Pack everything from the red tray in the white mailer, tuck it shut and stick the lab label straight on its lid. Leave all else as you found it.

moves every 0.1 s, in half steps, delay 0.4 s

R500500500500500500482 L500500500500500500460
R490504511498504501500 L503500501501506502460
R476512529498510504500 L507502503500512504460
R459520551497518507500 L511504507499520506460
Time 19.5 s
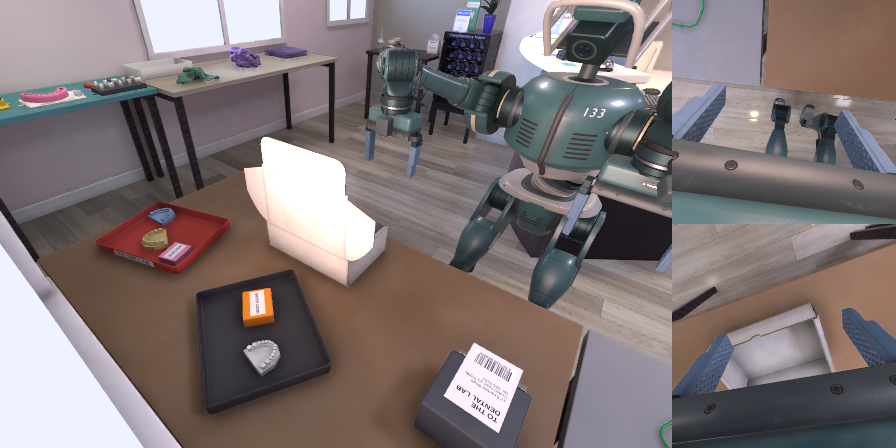C535 R533588431500600500570500429110e542546505 L606582348501600500430500571110e678538363

R445526567495524508500 L516504511498530508460
R437530577494526509500 L519506512497534511461
R435532581494528509500 L519506512499534513500
R437530580496528509500e507522571 L517506513500534512500
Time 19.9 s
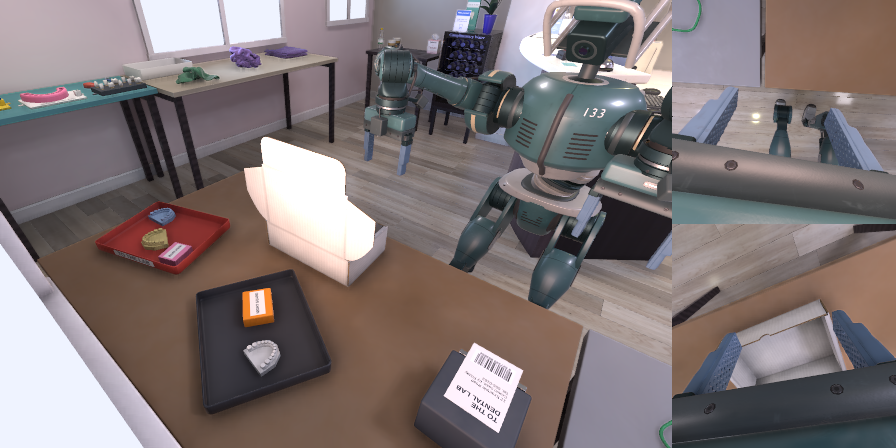C535 R528590437497600498564501423092e541548512 L607582349498600500437499577079e681539362

R435530581496526509500e511520566 L516506511499536510500
R445526570495522508500 L518506510499534510500
R456520554495520508500 L519506512499534510500e537510496
R473512533499512506500 L519506512499534510500
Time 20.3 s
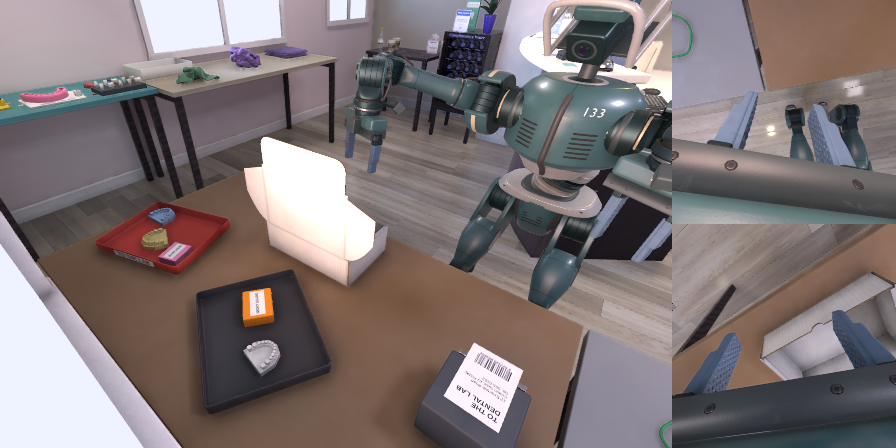C535 R513597455489599495547501412092e541554528 L611584352489599501459495591043e691542359

R490504514 L519504512499534510500
R498500501 L519506512499534510500
R499500498500500500500 L519506512499534510500
L520506513499534510500
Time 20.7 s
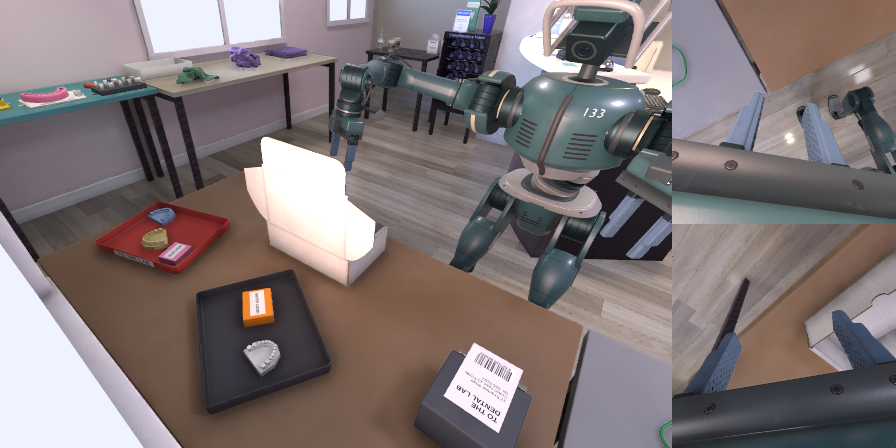C535 R504601467484598494534500406092e543557538 L615585354482598503486494599040e699545358

R500500500 L520506513499536510500
L520506513499536510500
L518504514500534512500
L520506513500534512500
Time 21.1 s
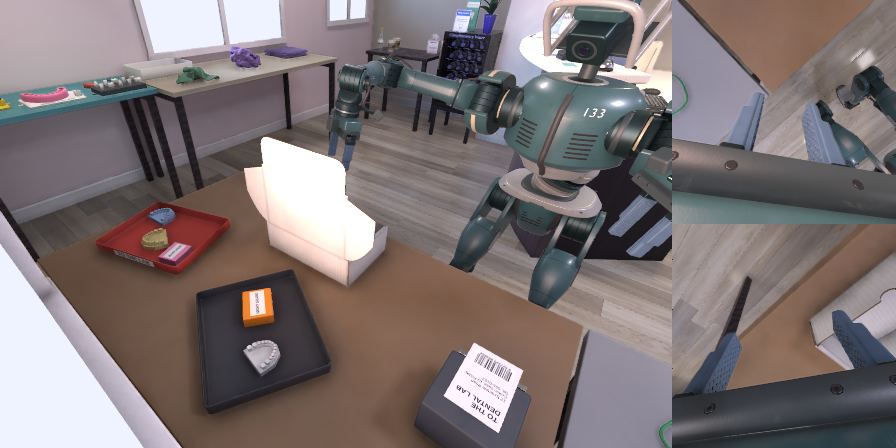C535 R503602467484598494534500406092e543558538 L619586357475597508513495599040e706549357

L520506513499534510500e528510504
L517504513500530507500
L512502509500524507500
L508502505500514504500
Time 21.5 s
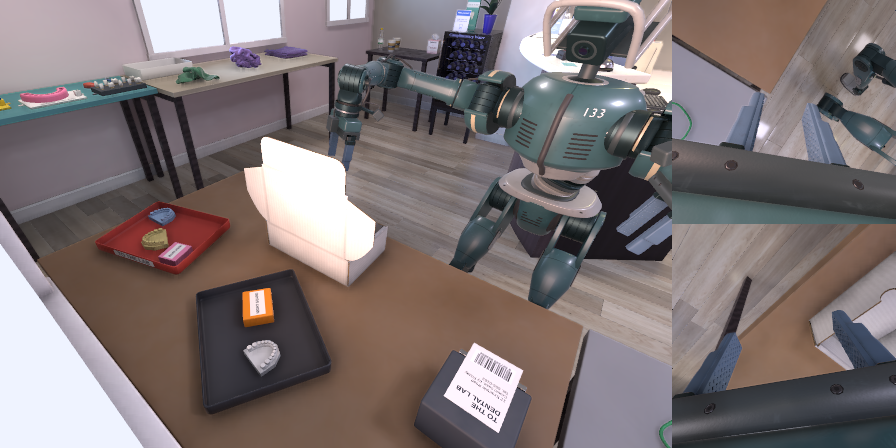C535 R503602467484598494534500406092e543558538 L624587360470594515539497592040e713554357

hold
hold
L500502500
B501499500
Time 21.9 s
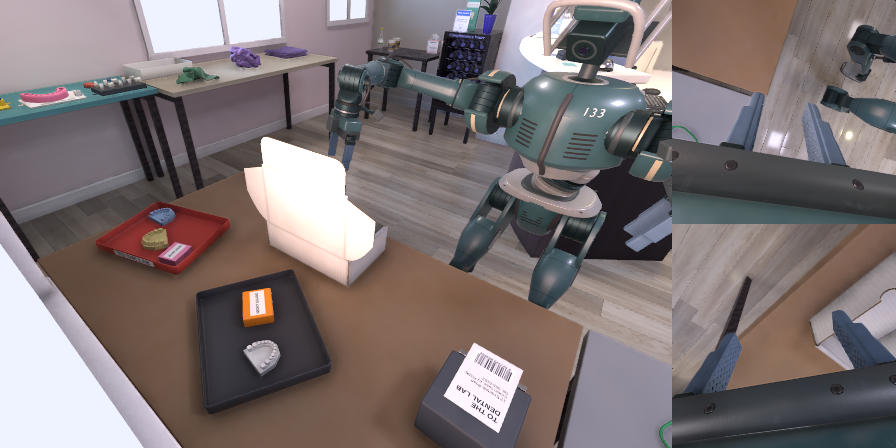C535 R503602467484598494534500406092e543557538 L626588362468593521555500584040e716555358

B504496501
B508492502
B513487503
B517483504
B520480505
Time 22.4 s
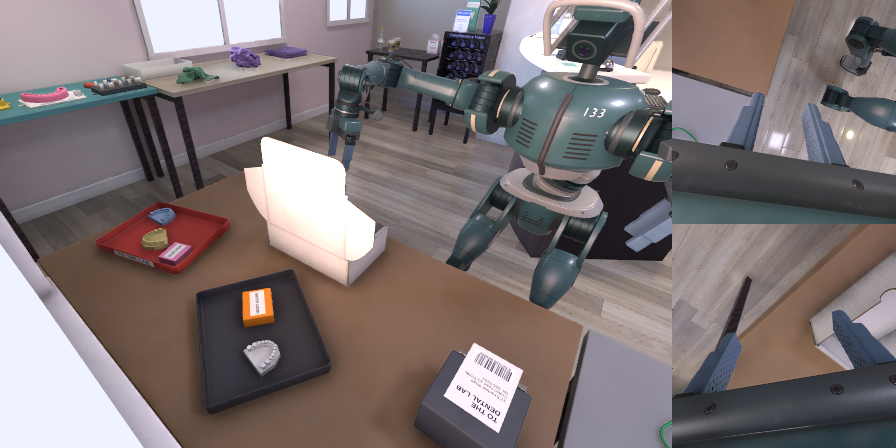C535 R503601467484598494534500406092e543557538 L627588362469593521555500583040e716556358

B523476505
B526473506
B529471506
B531469507
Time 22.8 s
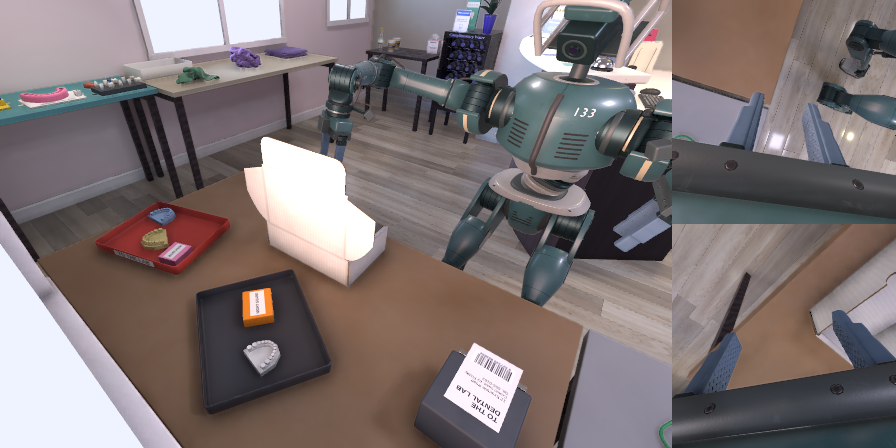C535 R496601466484598494535500406092e535557537 L620588362468593521554500584040e710556359

B533466508
B535464508
B536464508
B537464508
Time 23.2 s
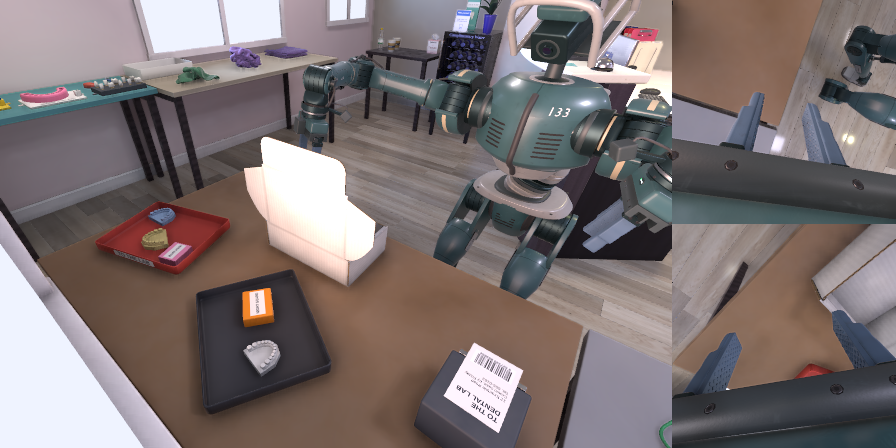C535 R480602463484598494536500407092e518557535 L606588361468593520553500585040e696556360

B537463509
B536463509
B535464508
B535465508
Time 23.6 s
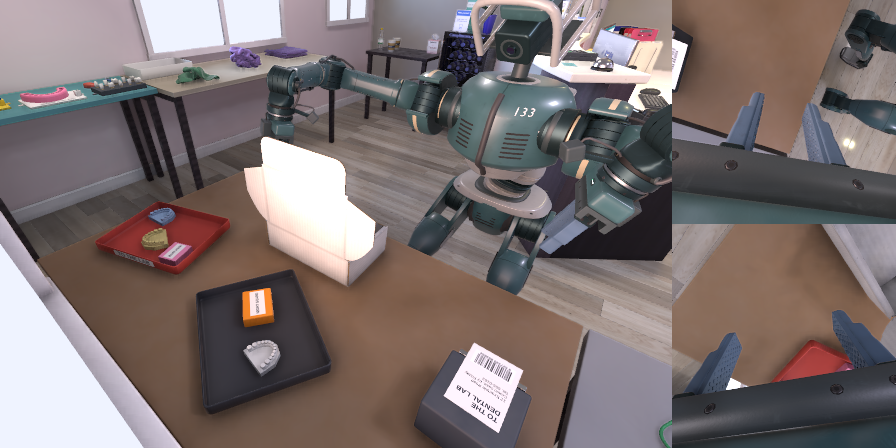C535 R458602459484598493538500408092e495557532 L587588360468593519551500586040e677556361

B533467507
B531469507
B528471507
B525475506
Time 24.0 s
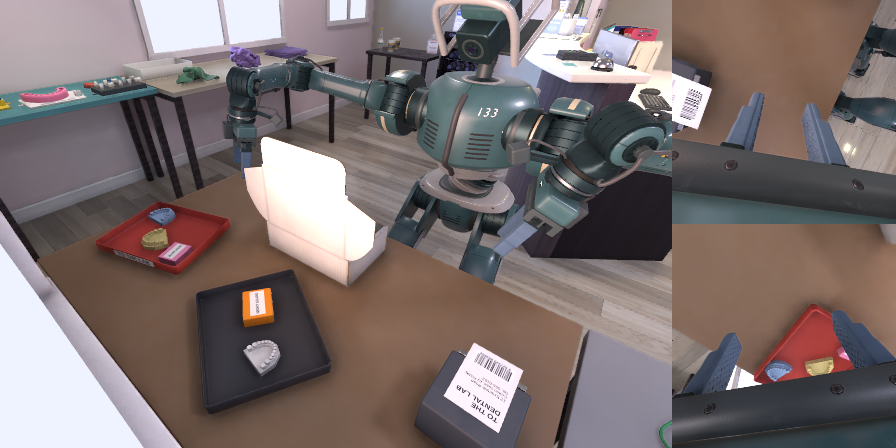C535 R433602453484598493541500409092e465557526 L565588358467593518548500588040e653556361

B522478505
B519481504
B515484503
B511489502
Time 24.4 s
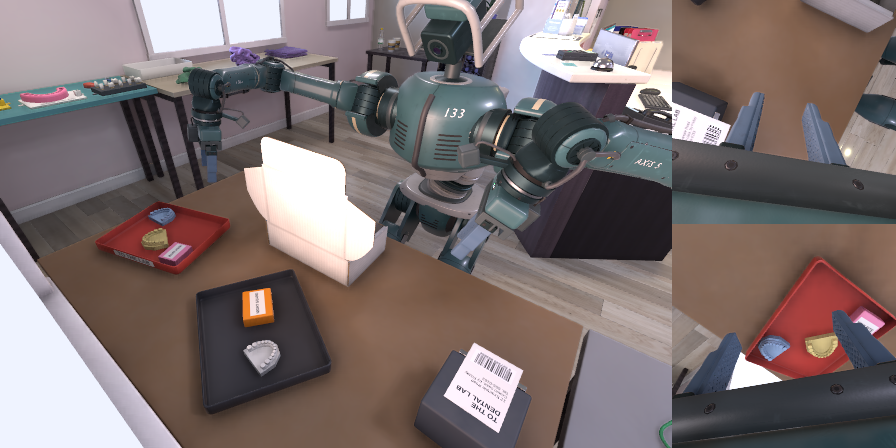C535 R415602448484599493543500410092e446557522 L548588356467593518546500589040e637556361

B507493502
hold
hold
hold
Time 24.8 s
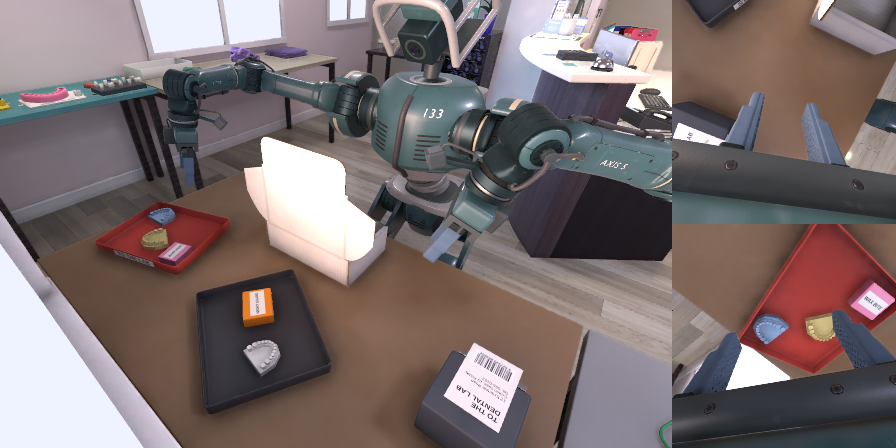C535 R404602445485599492544500410092e435557520 L539588355467593517545500589040e628556361

hold
hold
hold
R488512481
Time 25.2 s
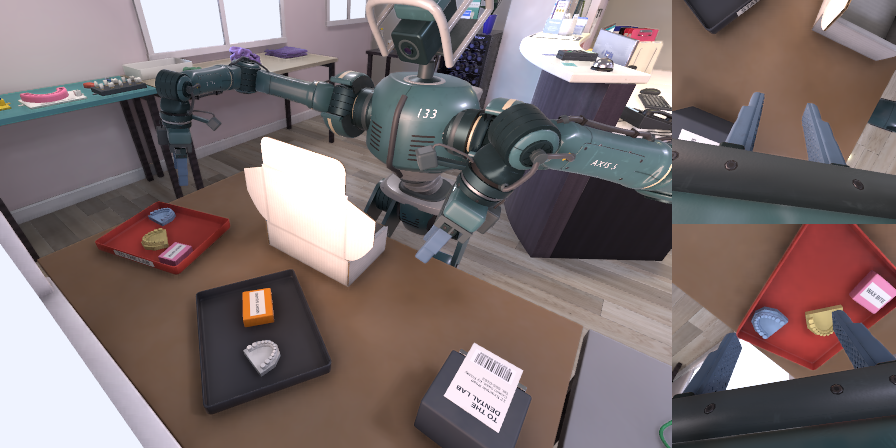C535 R403601445484598492544500410092e434557520 L538588355467593517545500589040e628556361

R476526458
R465540440
R456548426
R453552421
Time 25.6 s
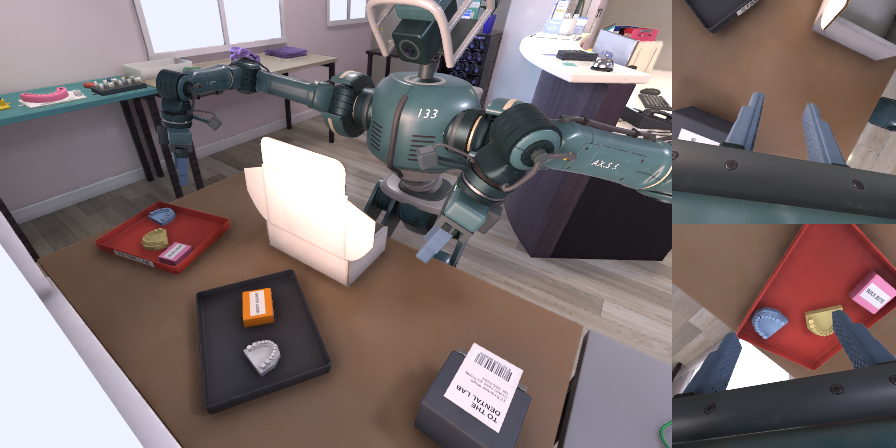C535 R402602443484598492544500410092e434557518 L538588355466593517545500589040e627556361

R455554424
R469554446
R484550470
R493530488
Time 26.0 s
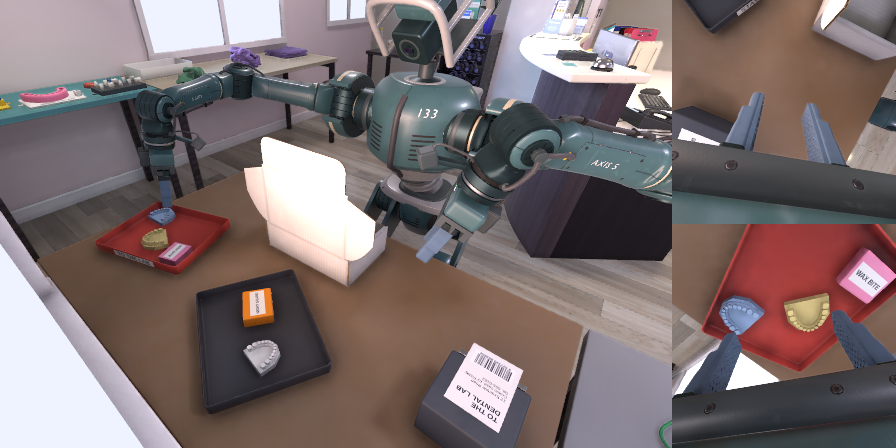C535 R394611430485599493544500410092e432558506 L538588355467593517545500589040e627556361

hold
hold
hold
R498518501500502500500
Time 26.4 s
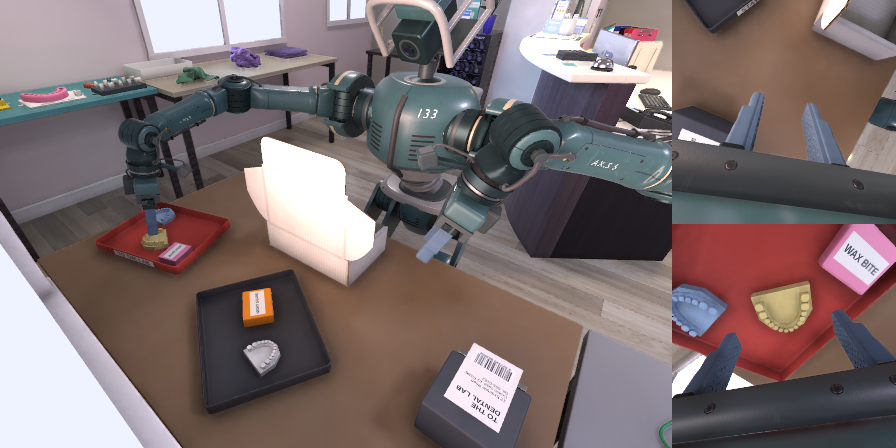C535 R389622420485599493544500410092e433564490 L537588355467593517545500589040e627556361

R497538499
R500546500
R502544499
R500536500
R500526500
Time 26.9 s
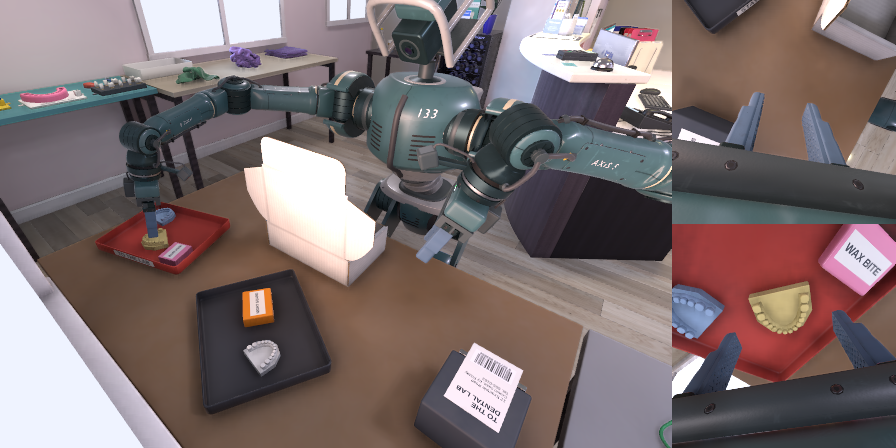C535 R388625420484598493544500410092e432565490 L538588355466593517545500589040e627556361

R501514502
hold
hold
hold
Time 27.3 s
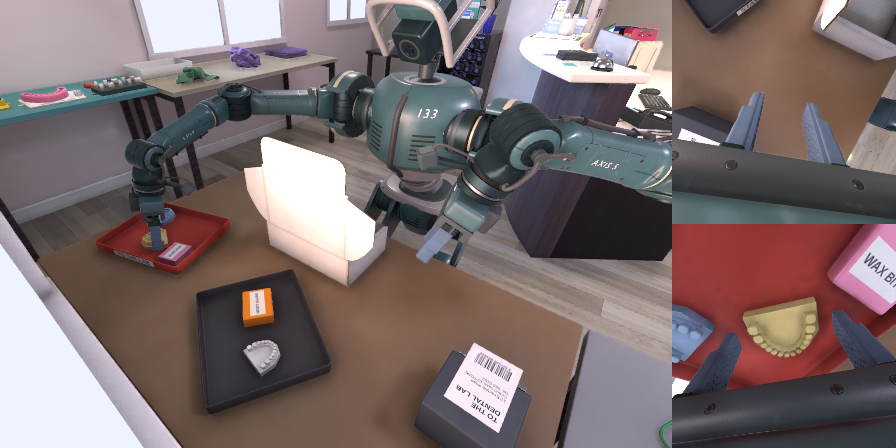C535 R388633420484599493544500410092e432568489 L538588355467593517545500589040e627556361

R499500498500500500467
hold
R500500500
hold
hold
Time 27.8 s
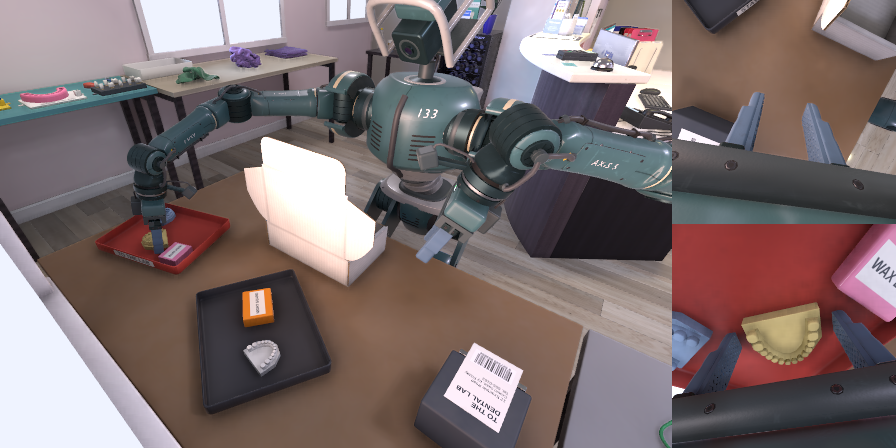C535 R388635420484599493544500410092e432569489 L538588355467593517545500589040e627556361

hold
hold
hold
R500476500e501482502
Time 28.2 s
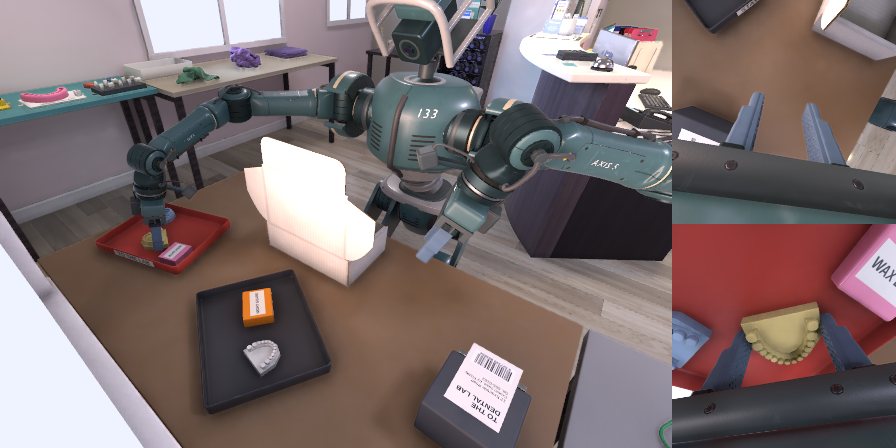C535 R388635420484599493544500410068e432569489 L538588355467593517545500589040e627556361

R503450501
R512430504498504501500
R525428513499508498500
R549440526496516498500
R575460538495524496500
R588470547494528494500
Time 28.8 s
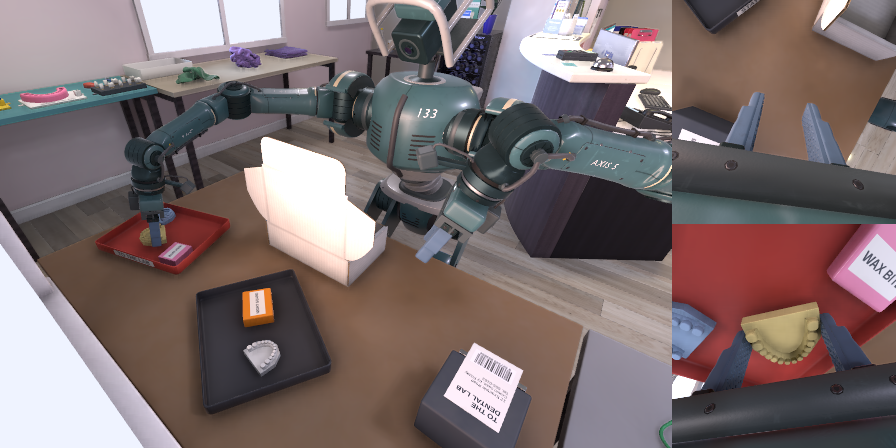C535 R389628420484598492543500410068e432564491 L538588355467593517545500589040e627555361

R590474545493528493500
R591476544493530493500
R594478545494532494500e510494562
R594480545495530496500e511496552
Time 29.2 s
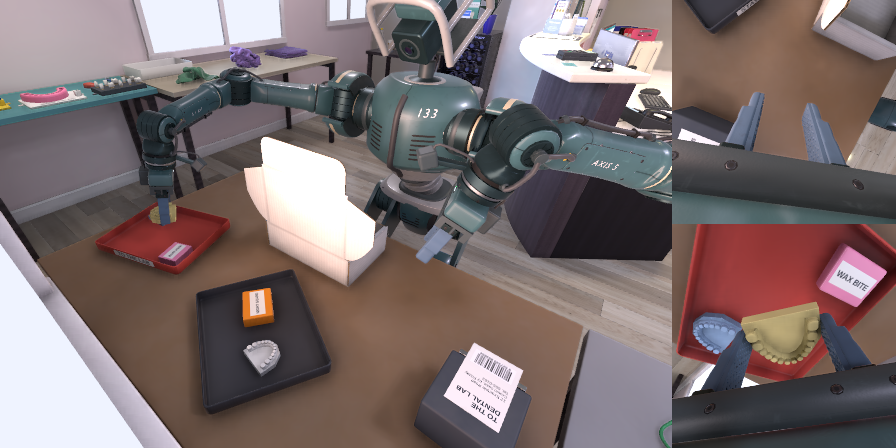C535 R401616427485598491530496405068e432560505 L538588355467593517545500589040e627555361

R594480541497528495500e510498543
R594482538500528496500e508496528
R596486532501528497500e505494516
R599490516501528497500e500486493
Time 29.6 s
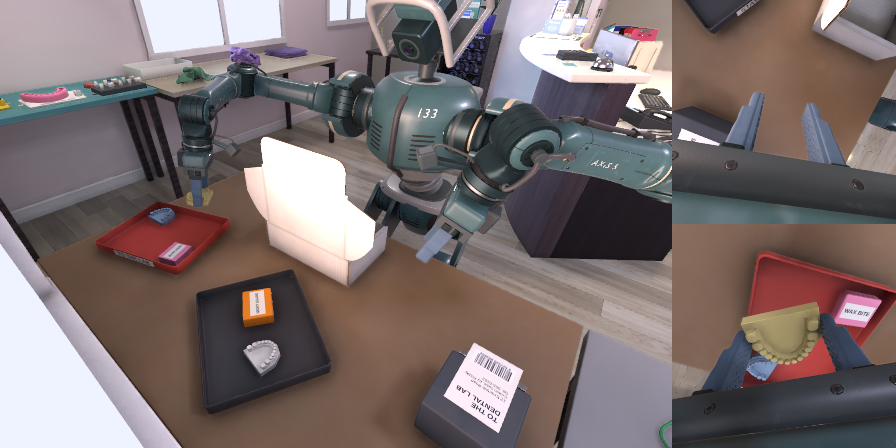C535 R421611437486598489507490401068e434559519 L538588355467593517545500589040e627556361

R600496499503528498500
R596500480506530499500
R590502467509534499500
R588504457509534499500e504456385
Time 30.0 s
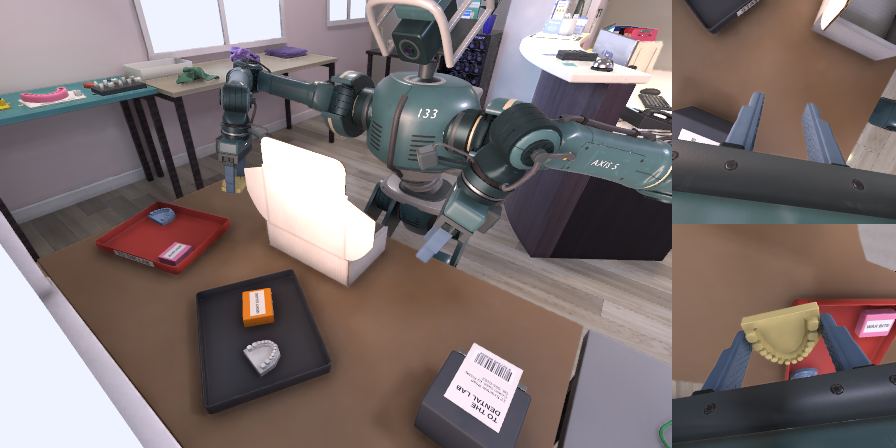C535 R439608444486599491489489401068e435558524 L537588355466593517545500589040e627556361

R589508449509532499500e514458378
R588510448509532499500e523468377
R581516449507530500500e530480385
R561538462504522500500e523502412
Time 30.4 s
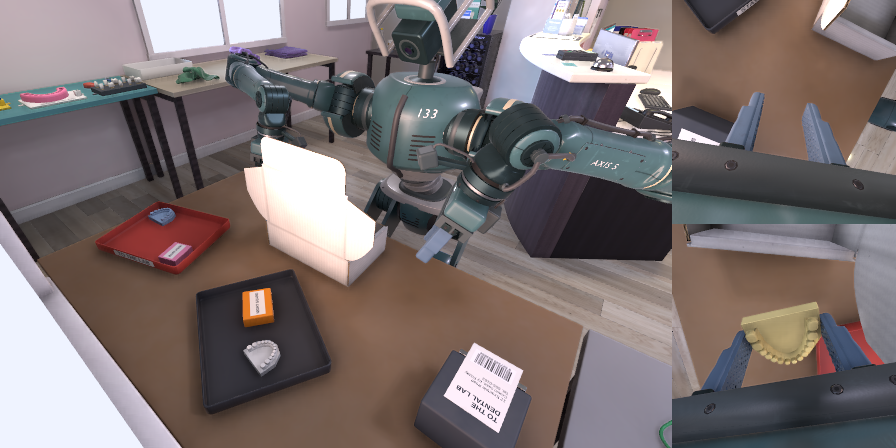C535 R463608440485599500463494407068e435549502 L537588355467593517545500589040e627556361

R537562477502512499500e514520439
R515578490
R503580498500502500500
R500566500
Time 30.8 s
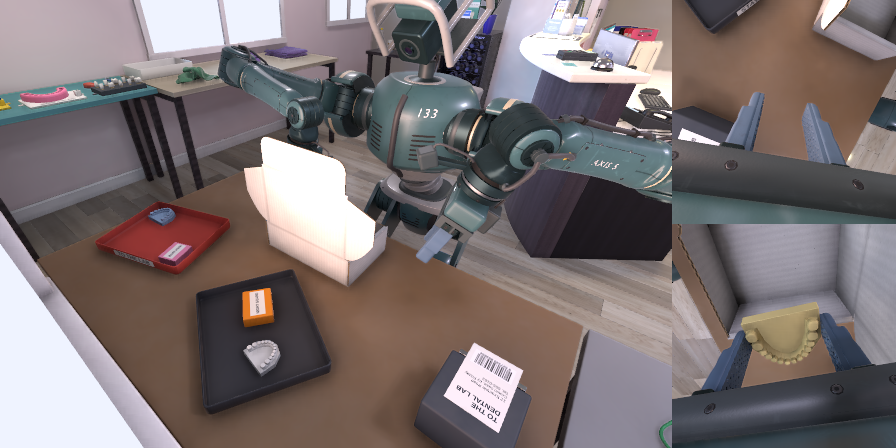C535 R479610430485599509445499417068e439544482 L538588355467593517545500589040e627555361

R500546500
R500532500
R500522500
R500512500
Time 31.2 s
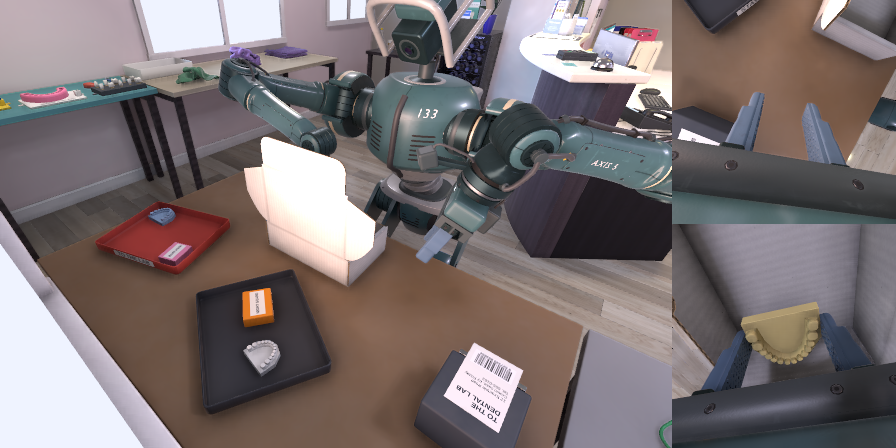C535 R485626427486598511440500420068e441551472 L538588355467593517545500589040e627556361

hold
hold
hold
R500498500500500500512
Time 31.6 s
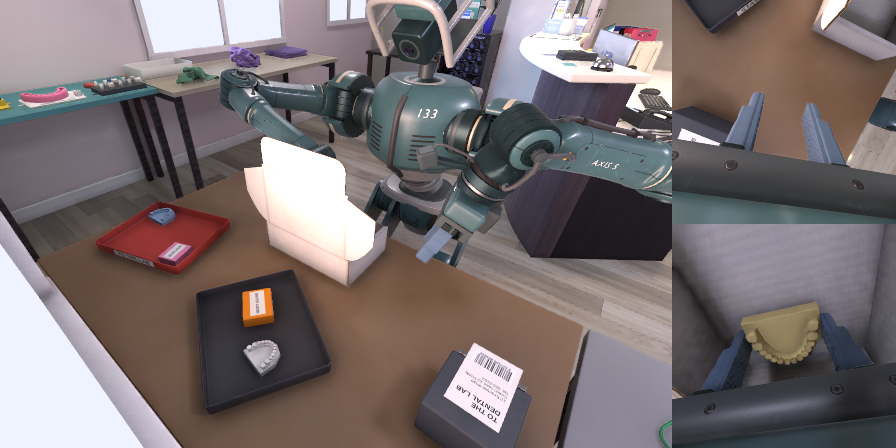C535 R485634427486598511440500420068e440556470 L538588355467593517545500589040e627556361

hold
hold
hold
R500488500
R500466500
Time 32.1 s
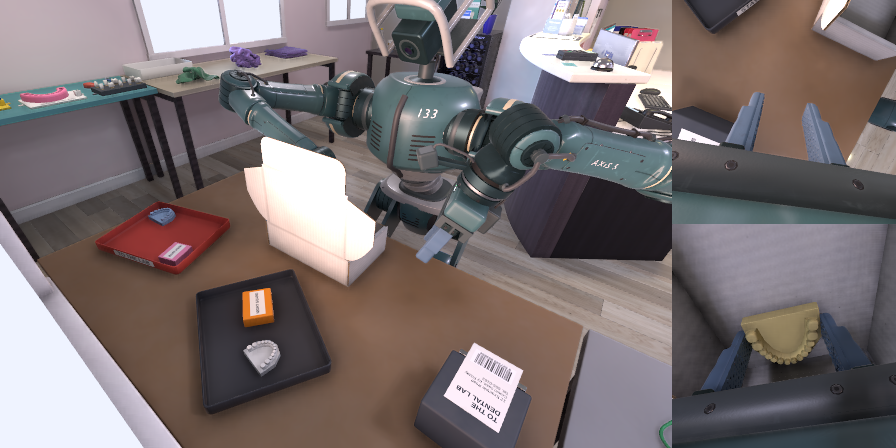C535 R485635427486598511440500420071e440556470 L538588355467593517545500589040e627556361

R500442500
R500424500e502456522
R491420508500498500500e501456532
R476424518499492498500e495468548
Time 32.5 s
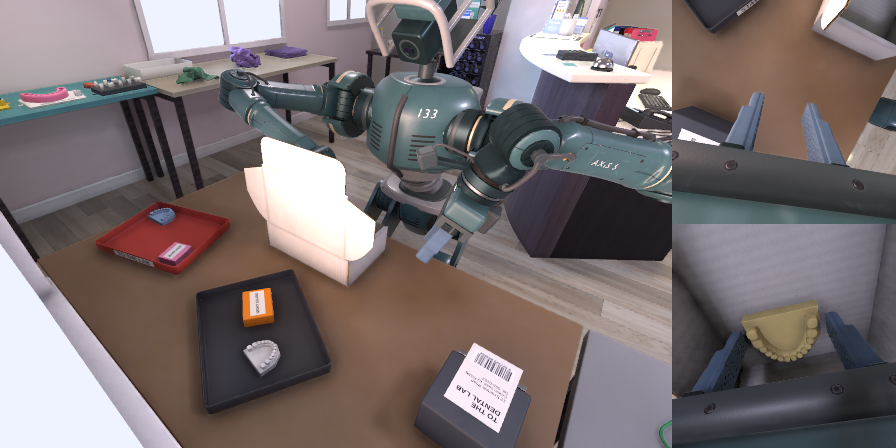C535 R485634427486598511440500420080e440555470 L538588355467593517545500589040e627556361

R457448534501486497500e480484574
R436478552500478496500
R420496561498474497500
R416502562498472497500
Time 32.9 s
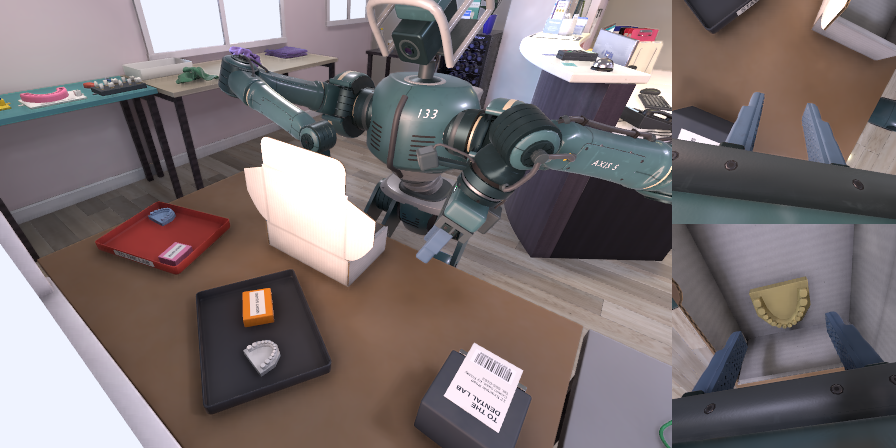C535 R483616428486599510441500419080e440546478 L538588355466593517545500589040e627556361

R413504554499472498500
R408506545499472498500
R405506536500472496500
R400506525500472496500e509526563
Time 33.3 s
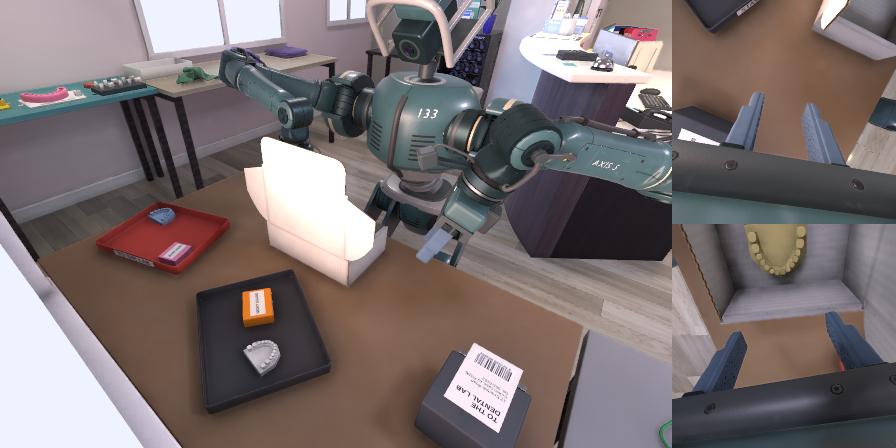C535 R468611440488599506456500410080e434551503 L537588355466593517545500589040e627556361

R397504512501472497500e507514538
R398504502501472497500e503510517
R397506498501472497500e500506504
R397506494500472496500
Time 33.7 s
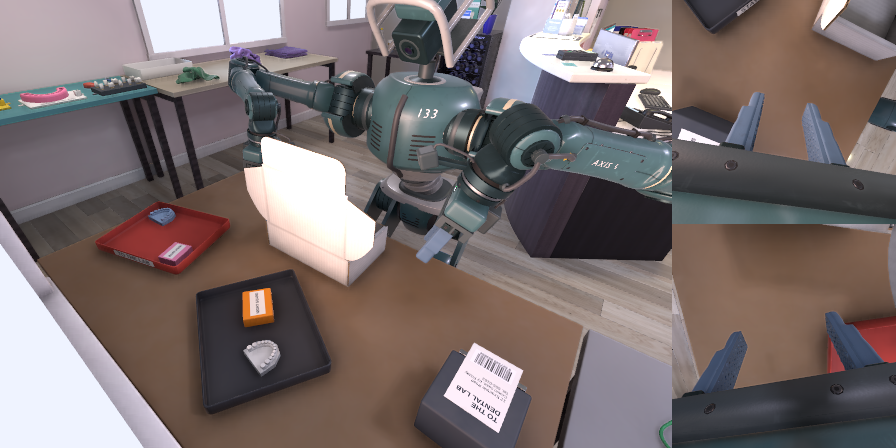C535 R450612448489599503473500404080e434558519 L538588355466593517545500589040e628556361

R396508492500470496500
R397508489501470497500
R399508485501470497500
R398510481500470496500
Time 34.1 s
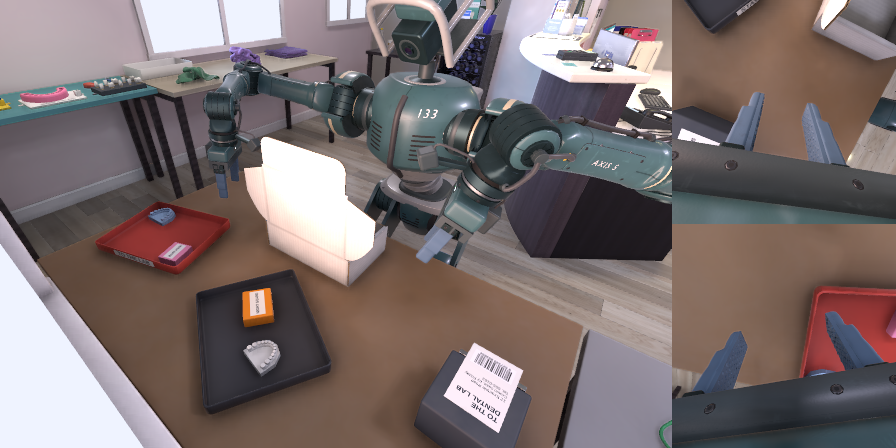C535 R428613450492600501494501400080e435560524 L538588355466593517545500589040e628556361

R398512481500470496500
R401514481501470497500
R417520484499474498500
R448532488499484498500
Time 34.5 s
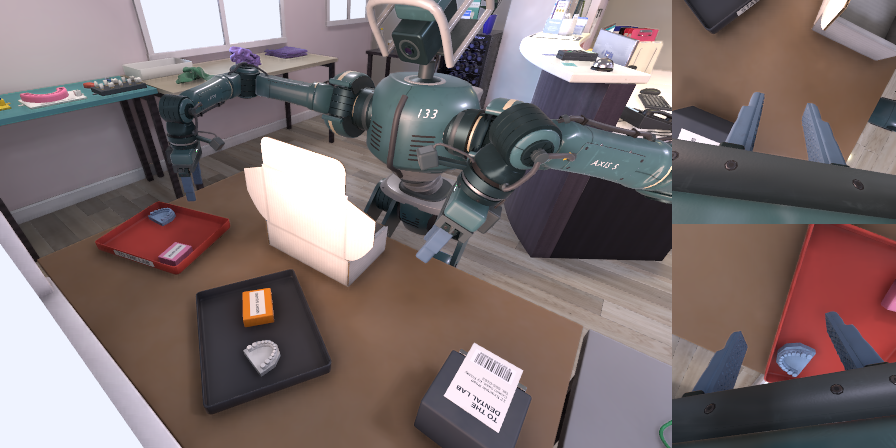C535 R405615448496600500516501401080e433561518 L538588355466593517545500589040e627556361

R476530491
R493514493
R500502496
hold
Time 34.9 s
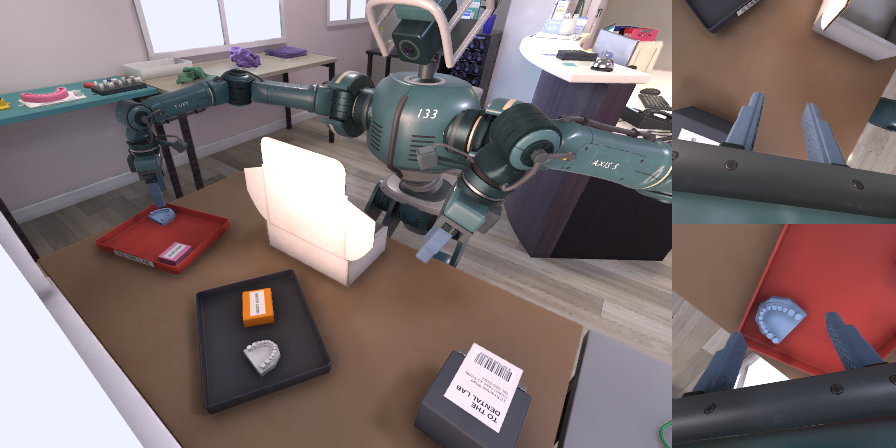C535 R384619444500600500536500407080e432563502 L538588355467593517545500589040e627556361

hold
hold
hold
hold
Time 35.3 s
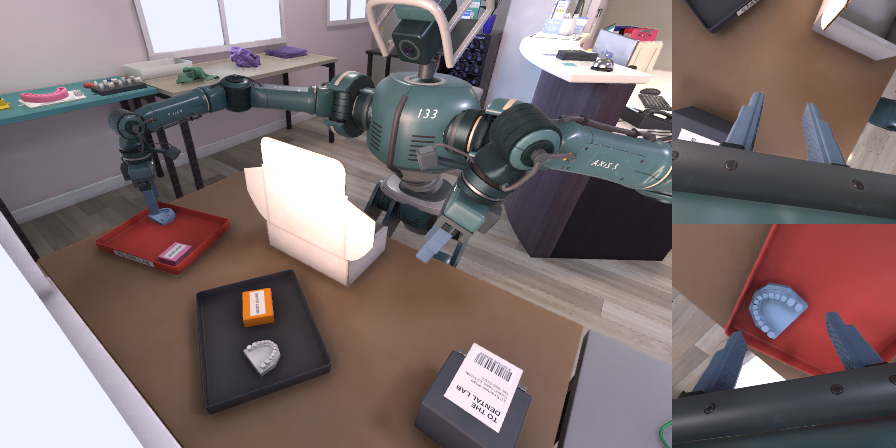C535 R381623443500600500539500408080e432565498 L538588355467593517545500589040e627556361

hold
R500518500500500500505
R499536498500502500500
R500546500
R500542500
R500534500
R500524500
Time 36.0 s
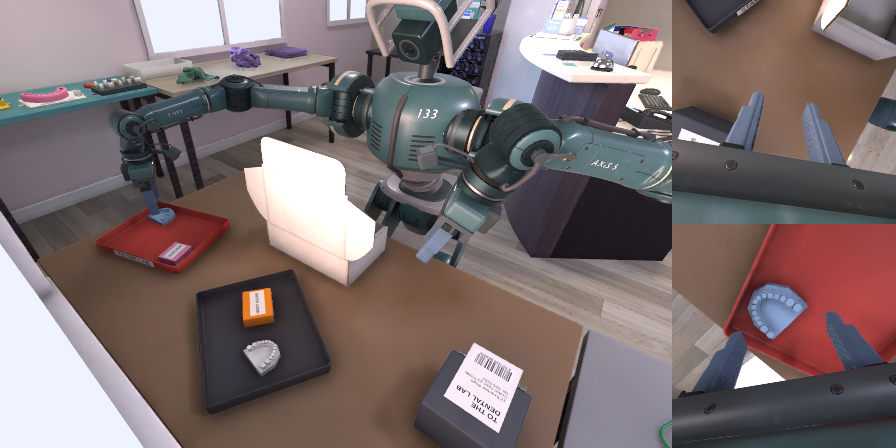C535 R381624443500600500539500408080e431565498 L538588355466593517545500589040e627556361

R500514500
hold
hold
R500500500501500502476
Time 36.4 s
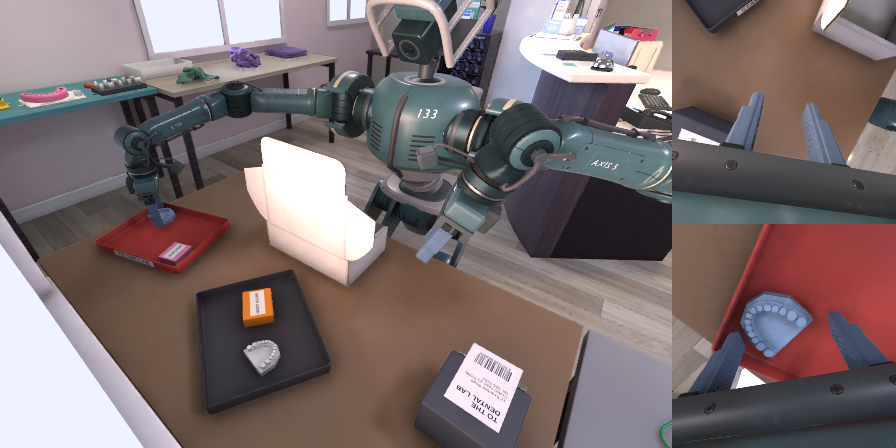C535 R381634443500600500538500407085e431569498 L538588355467593517545500589040e627556361

hold
R500500500500500500500
hold
hold
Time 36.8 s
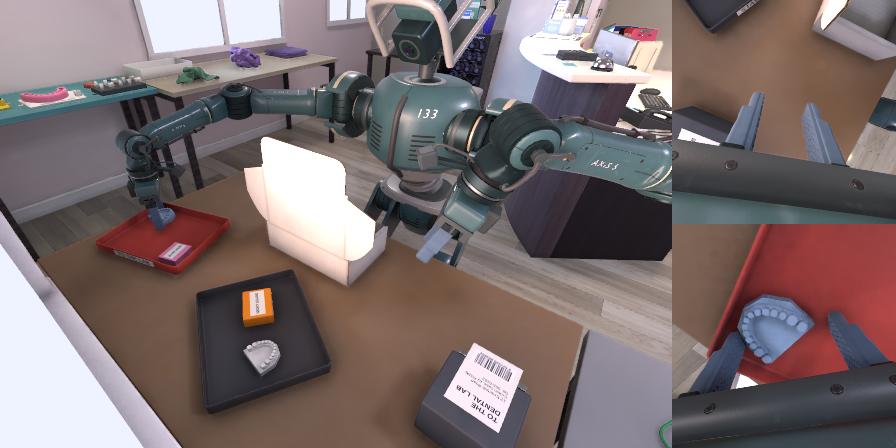C535 R381635443500600500538500407085e431570498 L538588355467593517545500589040e627556361

hold
R500500500500500500492
hold
hold
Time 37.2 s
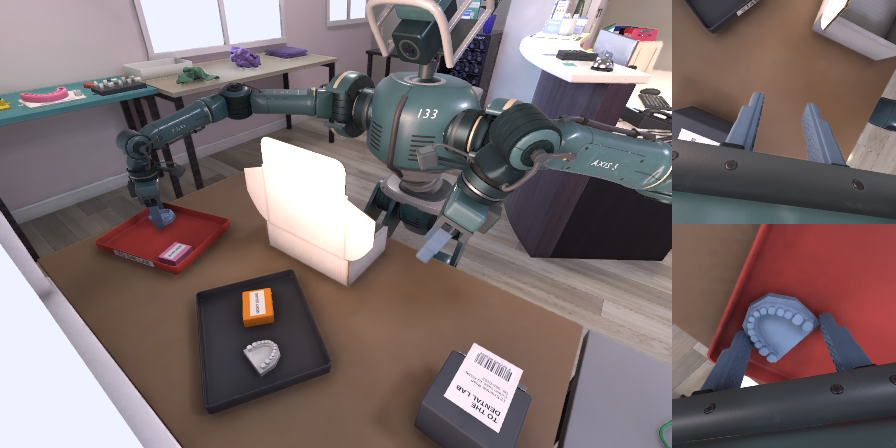C535 R381635443500600500538500407068e431570498 L538588355467593517545500589040e627556361

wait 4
R500476500
R503450501
R514432500500502500500e503462517
R531426504500506500500
R562442509497514499500
R589466510496522500500
R603480511496526500500
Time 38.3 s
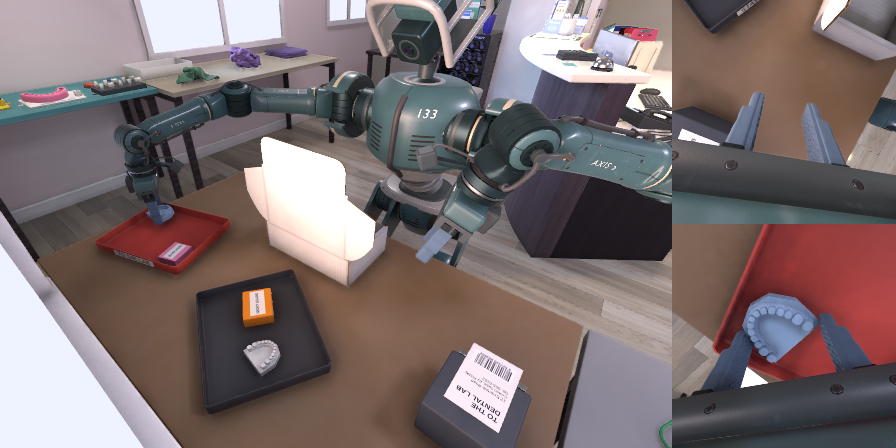C535 R381630443500600500538500407068e431567499 L537588355467593517545500589040e627556361

R605482510497526499500
R604482508496524498500
R606484507496524498500
R605484505497526499500
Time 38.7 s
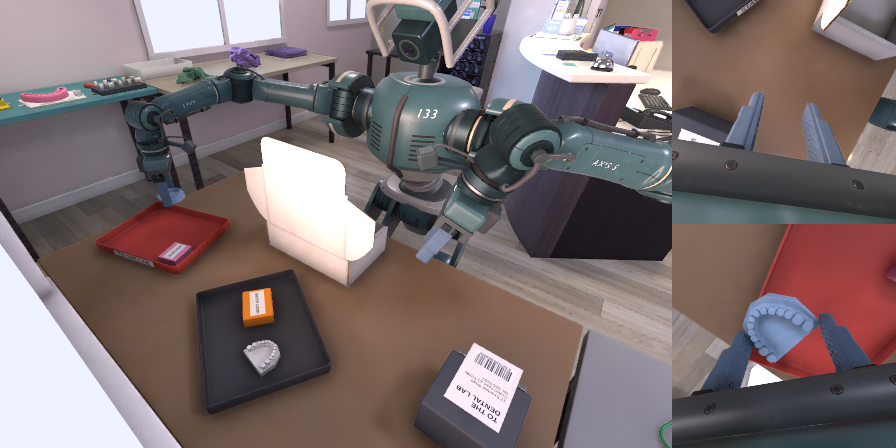C535 R396617445498600498526498403068e433561515 L537588355467593517545500589040e627556361

R606486504497526499500
R606486500499524498500
R607486497501524497500e501482494
R606488493501524497500
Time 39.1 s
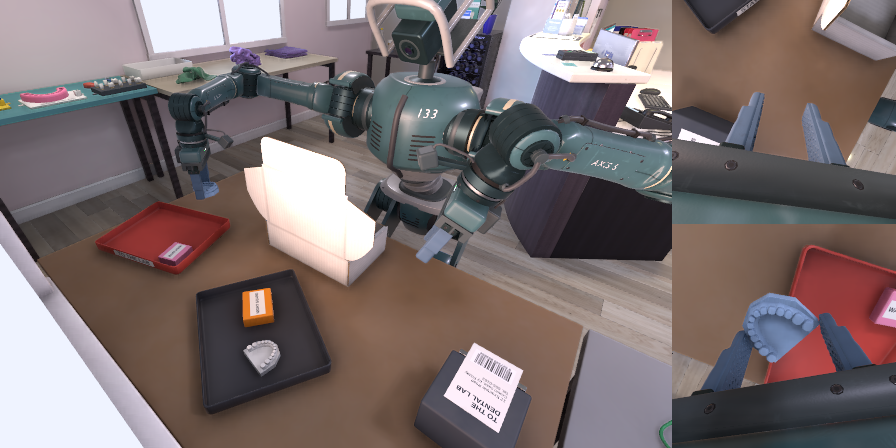C535 R419614447498600495507495400068e435562525 L538588355467593517545500589040e627556361

R606490485501524497500
R605494475501524497500
R600496464501526497500
R598498453501526497500e497460408
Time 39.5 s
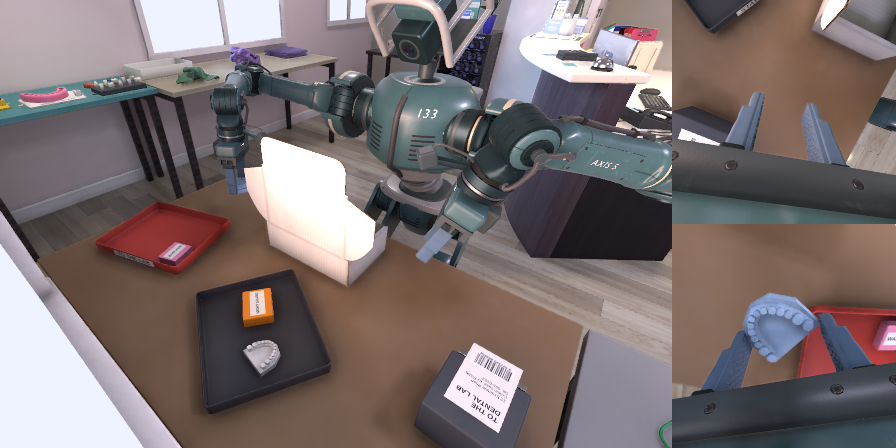C535 R440611448497600495491495401068e435560526 L537588355467593517545500589040e627556361

R595498445502526496500e503456395
R590500439502526496500e512462387
R585502435502526496500e521470386
R583504432502526496500e529474388
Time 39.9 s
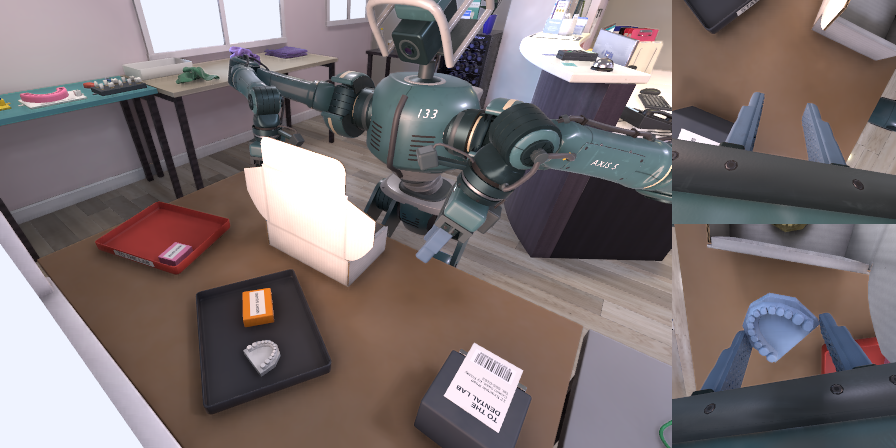C535 R462609443497600496472495404068e434554514 L538588355467593517545500589040e627556361

R580508431502524496500e537482390
R565532445501520497500e529502411
R543558464501514497500e520522433
R522576482e509532457
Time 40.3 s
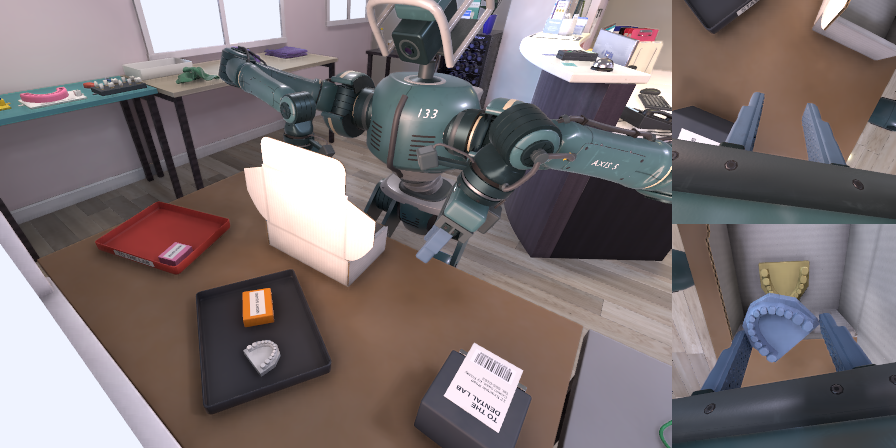C535 R482610431498600498453498412068e437546490 L538588355467593517545500589040e627556361

R507582493e499536475
R500570500e497534483
R498552501e496524490
R500534500
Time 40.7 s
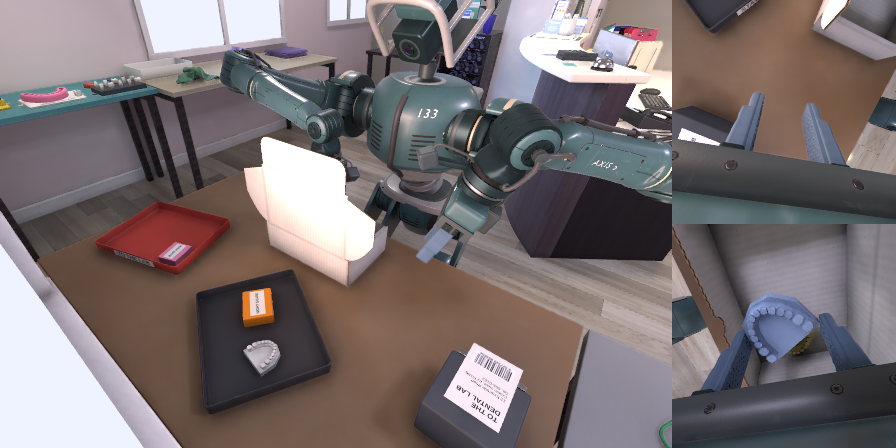C535 R497619419499600501440500420068e444548468 L538588355467593517545500589040e627556361

R502522499
R500512500
hold
hold
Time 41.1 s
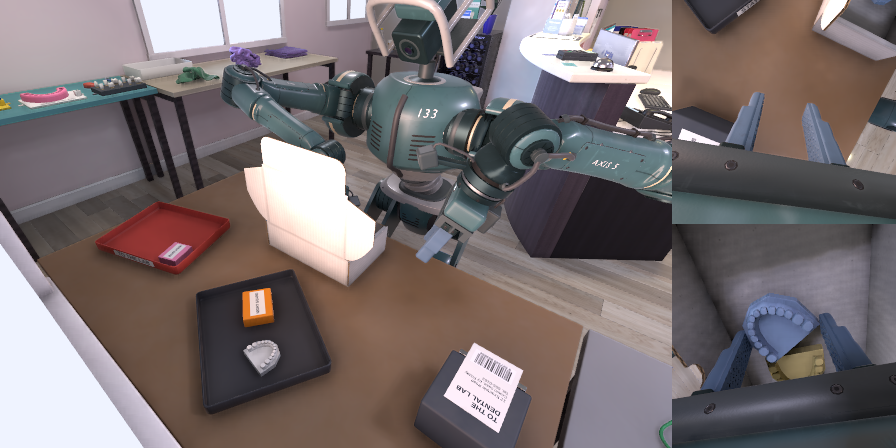C535 R497633419500600500440500420068e444553465 L537588355467593517545500589040e627556361

hold
R500502500
R500504500
hold
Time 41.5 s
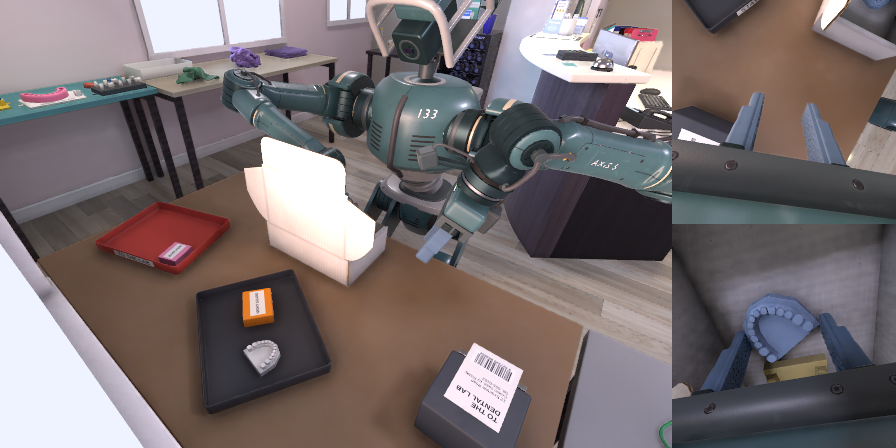C535 R497635419500600500440500420068e444554464 L538588355466593517545500589040e627556361

hold
R500500500
hold
hold
hold
R500500500500500500512
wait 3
R500492500
R500474500
R501450502
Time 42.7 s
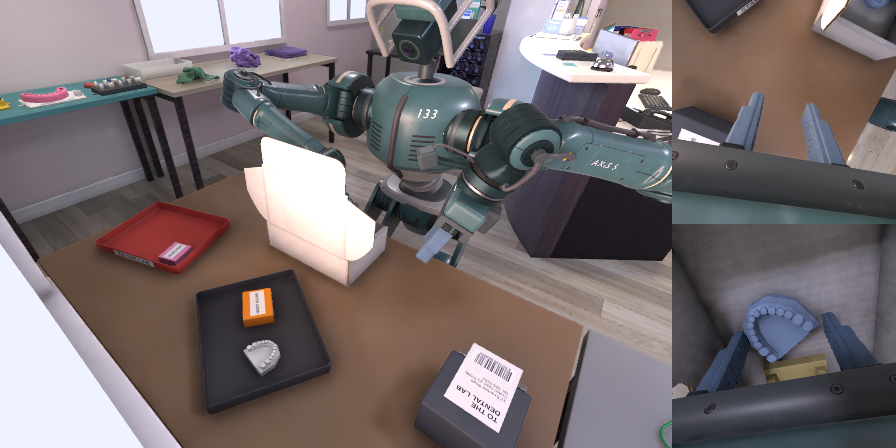C535 R497635418500600500440500420079e444554464 L538588355467593517545500589040e627556361

R501430502
R495420503499502498500
R486422511499504498500
R471436525498510497500
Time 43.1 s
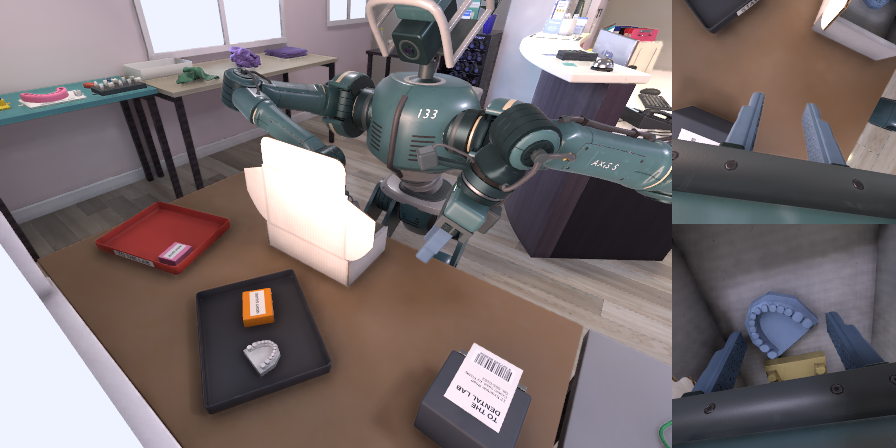C535 R497631419500600500440500420080e444552466 L538588355467593517545500589040e627556361

R450460545493520493500e467492598
R432480561491528489500e463508627
R425488565491530489500
R425490561491530489500
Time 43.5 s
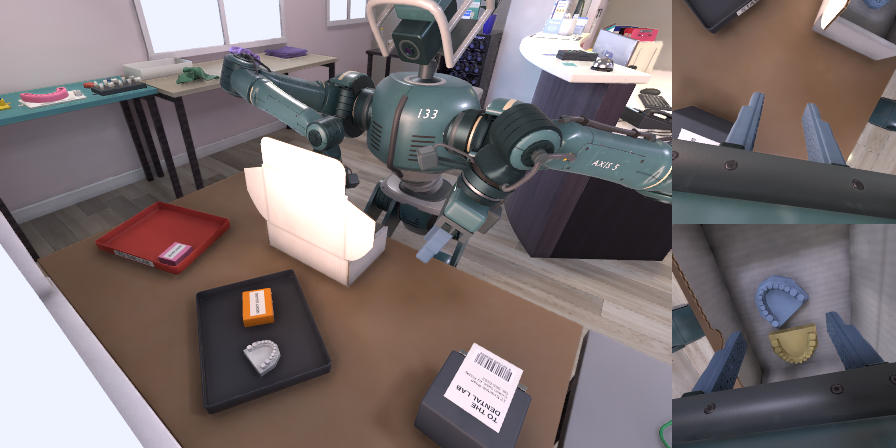C535 R495615420501600499438500421080e441545475 L538588355466593517545500589040e627556361

R423492555491532489500
R418494546492532491500
R412498533494532494500
R406504519498532497500
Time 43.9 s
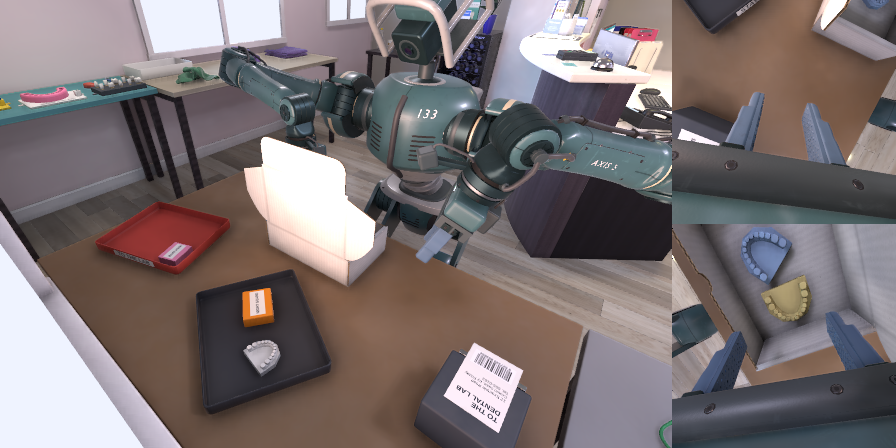C535 R480610433508599491423500436080e434550504 L537588355466593517545500589040e627556361

R400510501501532497500
R398512484503530498500e499500498
R403514466503528498500
R410512455503528501500
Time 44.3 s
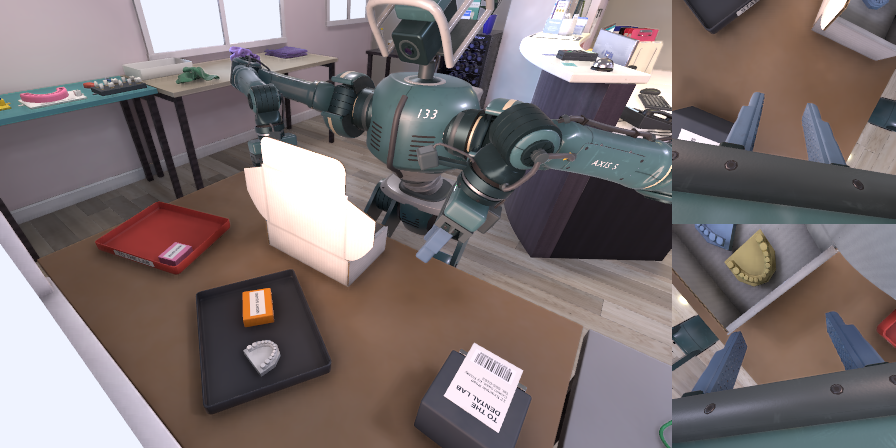C535 R464608442511598483412502453080e435557522 L538588355466593517545500589040e627556361

R420514451508530502500
R426514445511532503500
R430514437512534504500e493480413
R431514430512534504500
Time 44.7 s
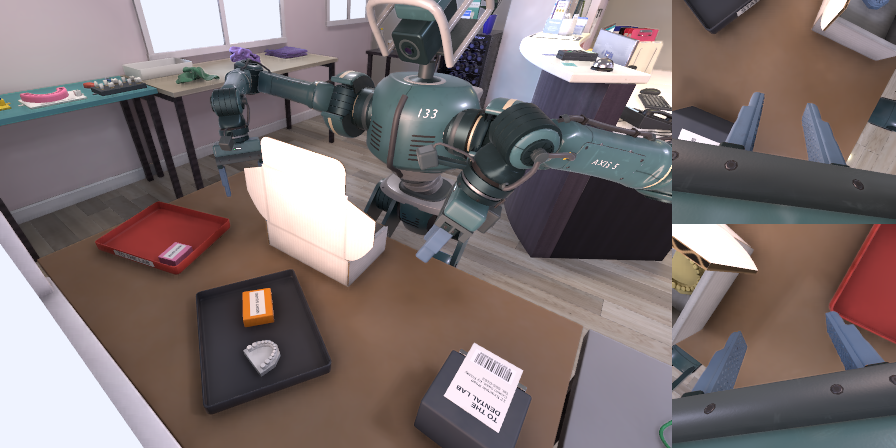C535 R440611437510598482403506478080e434559521 L538588355466593517545500589040e627556361

R430512426512532504500
R433516426514532503500
R437516429514532503500
R446522437510528505500
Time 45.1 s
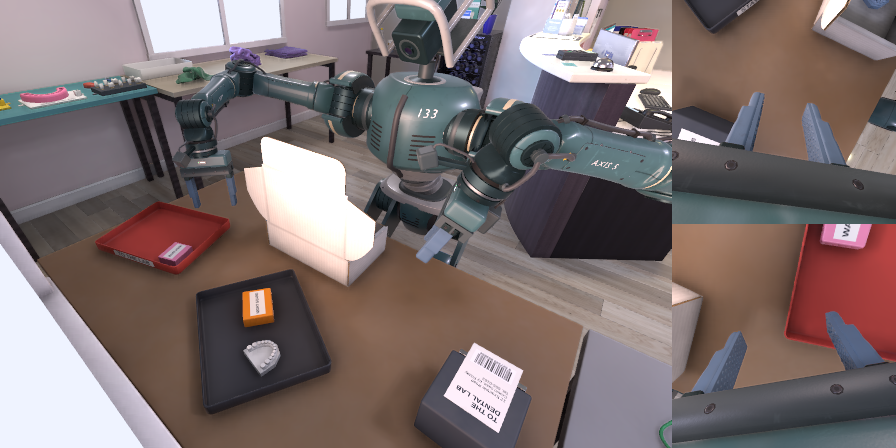C535 R423614425505599489400505503080e433556502 L538588355467593517545500589040e627556361

R468532456505516504500
R485534476501506502500
R495518489501502502500
hold
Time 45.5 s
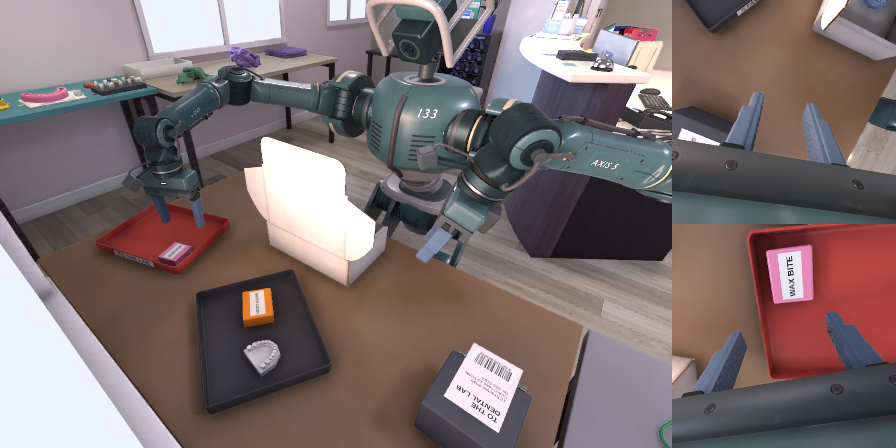C535 R410617412502600497403503525080e435557483 L538588355467593517545500589040e627556361

R501500497
hold
hold
R499510498500500500483
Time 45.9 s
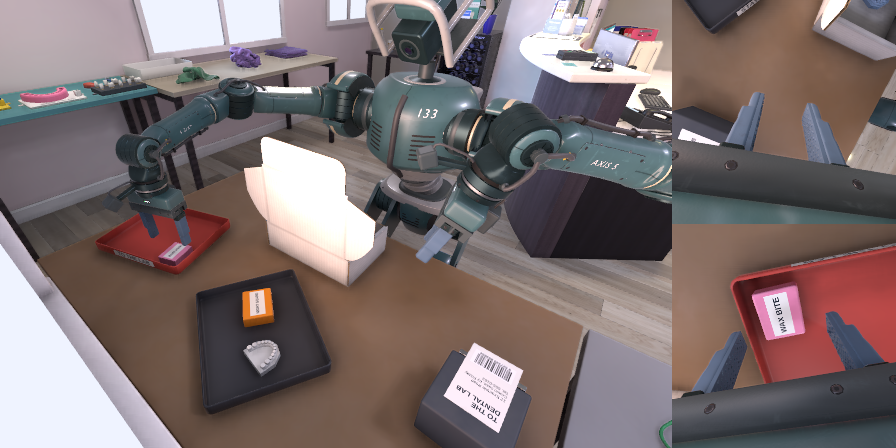C535 R405623405500600500405500533080e438561473 L537588355467593517545500589040e627556361

R497518499
R497522499
R500524500
R500528500
R500528500
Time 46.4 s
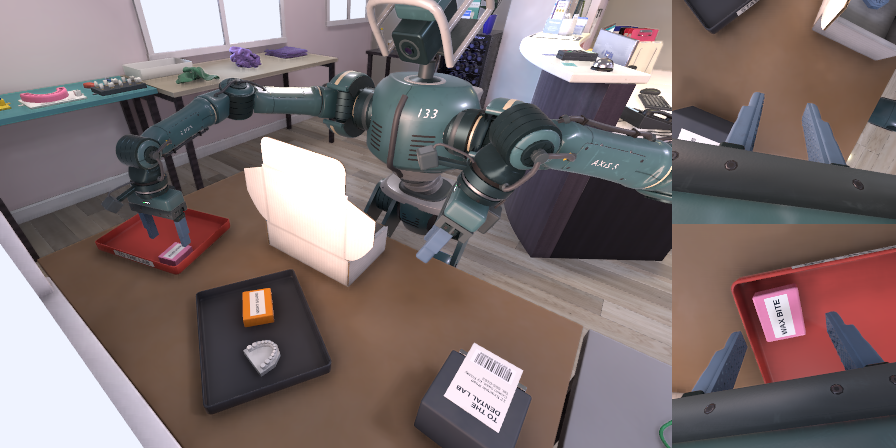C535 R405623405500600500405500532076e438562472 L538588355466593517545500589040e627556361

R500526500
R500524500
R500520500
R500516500
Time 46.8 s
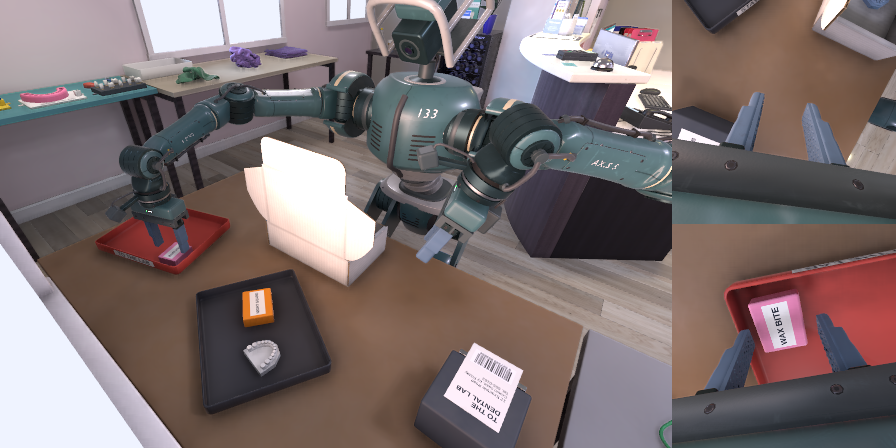C535 R405629405500600500405500532063e438564472 L538588355466593517545500589040e627556361

hold
R500502500
hold
hold
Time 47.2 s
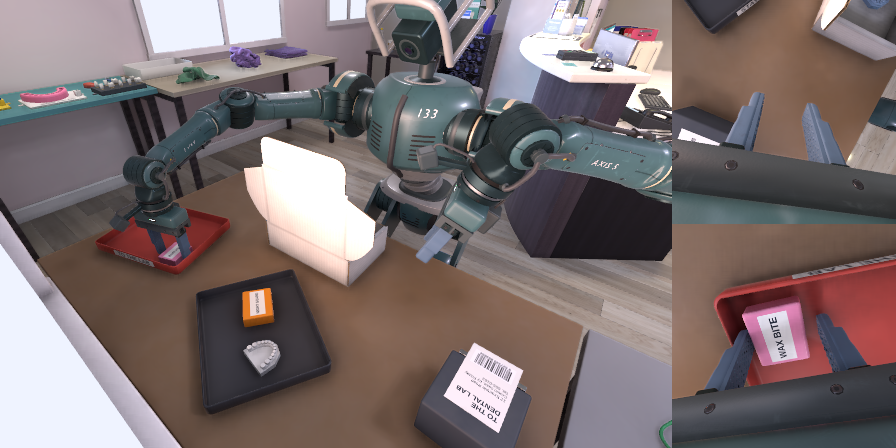C535 R405634405500600500405500532063e438567471 L538588355467593517545500589040e627556361

R500500500500500500478
hold
hold
hold
hold
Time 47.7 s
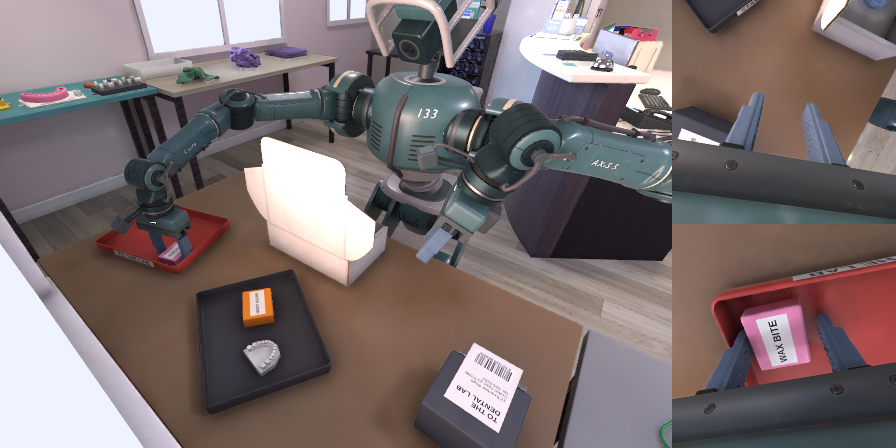C535 R405635405500600500405500532063e438567471 L538588355467593517545500589040e627556361

hold
hold
R500500500500500500490
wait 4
R500476500
R501450502
R510430508497496499500
R521430522496490498500e490454544
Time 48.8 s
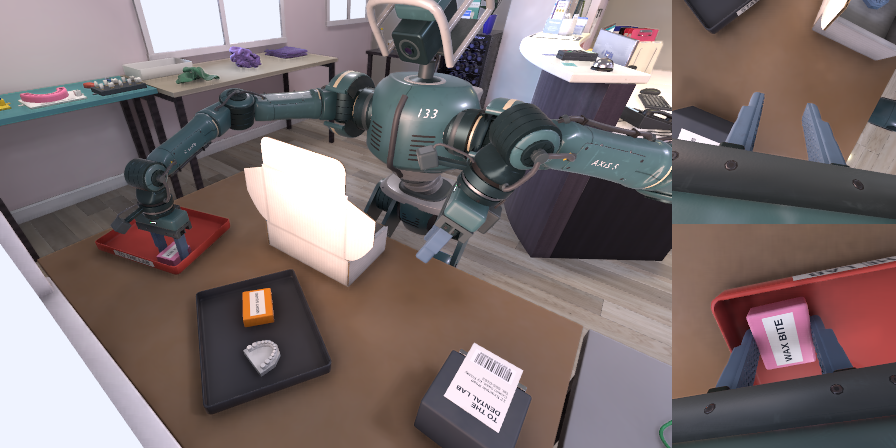C535 R405635405500600500405500532049e438567471 L538588355467593517545500589040e627556361

R539446544493480497500
R561466563491472496500
R571478572489468497500
R574480574489466497500
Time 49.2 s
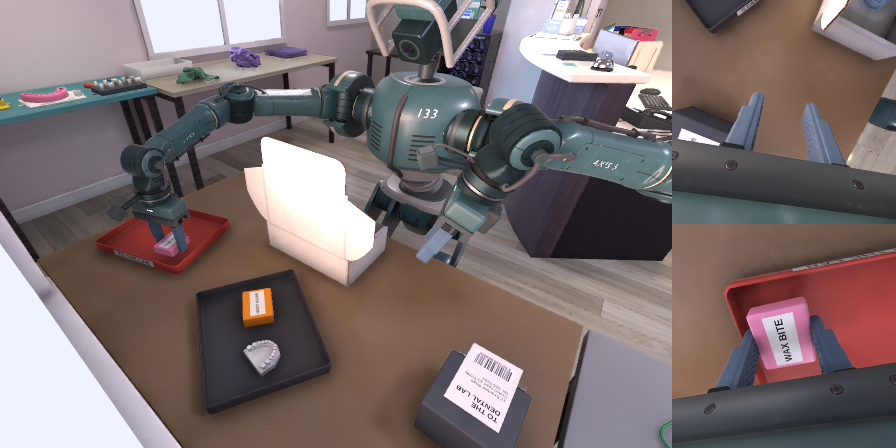C535 R406626406500600499405500531049e437563474 L538588355467593517545500589040e627556361

R575480571490464495500
R574482569490464495500
R571482562488464496500e510510584
R573482553488464496500e513508574
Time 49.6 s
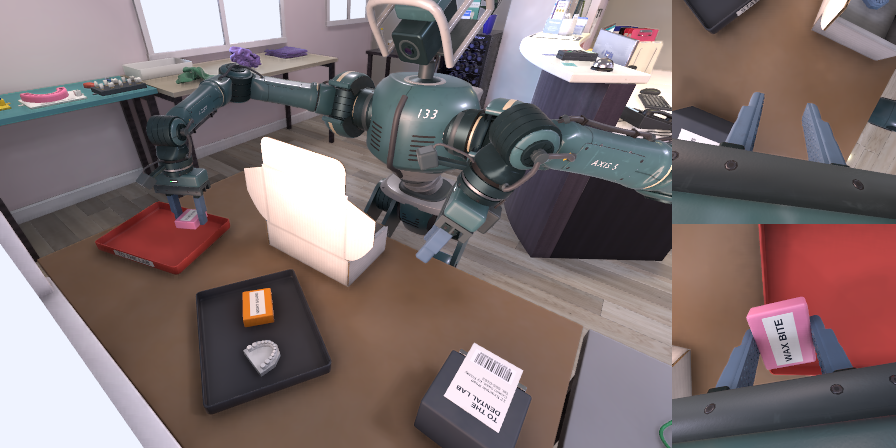C535 R417617419502600493401503512049e433556495 L537588355466593517545500589040e627556361

R581480546493468497500
R586478540497472499500
R595476528497472499500
R599478511498474501500
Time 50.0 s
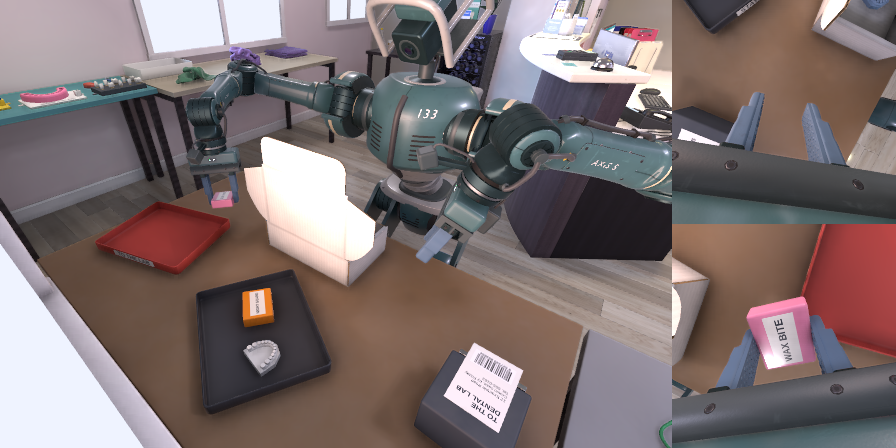C535 R435612435508598484402505481049e434558521 L537588355466593517545500589040e627556361

R602480490498474501500
R602486471500474500500e491460437
R597494459502474503500
R593500449506474506500
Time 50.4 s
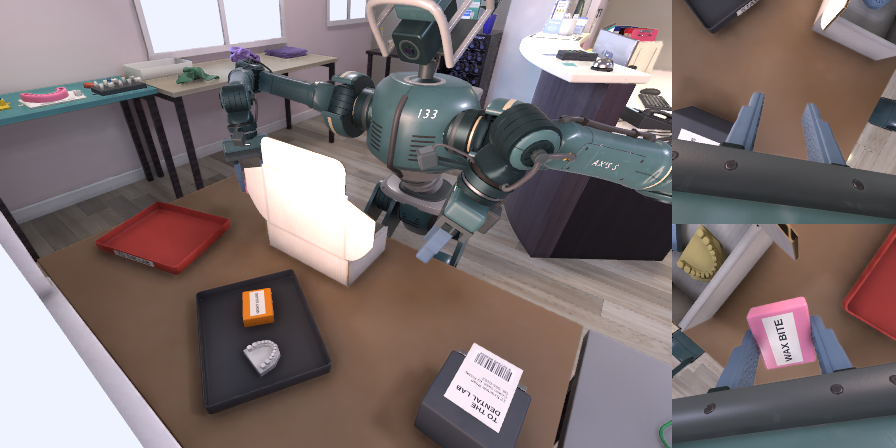C535 R455608443511598483408504460049e436558526 L538588355467593517545500589040e627556361

R588506441507476507500
R584510434508478509500e525456362
R579512430506478510500e537466364
R576512429505480508500e547478372
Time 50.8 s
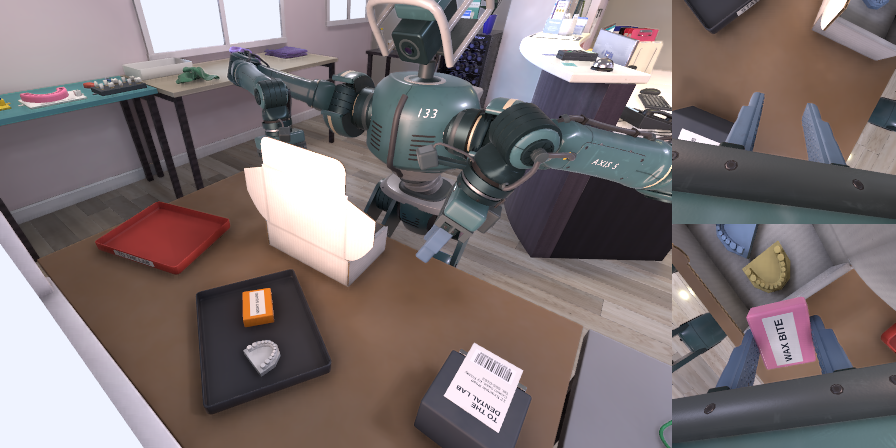C535 R477605437511598487418502443049e435549506 L538588355467593517545500589040e627555361

R575514427507480507500e556486378
R572520429507480507500e561498386
R558540445504484507500e553510411
R539560461502490503500
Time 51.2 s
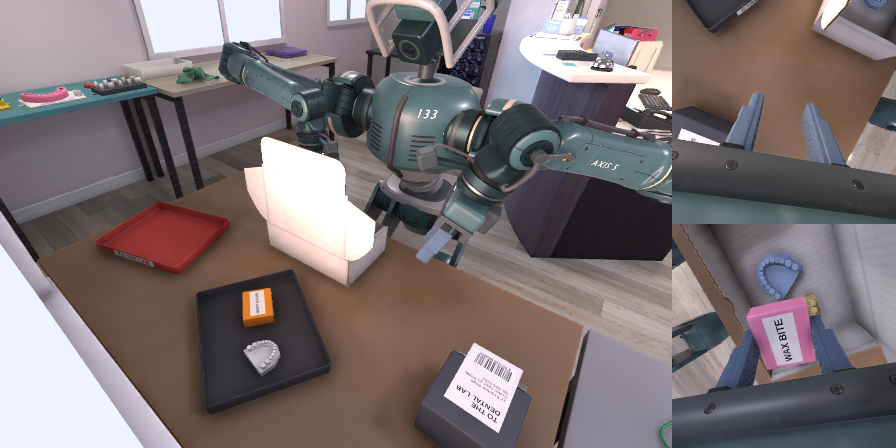C535 R494607424506600494428500431049e440542483 L538588355467593517545500589040e627556361

R518576479501494502500
R505584492
R500572500
R500552500
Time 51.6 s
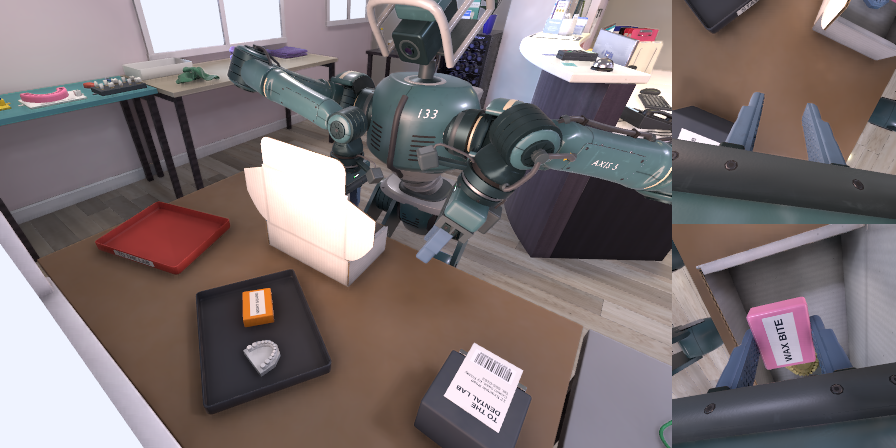C535 R509613410501600500438500421049e453541458 L538588355467593517545500589040e627556361

R498536501
R498524501
R500514500
R500504500
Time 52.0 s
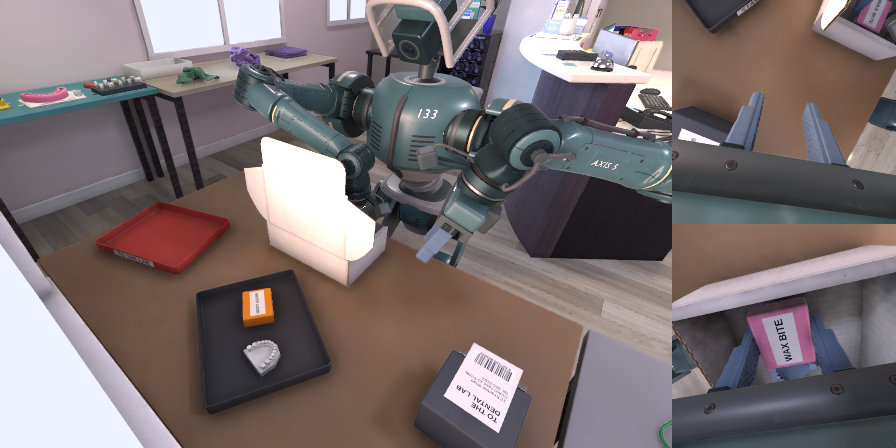C535 R512629407500600500440500420049e456550451 L537588355467593517545500589040e627556361

hold
hold
R500500500500500500512 L485500488
R500496500 L469500472
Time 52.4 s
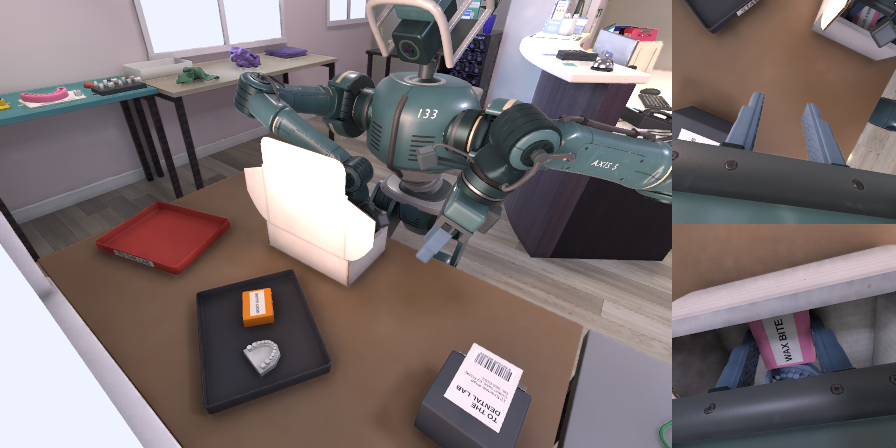C535 R512636407500600500440500420049e456553449 L538588355467593517545500589040e627556361

R500478500 L450500458
R500454500 L438498447
R500434500 L432498444e422488485
R497422499 L431498442e418486490
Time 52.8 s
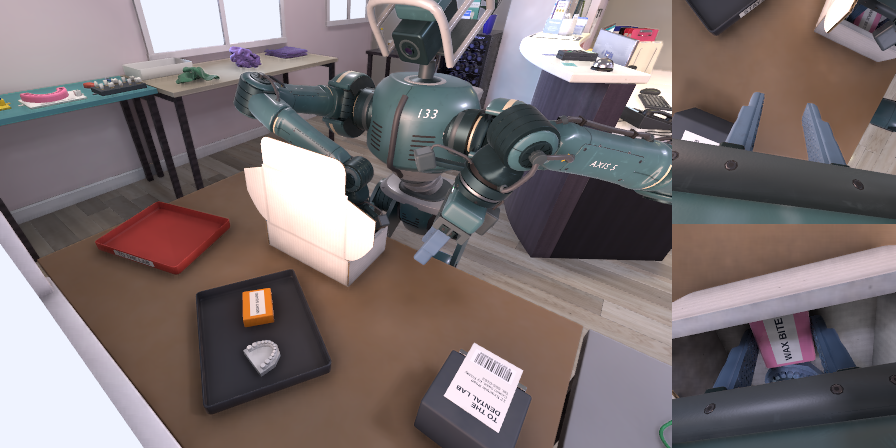C535 R512635407500600500440500420061e456553450 L534588352467593517545500589040e624555360

R492418505499502498500 L431500442e413490493
R482422513497502495500 L433500442e414494497
R465432527491506489500 L445498454
R447438540483510485500 L461498468
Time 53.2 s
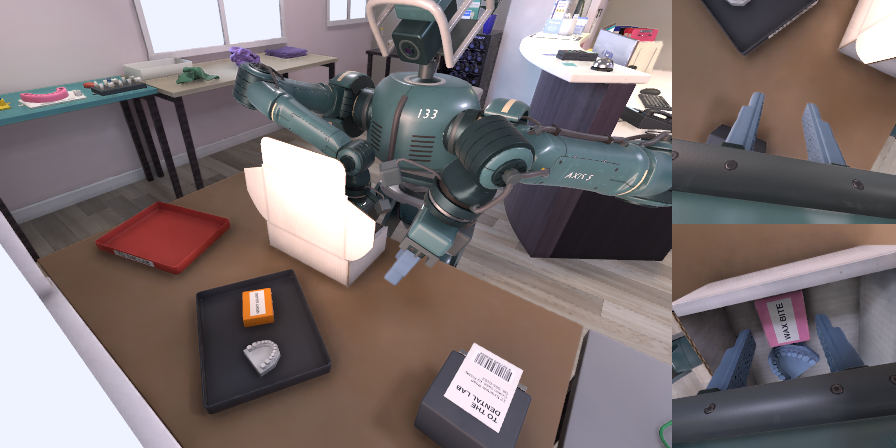C535 R511622407500600500440500420061e455546453 L520588339467593517545499589040e607553356

R438444548482512483500e438498624 L481498484
R437448551484510482500e448508629 L494500494
R437448551484510482500
R435448550482512483500 L500500500500500500500
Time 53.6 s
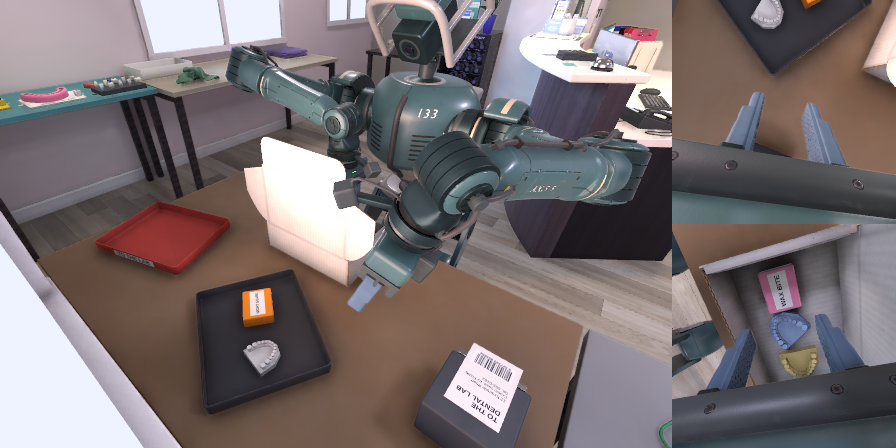C535 R504606413507599492437499423061e446541469 L508588329467593517545500589040e591552356

R434448548482512483500
R435448550484510482500
R435448550484510482500
R437450546485510483500
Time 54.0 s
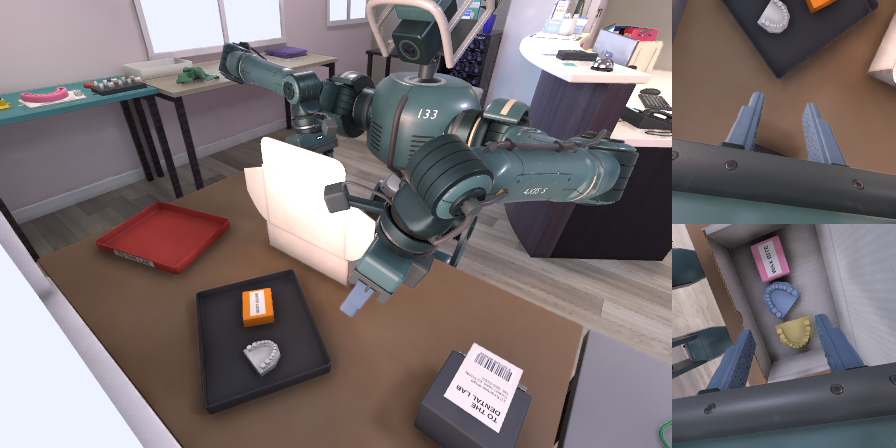C535 R492595423519596479431498428061e437544491 L508588328467593517545500589040e590552356

R448458537487510487500
R463470528491508489500
R481486514
R495496503499500498500
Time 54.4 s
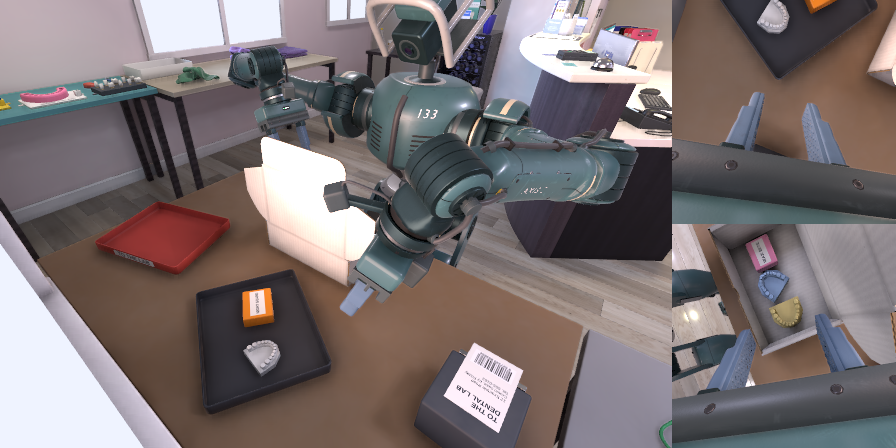C535 R475582435530588464425499434061e436556523 L508588329467593517545500589040e590552356

hold
hold
B499500500
B493497501
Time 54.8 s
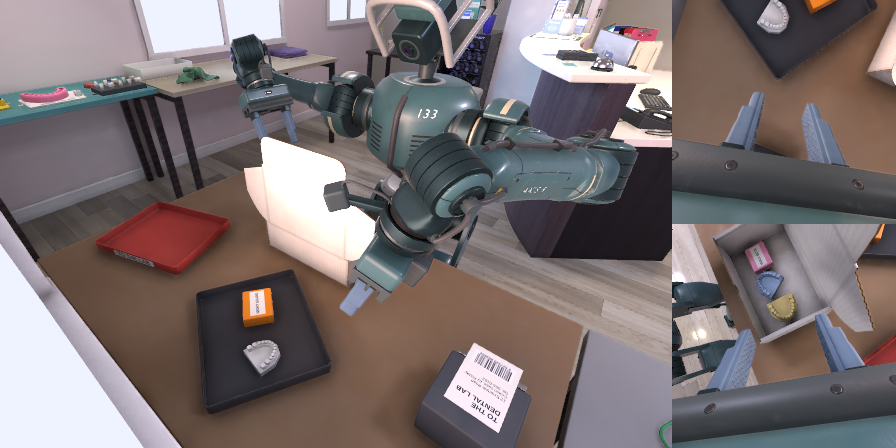C535 R470578439534585459422500437061e437559530 L508588329467593517545500589040e590552356

B480492503
B467486504
B456482505
R499500503 B449480506
B447479507
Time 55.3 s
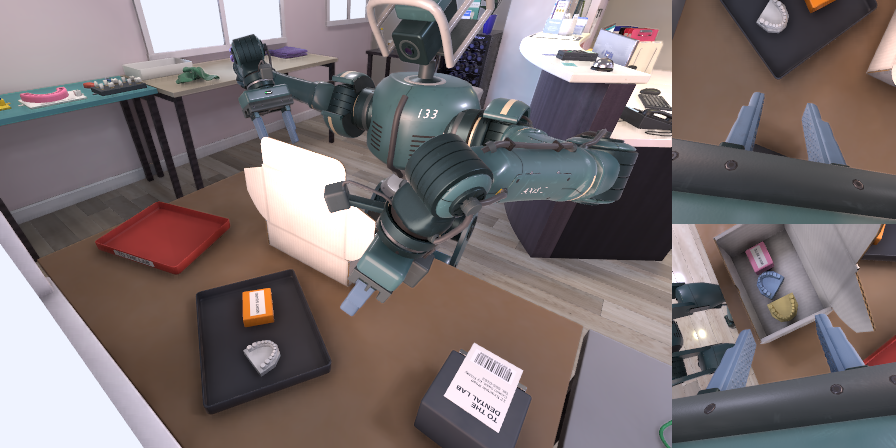C535 R471578440534585459423500437061e438559533 L508588330467593517545500589040e591552360

B449479507
B456482506
B466486504
B478491503
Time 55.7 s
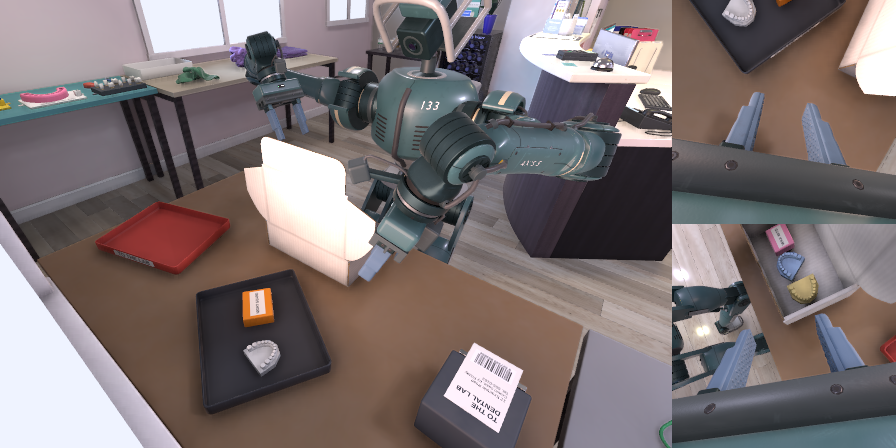C535 R477578457534585459424500436061e442559548 L516588347466593516544500590040e598552376

hold
hold
hold
hold
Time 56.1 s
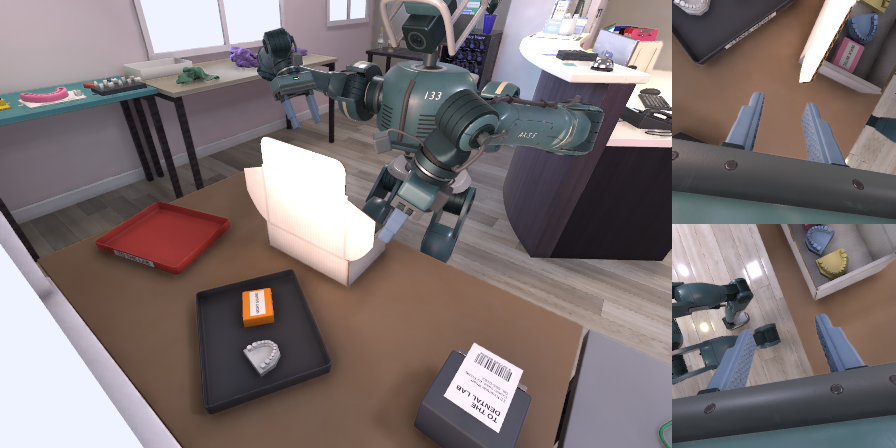C535 R483578476535585460425500434061e447559566 L524588368466593515542500591040e606552398

hold
L500500500
hold
hold
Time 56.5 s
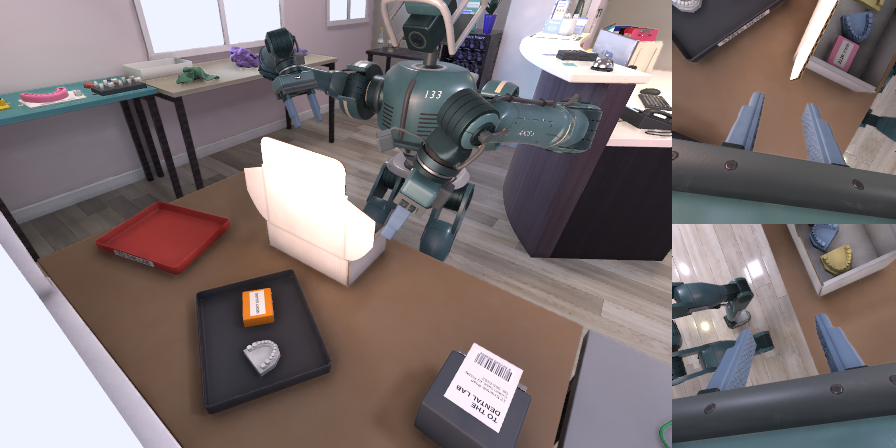C535 R484578477535585460425500434061e447559568 L525588369466593516542500591040e606552400

R486502485500500500479
R471506469
R455510450
R445512438
R439514432
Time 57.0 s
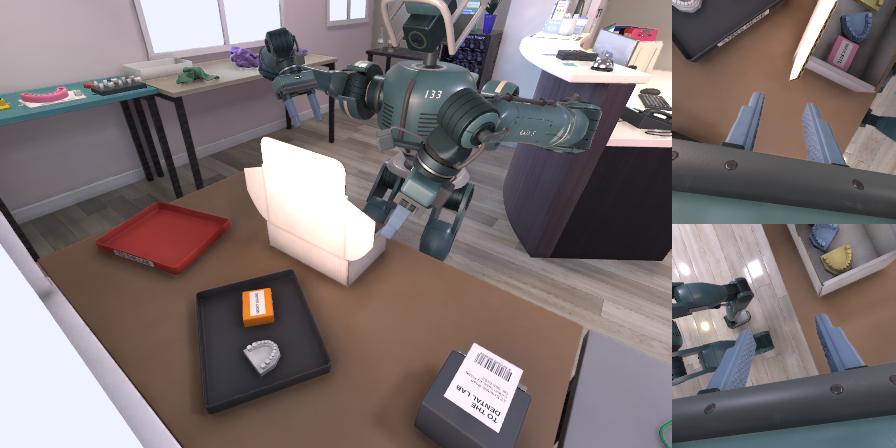C535 R484578477535585460425500434061e447559567 L525588369466593516542500591040e606552400

R438514430
R438514430e493490440
R436512431e497488438
R436512431e499490434
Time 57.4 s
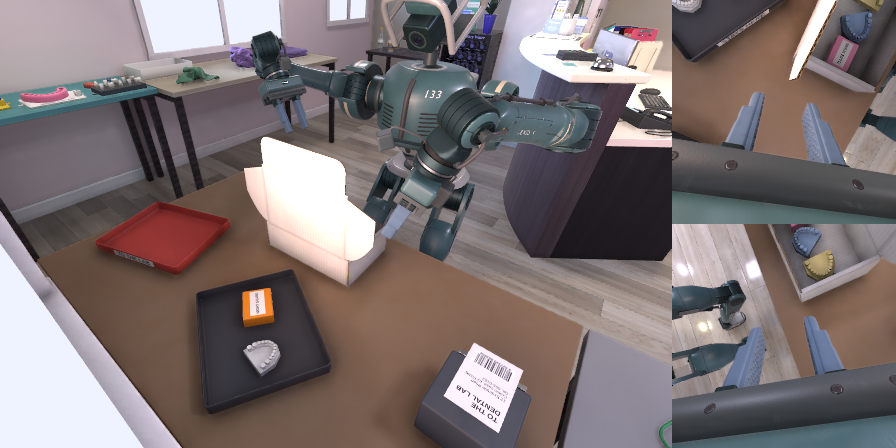C535 R475580468535585460425500434040e445558560 L525588369466593516542500591040e606552400

R438514430e501498429
R438512430e503502422
R439512432e509500424
R450510446
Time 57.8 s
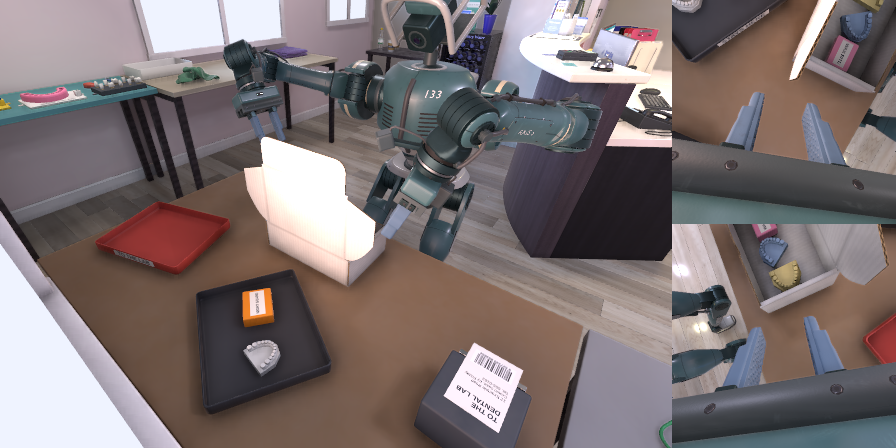C535 R461583452536585460425501434040e444556546 L525588369466593515542500591040e606552400

R465506463
R483502480
hold
hold
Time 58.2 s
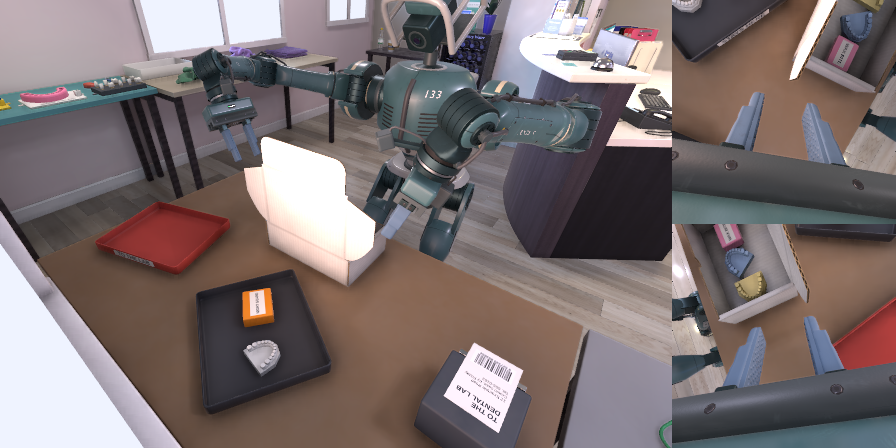C535 R446586435536585460425501434040e446556527 L525588369466593516542500591040e606552400

hold
hold
hold
R499500498
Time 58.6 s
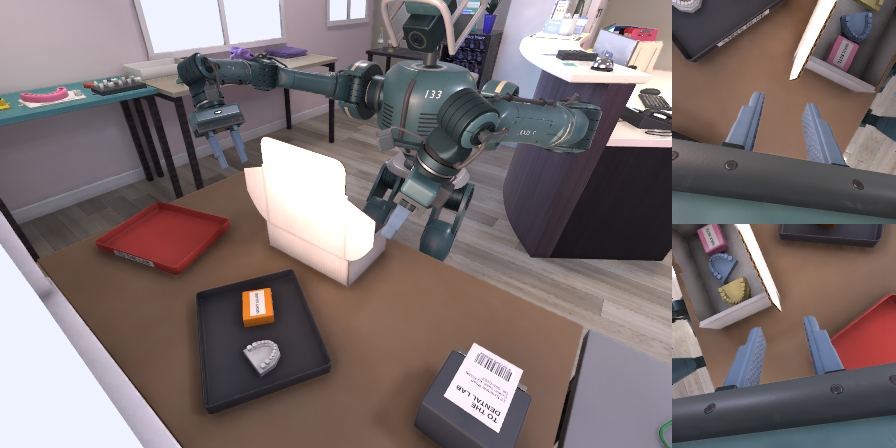C535 R443587431535585460425500434040e447556523 L525588369466593516542500591040e606552400

hold
R499500498
hold
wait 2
R510506494501494502484 L489504509499506498484
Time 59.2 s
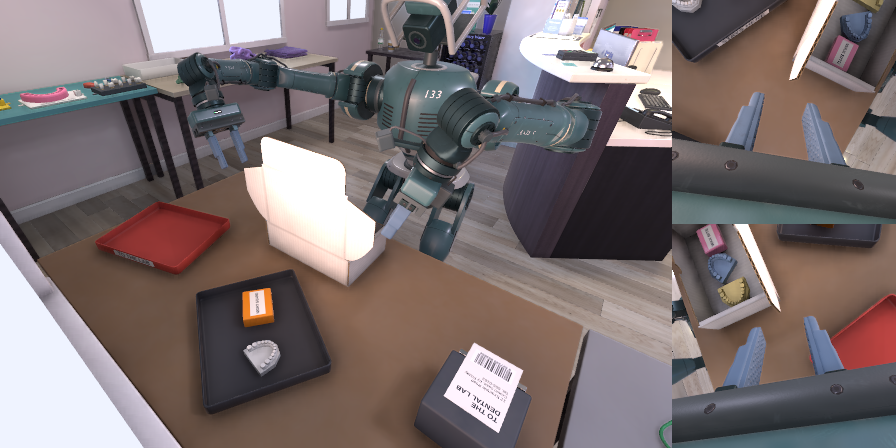C535 R443587431535585460425500434040e447556523 L525588369466593516542500591040e606552400

R520512487505488504500 L478508518498514497500
R529518479506482506500 L468514525497520495500
R535522473506478506500 L463516528496522493500
R532520475505478504500 L465514527496520493500
R524514482502484503500 L473510521498516497500
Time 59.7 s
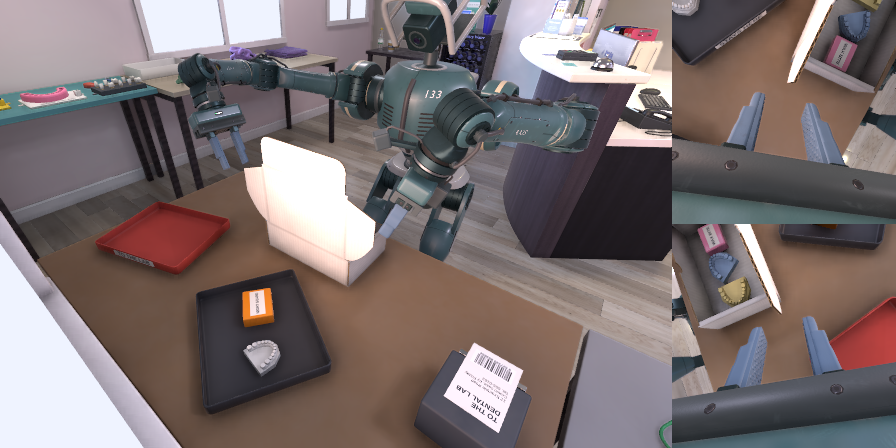C535 R445588430536586463428500431029e447556521 L523589371468593517546500589029e604552400

R514506492501492502500 L486504511499508498500
hold
L500500500500500500500
hold
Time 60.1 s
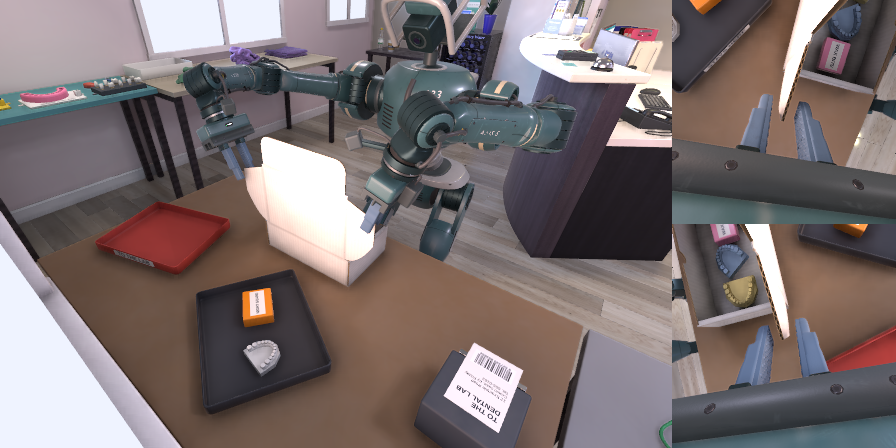C535 R452592425538588471439500421024e450557512 L516592377475595519559500581024e595553401

R500500500500500500476 L500500500500500500476
hold
hold
hold
hold
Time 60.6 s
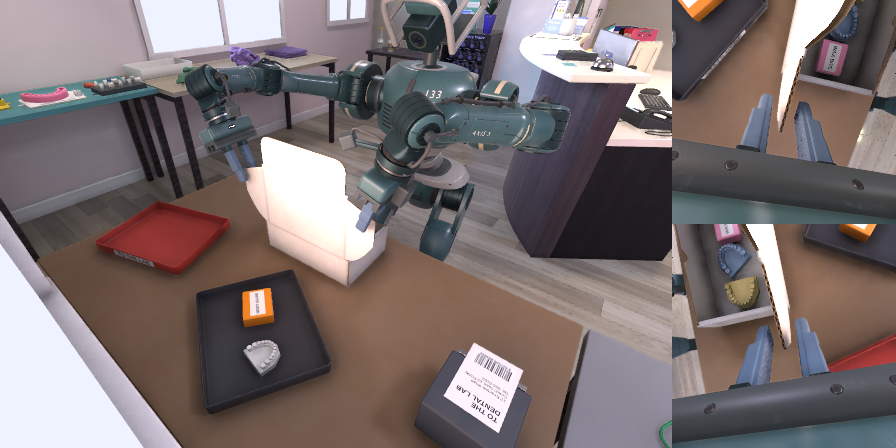C535 R452592425538588472440500420022e451557512 L515592377475595519560500580020e594553402

hold
hold
hold
R502500503500508500500 L501500502500492500500
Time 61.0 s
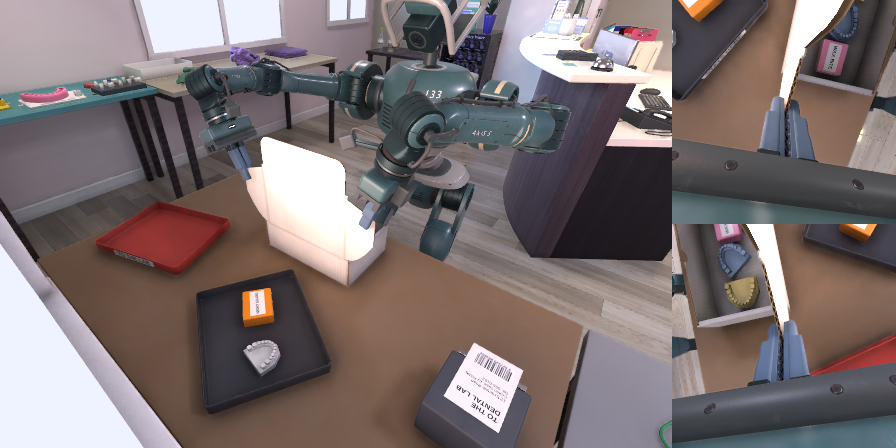C535 R452592425538588472440500420002e451557512 L515592377475595519560500580002e594553402

R503500505500516500500 L503500505500484500500
R508500509499526503500 L505500508498474501500e533492496
R512500511499532503500 L507500512498468501500e538486497
R513500513498536501500 L508500514498464501500
R514500510500536500500 L506500513499464503500
R515500509498536501500 L507500515499464503500
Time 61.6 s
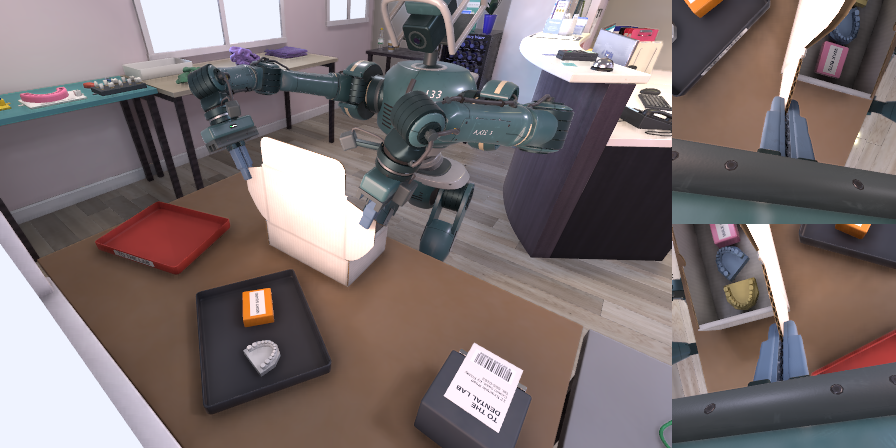C535 R453592425535588468433500425002e449556517 L516592378474595516553500585002e598552401

R516502511498536501500 L505500516498462504500
R516502511497536502500 L503500517498462504500
R517502508497536502500e501480525 L503500517498464504500e522482505
R516502507497536499500e503478520 L503500517498464504500
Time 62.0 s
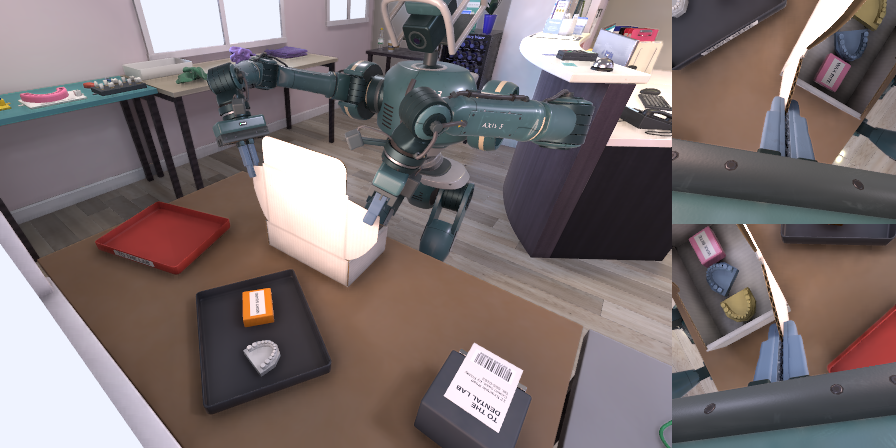C535 R456592428524588459416498446002e446555526 L517592381469595507528502596002e606550401

R519502507497536499500 L503500517498464504500
R518502506496538500500 L501500516499464506500
R518504506496536500500 L499502517499464506500
R518504503497536499500 L498502515499462506500
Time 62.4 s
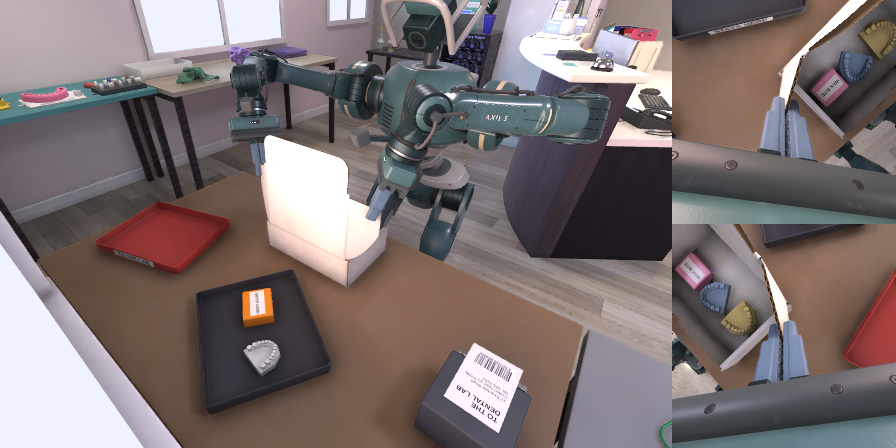C535 R459593430512587451405495468002e446552531 L518592384466594497504504600002e610548401

R518504503497536499500 L498502515499462506500
R518504503496536500500 L498502515499464506500
R518504503493536500500 L499502517498464508500
R519504500493536500500 L496502517498464508500e492478510
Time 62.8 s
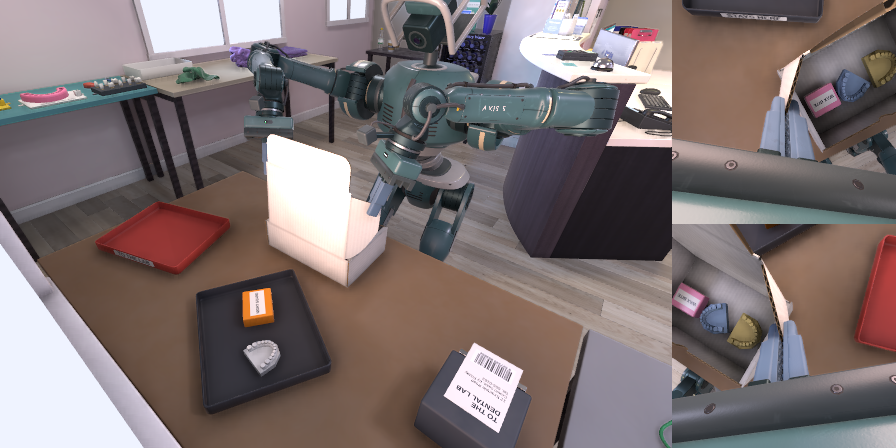C535 R463593431496584446400494499002e447548533 L518593388465592485473506596002e613544402

R519506500493536500500 L496504517498464508500
R519506500491536501500e514480473 L496504517497466511500
R518508503488534503500e514482473 L499506517494468513500
R519512504484530505500 L503510520491470515500
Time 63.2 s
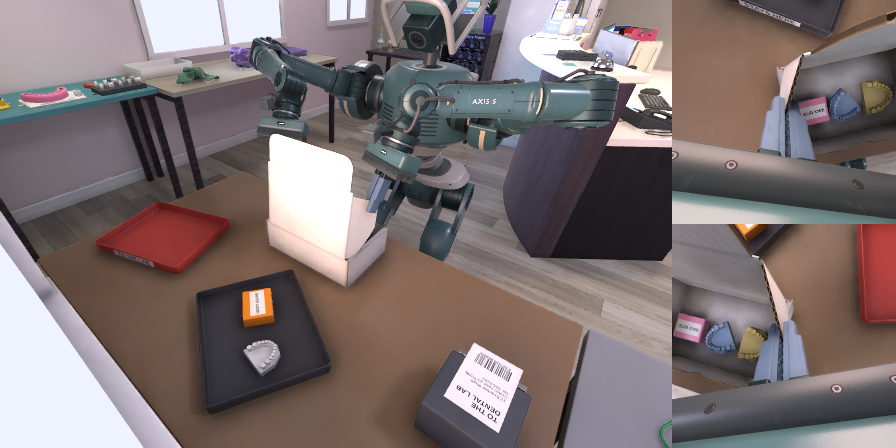C535 R467594432480581445404495527002e449544530 L518593392466590473447505585002e611540404

R519516507481526507500 L504514521487474517500
R519522512477520512500 L507518522483480522500
R517524515473514514500 L511522521477486524500
R515528517473508517500 L514524522474492523500
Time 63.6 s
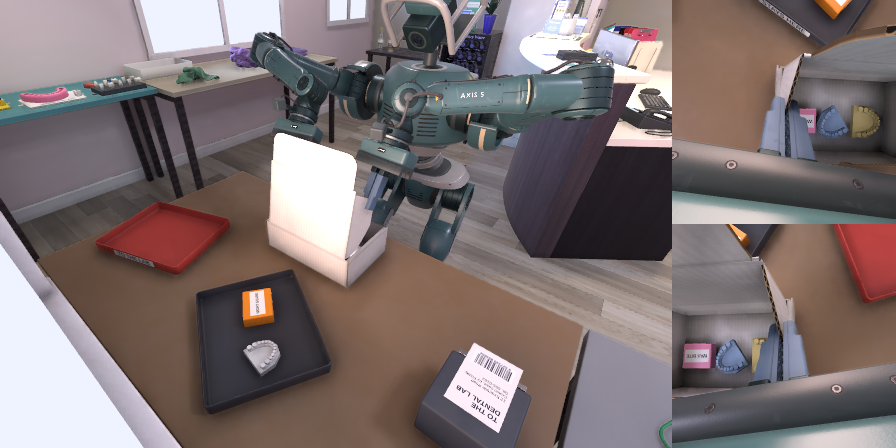C535 R471595432467577445413497549002e451541526 L517594395467587463429503570002e610538405

R512526516476504518500e500520474 L513524518476496522500e493508497
R509520511484502512500e502514477 L509516511483498515500
R504512507492500505500e501508490 L504508507491498508500
R501506502497500502500e500504496 L501504502
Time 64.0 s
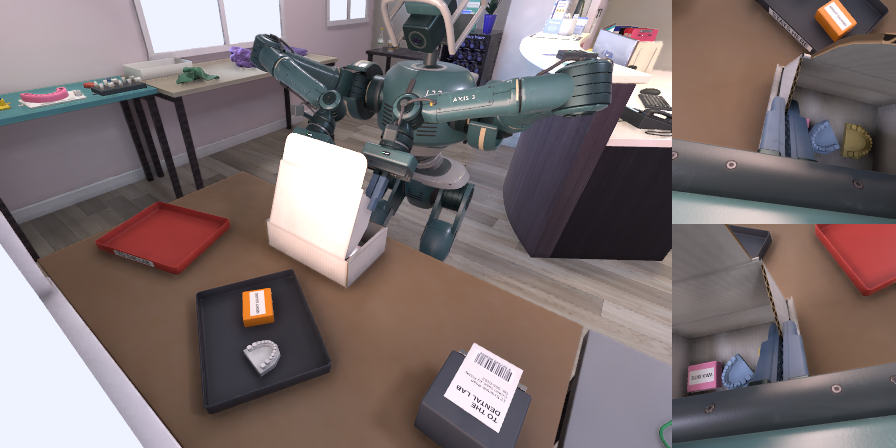C535 R475599434452562438421501561002e452543521 L519598400461575447419500559002e609537406

L500500500498500501500
R500502500
hold
hold
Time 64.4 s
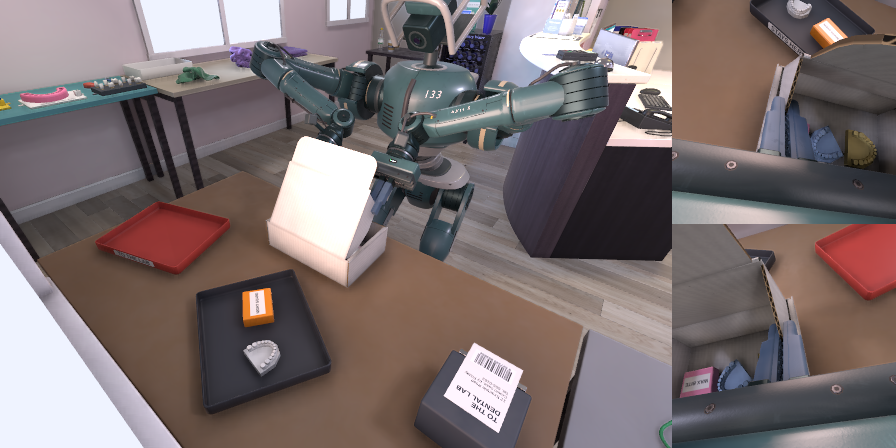C535 R477603437446547430422502562002e452546516 L521602403454562437418498558002e608539405

hold
hold
L499498498
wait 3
L501498502499500503540
L501496502499500503540
L502494503500498500540
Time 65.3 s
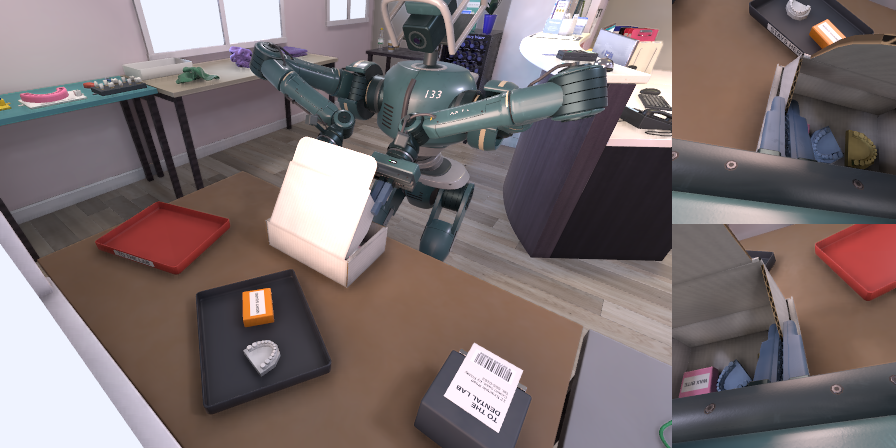C535 R477603437446546430422502562002e452546516 L521602402454562437419498558002e608539405

L504490507500498500540
L513480518499500503540
L521470527500504500540
L525458525500514496540
L523452518497524492539
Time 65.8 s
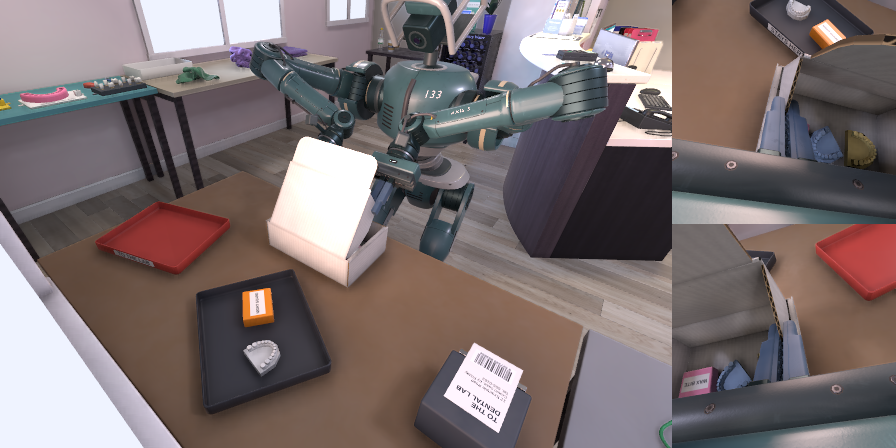C535 R477603437446547430422502562002e452547516 L521602403454562436418499557004e608539405

L519448512496530490500e572482517
L516448507497532488500
L515448505496532486500
L512450504496532486500
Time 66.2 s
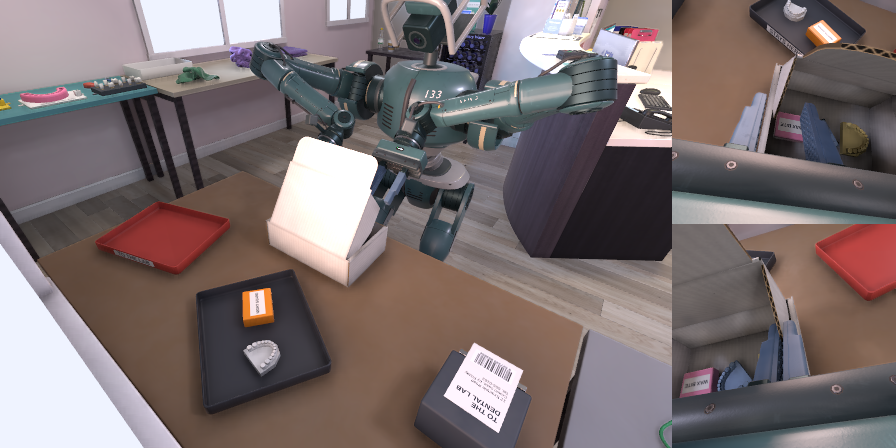C535 R477603437446546430422502562002e452547516 L525595407452562438421499561040e613536406

L505454504497534488500
L497458502497534488500
L486464500497534488500
L476470499497534488500e494494501
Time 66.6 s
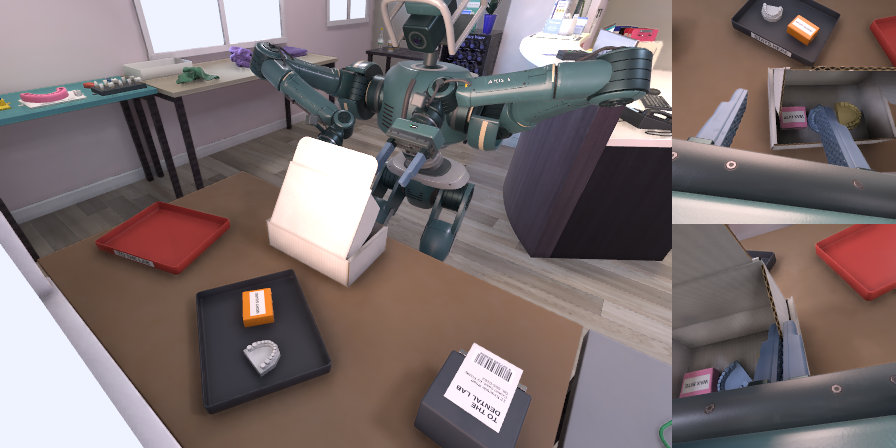C535 R477603437446546430422502562002e452547516 L529582410443566451440508580070e631533411

L466476498495534489500e480490498
L457480496495534489500
L449484494497534488500
L446486493497532488500
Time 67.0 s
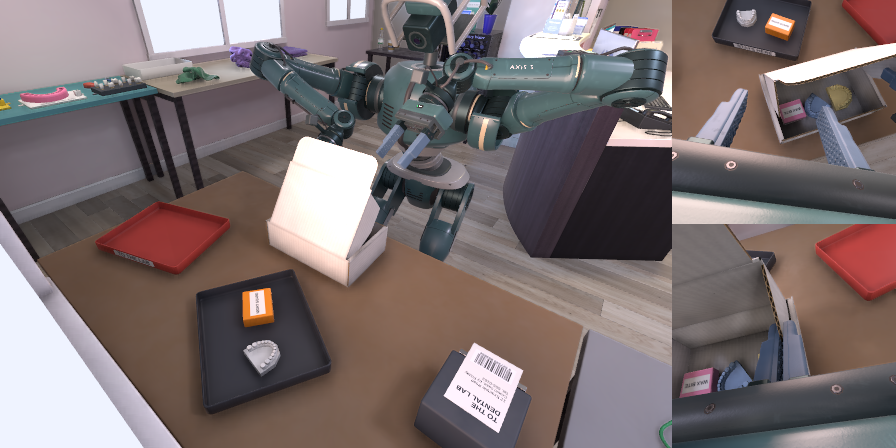C535 R477603437446546430422502562002e452547516 L528573410438571465464514592070e634534412

L446488493495532489500
L446488493495534489500
L446486493495534489500
L445486492495534489500
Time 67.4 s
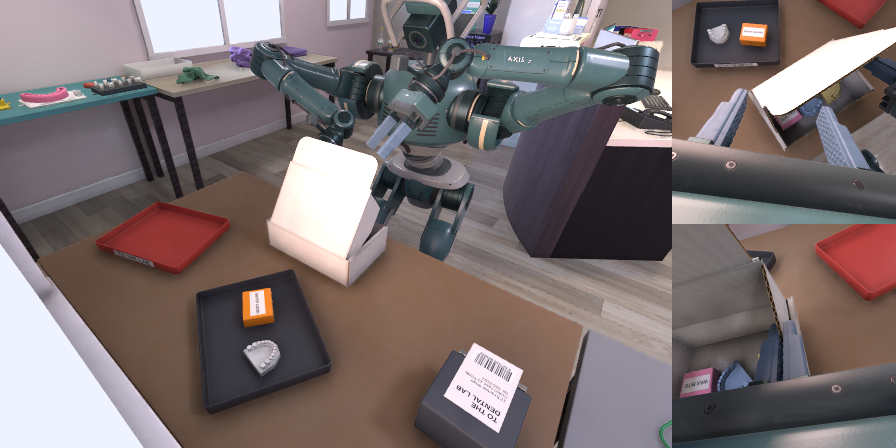C535 R477603437446546430422502562002e452546516 L518569409438576480490518598070e625532409

L446490493497532488500
L450494496497532488500
L454504502495534489500e432506507
L461514510496534490500e440508509
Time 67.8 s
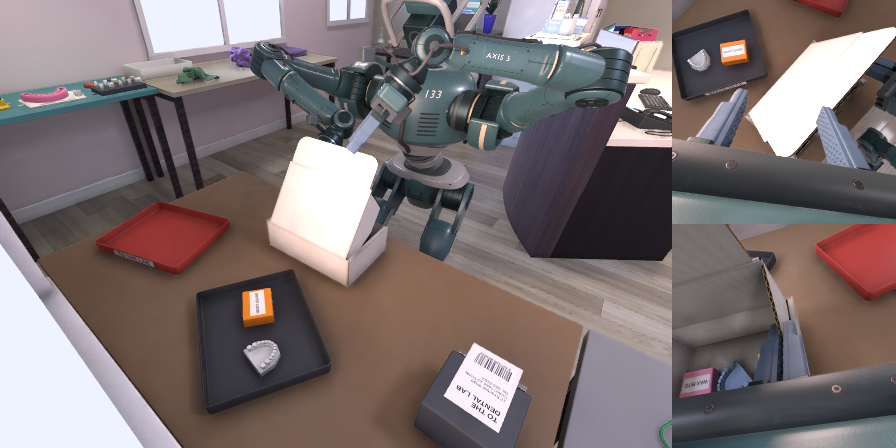C535 R477603437446546430422502562002e452546516 L507566408441580491513520597070e614533408

L468526517496532490500
L478532521496528490500
L489528521497520492500
L499520517498510497500
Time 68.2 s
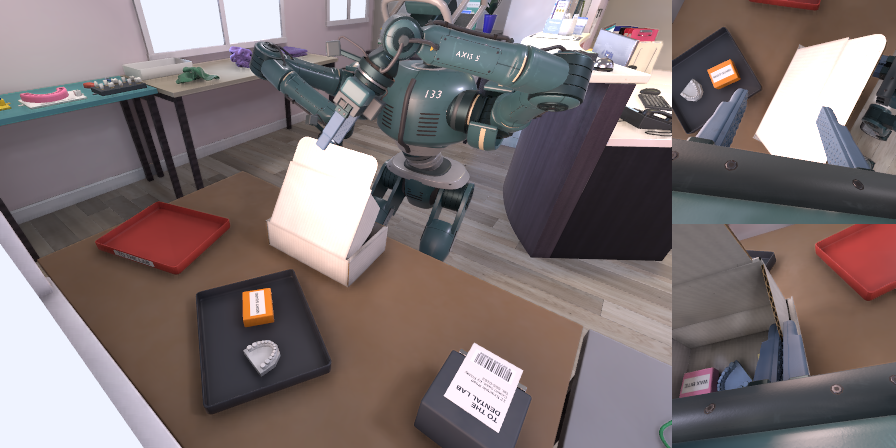C535 R477603437446546430422502562002e452546516 L496565407448585504539520590070e598535408

L506516517
L513518518500500500500
L514520519
L515520517
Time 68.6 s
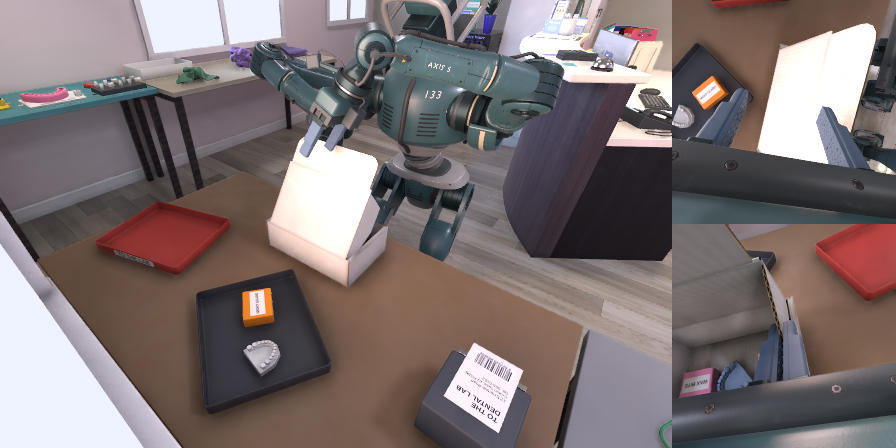C535 R477603437446546430422502562002e452547516 L491571411456589513559518579070e589538409

L512524516
L511528514
L510532513e511502495
L508536509
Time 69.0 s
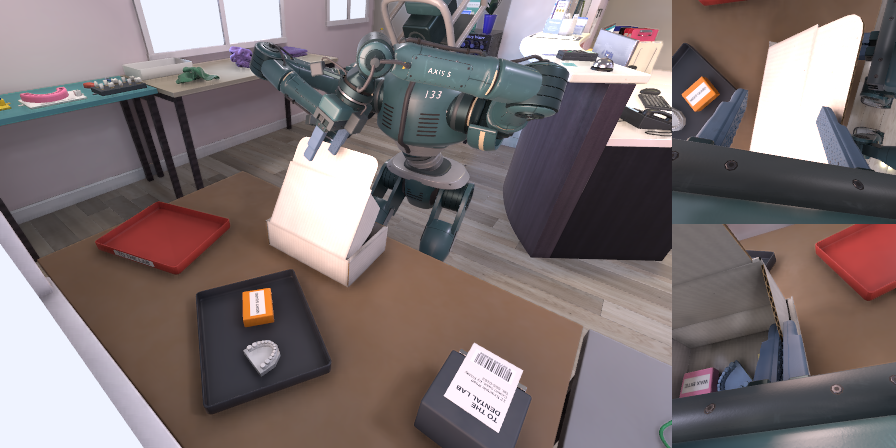C535 R477603437446546430422502562002e452547516 L494575416456589513560518578070e593539407

L503536505
L500538500
L498536497
L497534495
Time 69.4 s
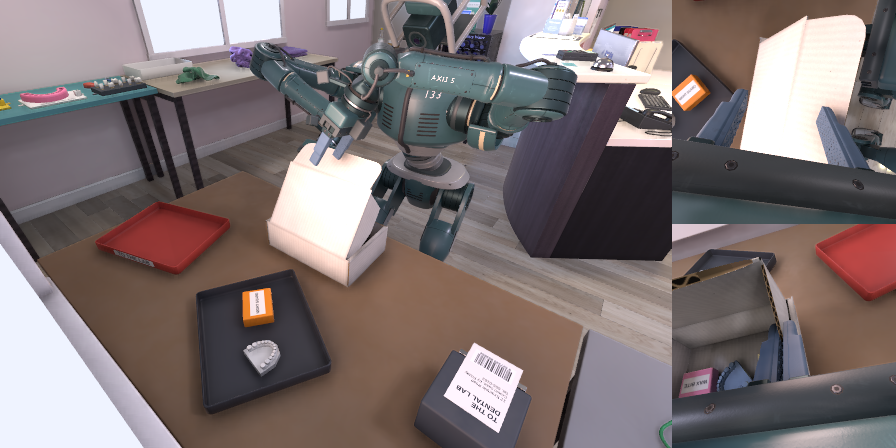C535 R477604437445545430422502562002e452547516 L496579418456589513559518578070e595540407

L497524495
L498514497
hold
hold
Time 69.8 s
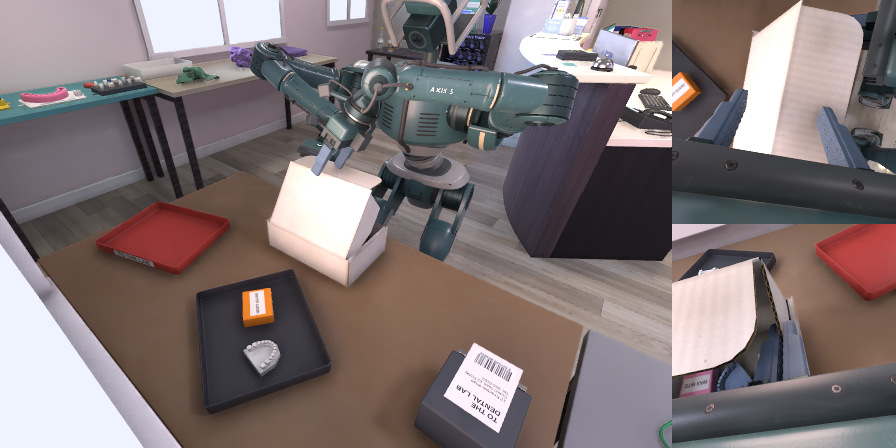C535 R477603437446546430422502562002e452547516 L496586419456589514560517578070e595542405

R500500500502500499540
R501498502502500499540
R502498503502500499540
R507496507502500499540
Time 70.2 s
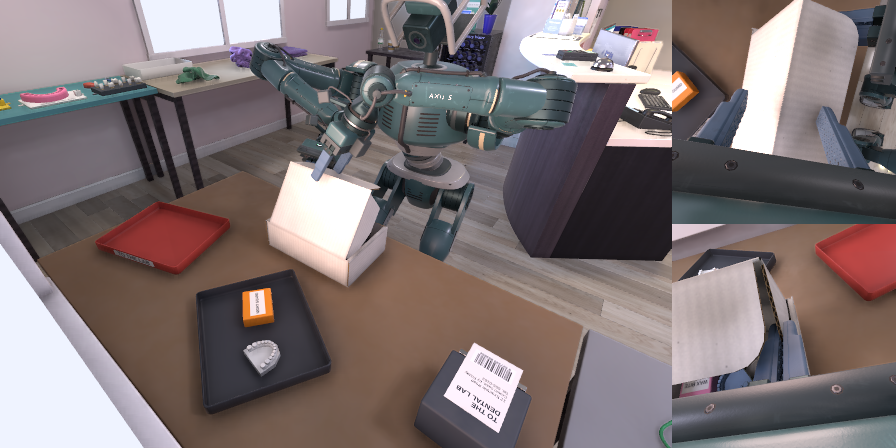C535 R477603437446546430422502562002e452547516 L496588419456589514560517578070e595543405

R519490523502500499540
R526486538502500496540
R506494548511500491540
R480500550521500485540e484488573
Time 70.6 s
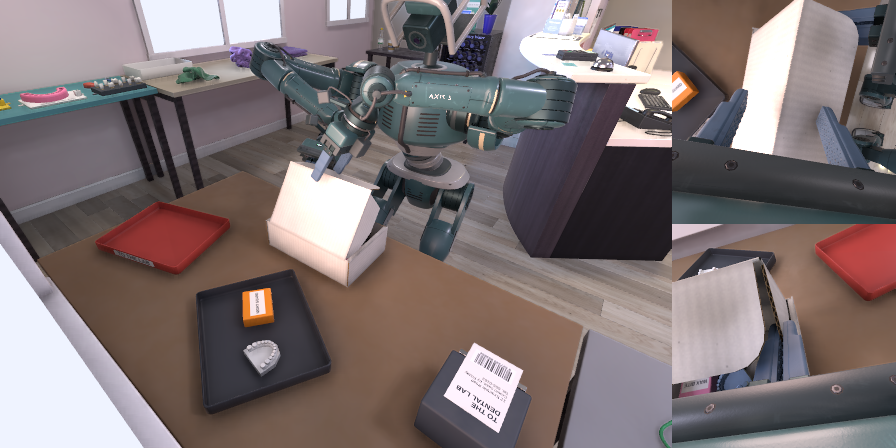C535 R477603437446546430422501562002e452547516 L496588419457589514560517578070e595543405

R464504548527500479540e481490594
R459506547530500477540e485500597
R458508538528498478540e491506584
R457508525528498478533
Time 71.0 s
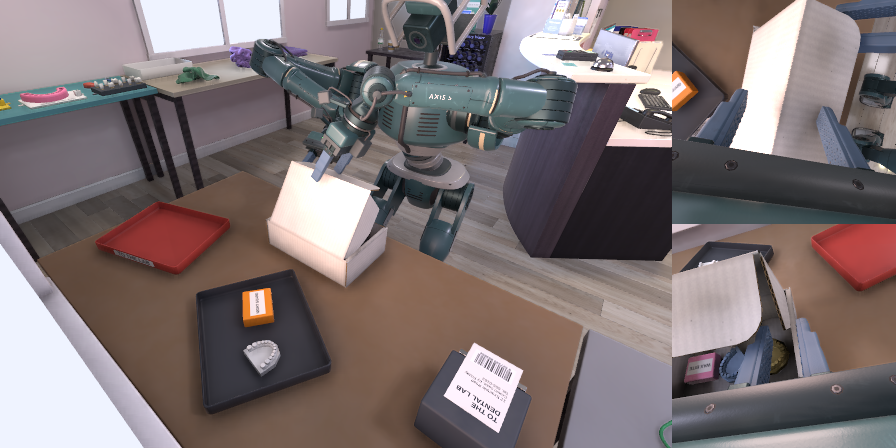C535 R479601446448553433422501562034e450544525 L496588419457589514560517578070e595543405

R443510500528498478500
R434512473528498480500
R434514447524500482500
R437514429521500485500
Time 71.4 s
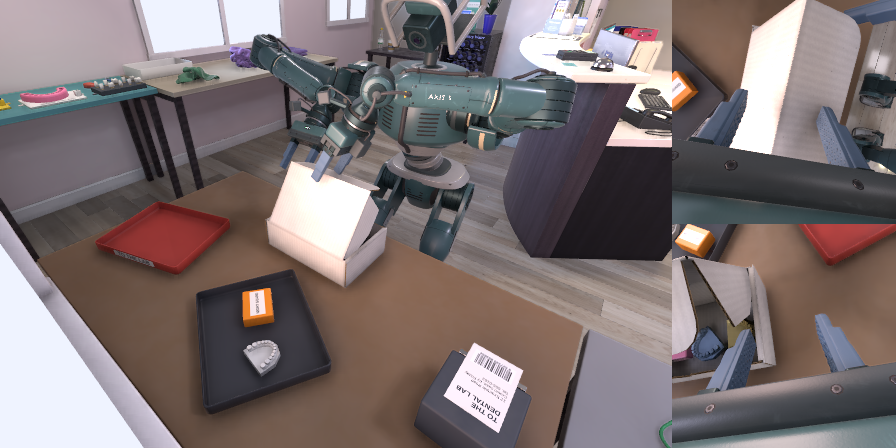C535 R470603455459574447421501562070e447545543 L496588419457589514560517578070e595543405

R437516421519498486500e509500419
R437516421519498486500
R439514425520500487500
R442514426519500488500
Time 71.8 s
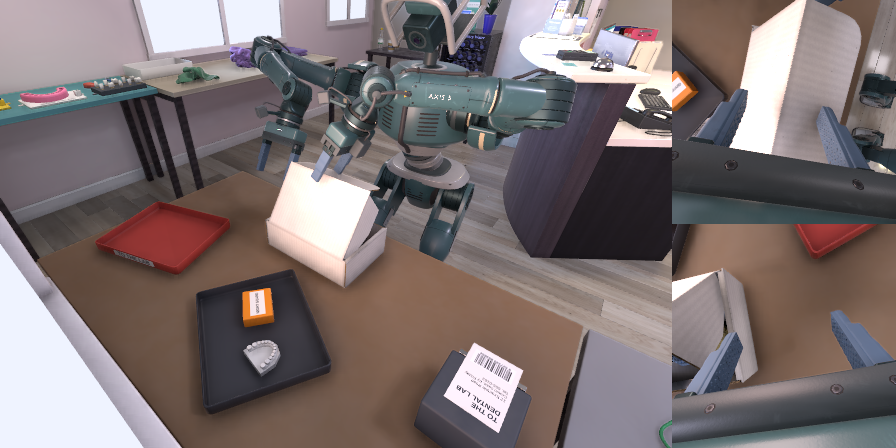C535 R458605449470587461421501561090e447546540 L496588419457589513560517578070e595543405

R464514423516500488500
R492514420513498487500
R526512420510498489500
R559510428504500491500
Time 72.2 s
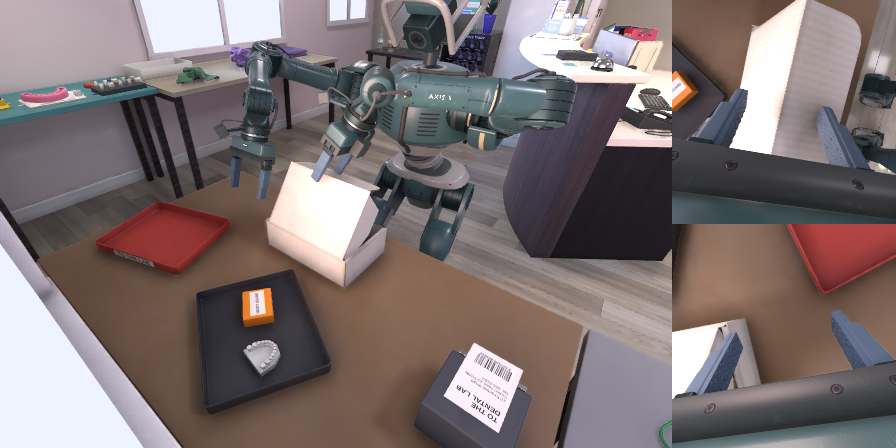C535 R445608432481595475421500561090e450548521 L496588419457589514560517578070e595543405

R580508431500500493500
R586510434499500494500
R586518442501500494500
R580536450506500499500
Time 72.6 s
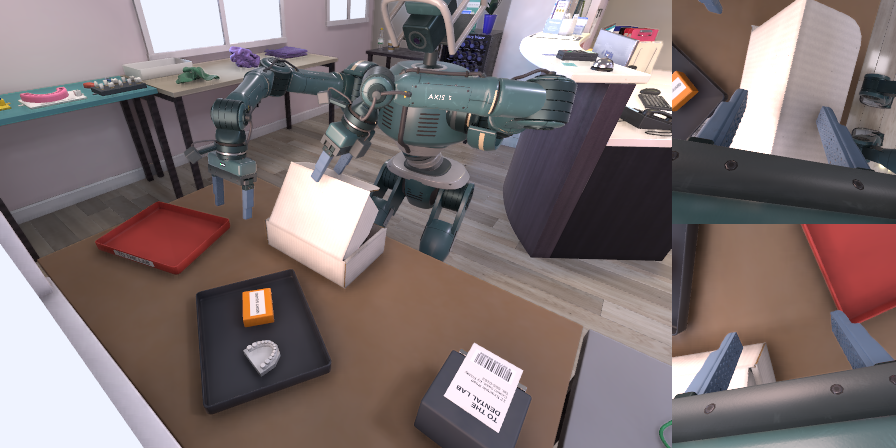C535 R443610415491598485420502560090e460555498 L496589419457589514560517578070e595543405

R565544464511500503500
R545542486512500504500
R529528505508500502500
R521516518503500501500
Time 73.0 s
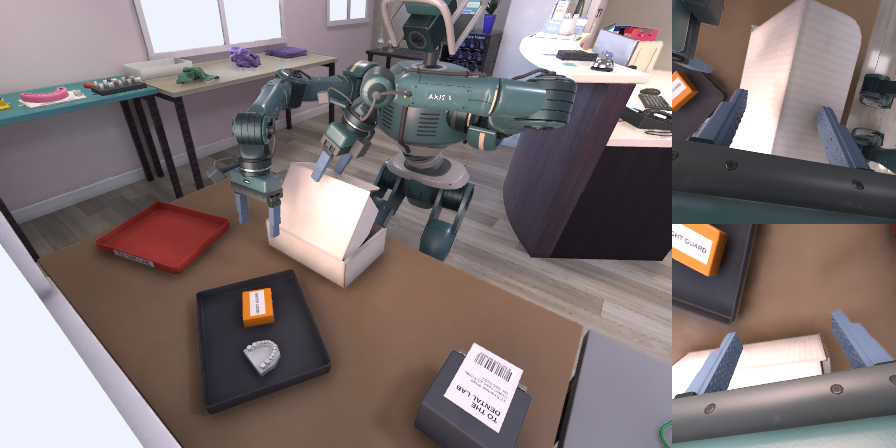C535 R461613401497599485420506560090e472559484 L496588419457589513560517578070e595543405

R519508523
R519502523
R513502518
R505502508
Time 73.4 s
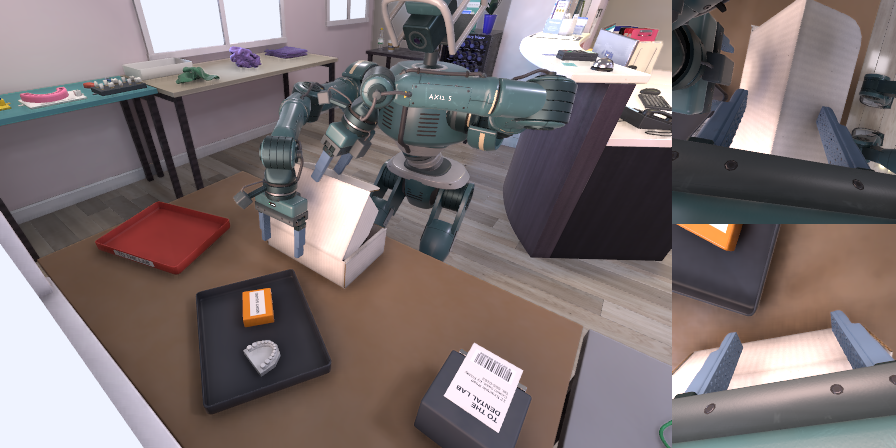C535 R473621398495600493420500560090e480563477 L496589419457589514560517578070e595543405

hold
hold
L500514500498502501500
L503526505
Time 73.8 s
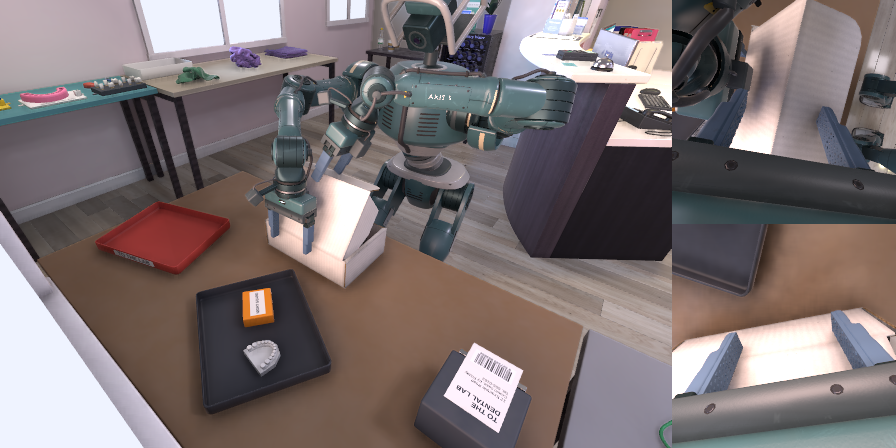C535 R476622402494600492421500561090e475561481 L496588419457589514560517578071e595543405

L504532507498502501500
L503532505e503504498
L502532503498502501500
L501532502
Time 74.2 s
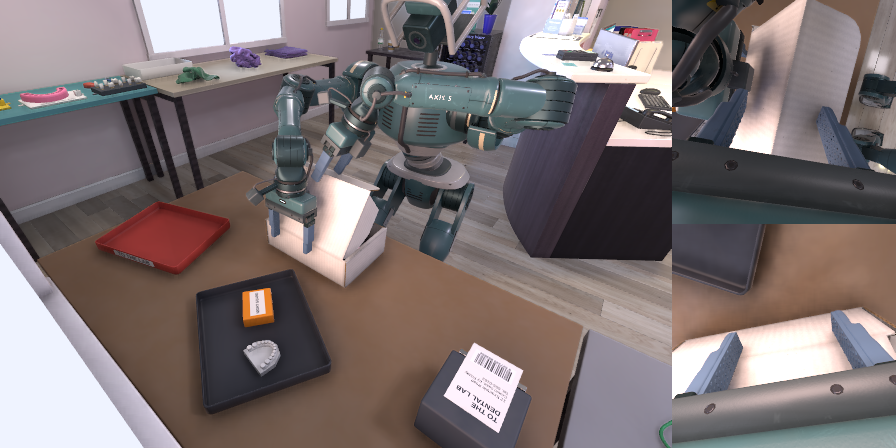C535 R476622402495600492421500561090e475560481 L497590420457589514561517578070e596544404

L500534500
L499532498
L498532497
L496534493
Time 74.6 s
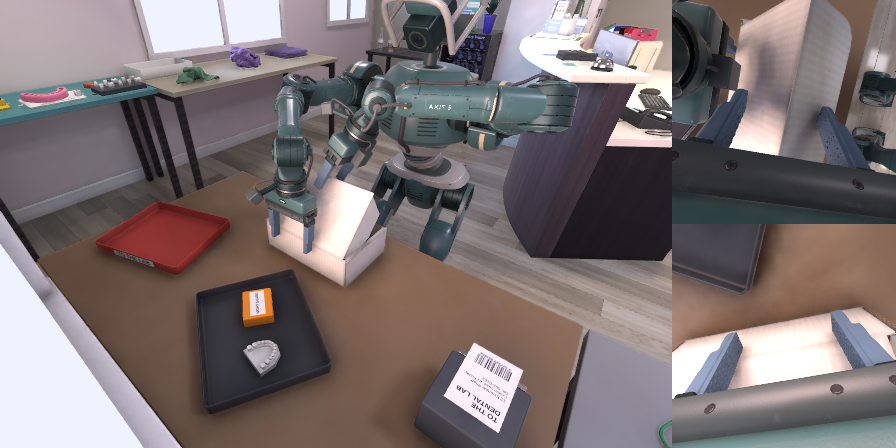C535 R476622402495600492421500561090e475560481 L498596422457589515562517577071e596546404

L496534493
L496534493
L496532493e494506499
L497532495
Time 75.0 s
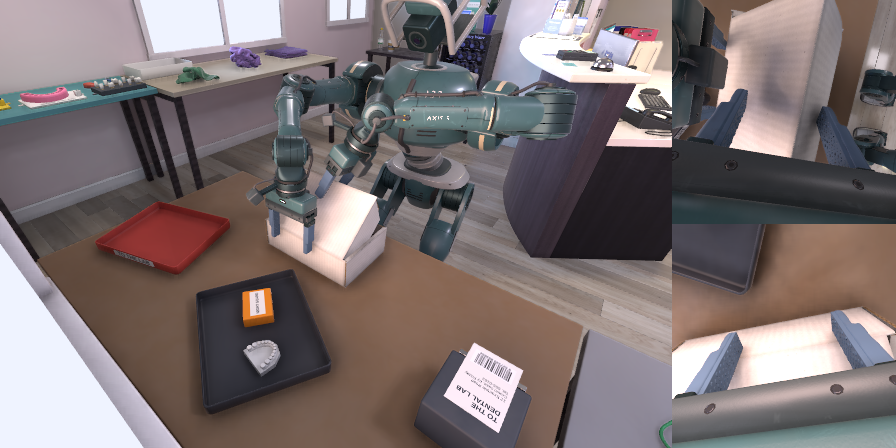C535 R476622402495600492421500561090e475560481 L498602422457589515562517577071e596549403

L499530498
L503530501
L500518500
hold
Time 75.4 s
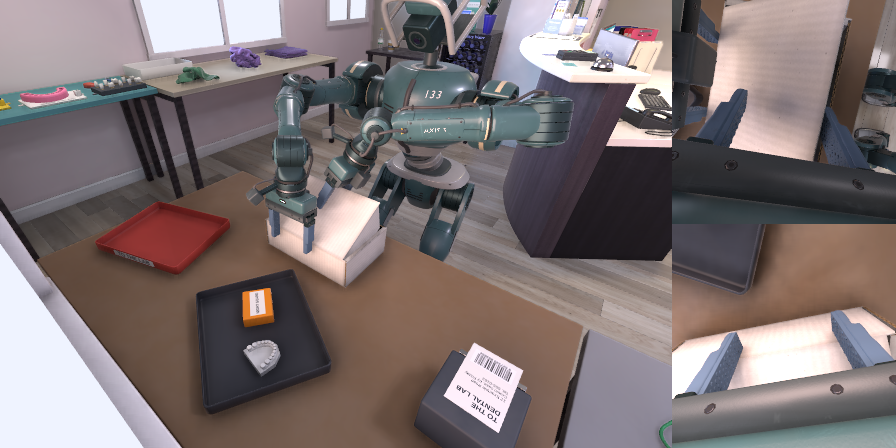C535 R476622402495600492421500561090e475560481 L498609422457589515562517577071e595551402

hold
L504504502501500497518
L511506510506500494500
L511514510511500491500
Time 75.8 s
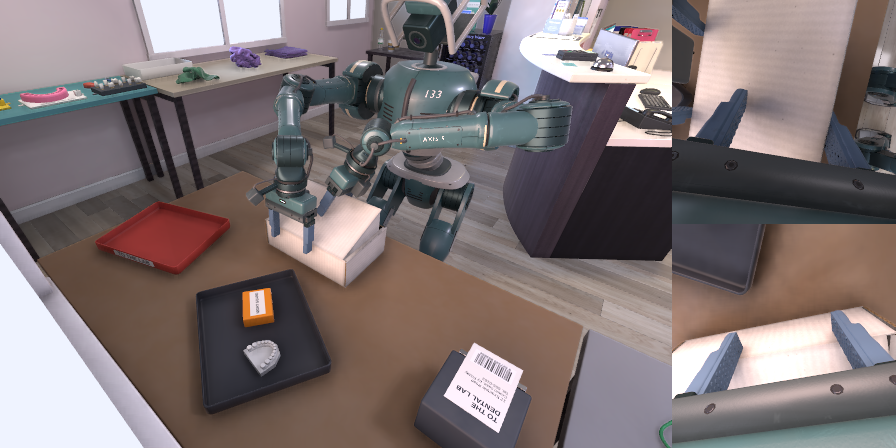C535 R476622402495600492421500561090e475560481 L499613423457589515562517577071e596552402

L508524509513500487500
L506530506515500486500
L502526503513500490500
L501518502
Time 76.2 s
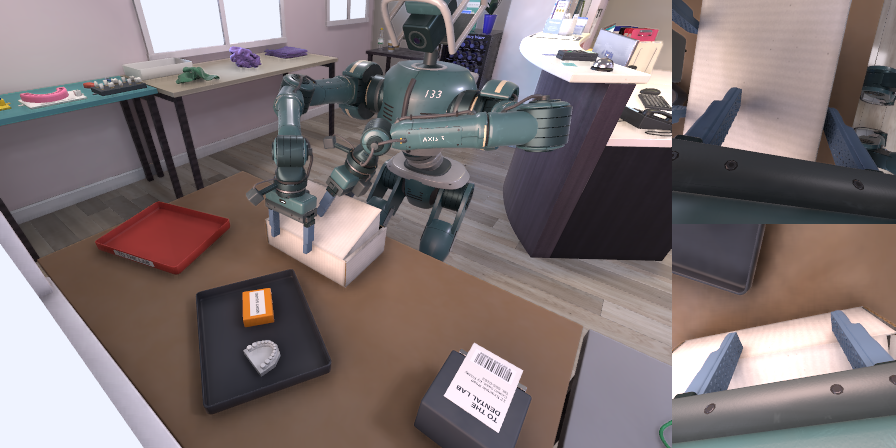C535 R476622402495600492421500561090e475560481 L500614424459590517562514577086e596552401

L500508500502498496500
hold
L502504499502500499500
hold
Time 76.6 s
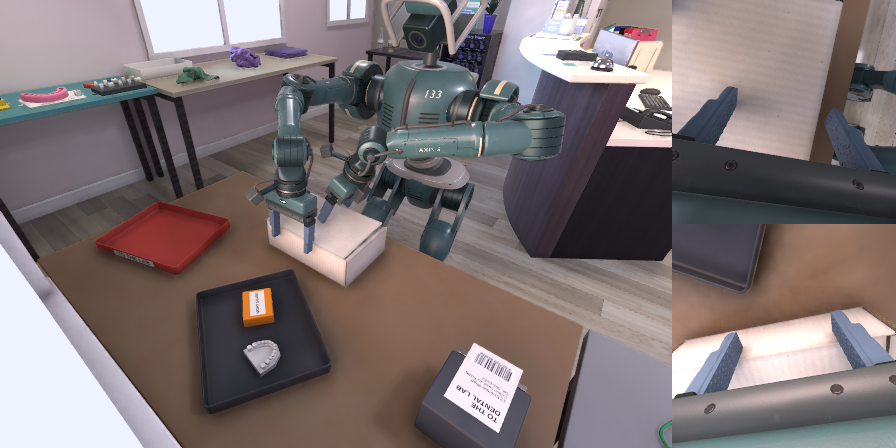C535 R476622402495600493420500561090e475560481 L501618426466590526563501578089e593557401

hold
R495478496 L502482496501500497460e502484503
R490456492500498500500 L510462489499500498460
R491450494498488501500 L525460465491500508460
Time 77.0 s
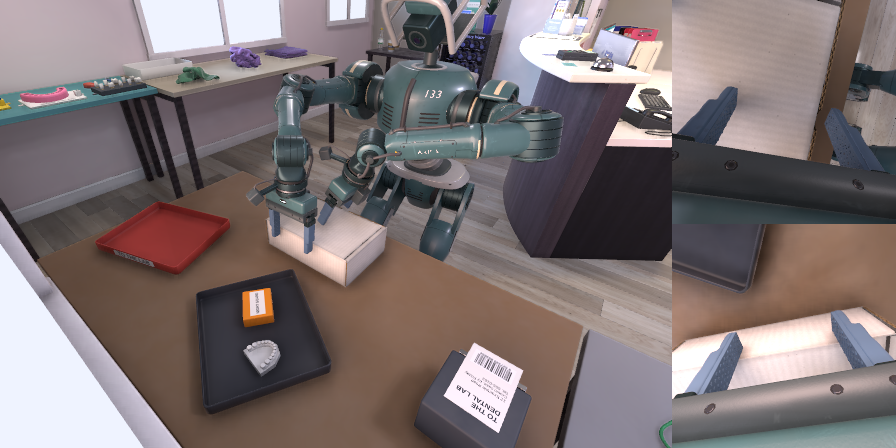C535 R476622402495600493420500561090e475560481 L501619426466590526563501578089e594557401

R494462501496478500500 L543472440485502517460
R497474507494470501500 L554486424480504522464e594502488
R497484511493466500500 L560498418479504523500e602508493
R499492513494466499500 L561502417479502523500e600516499
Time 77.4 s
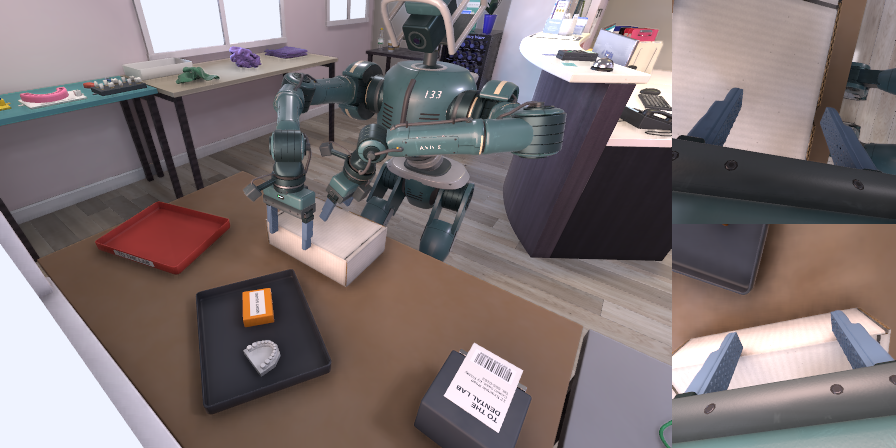C535 R475616402495600493419500559090e476558481 L503613424466591525563502578070e598554401

R500494514494464499500e474488526 L561502417479502523500e600526506
R501494516493464500500 L561502420480502522500e593530510
R499494517493466500500 L561502420480504522500e589534515
R501494516493466500500 L561502420479504523500e584532521
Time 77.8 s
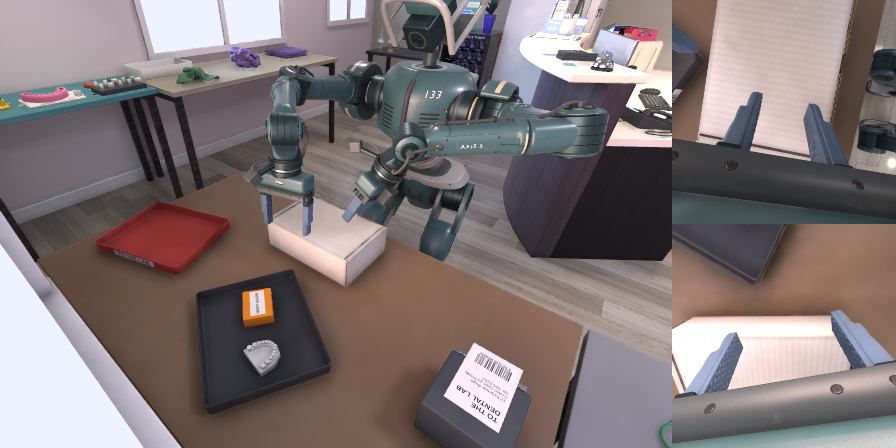C535 R474611403497599487408502539090e471555486 L515611407452587513562524574034e619556399

R501496516494464499500 L561502417479502523500
R501494516494464499500 L562502419479502523500
R501494516494466499500 L560500418479502523500
R501494516493464500500 L562498419479502523500
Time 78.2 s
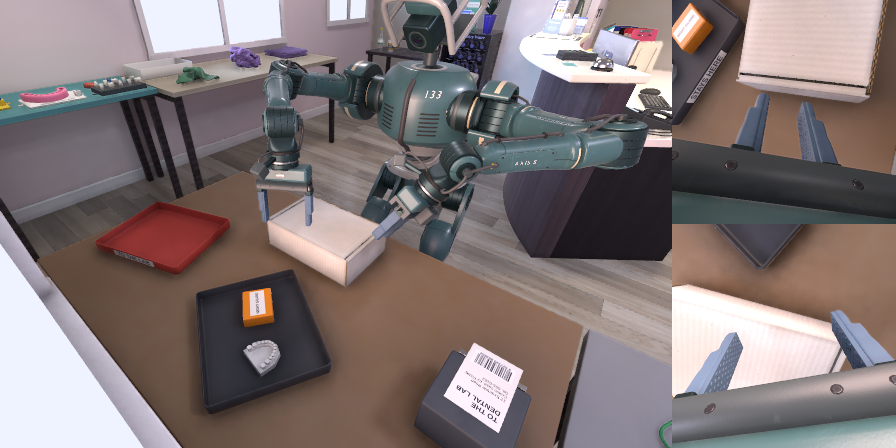C535 R474610406501598483401504516090e466553491 L527611392439579502559543569030e635561401

R501496516493464500500 L562498419479504523500
R501496516494466499500 L561500420479504523500
R501494516494466499500 L561500420479504523500
R502494518493464500500 L563498420478504521500
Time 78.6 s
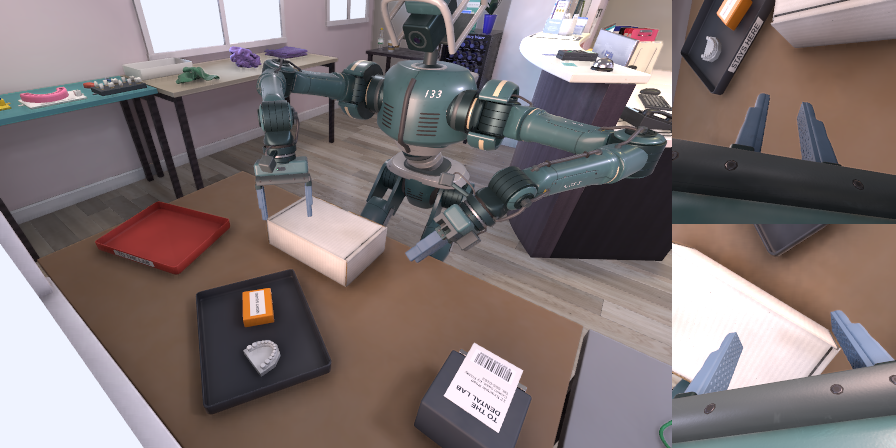C535 R474608410506598479401504488090e461554496 L541612374426567492551563559030e651568408

R502494518493464500500 L562498421478502521500
R500494519494466499500 L556504420477502524500
R499494517494466499500 L547512424479504523500e484536493
R502494518494464499500 L530522439483502518500e476542489
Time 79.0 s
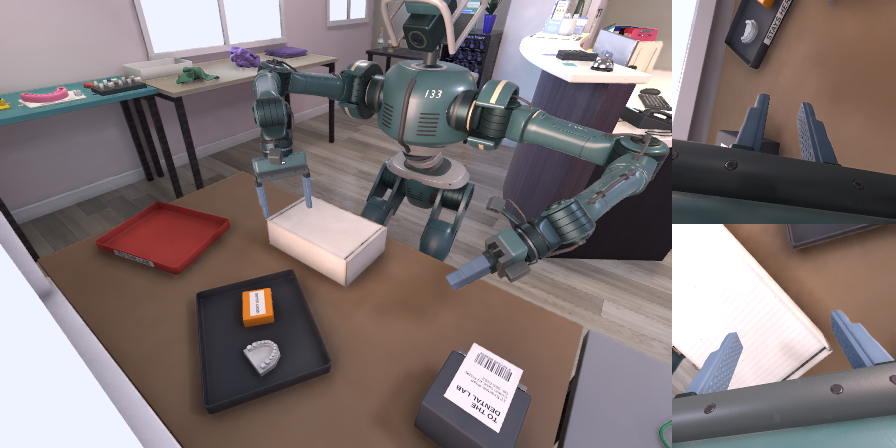C535 R475607414514596477409503458090e456556502 L557611354415550484538581545030e659575413

R502496518494466499500 L515526455487500510500e475542490
R501496513494472499500 L505516478492500505500
R499496510496480500500 L501508494
R500498507497490499500
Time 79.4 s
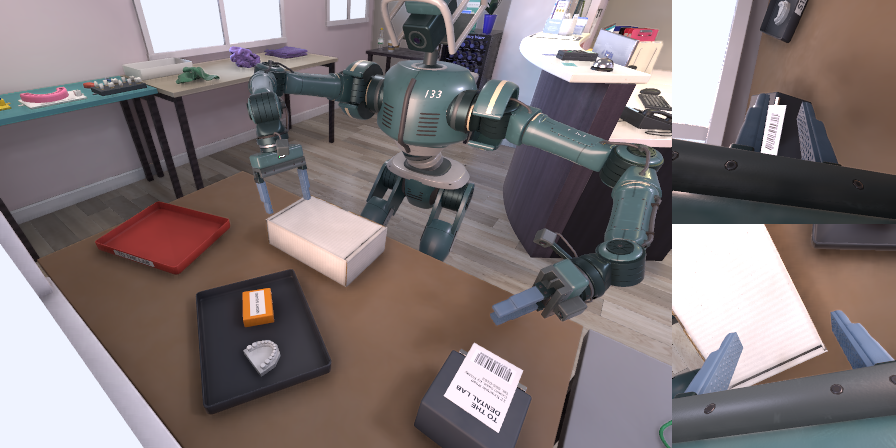C535 R475606418520595476422501438090e454557505 L568613339408534479526591532030e658580413

R501500502500496500500
hold
hold
L492502491
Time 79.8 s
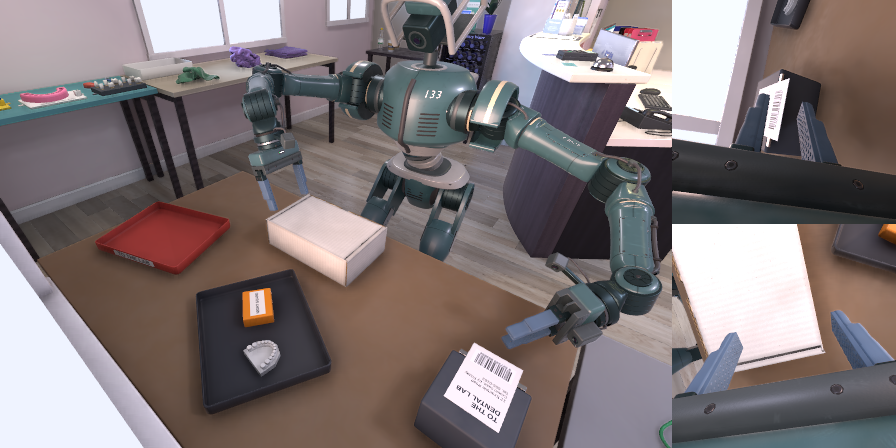C535 R475605421525594477437498423090e452559508 L570617333406528478522594526030e654586411

L483504480
L478504476e468522487
L478502476e467524488
L481502477e465524489
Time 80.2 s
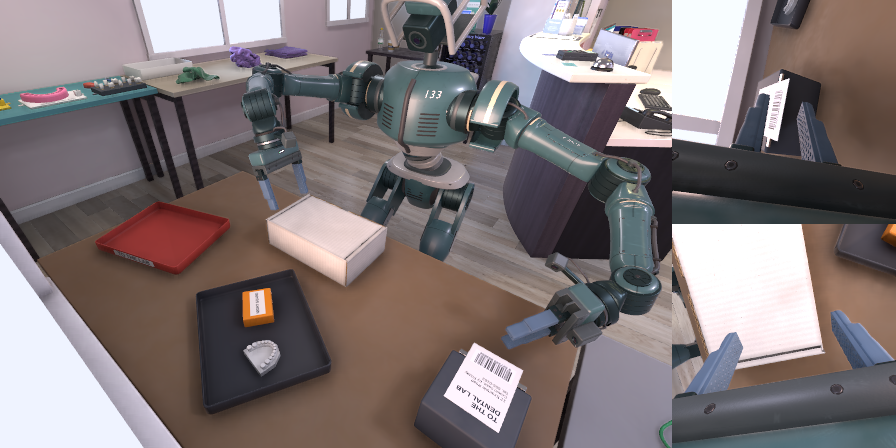C535 R475605421526594478438498421090e452559508 L570617333407528477522594526030e653586411

L485500479e468516490
L490502487e480510494
hold
hold
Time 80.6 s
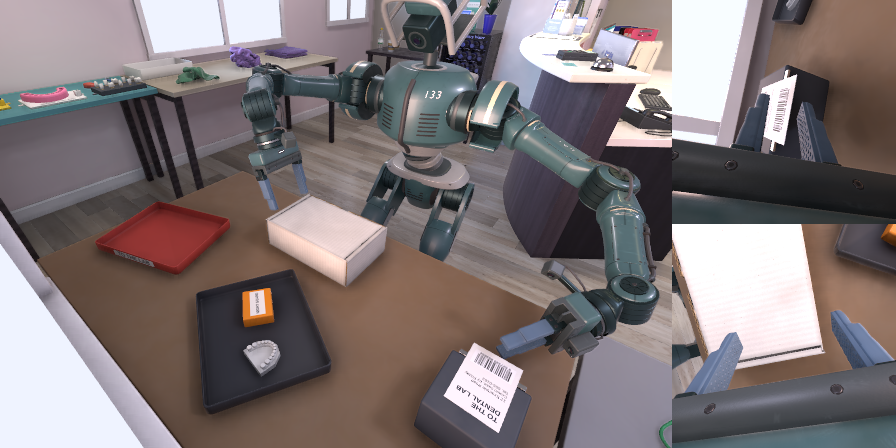C535 R475605421525594478438498421090e452559508 L566617328407528478522594526030e648590408

hold
L500500500502500499470
hold
L500500500
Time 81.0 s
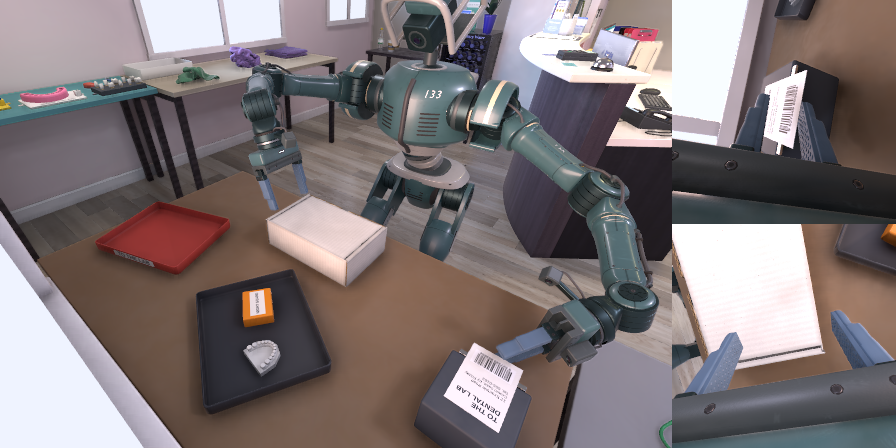C535 R475605421525594478438498421090e452559508 L563617325407528478522594526030e643592407

hold
hold
hold
hold
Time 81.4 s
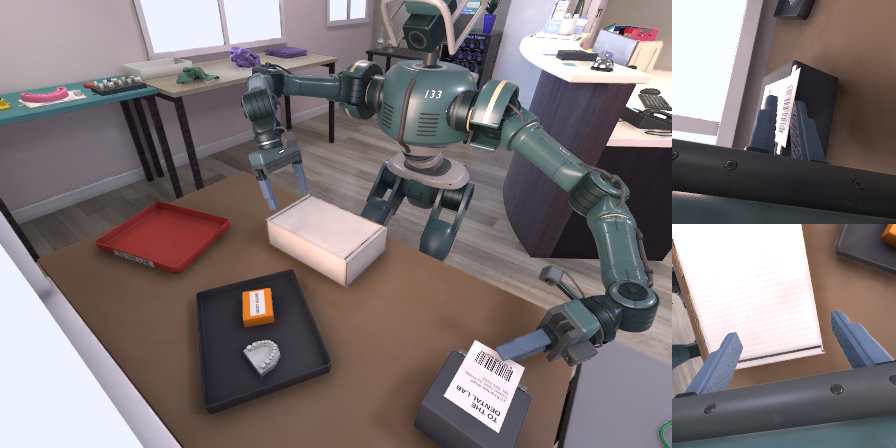C535 R475605421525594478438498421090e452559508 L563617325407528478522594527010e643592406

hold
hold
hold
hold
hold
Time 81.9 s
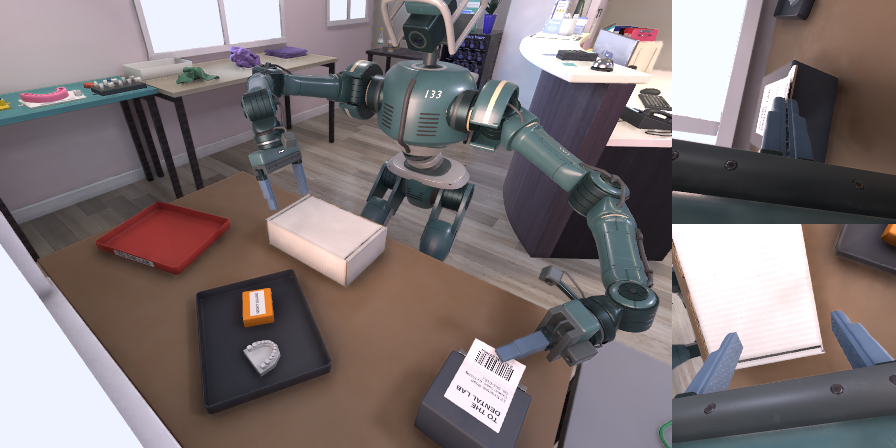C535 R475605421525594478438498421090e452559508 L563617325407528478522594527000e643592406

L500502500
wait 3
R500500500500500500460 L500480500
R500500500500500500460 L500458500
R500500500500500500460 L500446504e509498504
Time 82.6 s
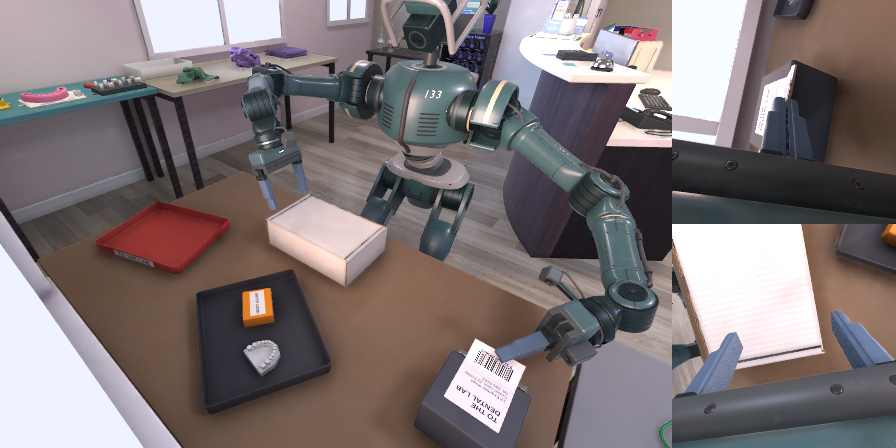C535 R475605421525594478438498421090e452559508 L563618325407528478522594527000e643592407

R502500499500500500460 L498444508e511502507
R502502499500500500460 L485454526e522492510
R500502500500500500460 L473458547502498499500e535486514
R500502500500500500460 L459472570503498498500e542482518
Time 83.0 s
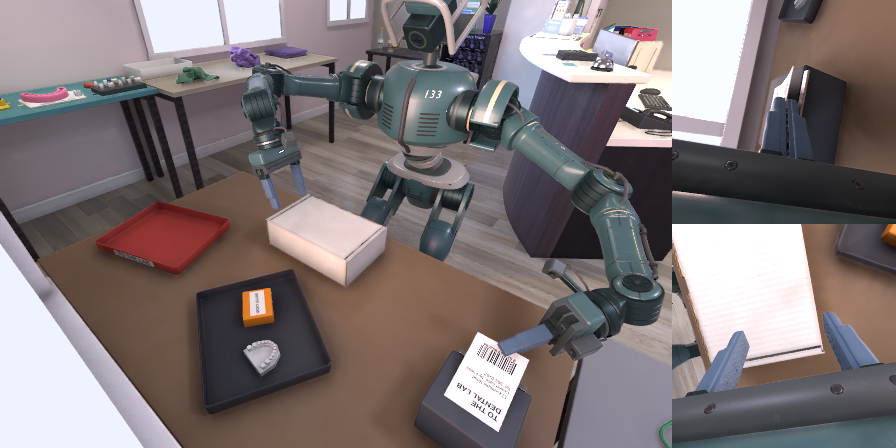C535 R475605421525594478438498422067e452559508 L563610325407528478522594527000e644591407

R502502499500500500467 L450484586503500498500
L446490590505500497500
R502500499 L447490592504500495500
L446490595504500495500
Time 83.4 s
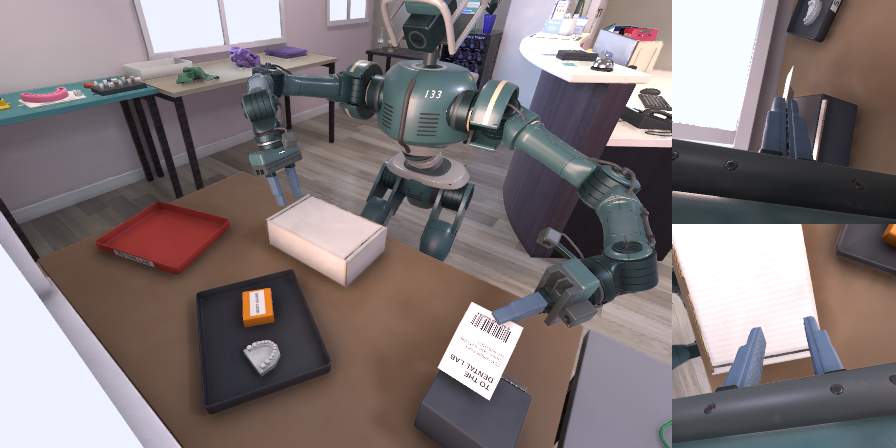C535 R475605421526594478438498421035e452559508 L559601333407529477522593528000e649589409

R502502499 L445492593505500497500
L446494590505500497500
R502502499 L446496590
R502502499 L444500592e483488487
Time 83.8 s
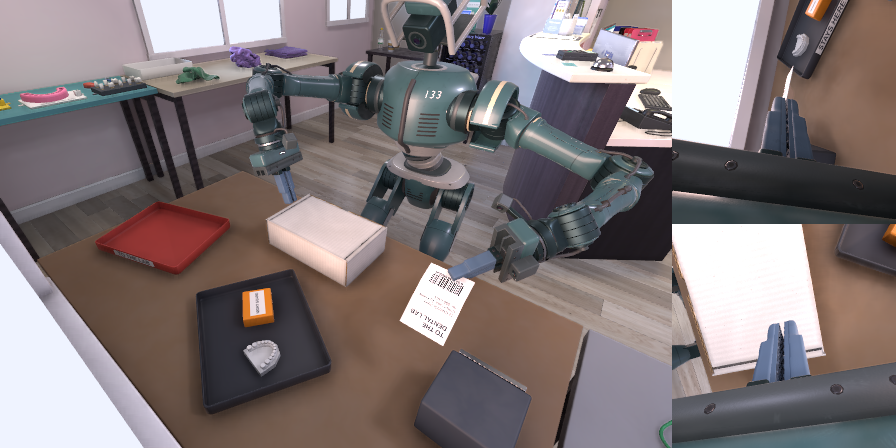C535 R475605420526594478438498421003e452559507 L545599355408533477525592531000e657583412

R502504499 L442502593e476502484
R502504499 L443504590499500503500
R502502499 L444508587498498504500
R502500499 L444508587497498502500
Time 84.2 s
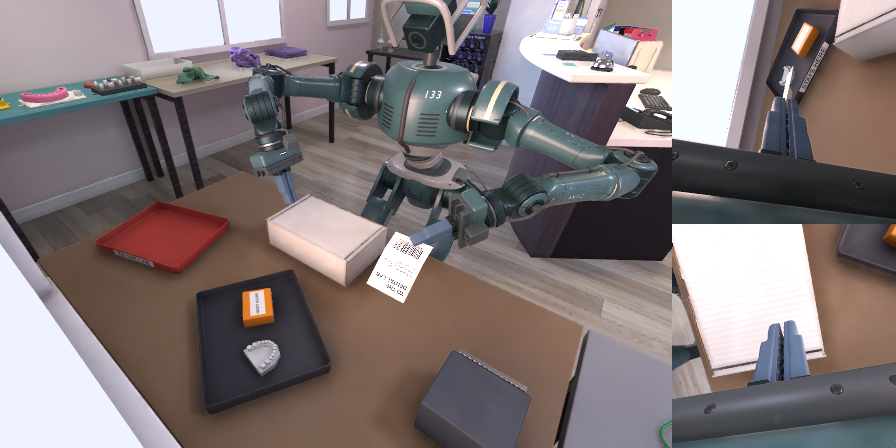C535 R476606420526594478438498421003e453559507 L533598376409535478527591533000e655581411

R502502499 L445508586495498503500
R502502499 L445510586496498505500
R502502499 L445512586496498505500
L444514584496500505500
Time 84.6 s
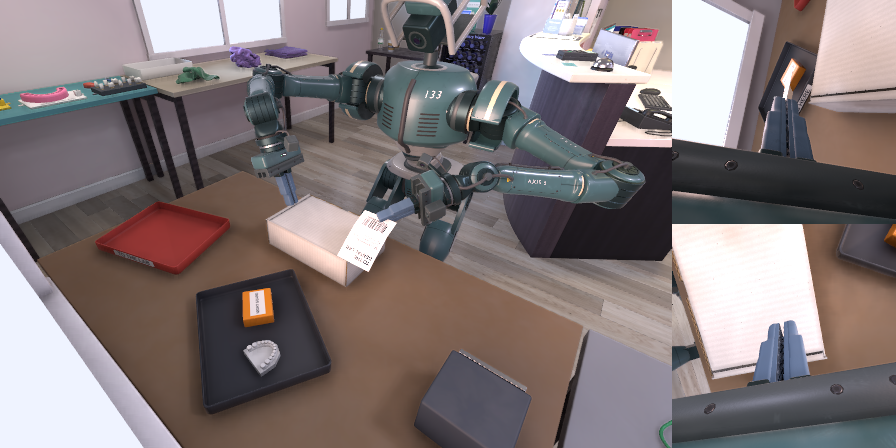C535 R476606420525594478438498421003e453560507 L520599396408533477526592531000e645588407

R502502499 L449518577496500505500
L467530556
L484540536
R502500499 L497544518
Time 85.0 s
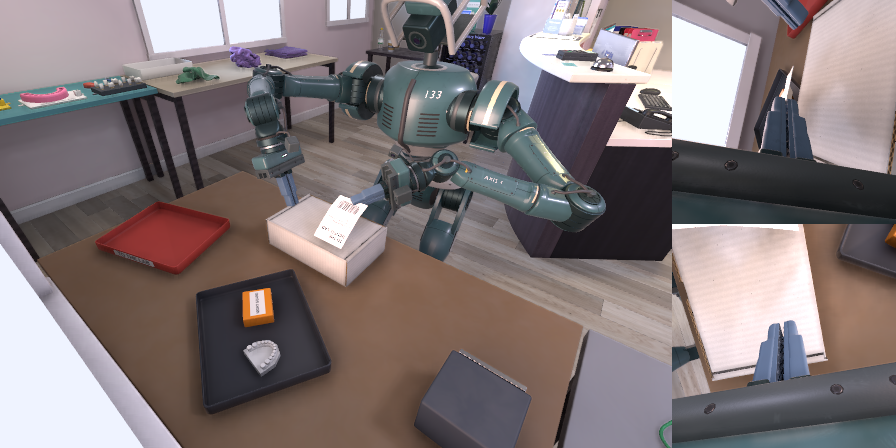C535 R476607420525594478438498421003e453560506 L507602415408529476522593528000e628602405

L502544511
L502536503
R500502500 L503528501
L503516501
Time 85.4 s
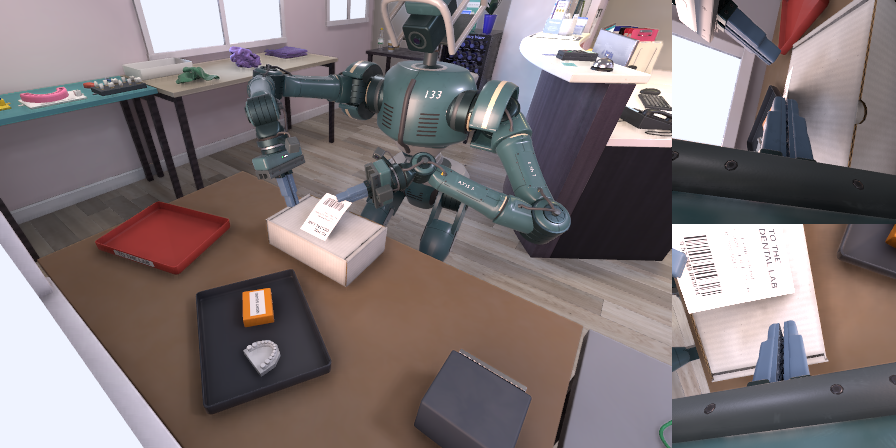C535 R477607420526594478438498421003e453560506 L503610424407528475521594527000e621612409

hold
L500500500
hold
R503500498
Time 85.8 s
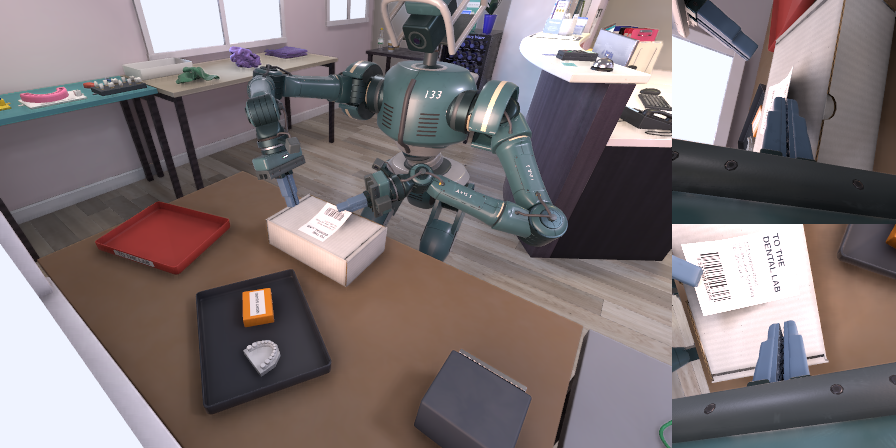C535 R477607420526594478438498421003e453560506 L503616425407528475521594527000e623615411

R519504486
R539510468
R558516452
R564520448
R548530463
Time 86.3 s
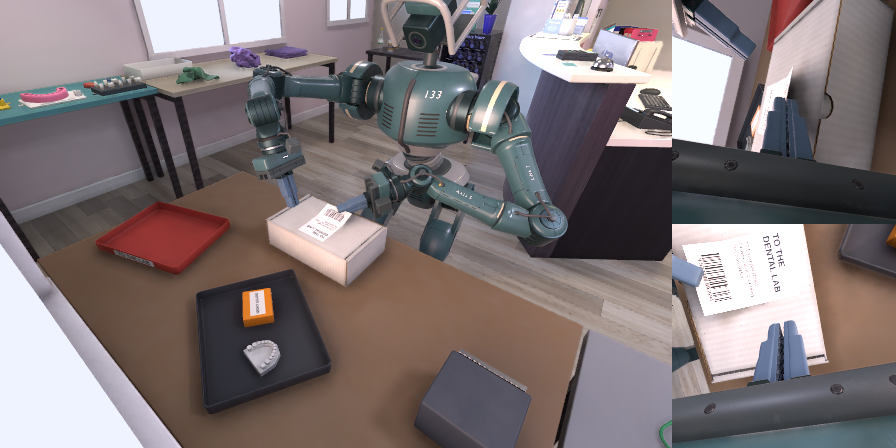C535 R477607419526594478438498421003e453560506 L503616425407528475521594527000e623615411

R525536480
R507532493e505506492
R502524499e500502500
R500512500e498508501
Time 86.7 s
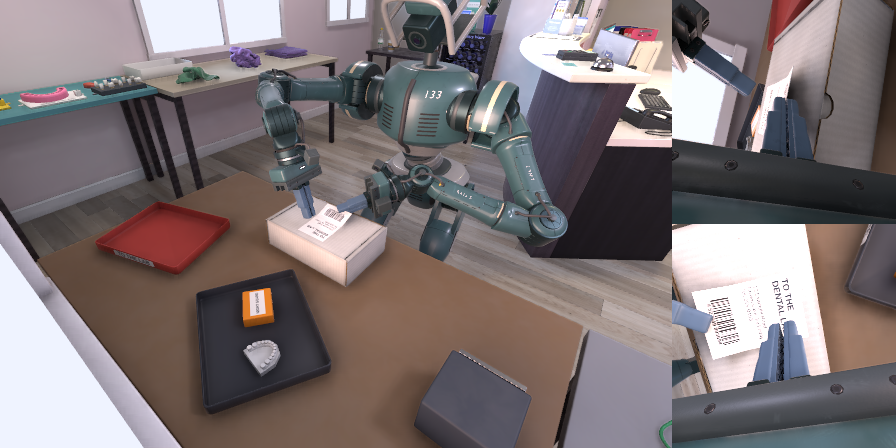C535 R490611409525594478438498421003e461562494 L503616425407528475521594527000e623615411

Re498510501
hold
hold
L500498500500500500513
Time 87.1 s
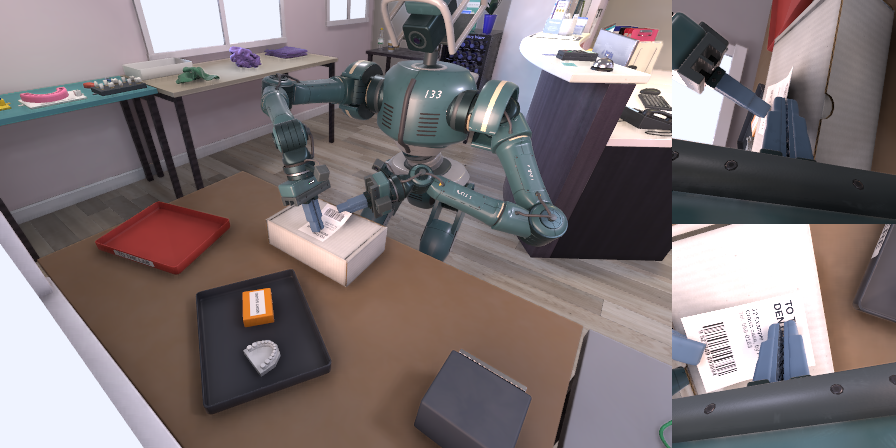C535 R492617408525594477438498422003e461564494 L503616425407528475521594527000e623615411

L500496500
L503494501
L506494501
L517496504
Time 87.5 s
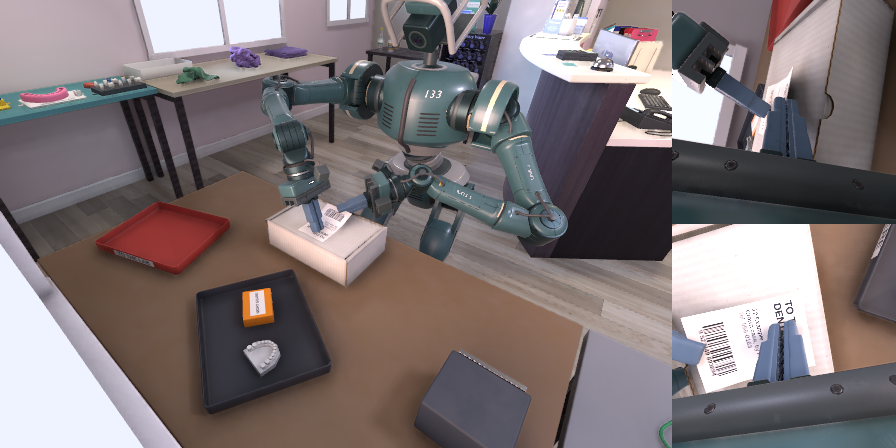C535 R492617408525594477438498422003e461564494 L503616425407528475521594527000e623615411

L529500508
R500508500500500500500 L539500509
L544498503500502500500
L553490486500510500500
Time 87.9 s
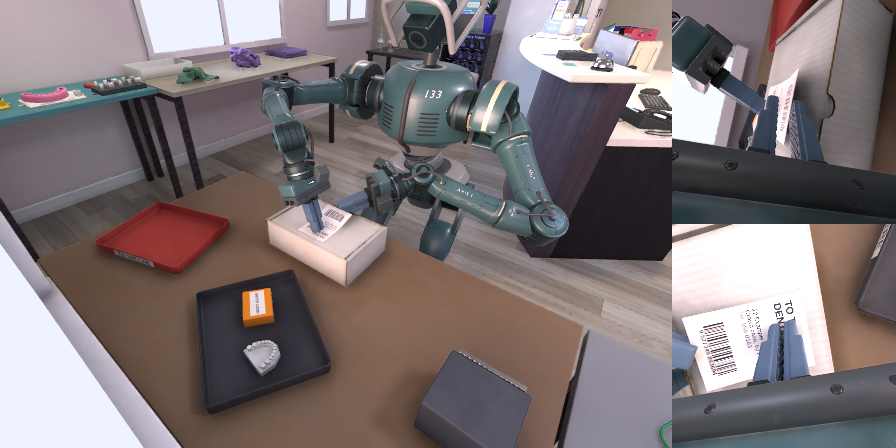C535 R492617408526594477438498422003e461564493 L504614426407528475521594527013e623614411

L559484473499518498500
L554482469499518498500
L542484474500514500500
L524492485
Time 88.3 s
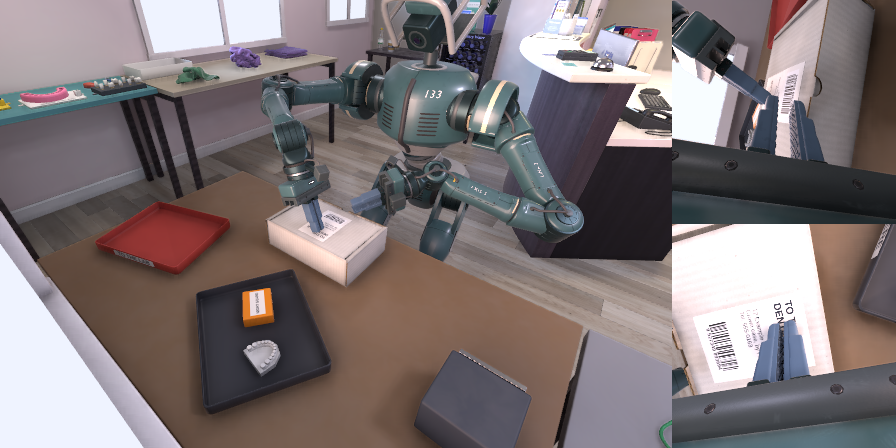C535 R492617408526594477438498422003e461564494 L513614427407528477521594527013e631613411

L507500493500502500500
hold
L499500498
hold
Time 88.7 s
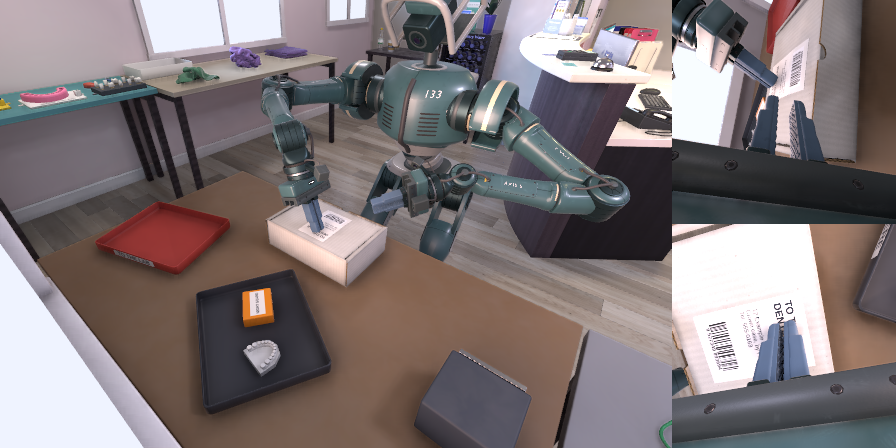C535 R492617408526594477438498422003e461564494 L524610421405528487525594524013e649597411

R500498500
R502488503
R511482514
R521486527
R523500530
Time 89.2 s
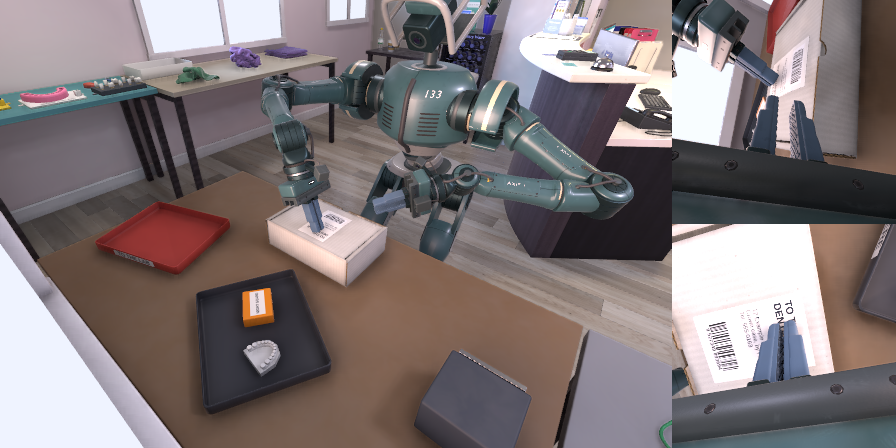C535 R492617408526594477438498422003e461564494 L525610420405528488525594524013e651595412

R522512528
R513516518
R506516506
R500512500
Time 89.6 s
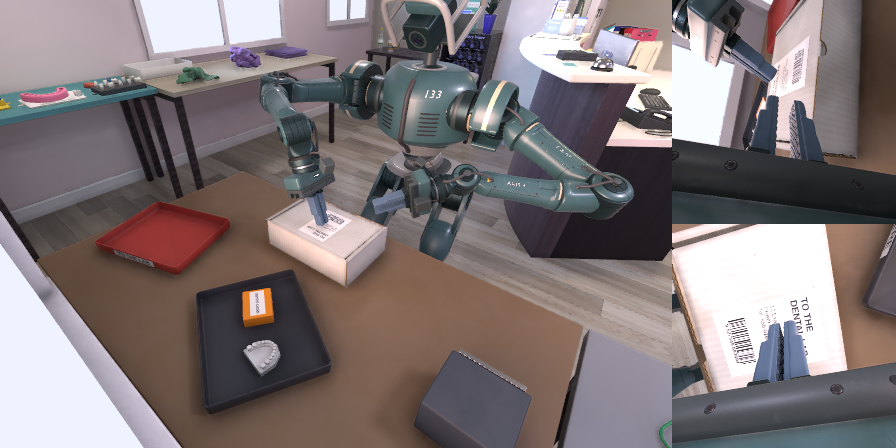C535 R496615413525594477438498422003e459562497 L525610420405528488525594524013e651595412

R500504500
R500494500
R501486502
R510482513
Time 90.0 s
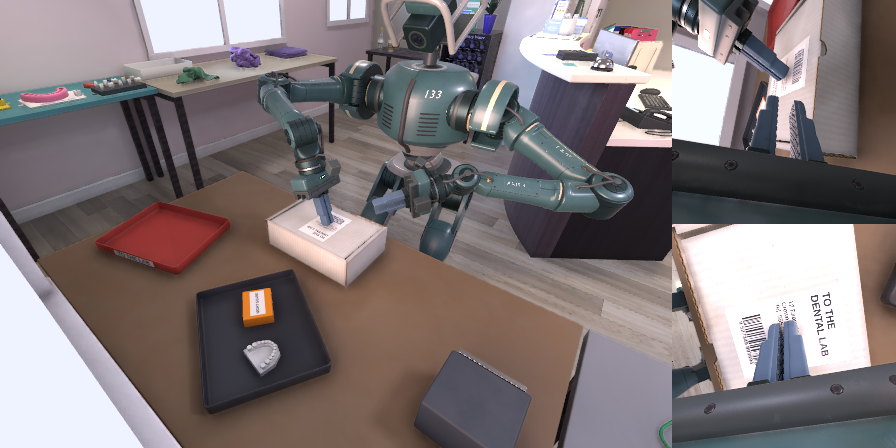C535 R497617415525594477438498422003e458563498 L525610420405528488525594524013e651595412

R521488527e492482517
R525500532
R523512530
R513516518
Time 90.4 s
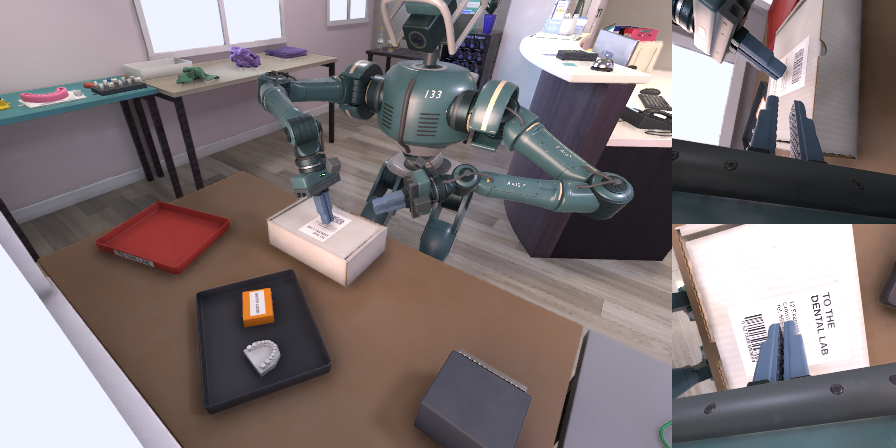C535 R498615416526594478438498422003e457562499 L525610420405528488525594524013e651595412

R506516506
R500512500
R500504500
R500490500
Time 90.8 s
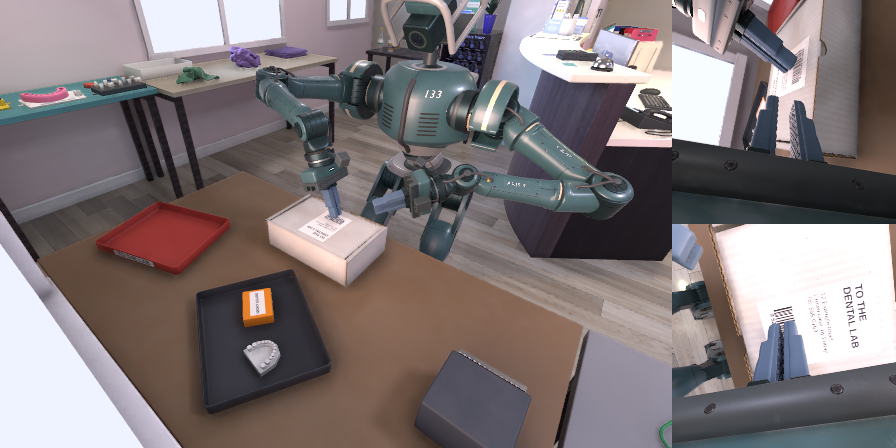C535 R503617422525594477438498422003e455560502 L525610420405528488525594524013e651595412

R500476500
R499478498
hold
hold
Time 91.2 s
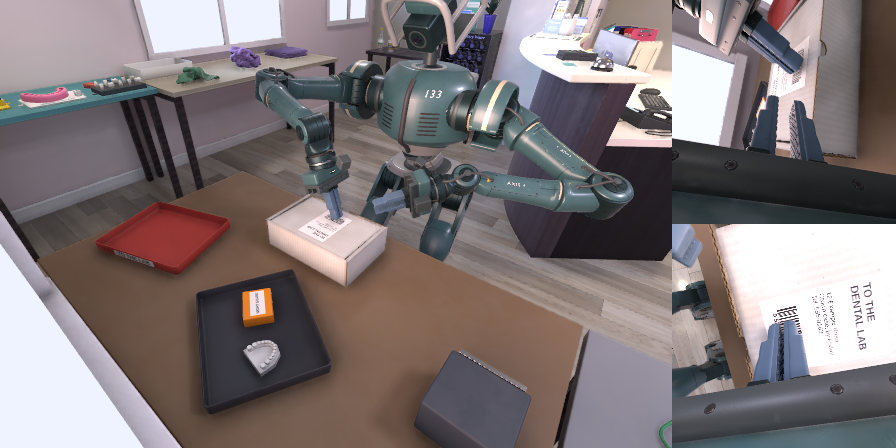C535 R503617422526594478438498422003e455560502 L525610420405528488525594524013e651595412

hold
hold
hold
R500502500
hold
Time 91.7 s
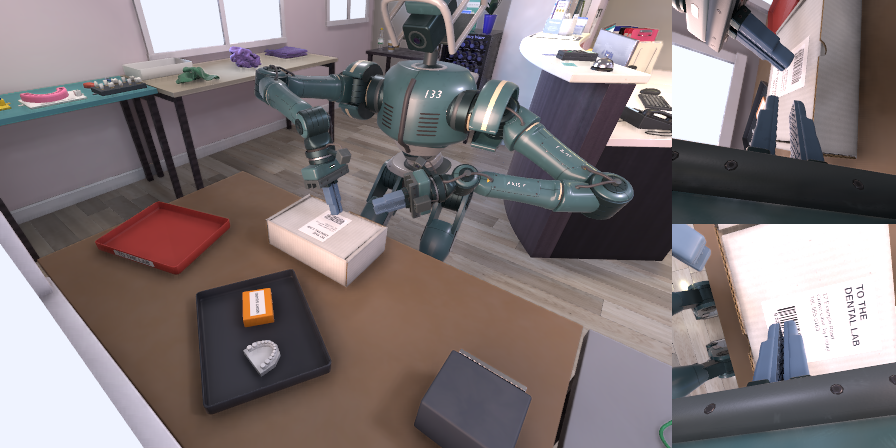C535 R503614422526594477438498422003e456559502 L525610420405528488525594524013e651595412

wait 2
R488490515500500500540 L502494496499500503540
R475480532500500500540 L505488490500498504540
R460466549500500500540 L509482485499496506540
R450458560500500500540 L512476478499494506536
R446456564500500500540 L515470474498492508500
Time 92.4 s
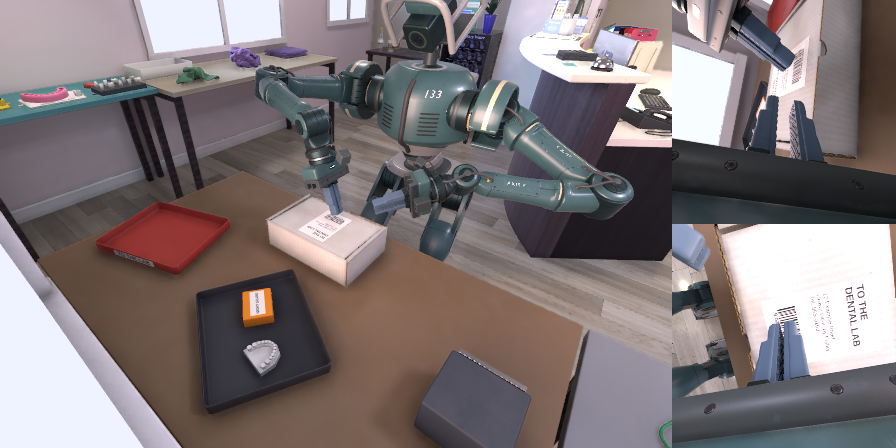C535 R503614422526594477438498422003e456559502 L525610420405528488525594524013e651595412

R447456566500500500540 L515466472499492510500
R445454567502500499537e482486577 L515468472498492508500
R448458563e488486571 L513472475498494508500
R457466553 L510478482499496506500
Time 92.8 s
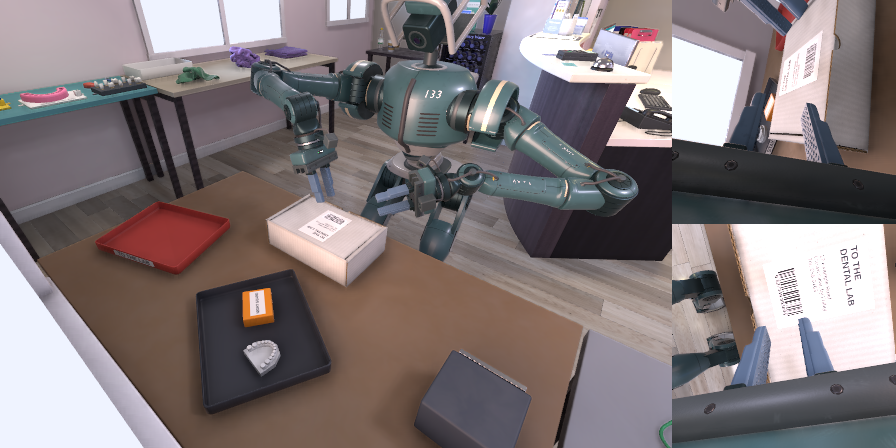C535 R494608432525594477438498422034e450557513 L527606417404524485520595524042e654593413

R471474537 L509486488499496503500
R485488517 L505492492
R494496506
hold
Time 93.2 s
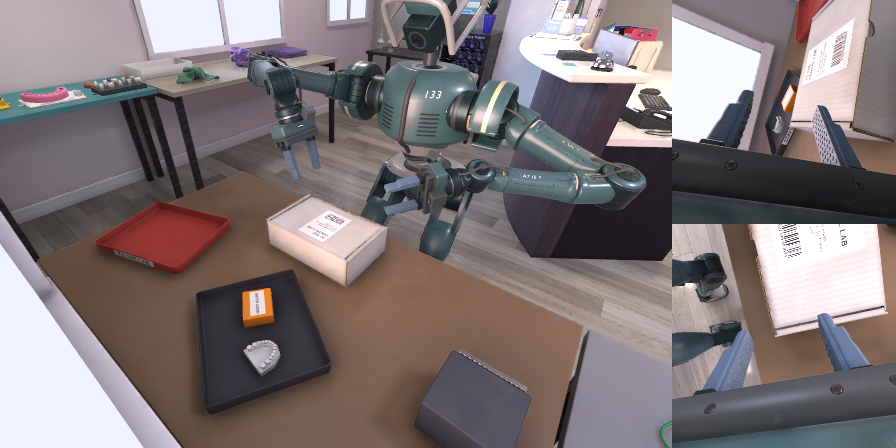C535 R481597448526594477438498422075e445555533 L530599410404517479512596524060e658590415

hold
hold
hold
hold
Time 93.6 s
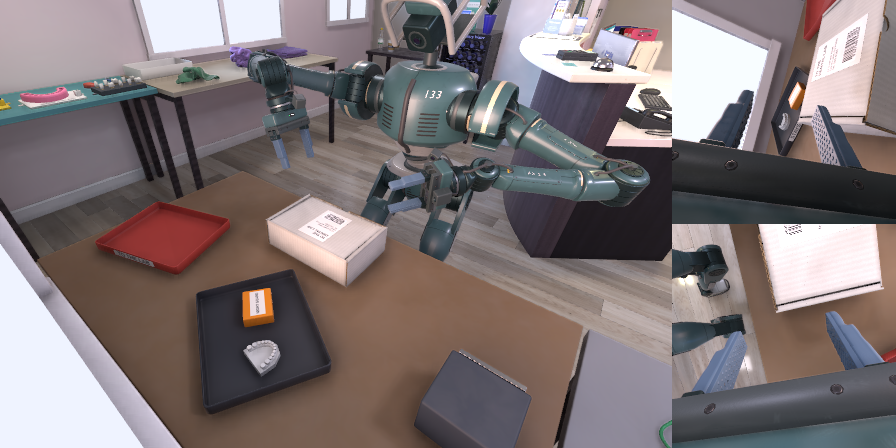C535 R478594451526594478438498422080e445555535 L531597409404516478511597523060e659589416

hold
hold
hold
hold
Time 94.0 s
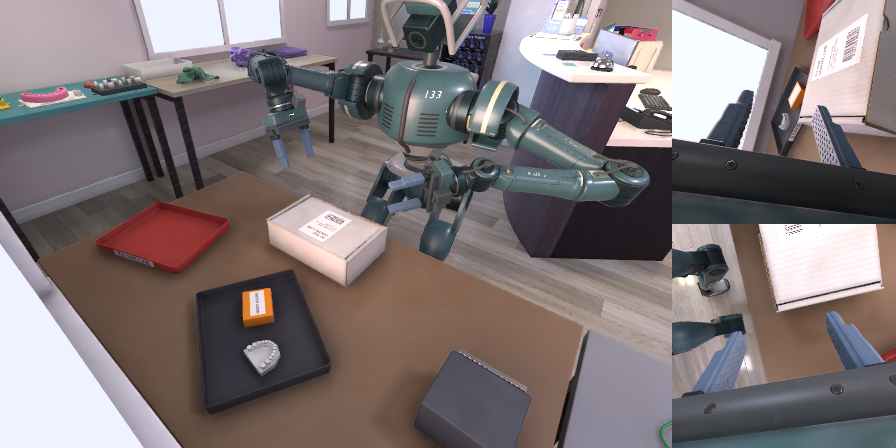C535 R478594451526594478438499422080e445555535 L531597409404516478511597523060e659589416

hold
hold
hold
hold
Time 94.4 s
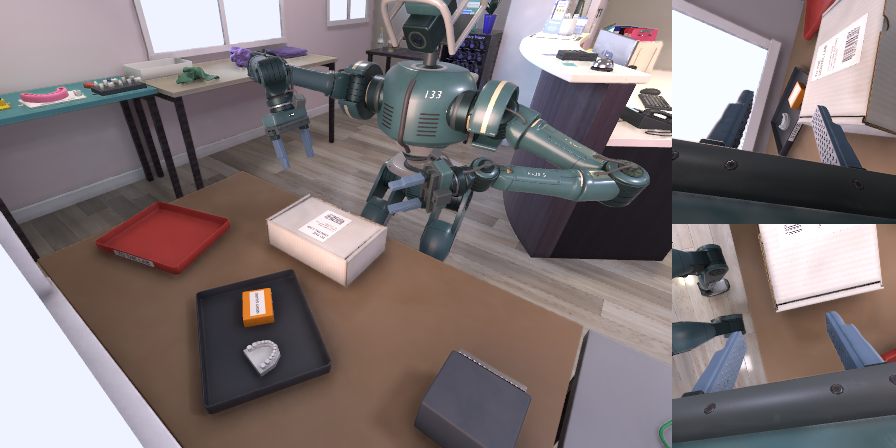C535 R478594451526594478438499422080e445555535 L531597409404516478511597523060e659589416

done
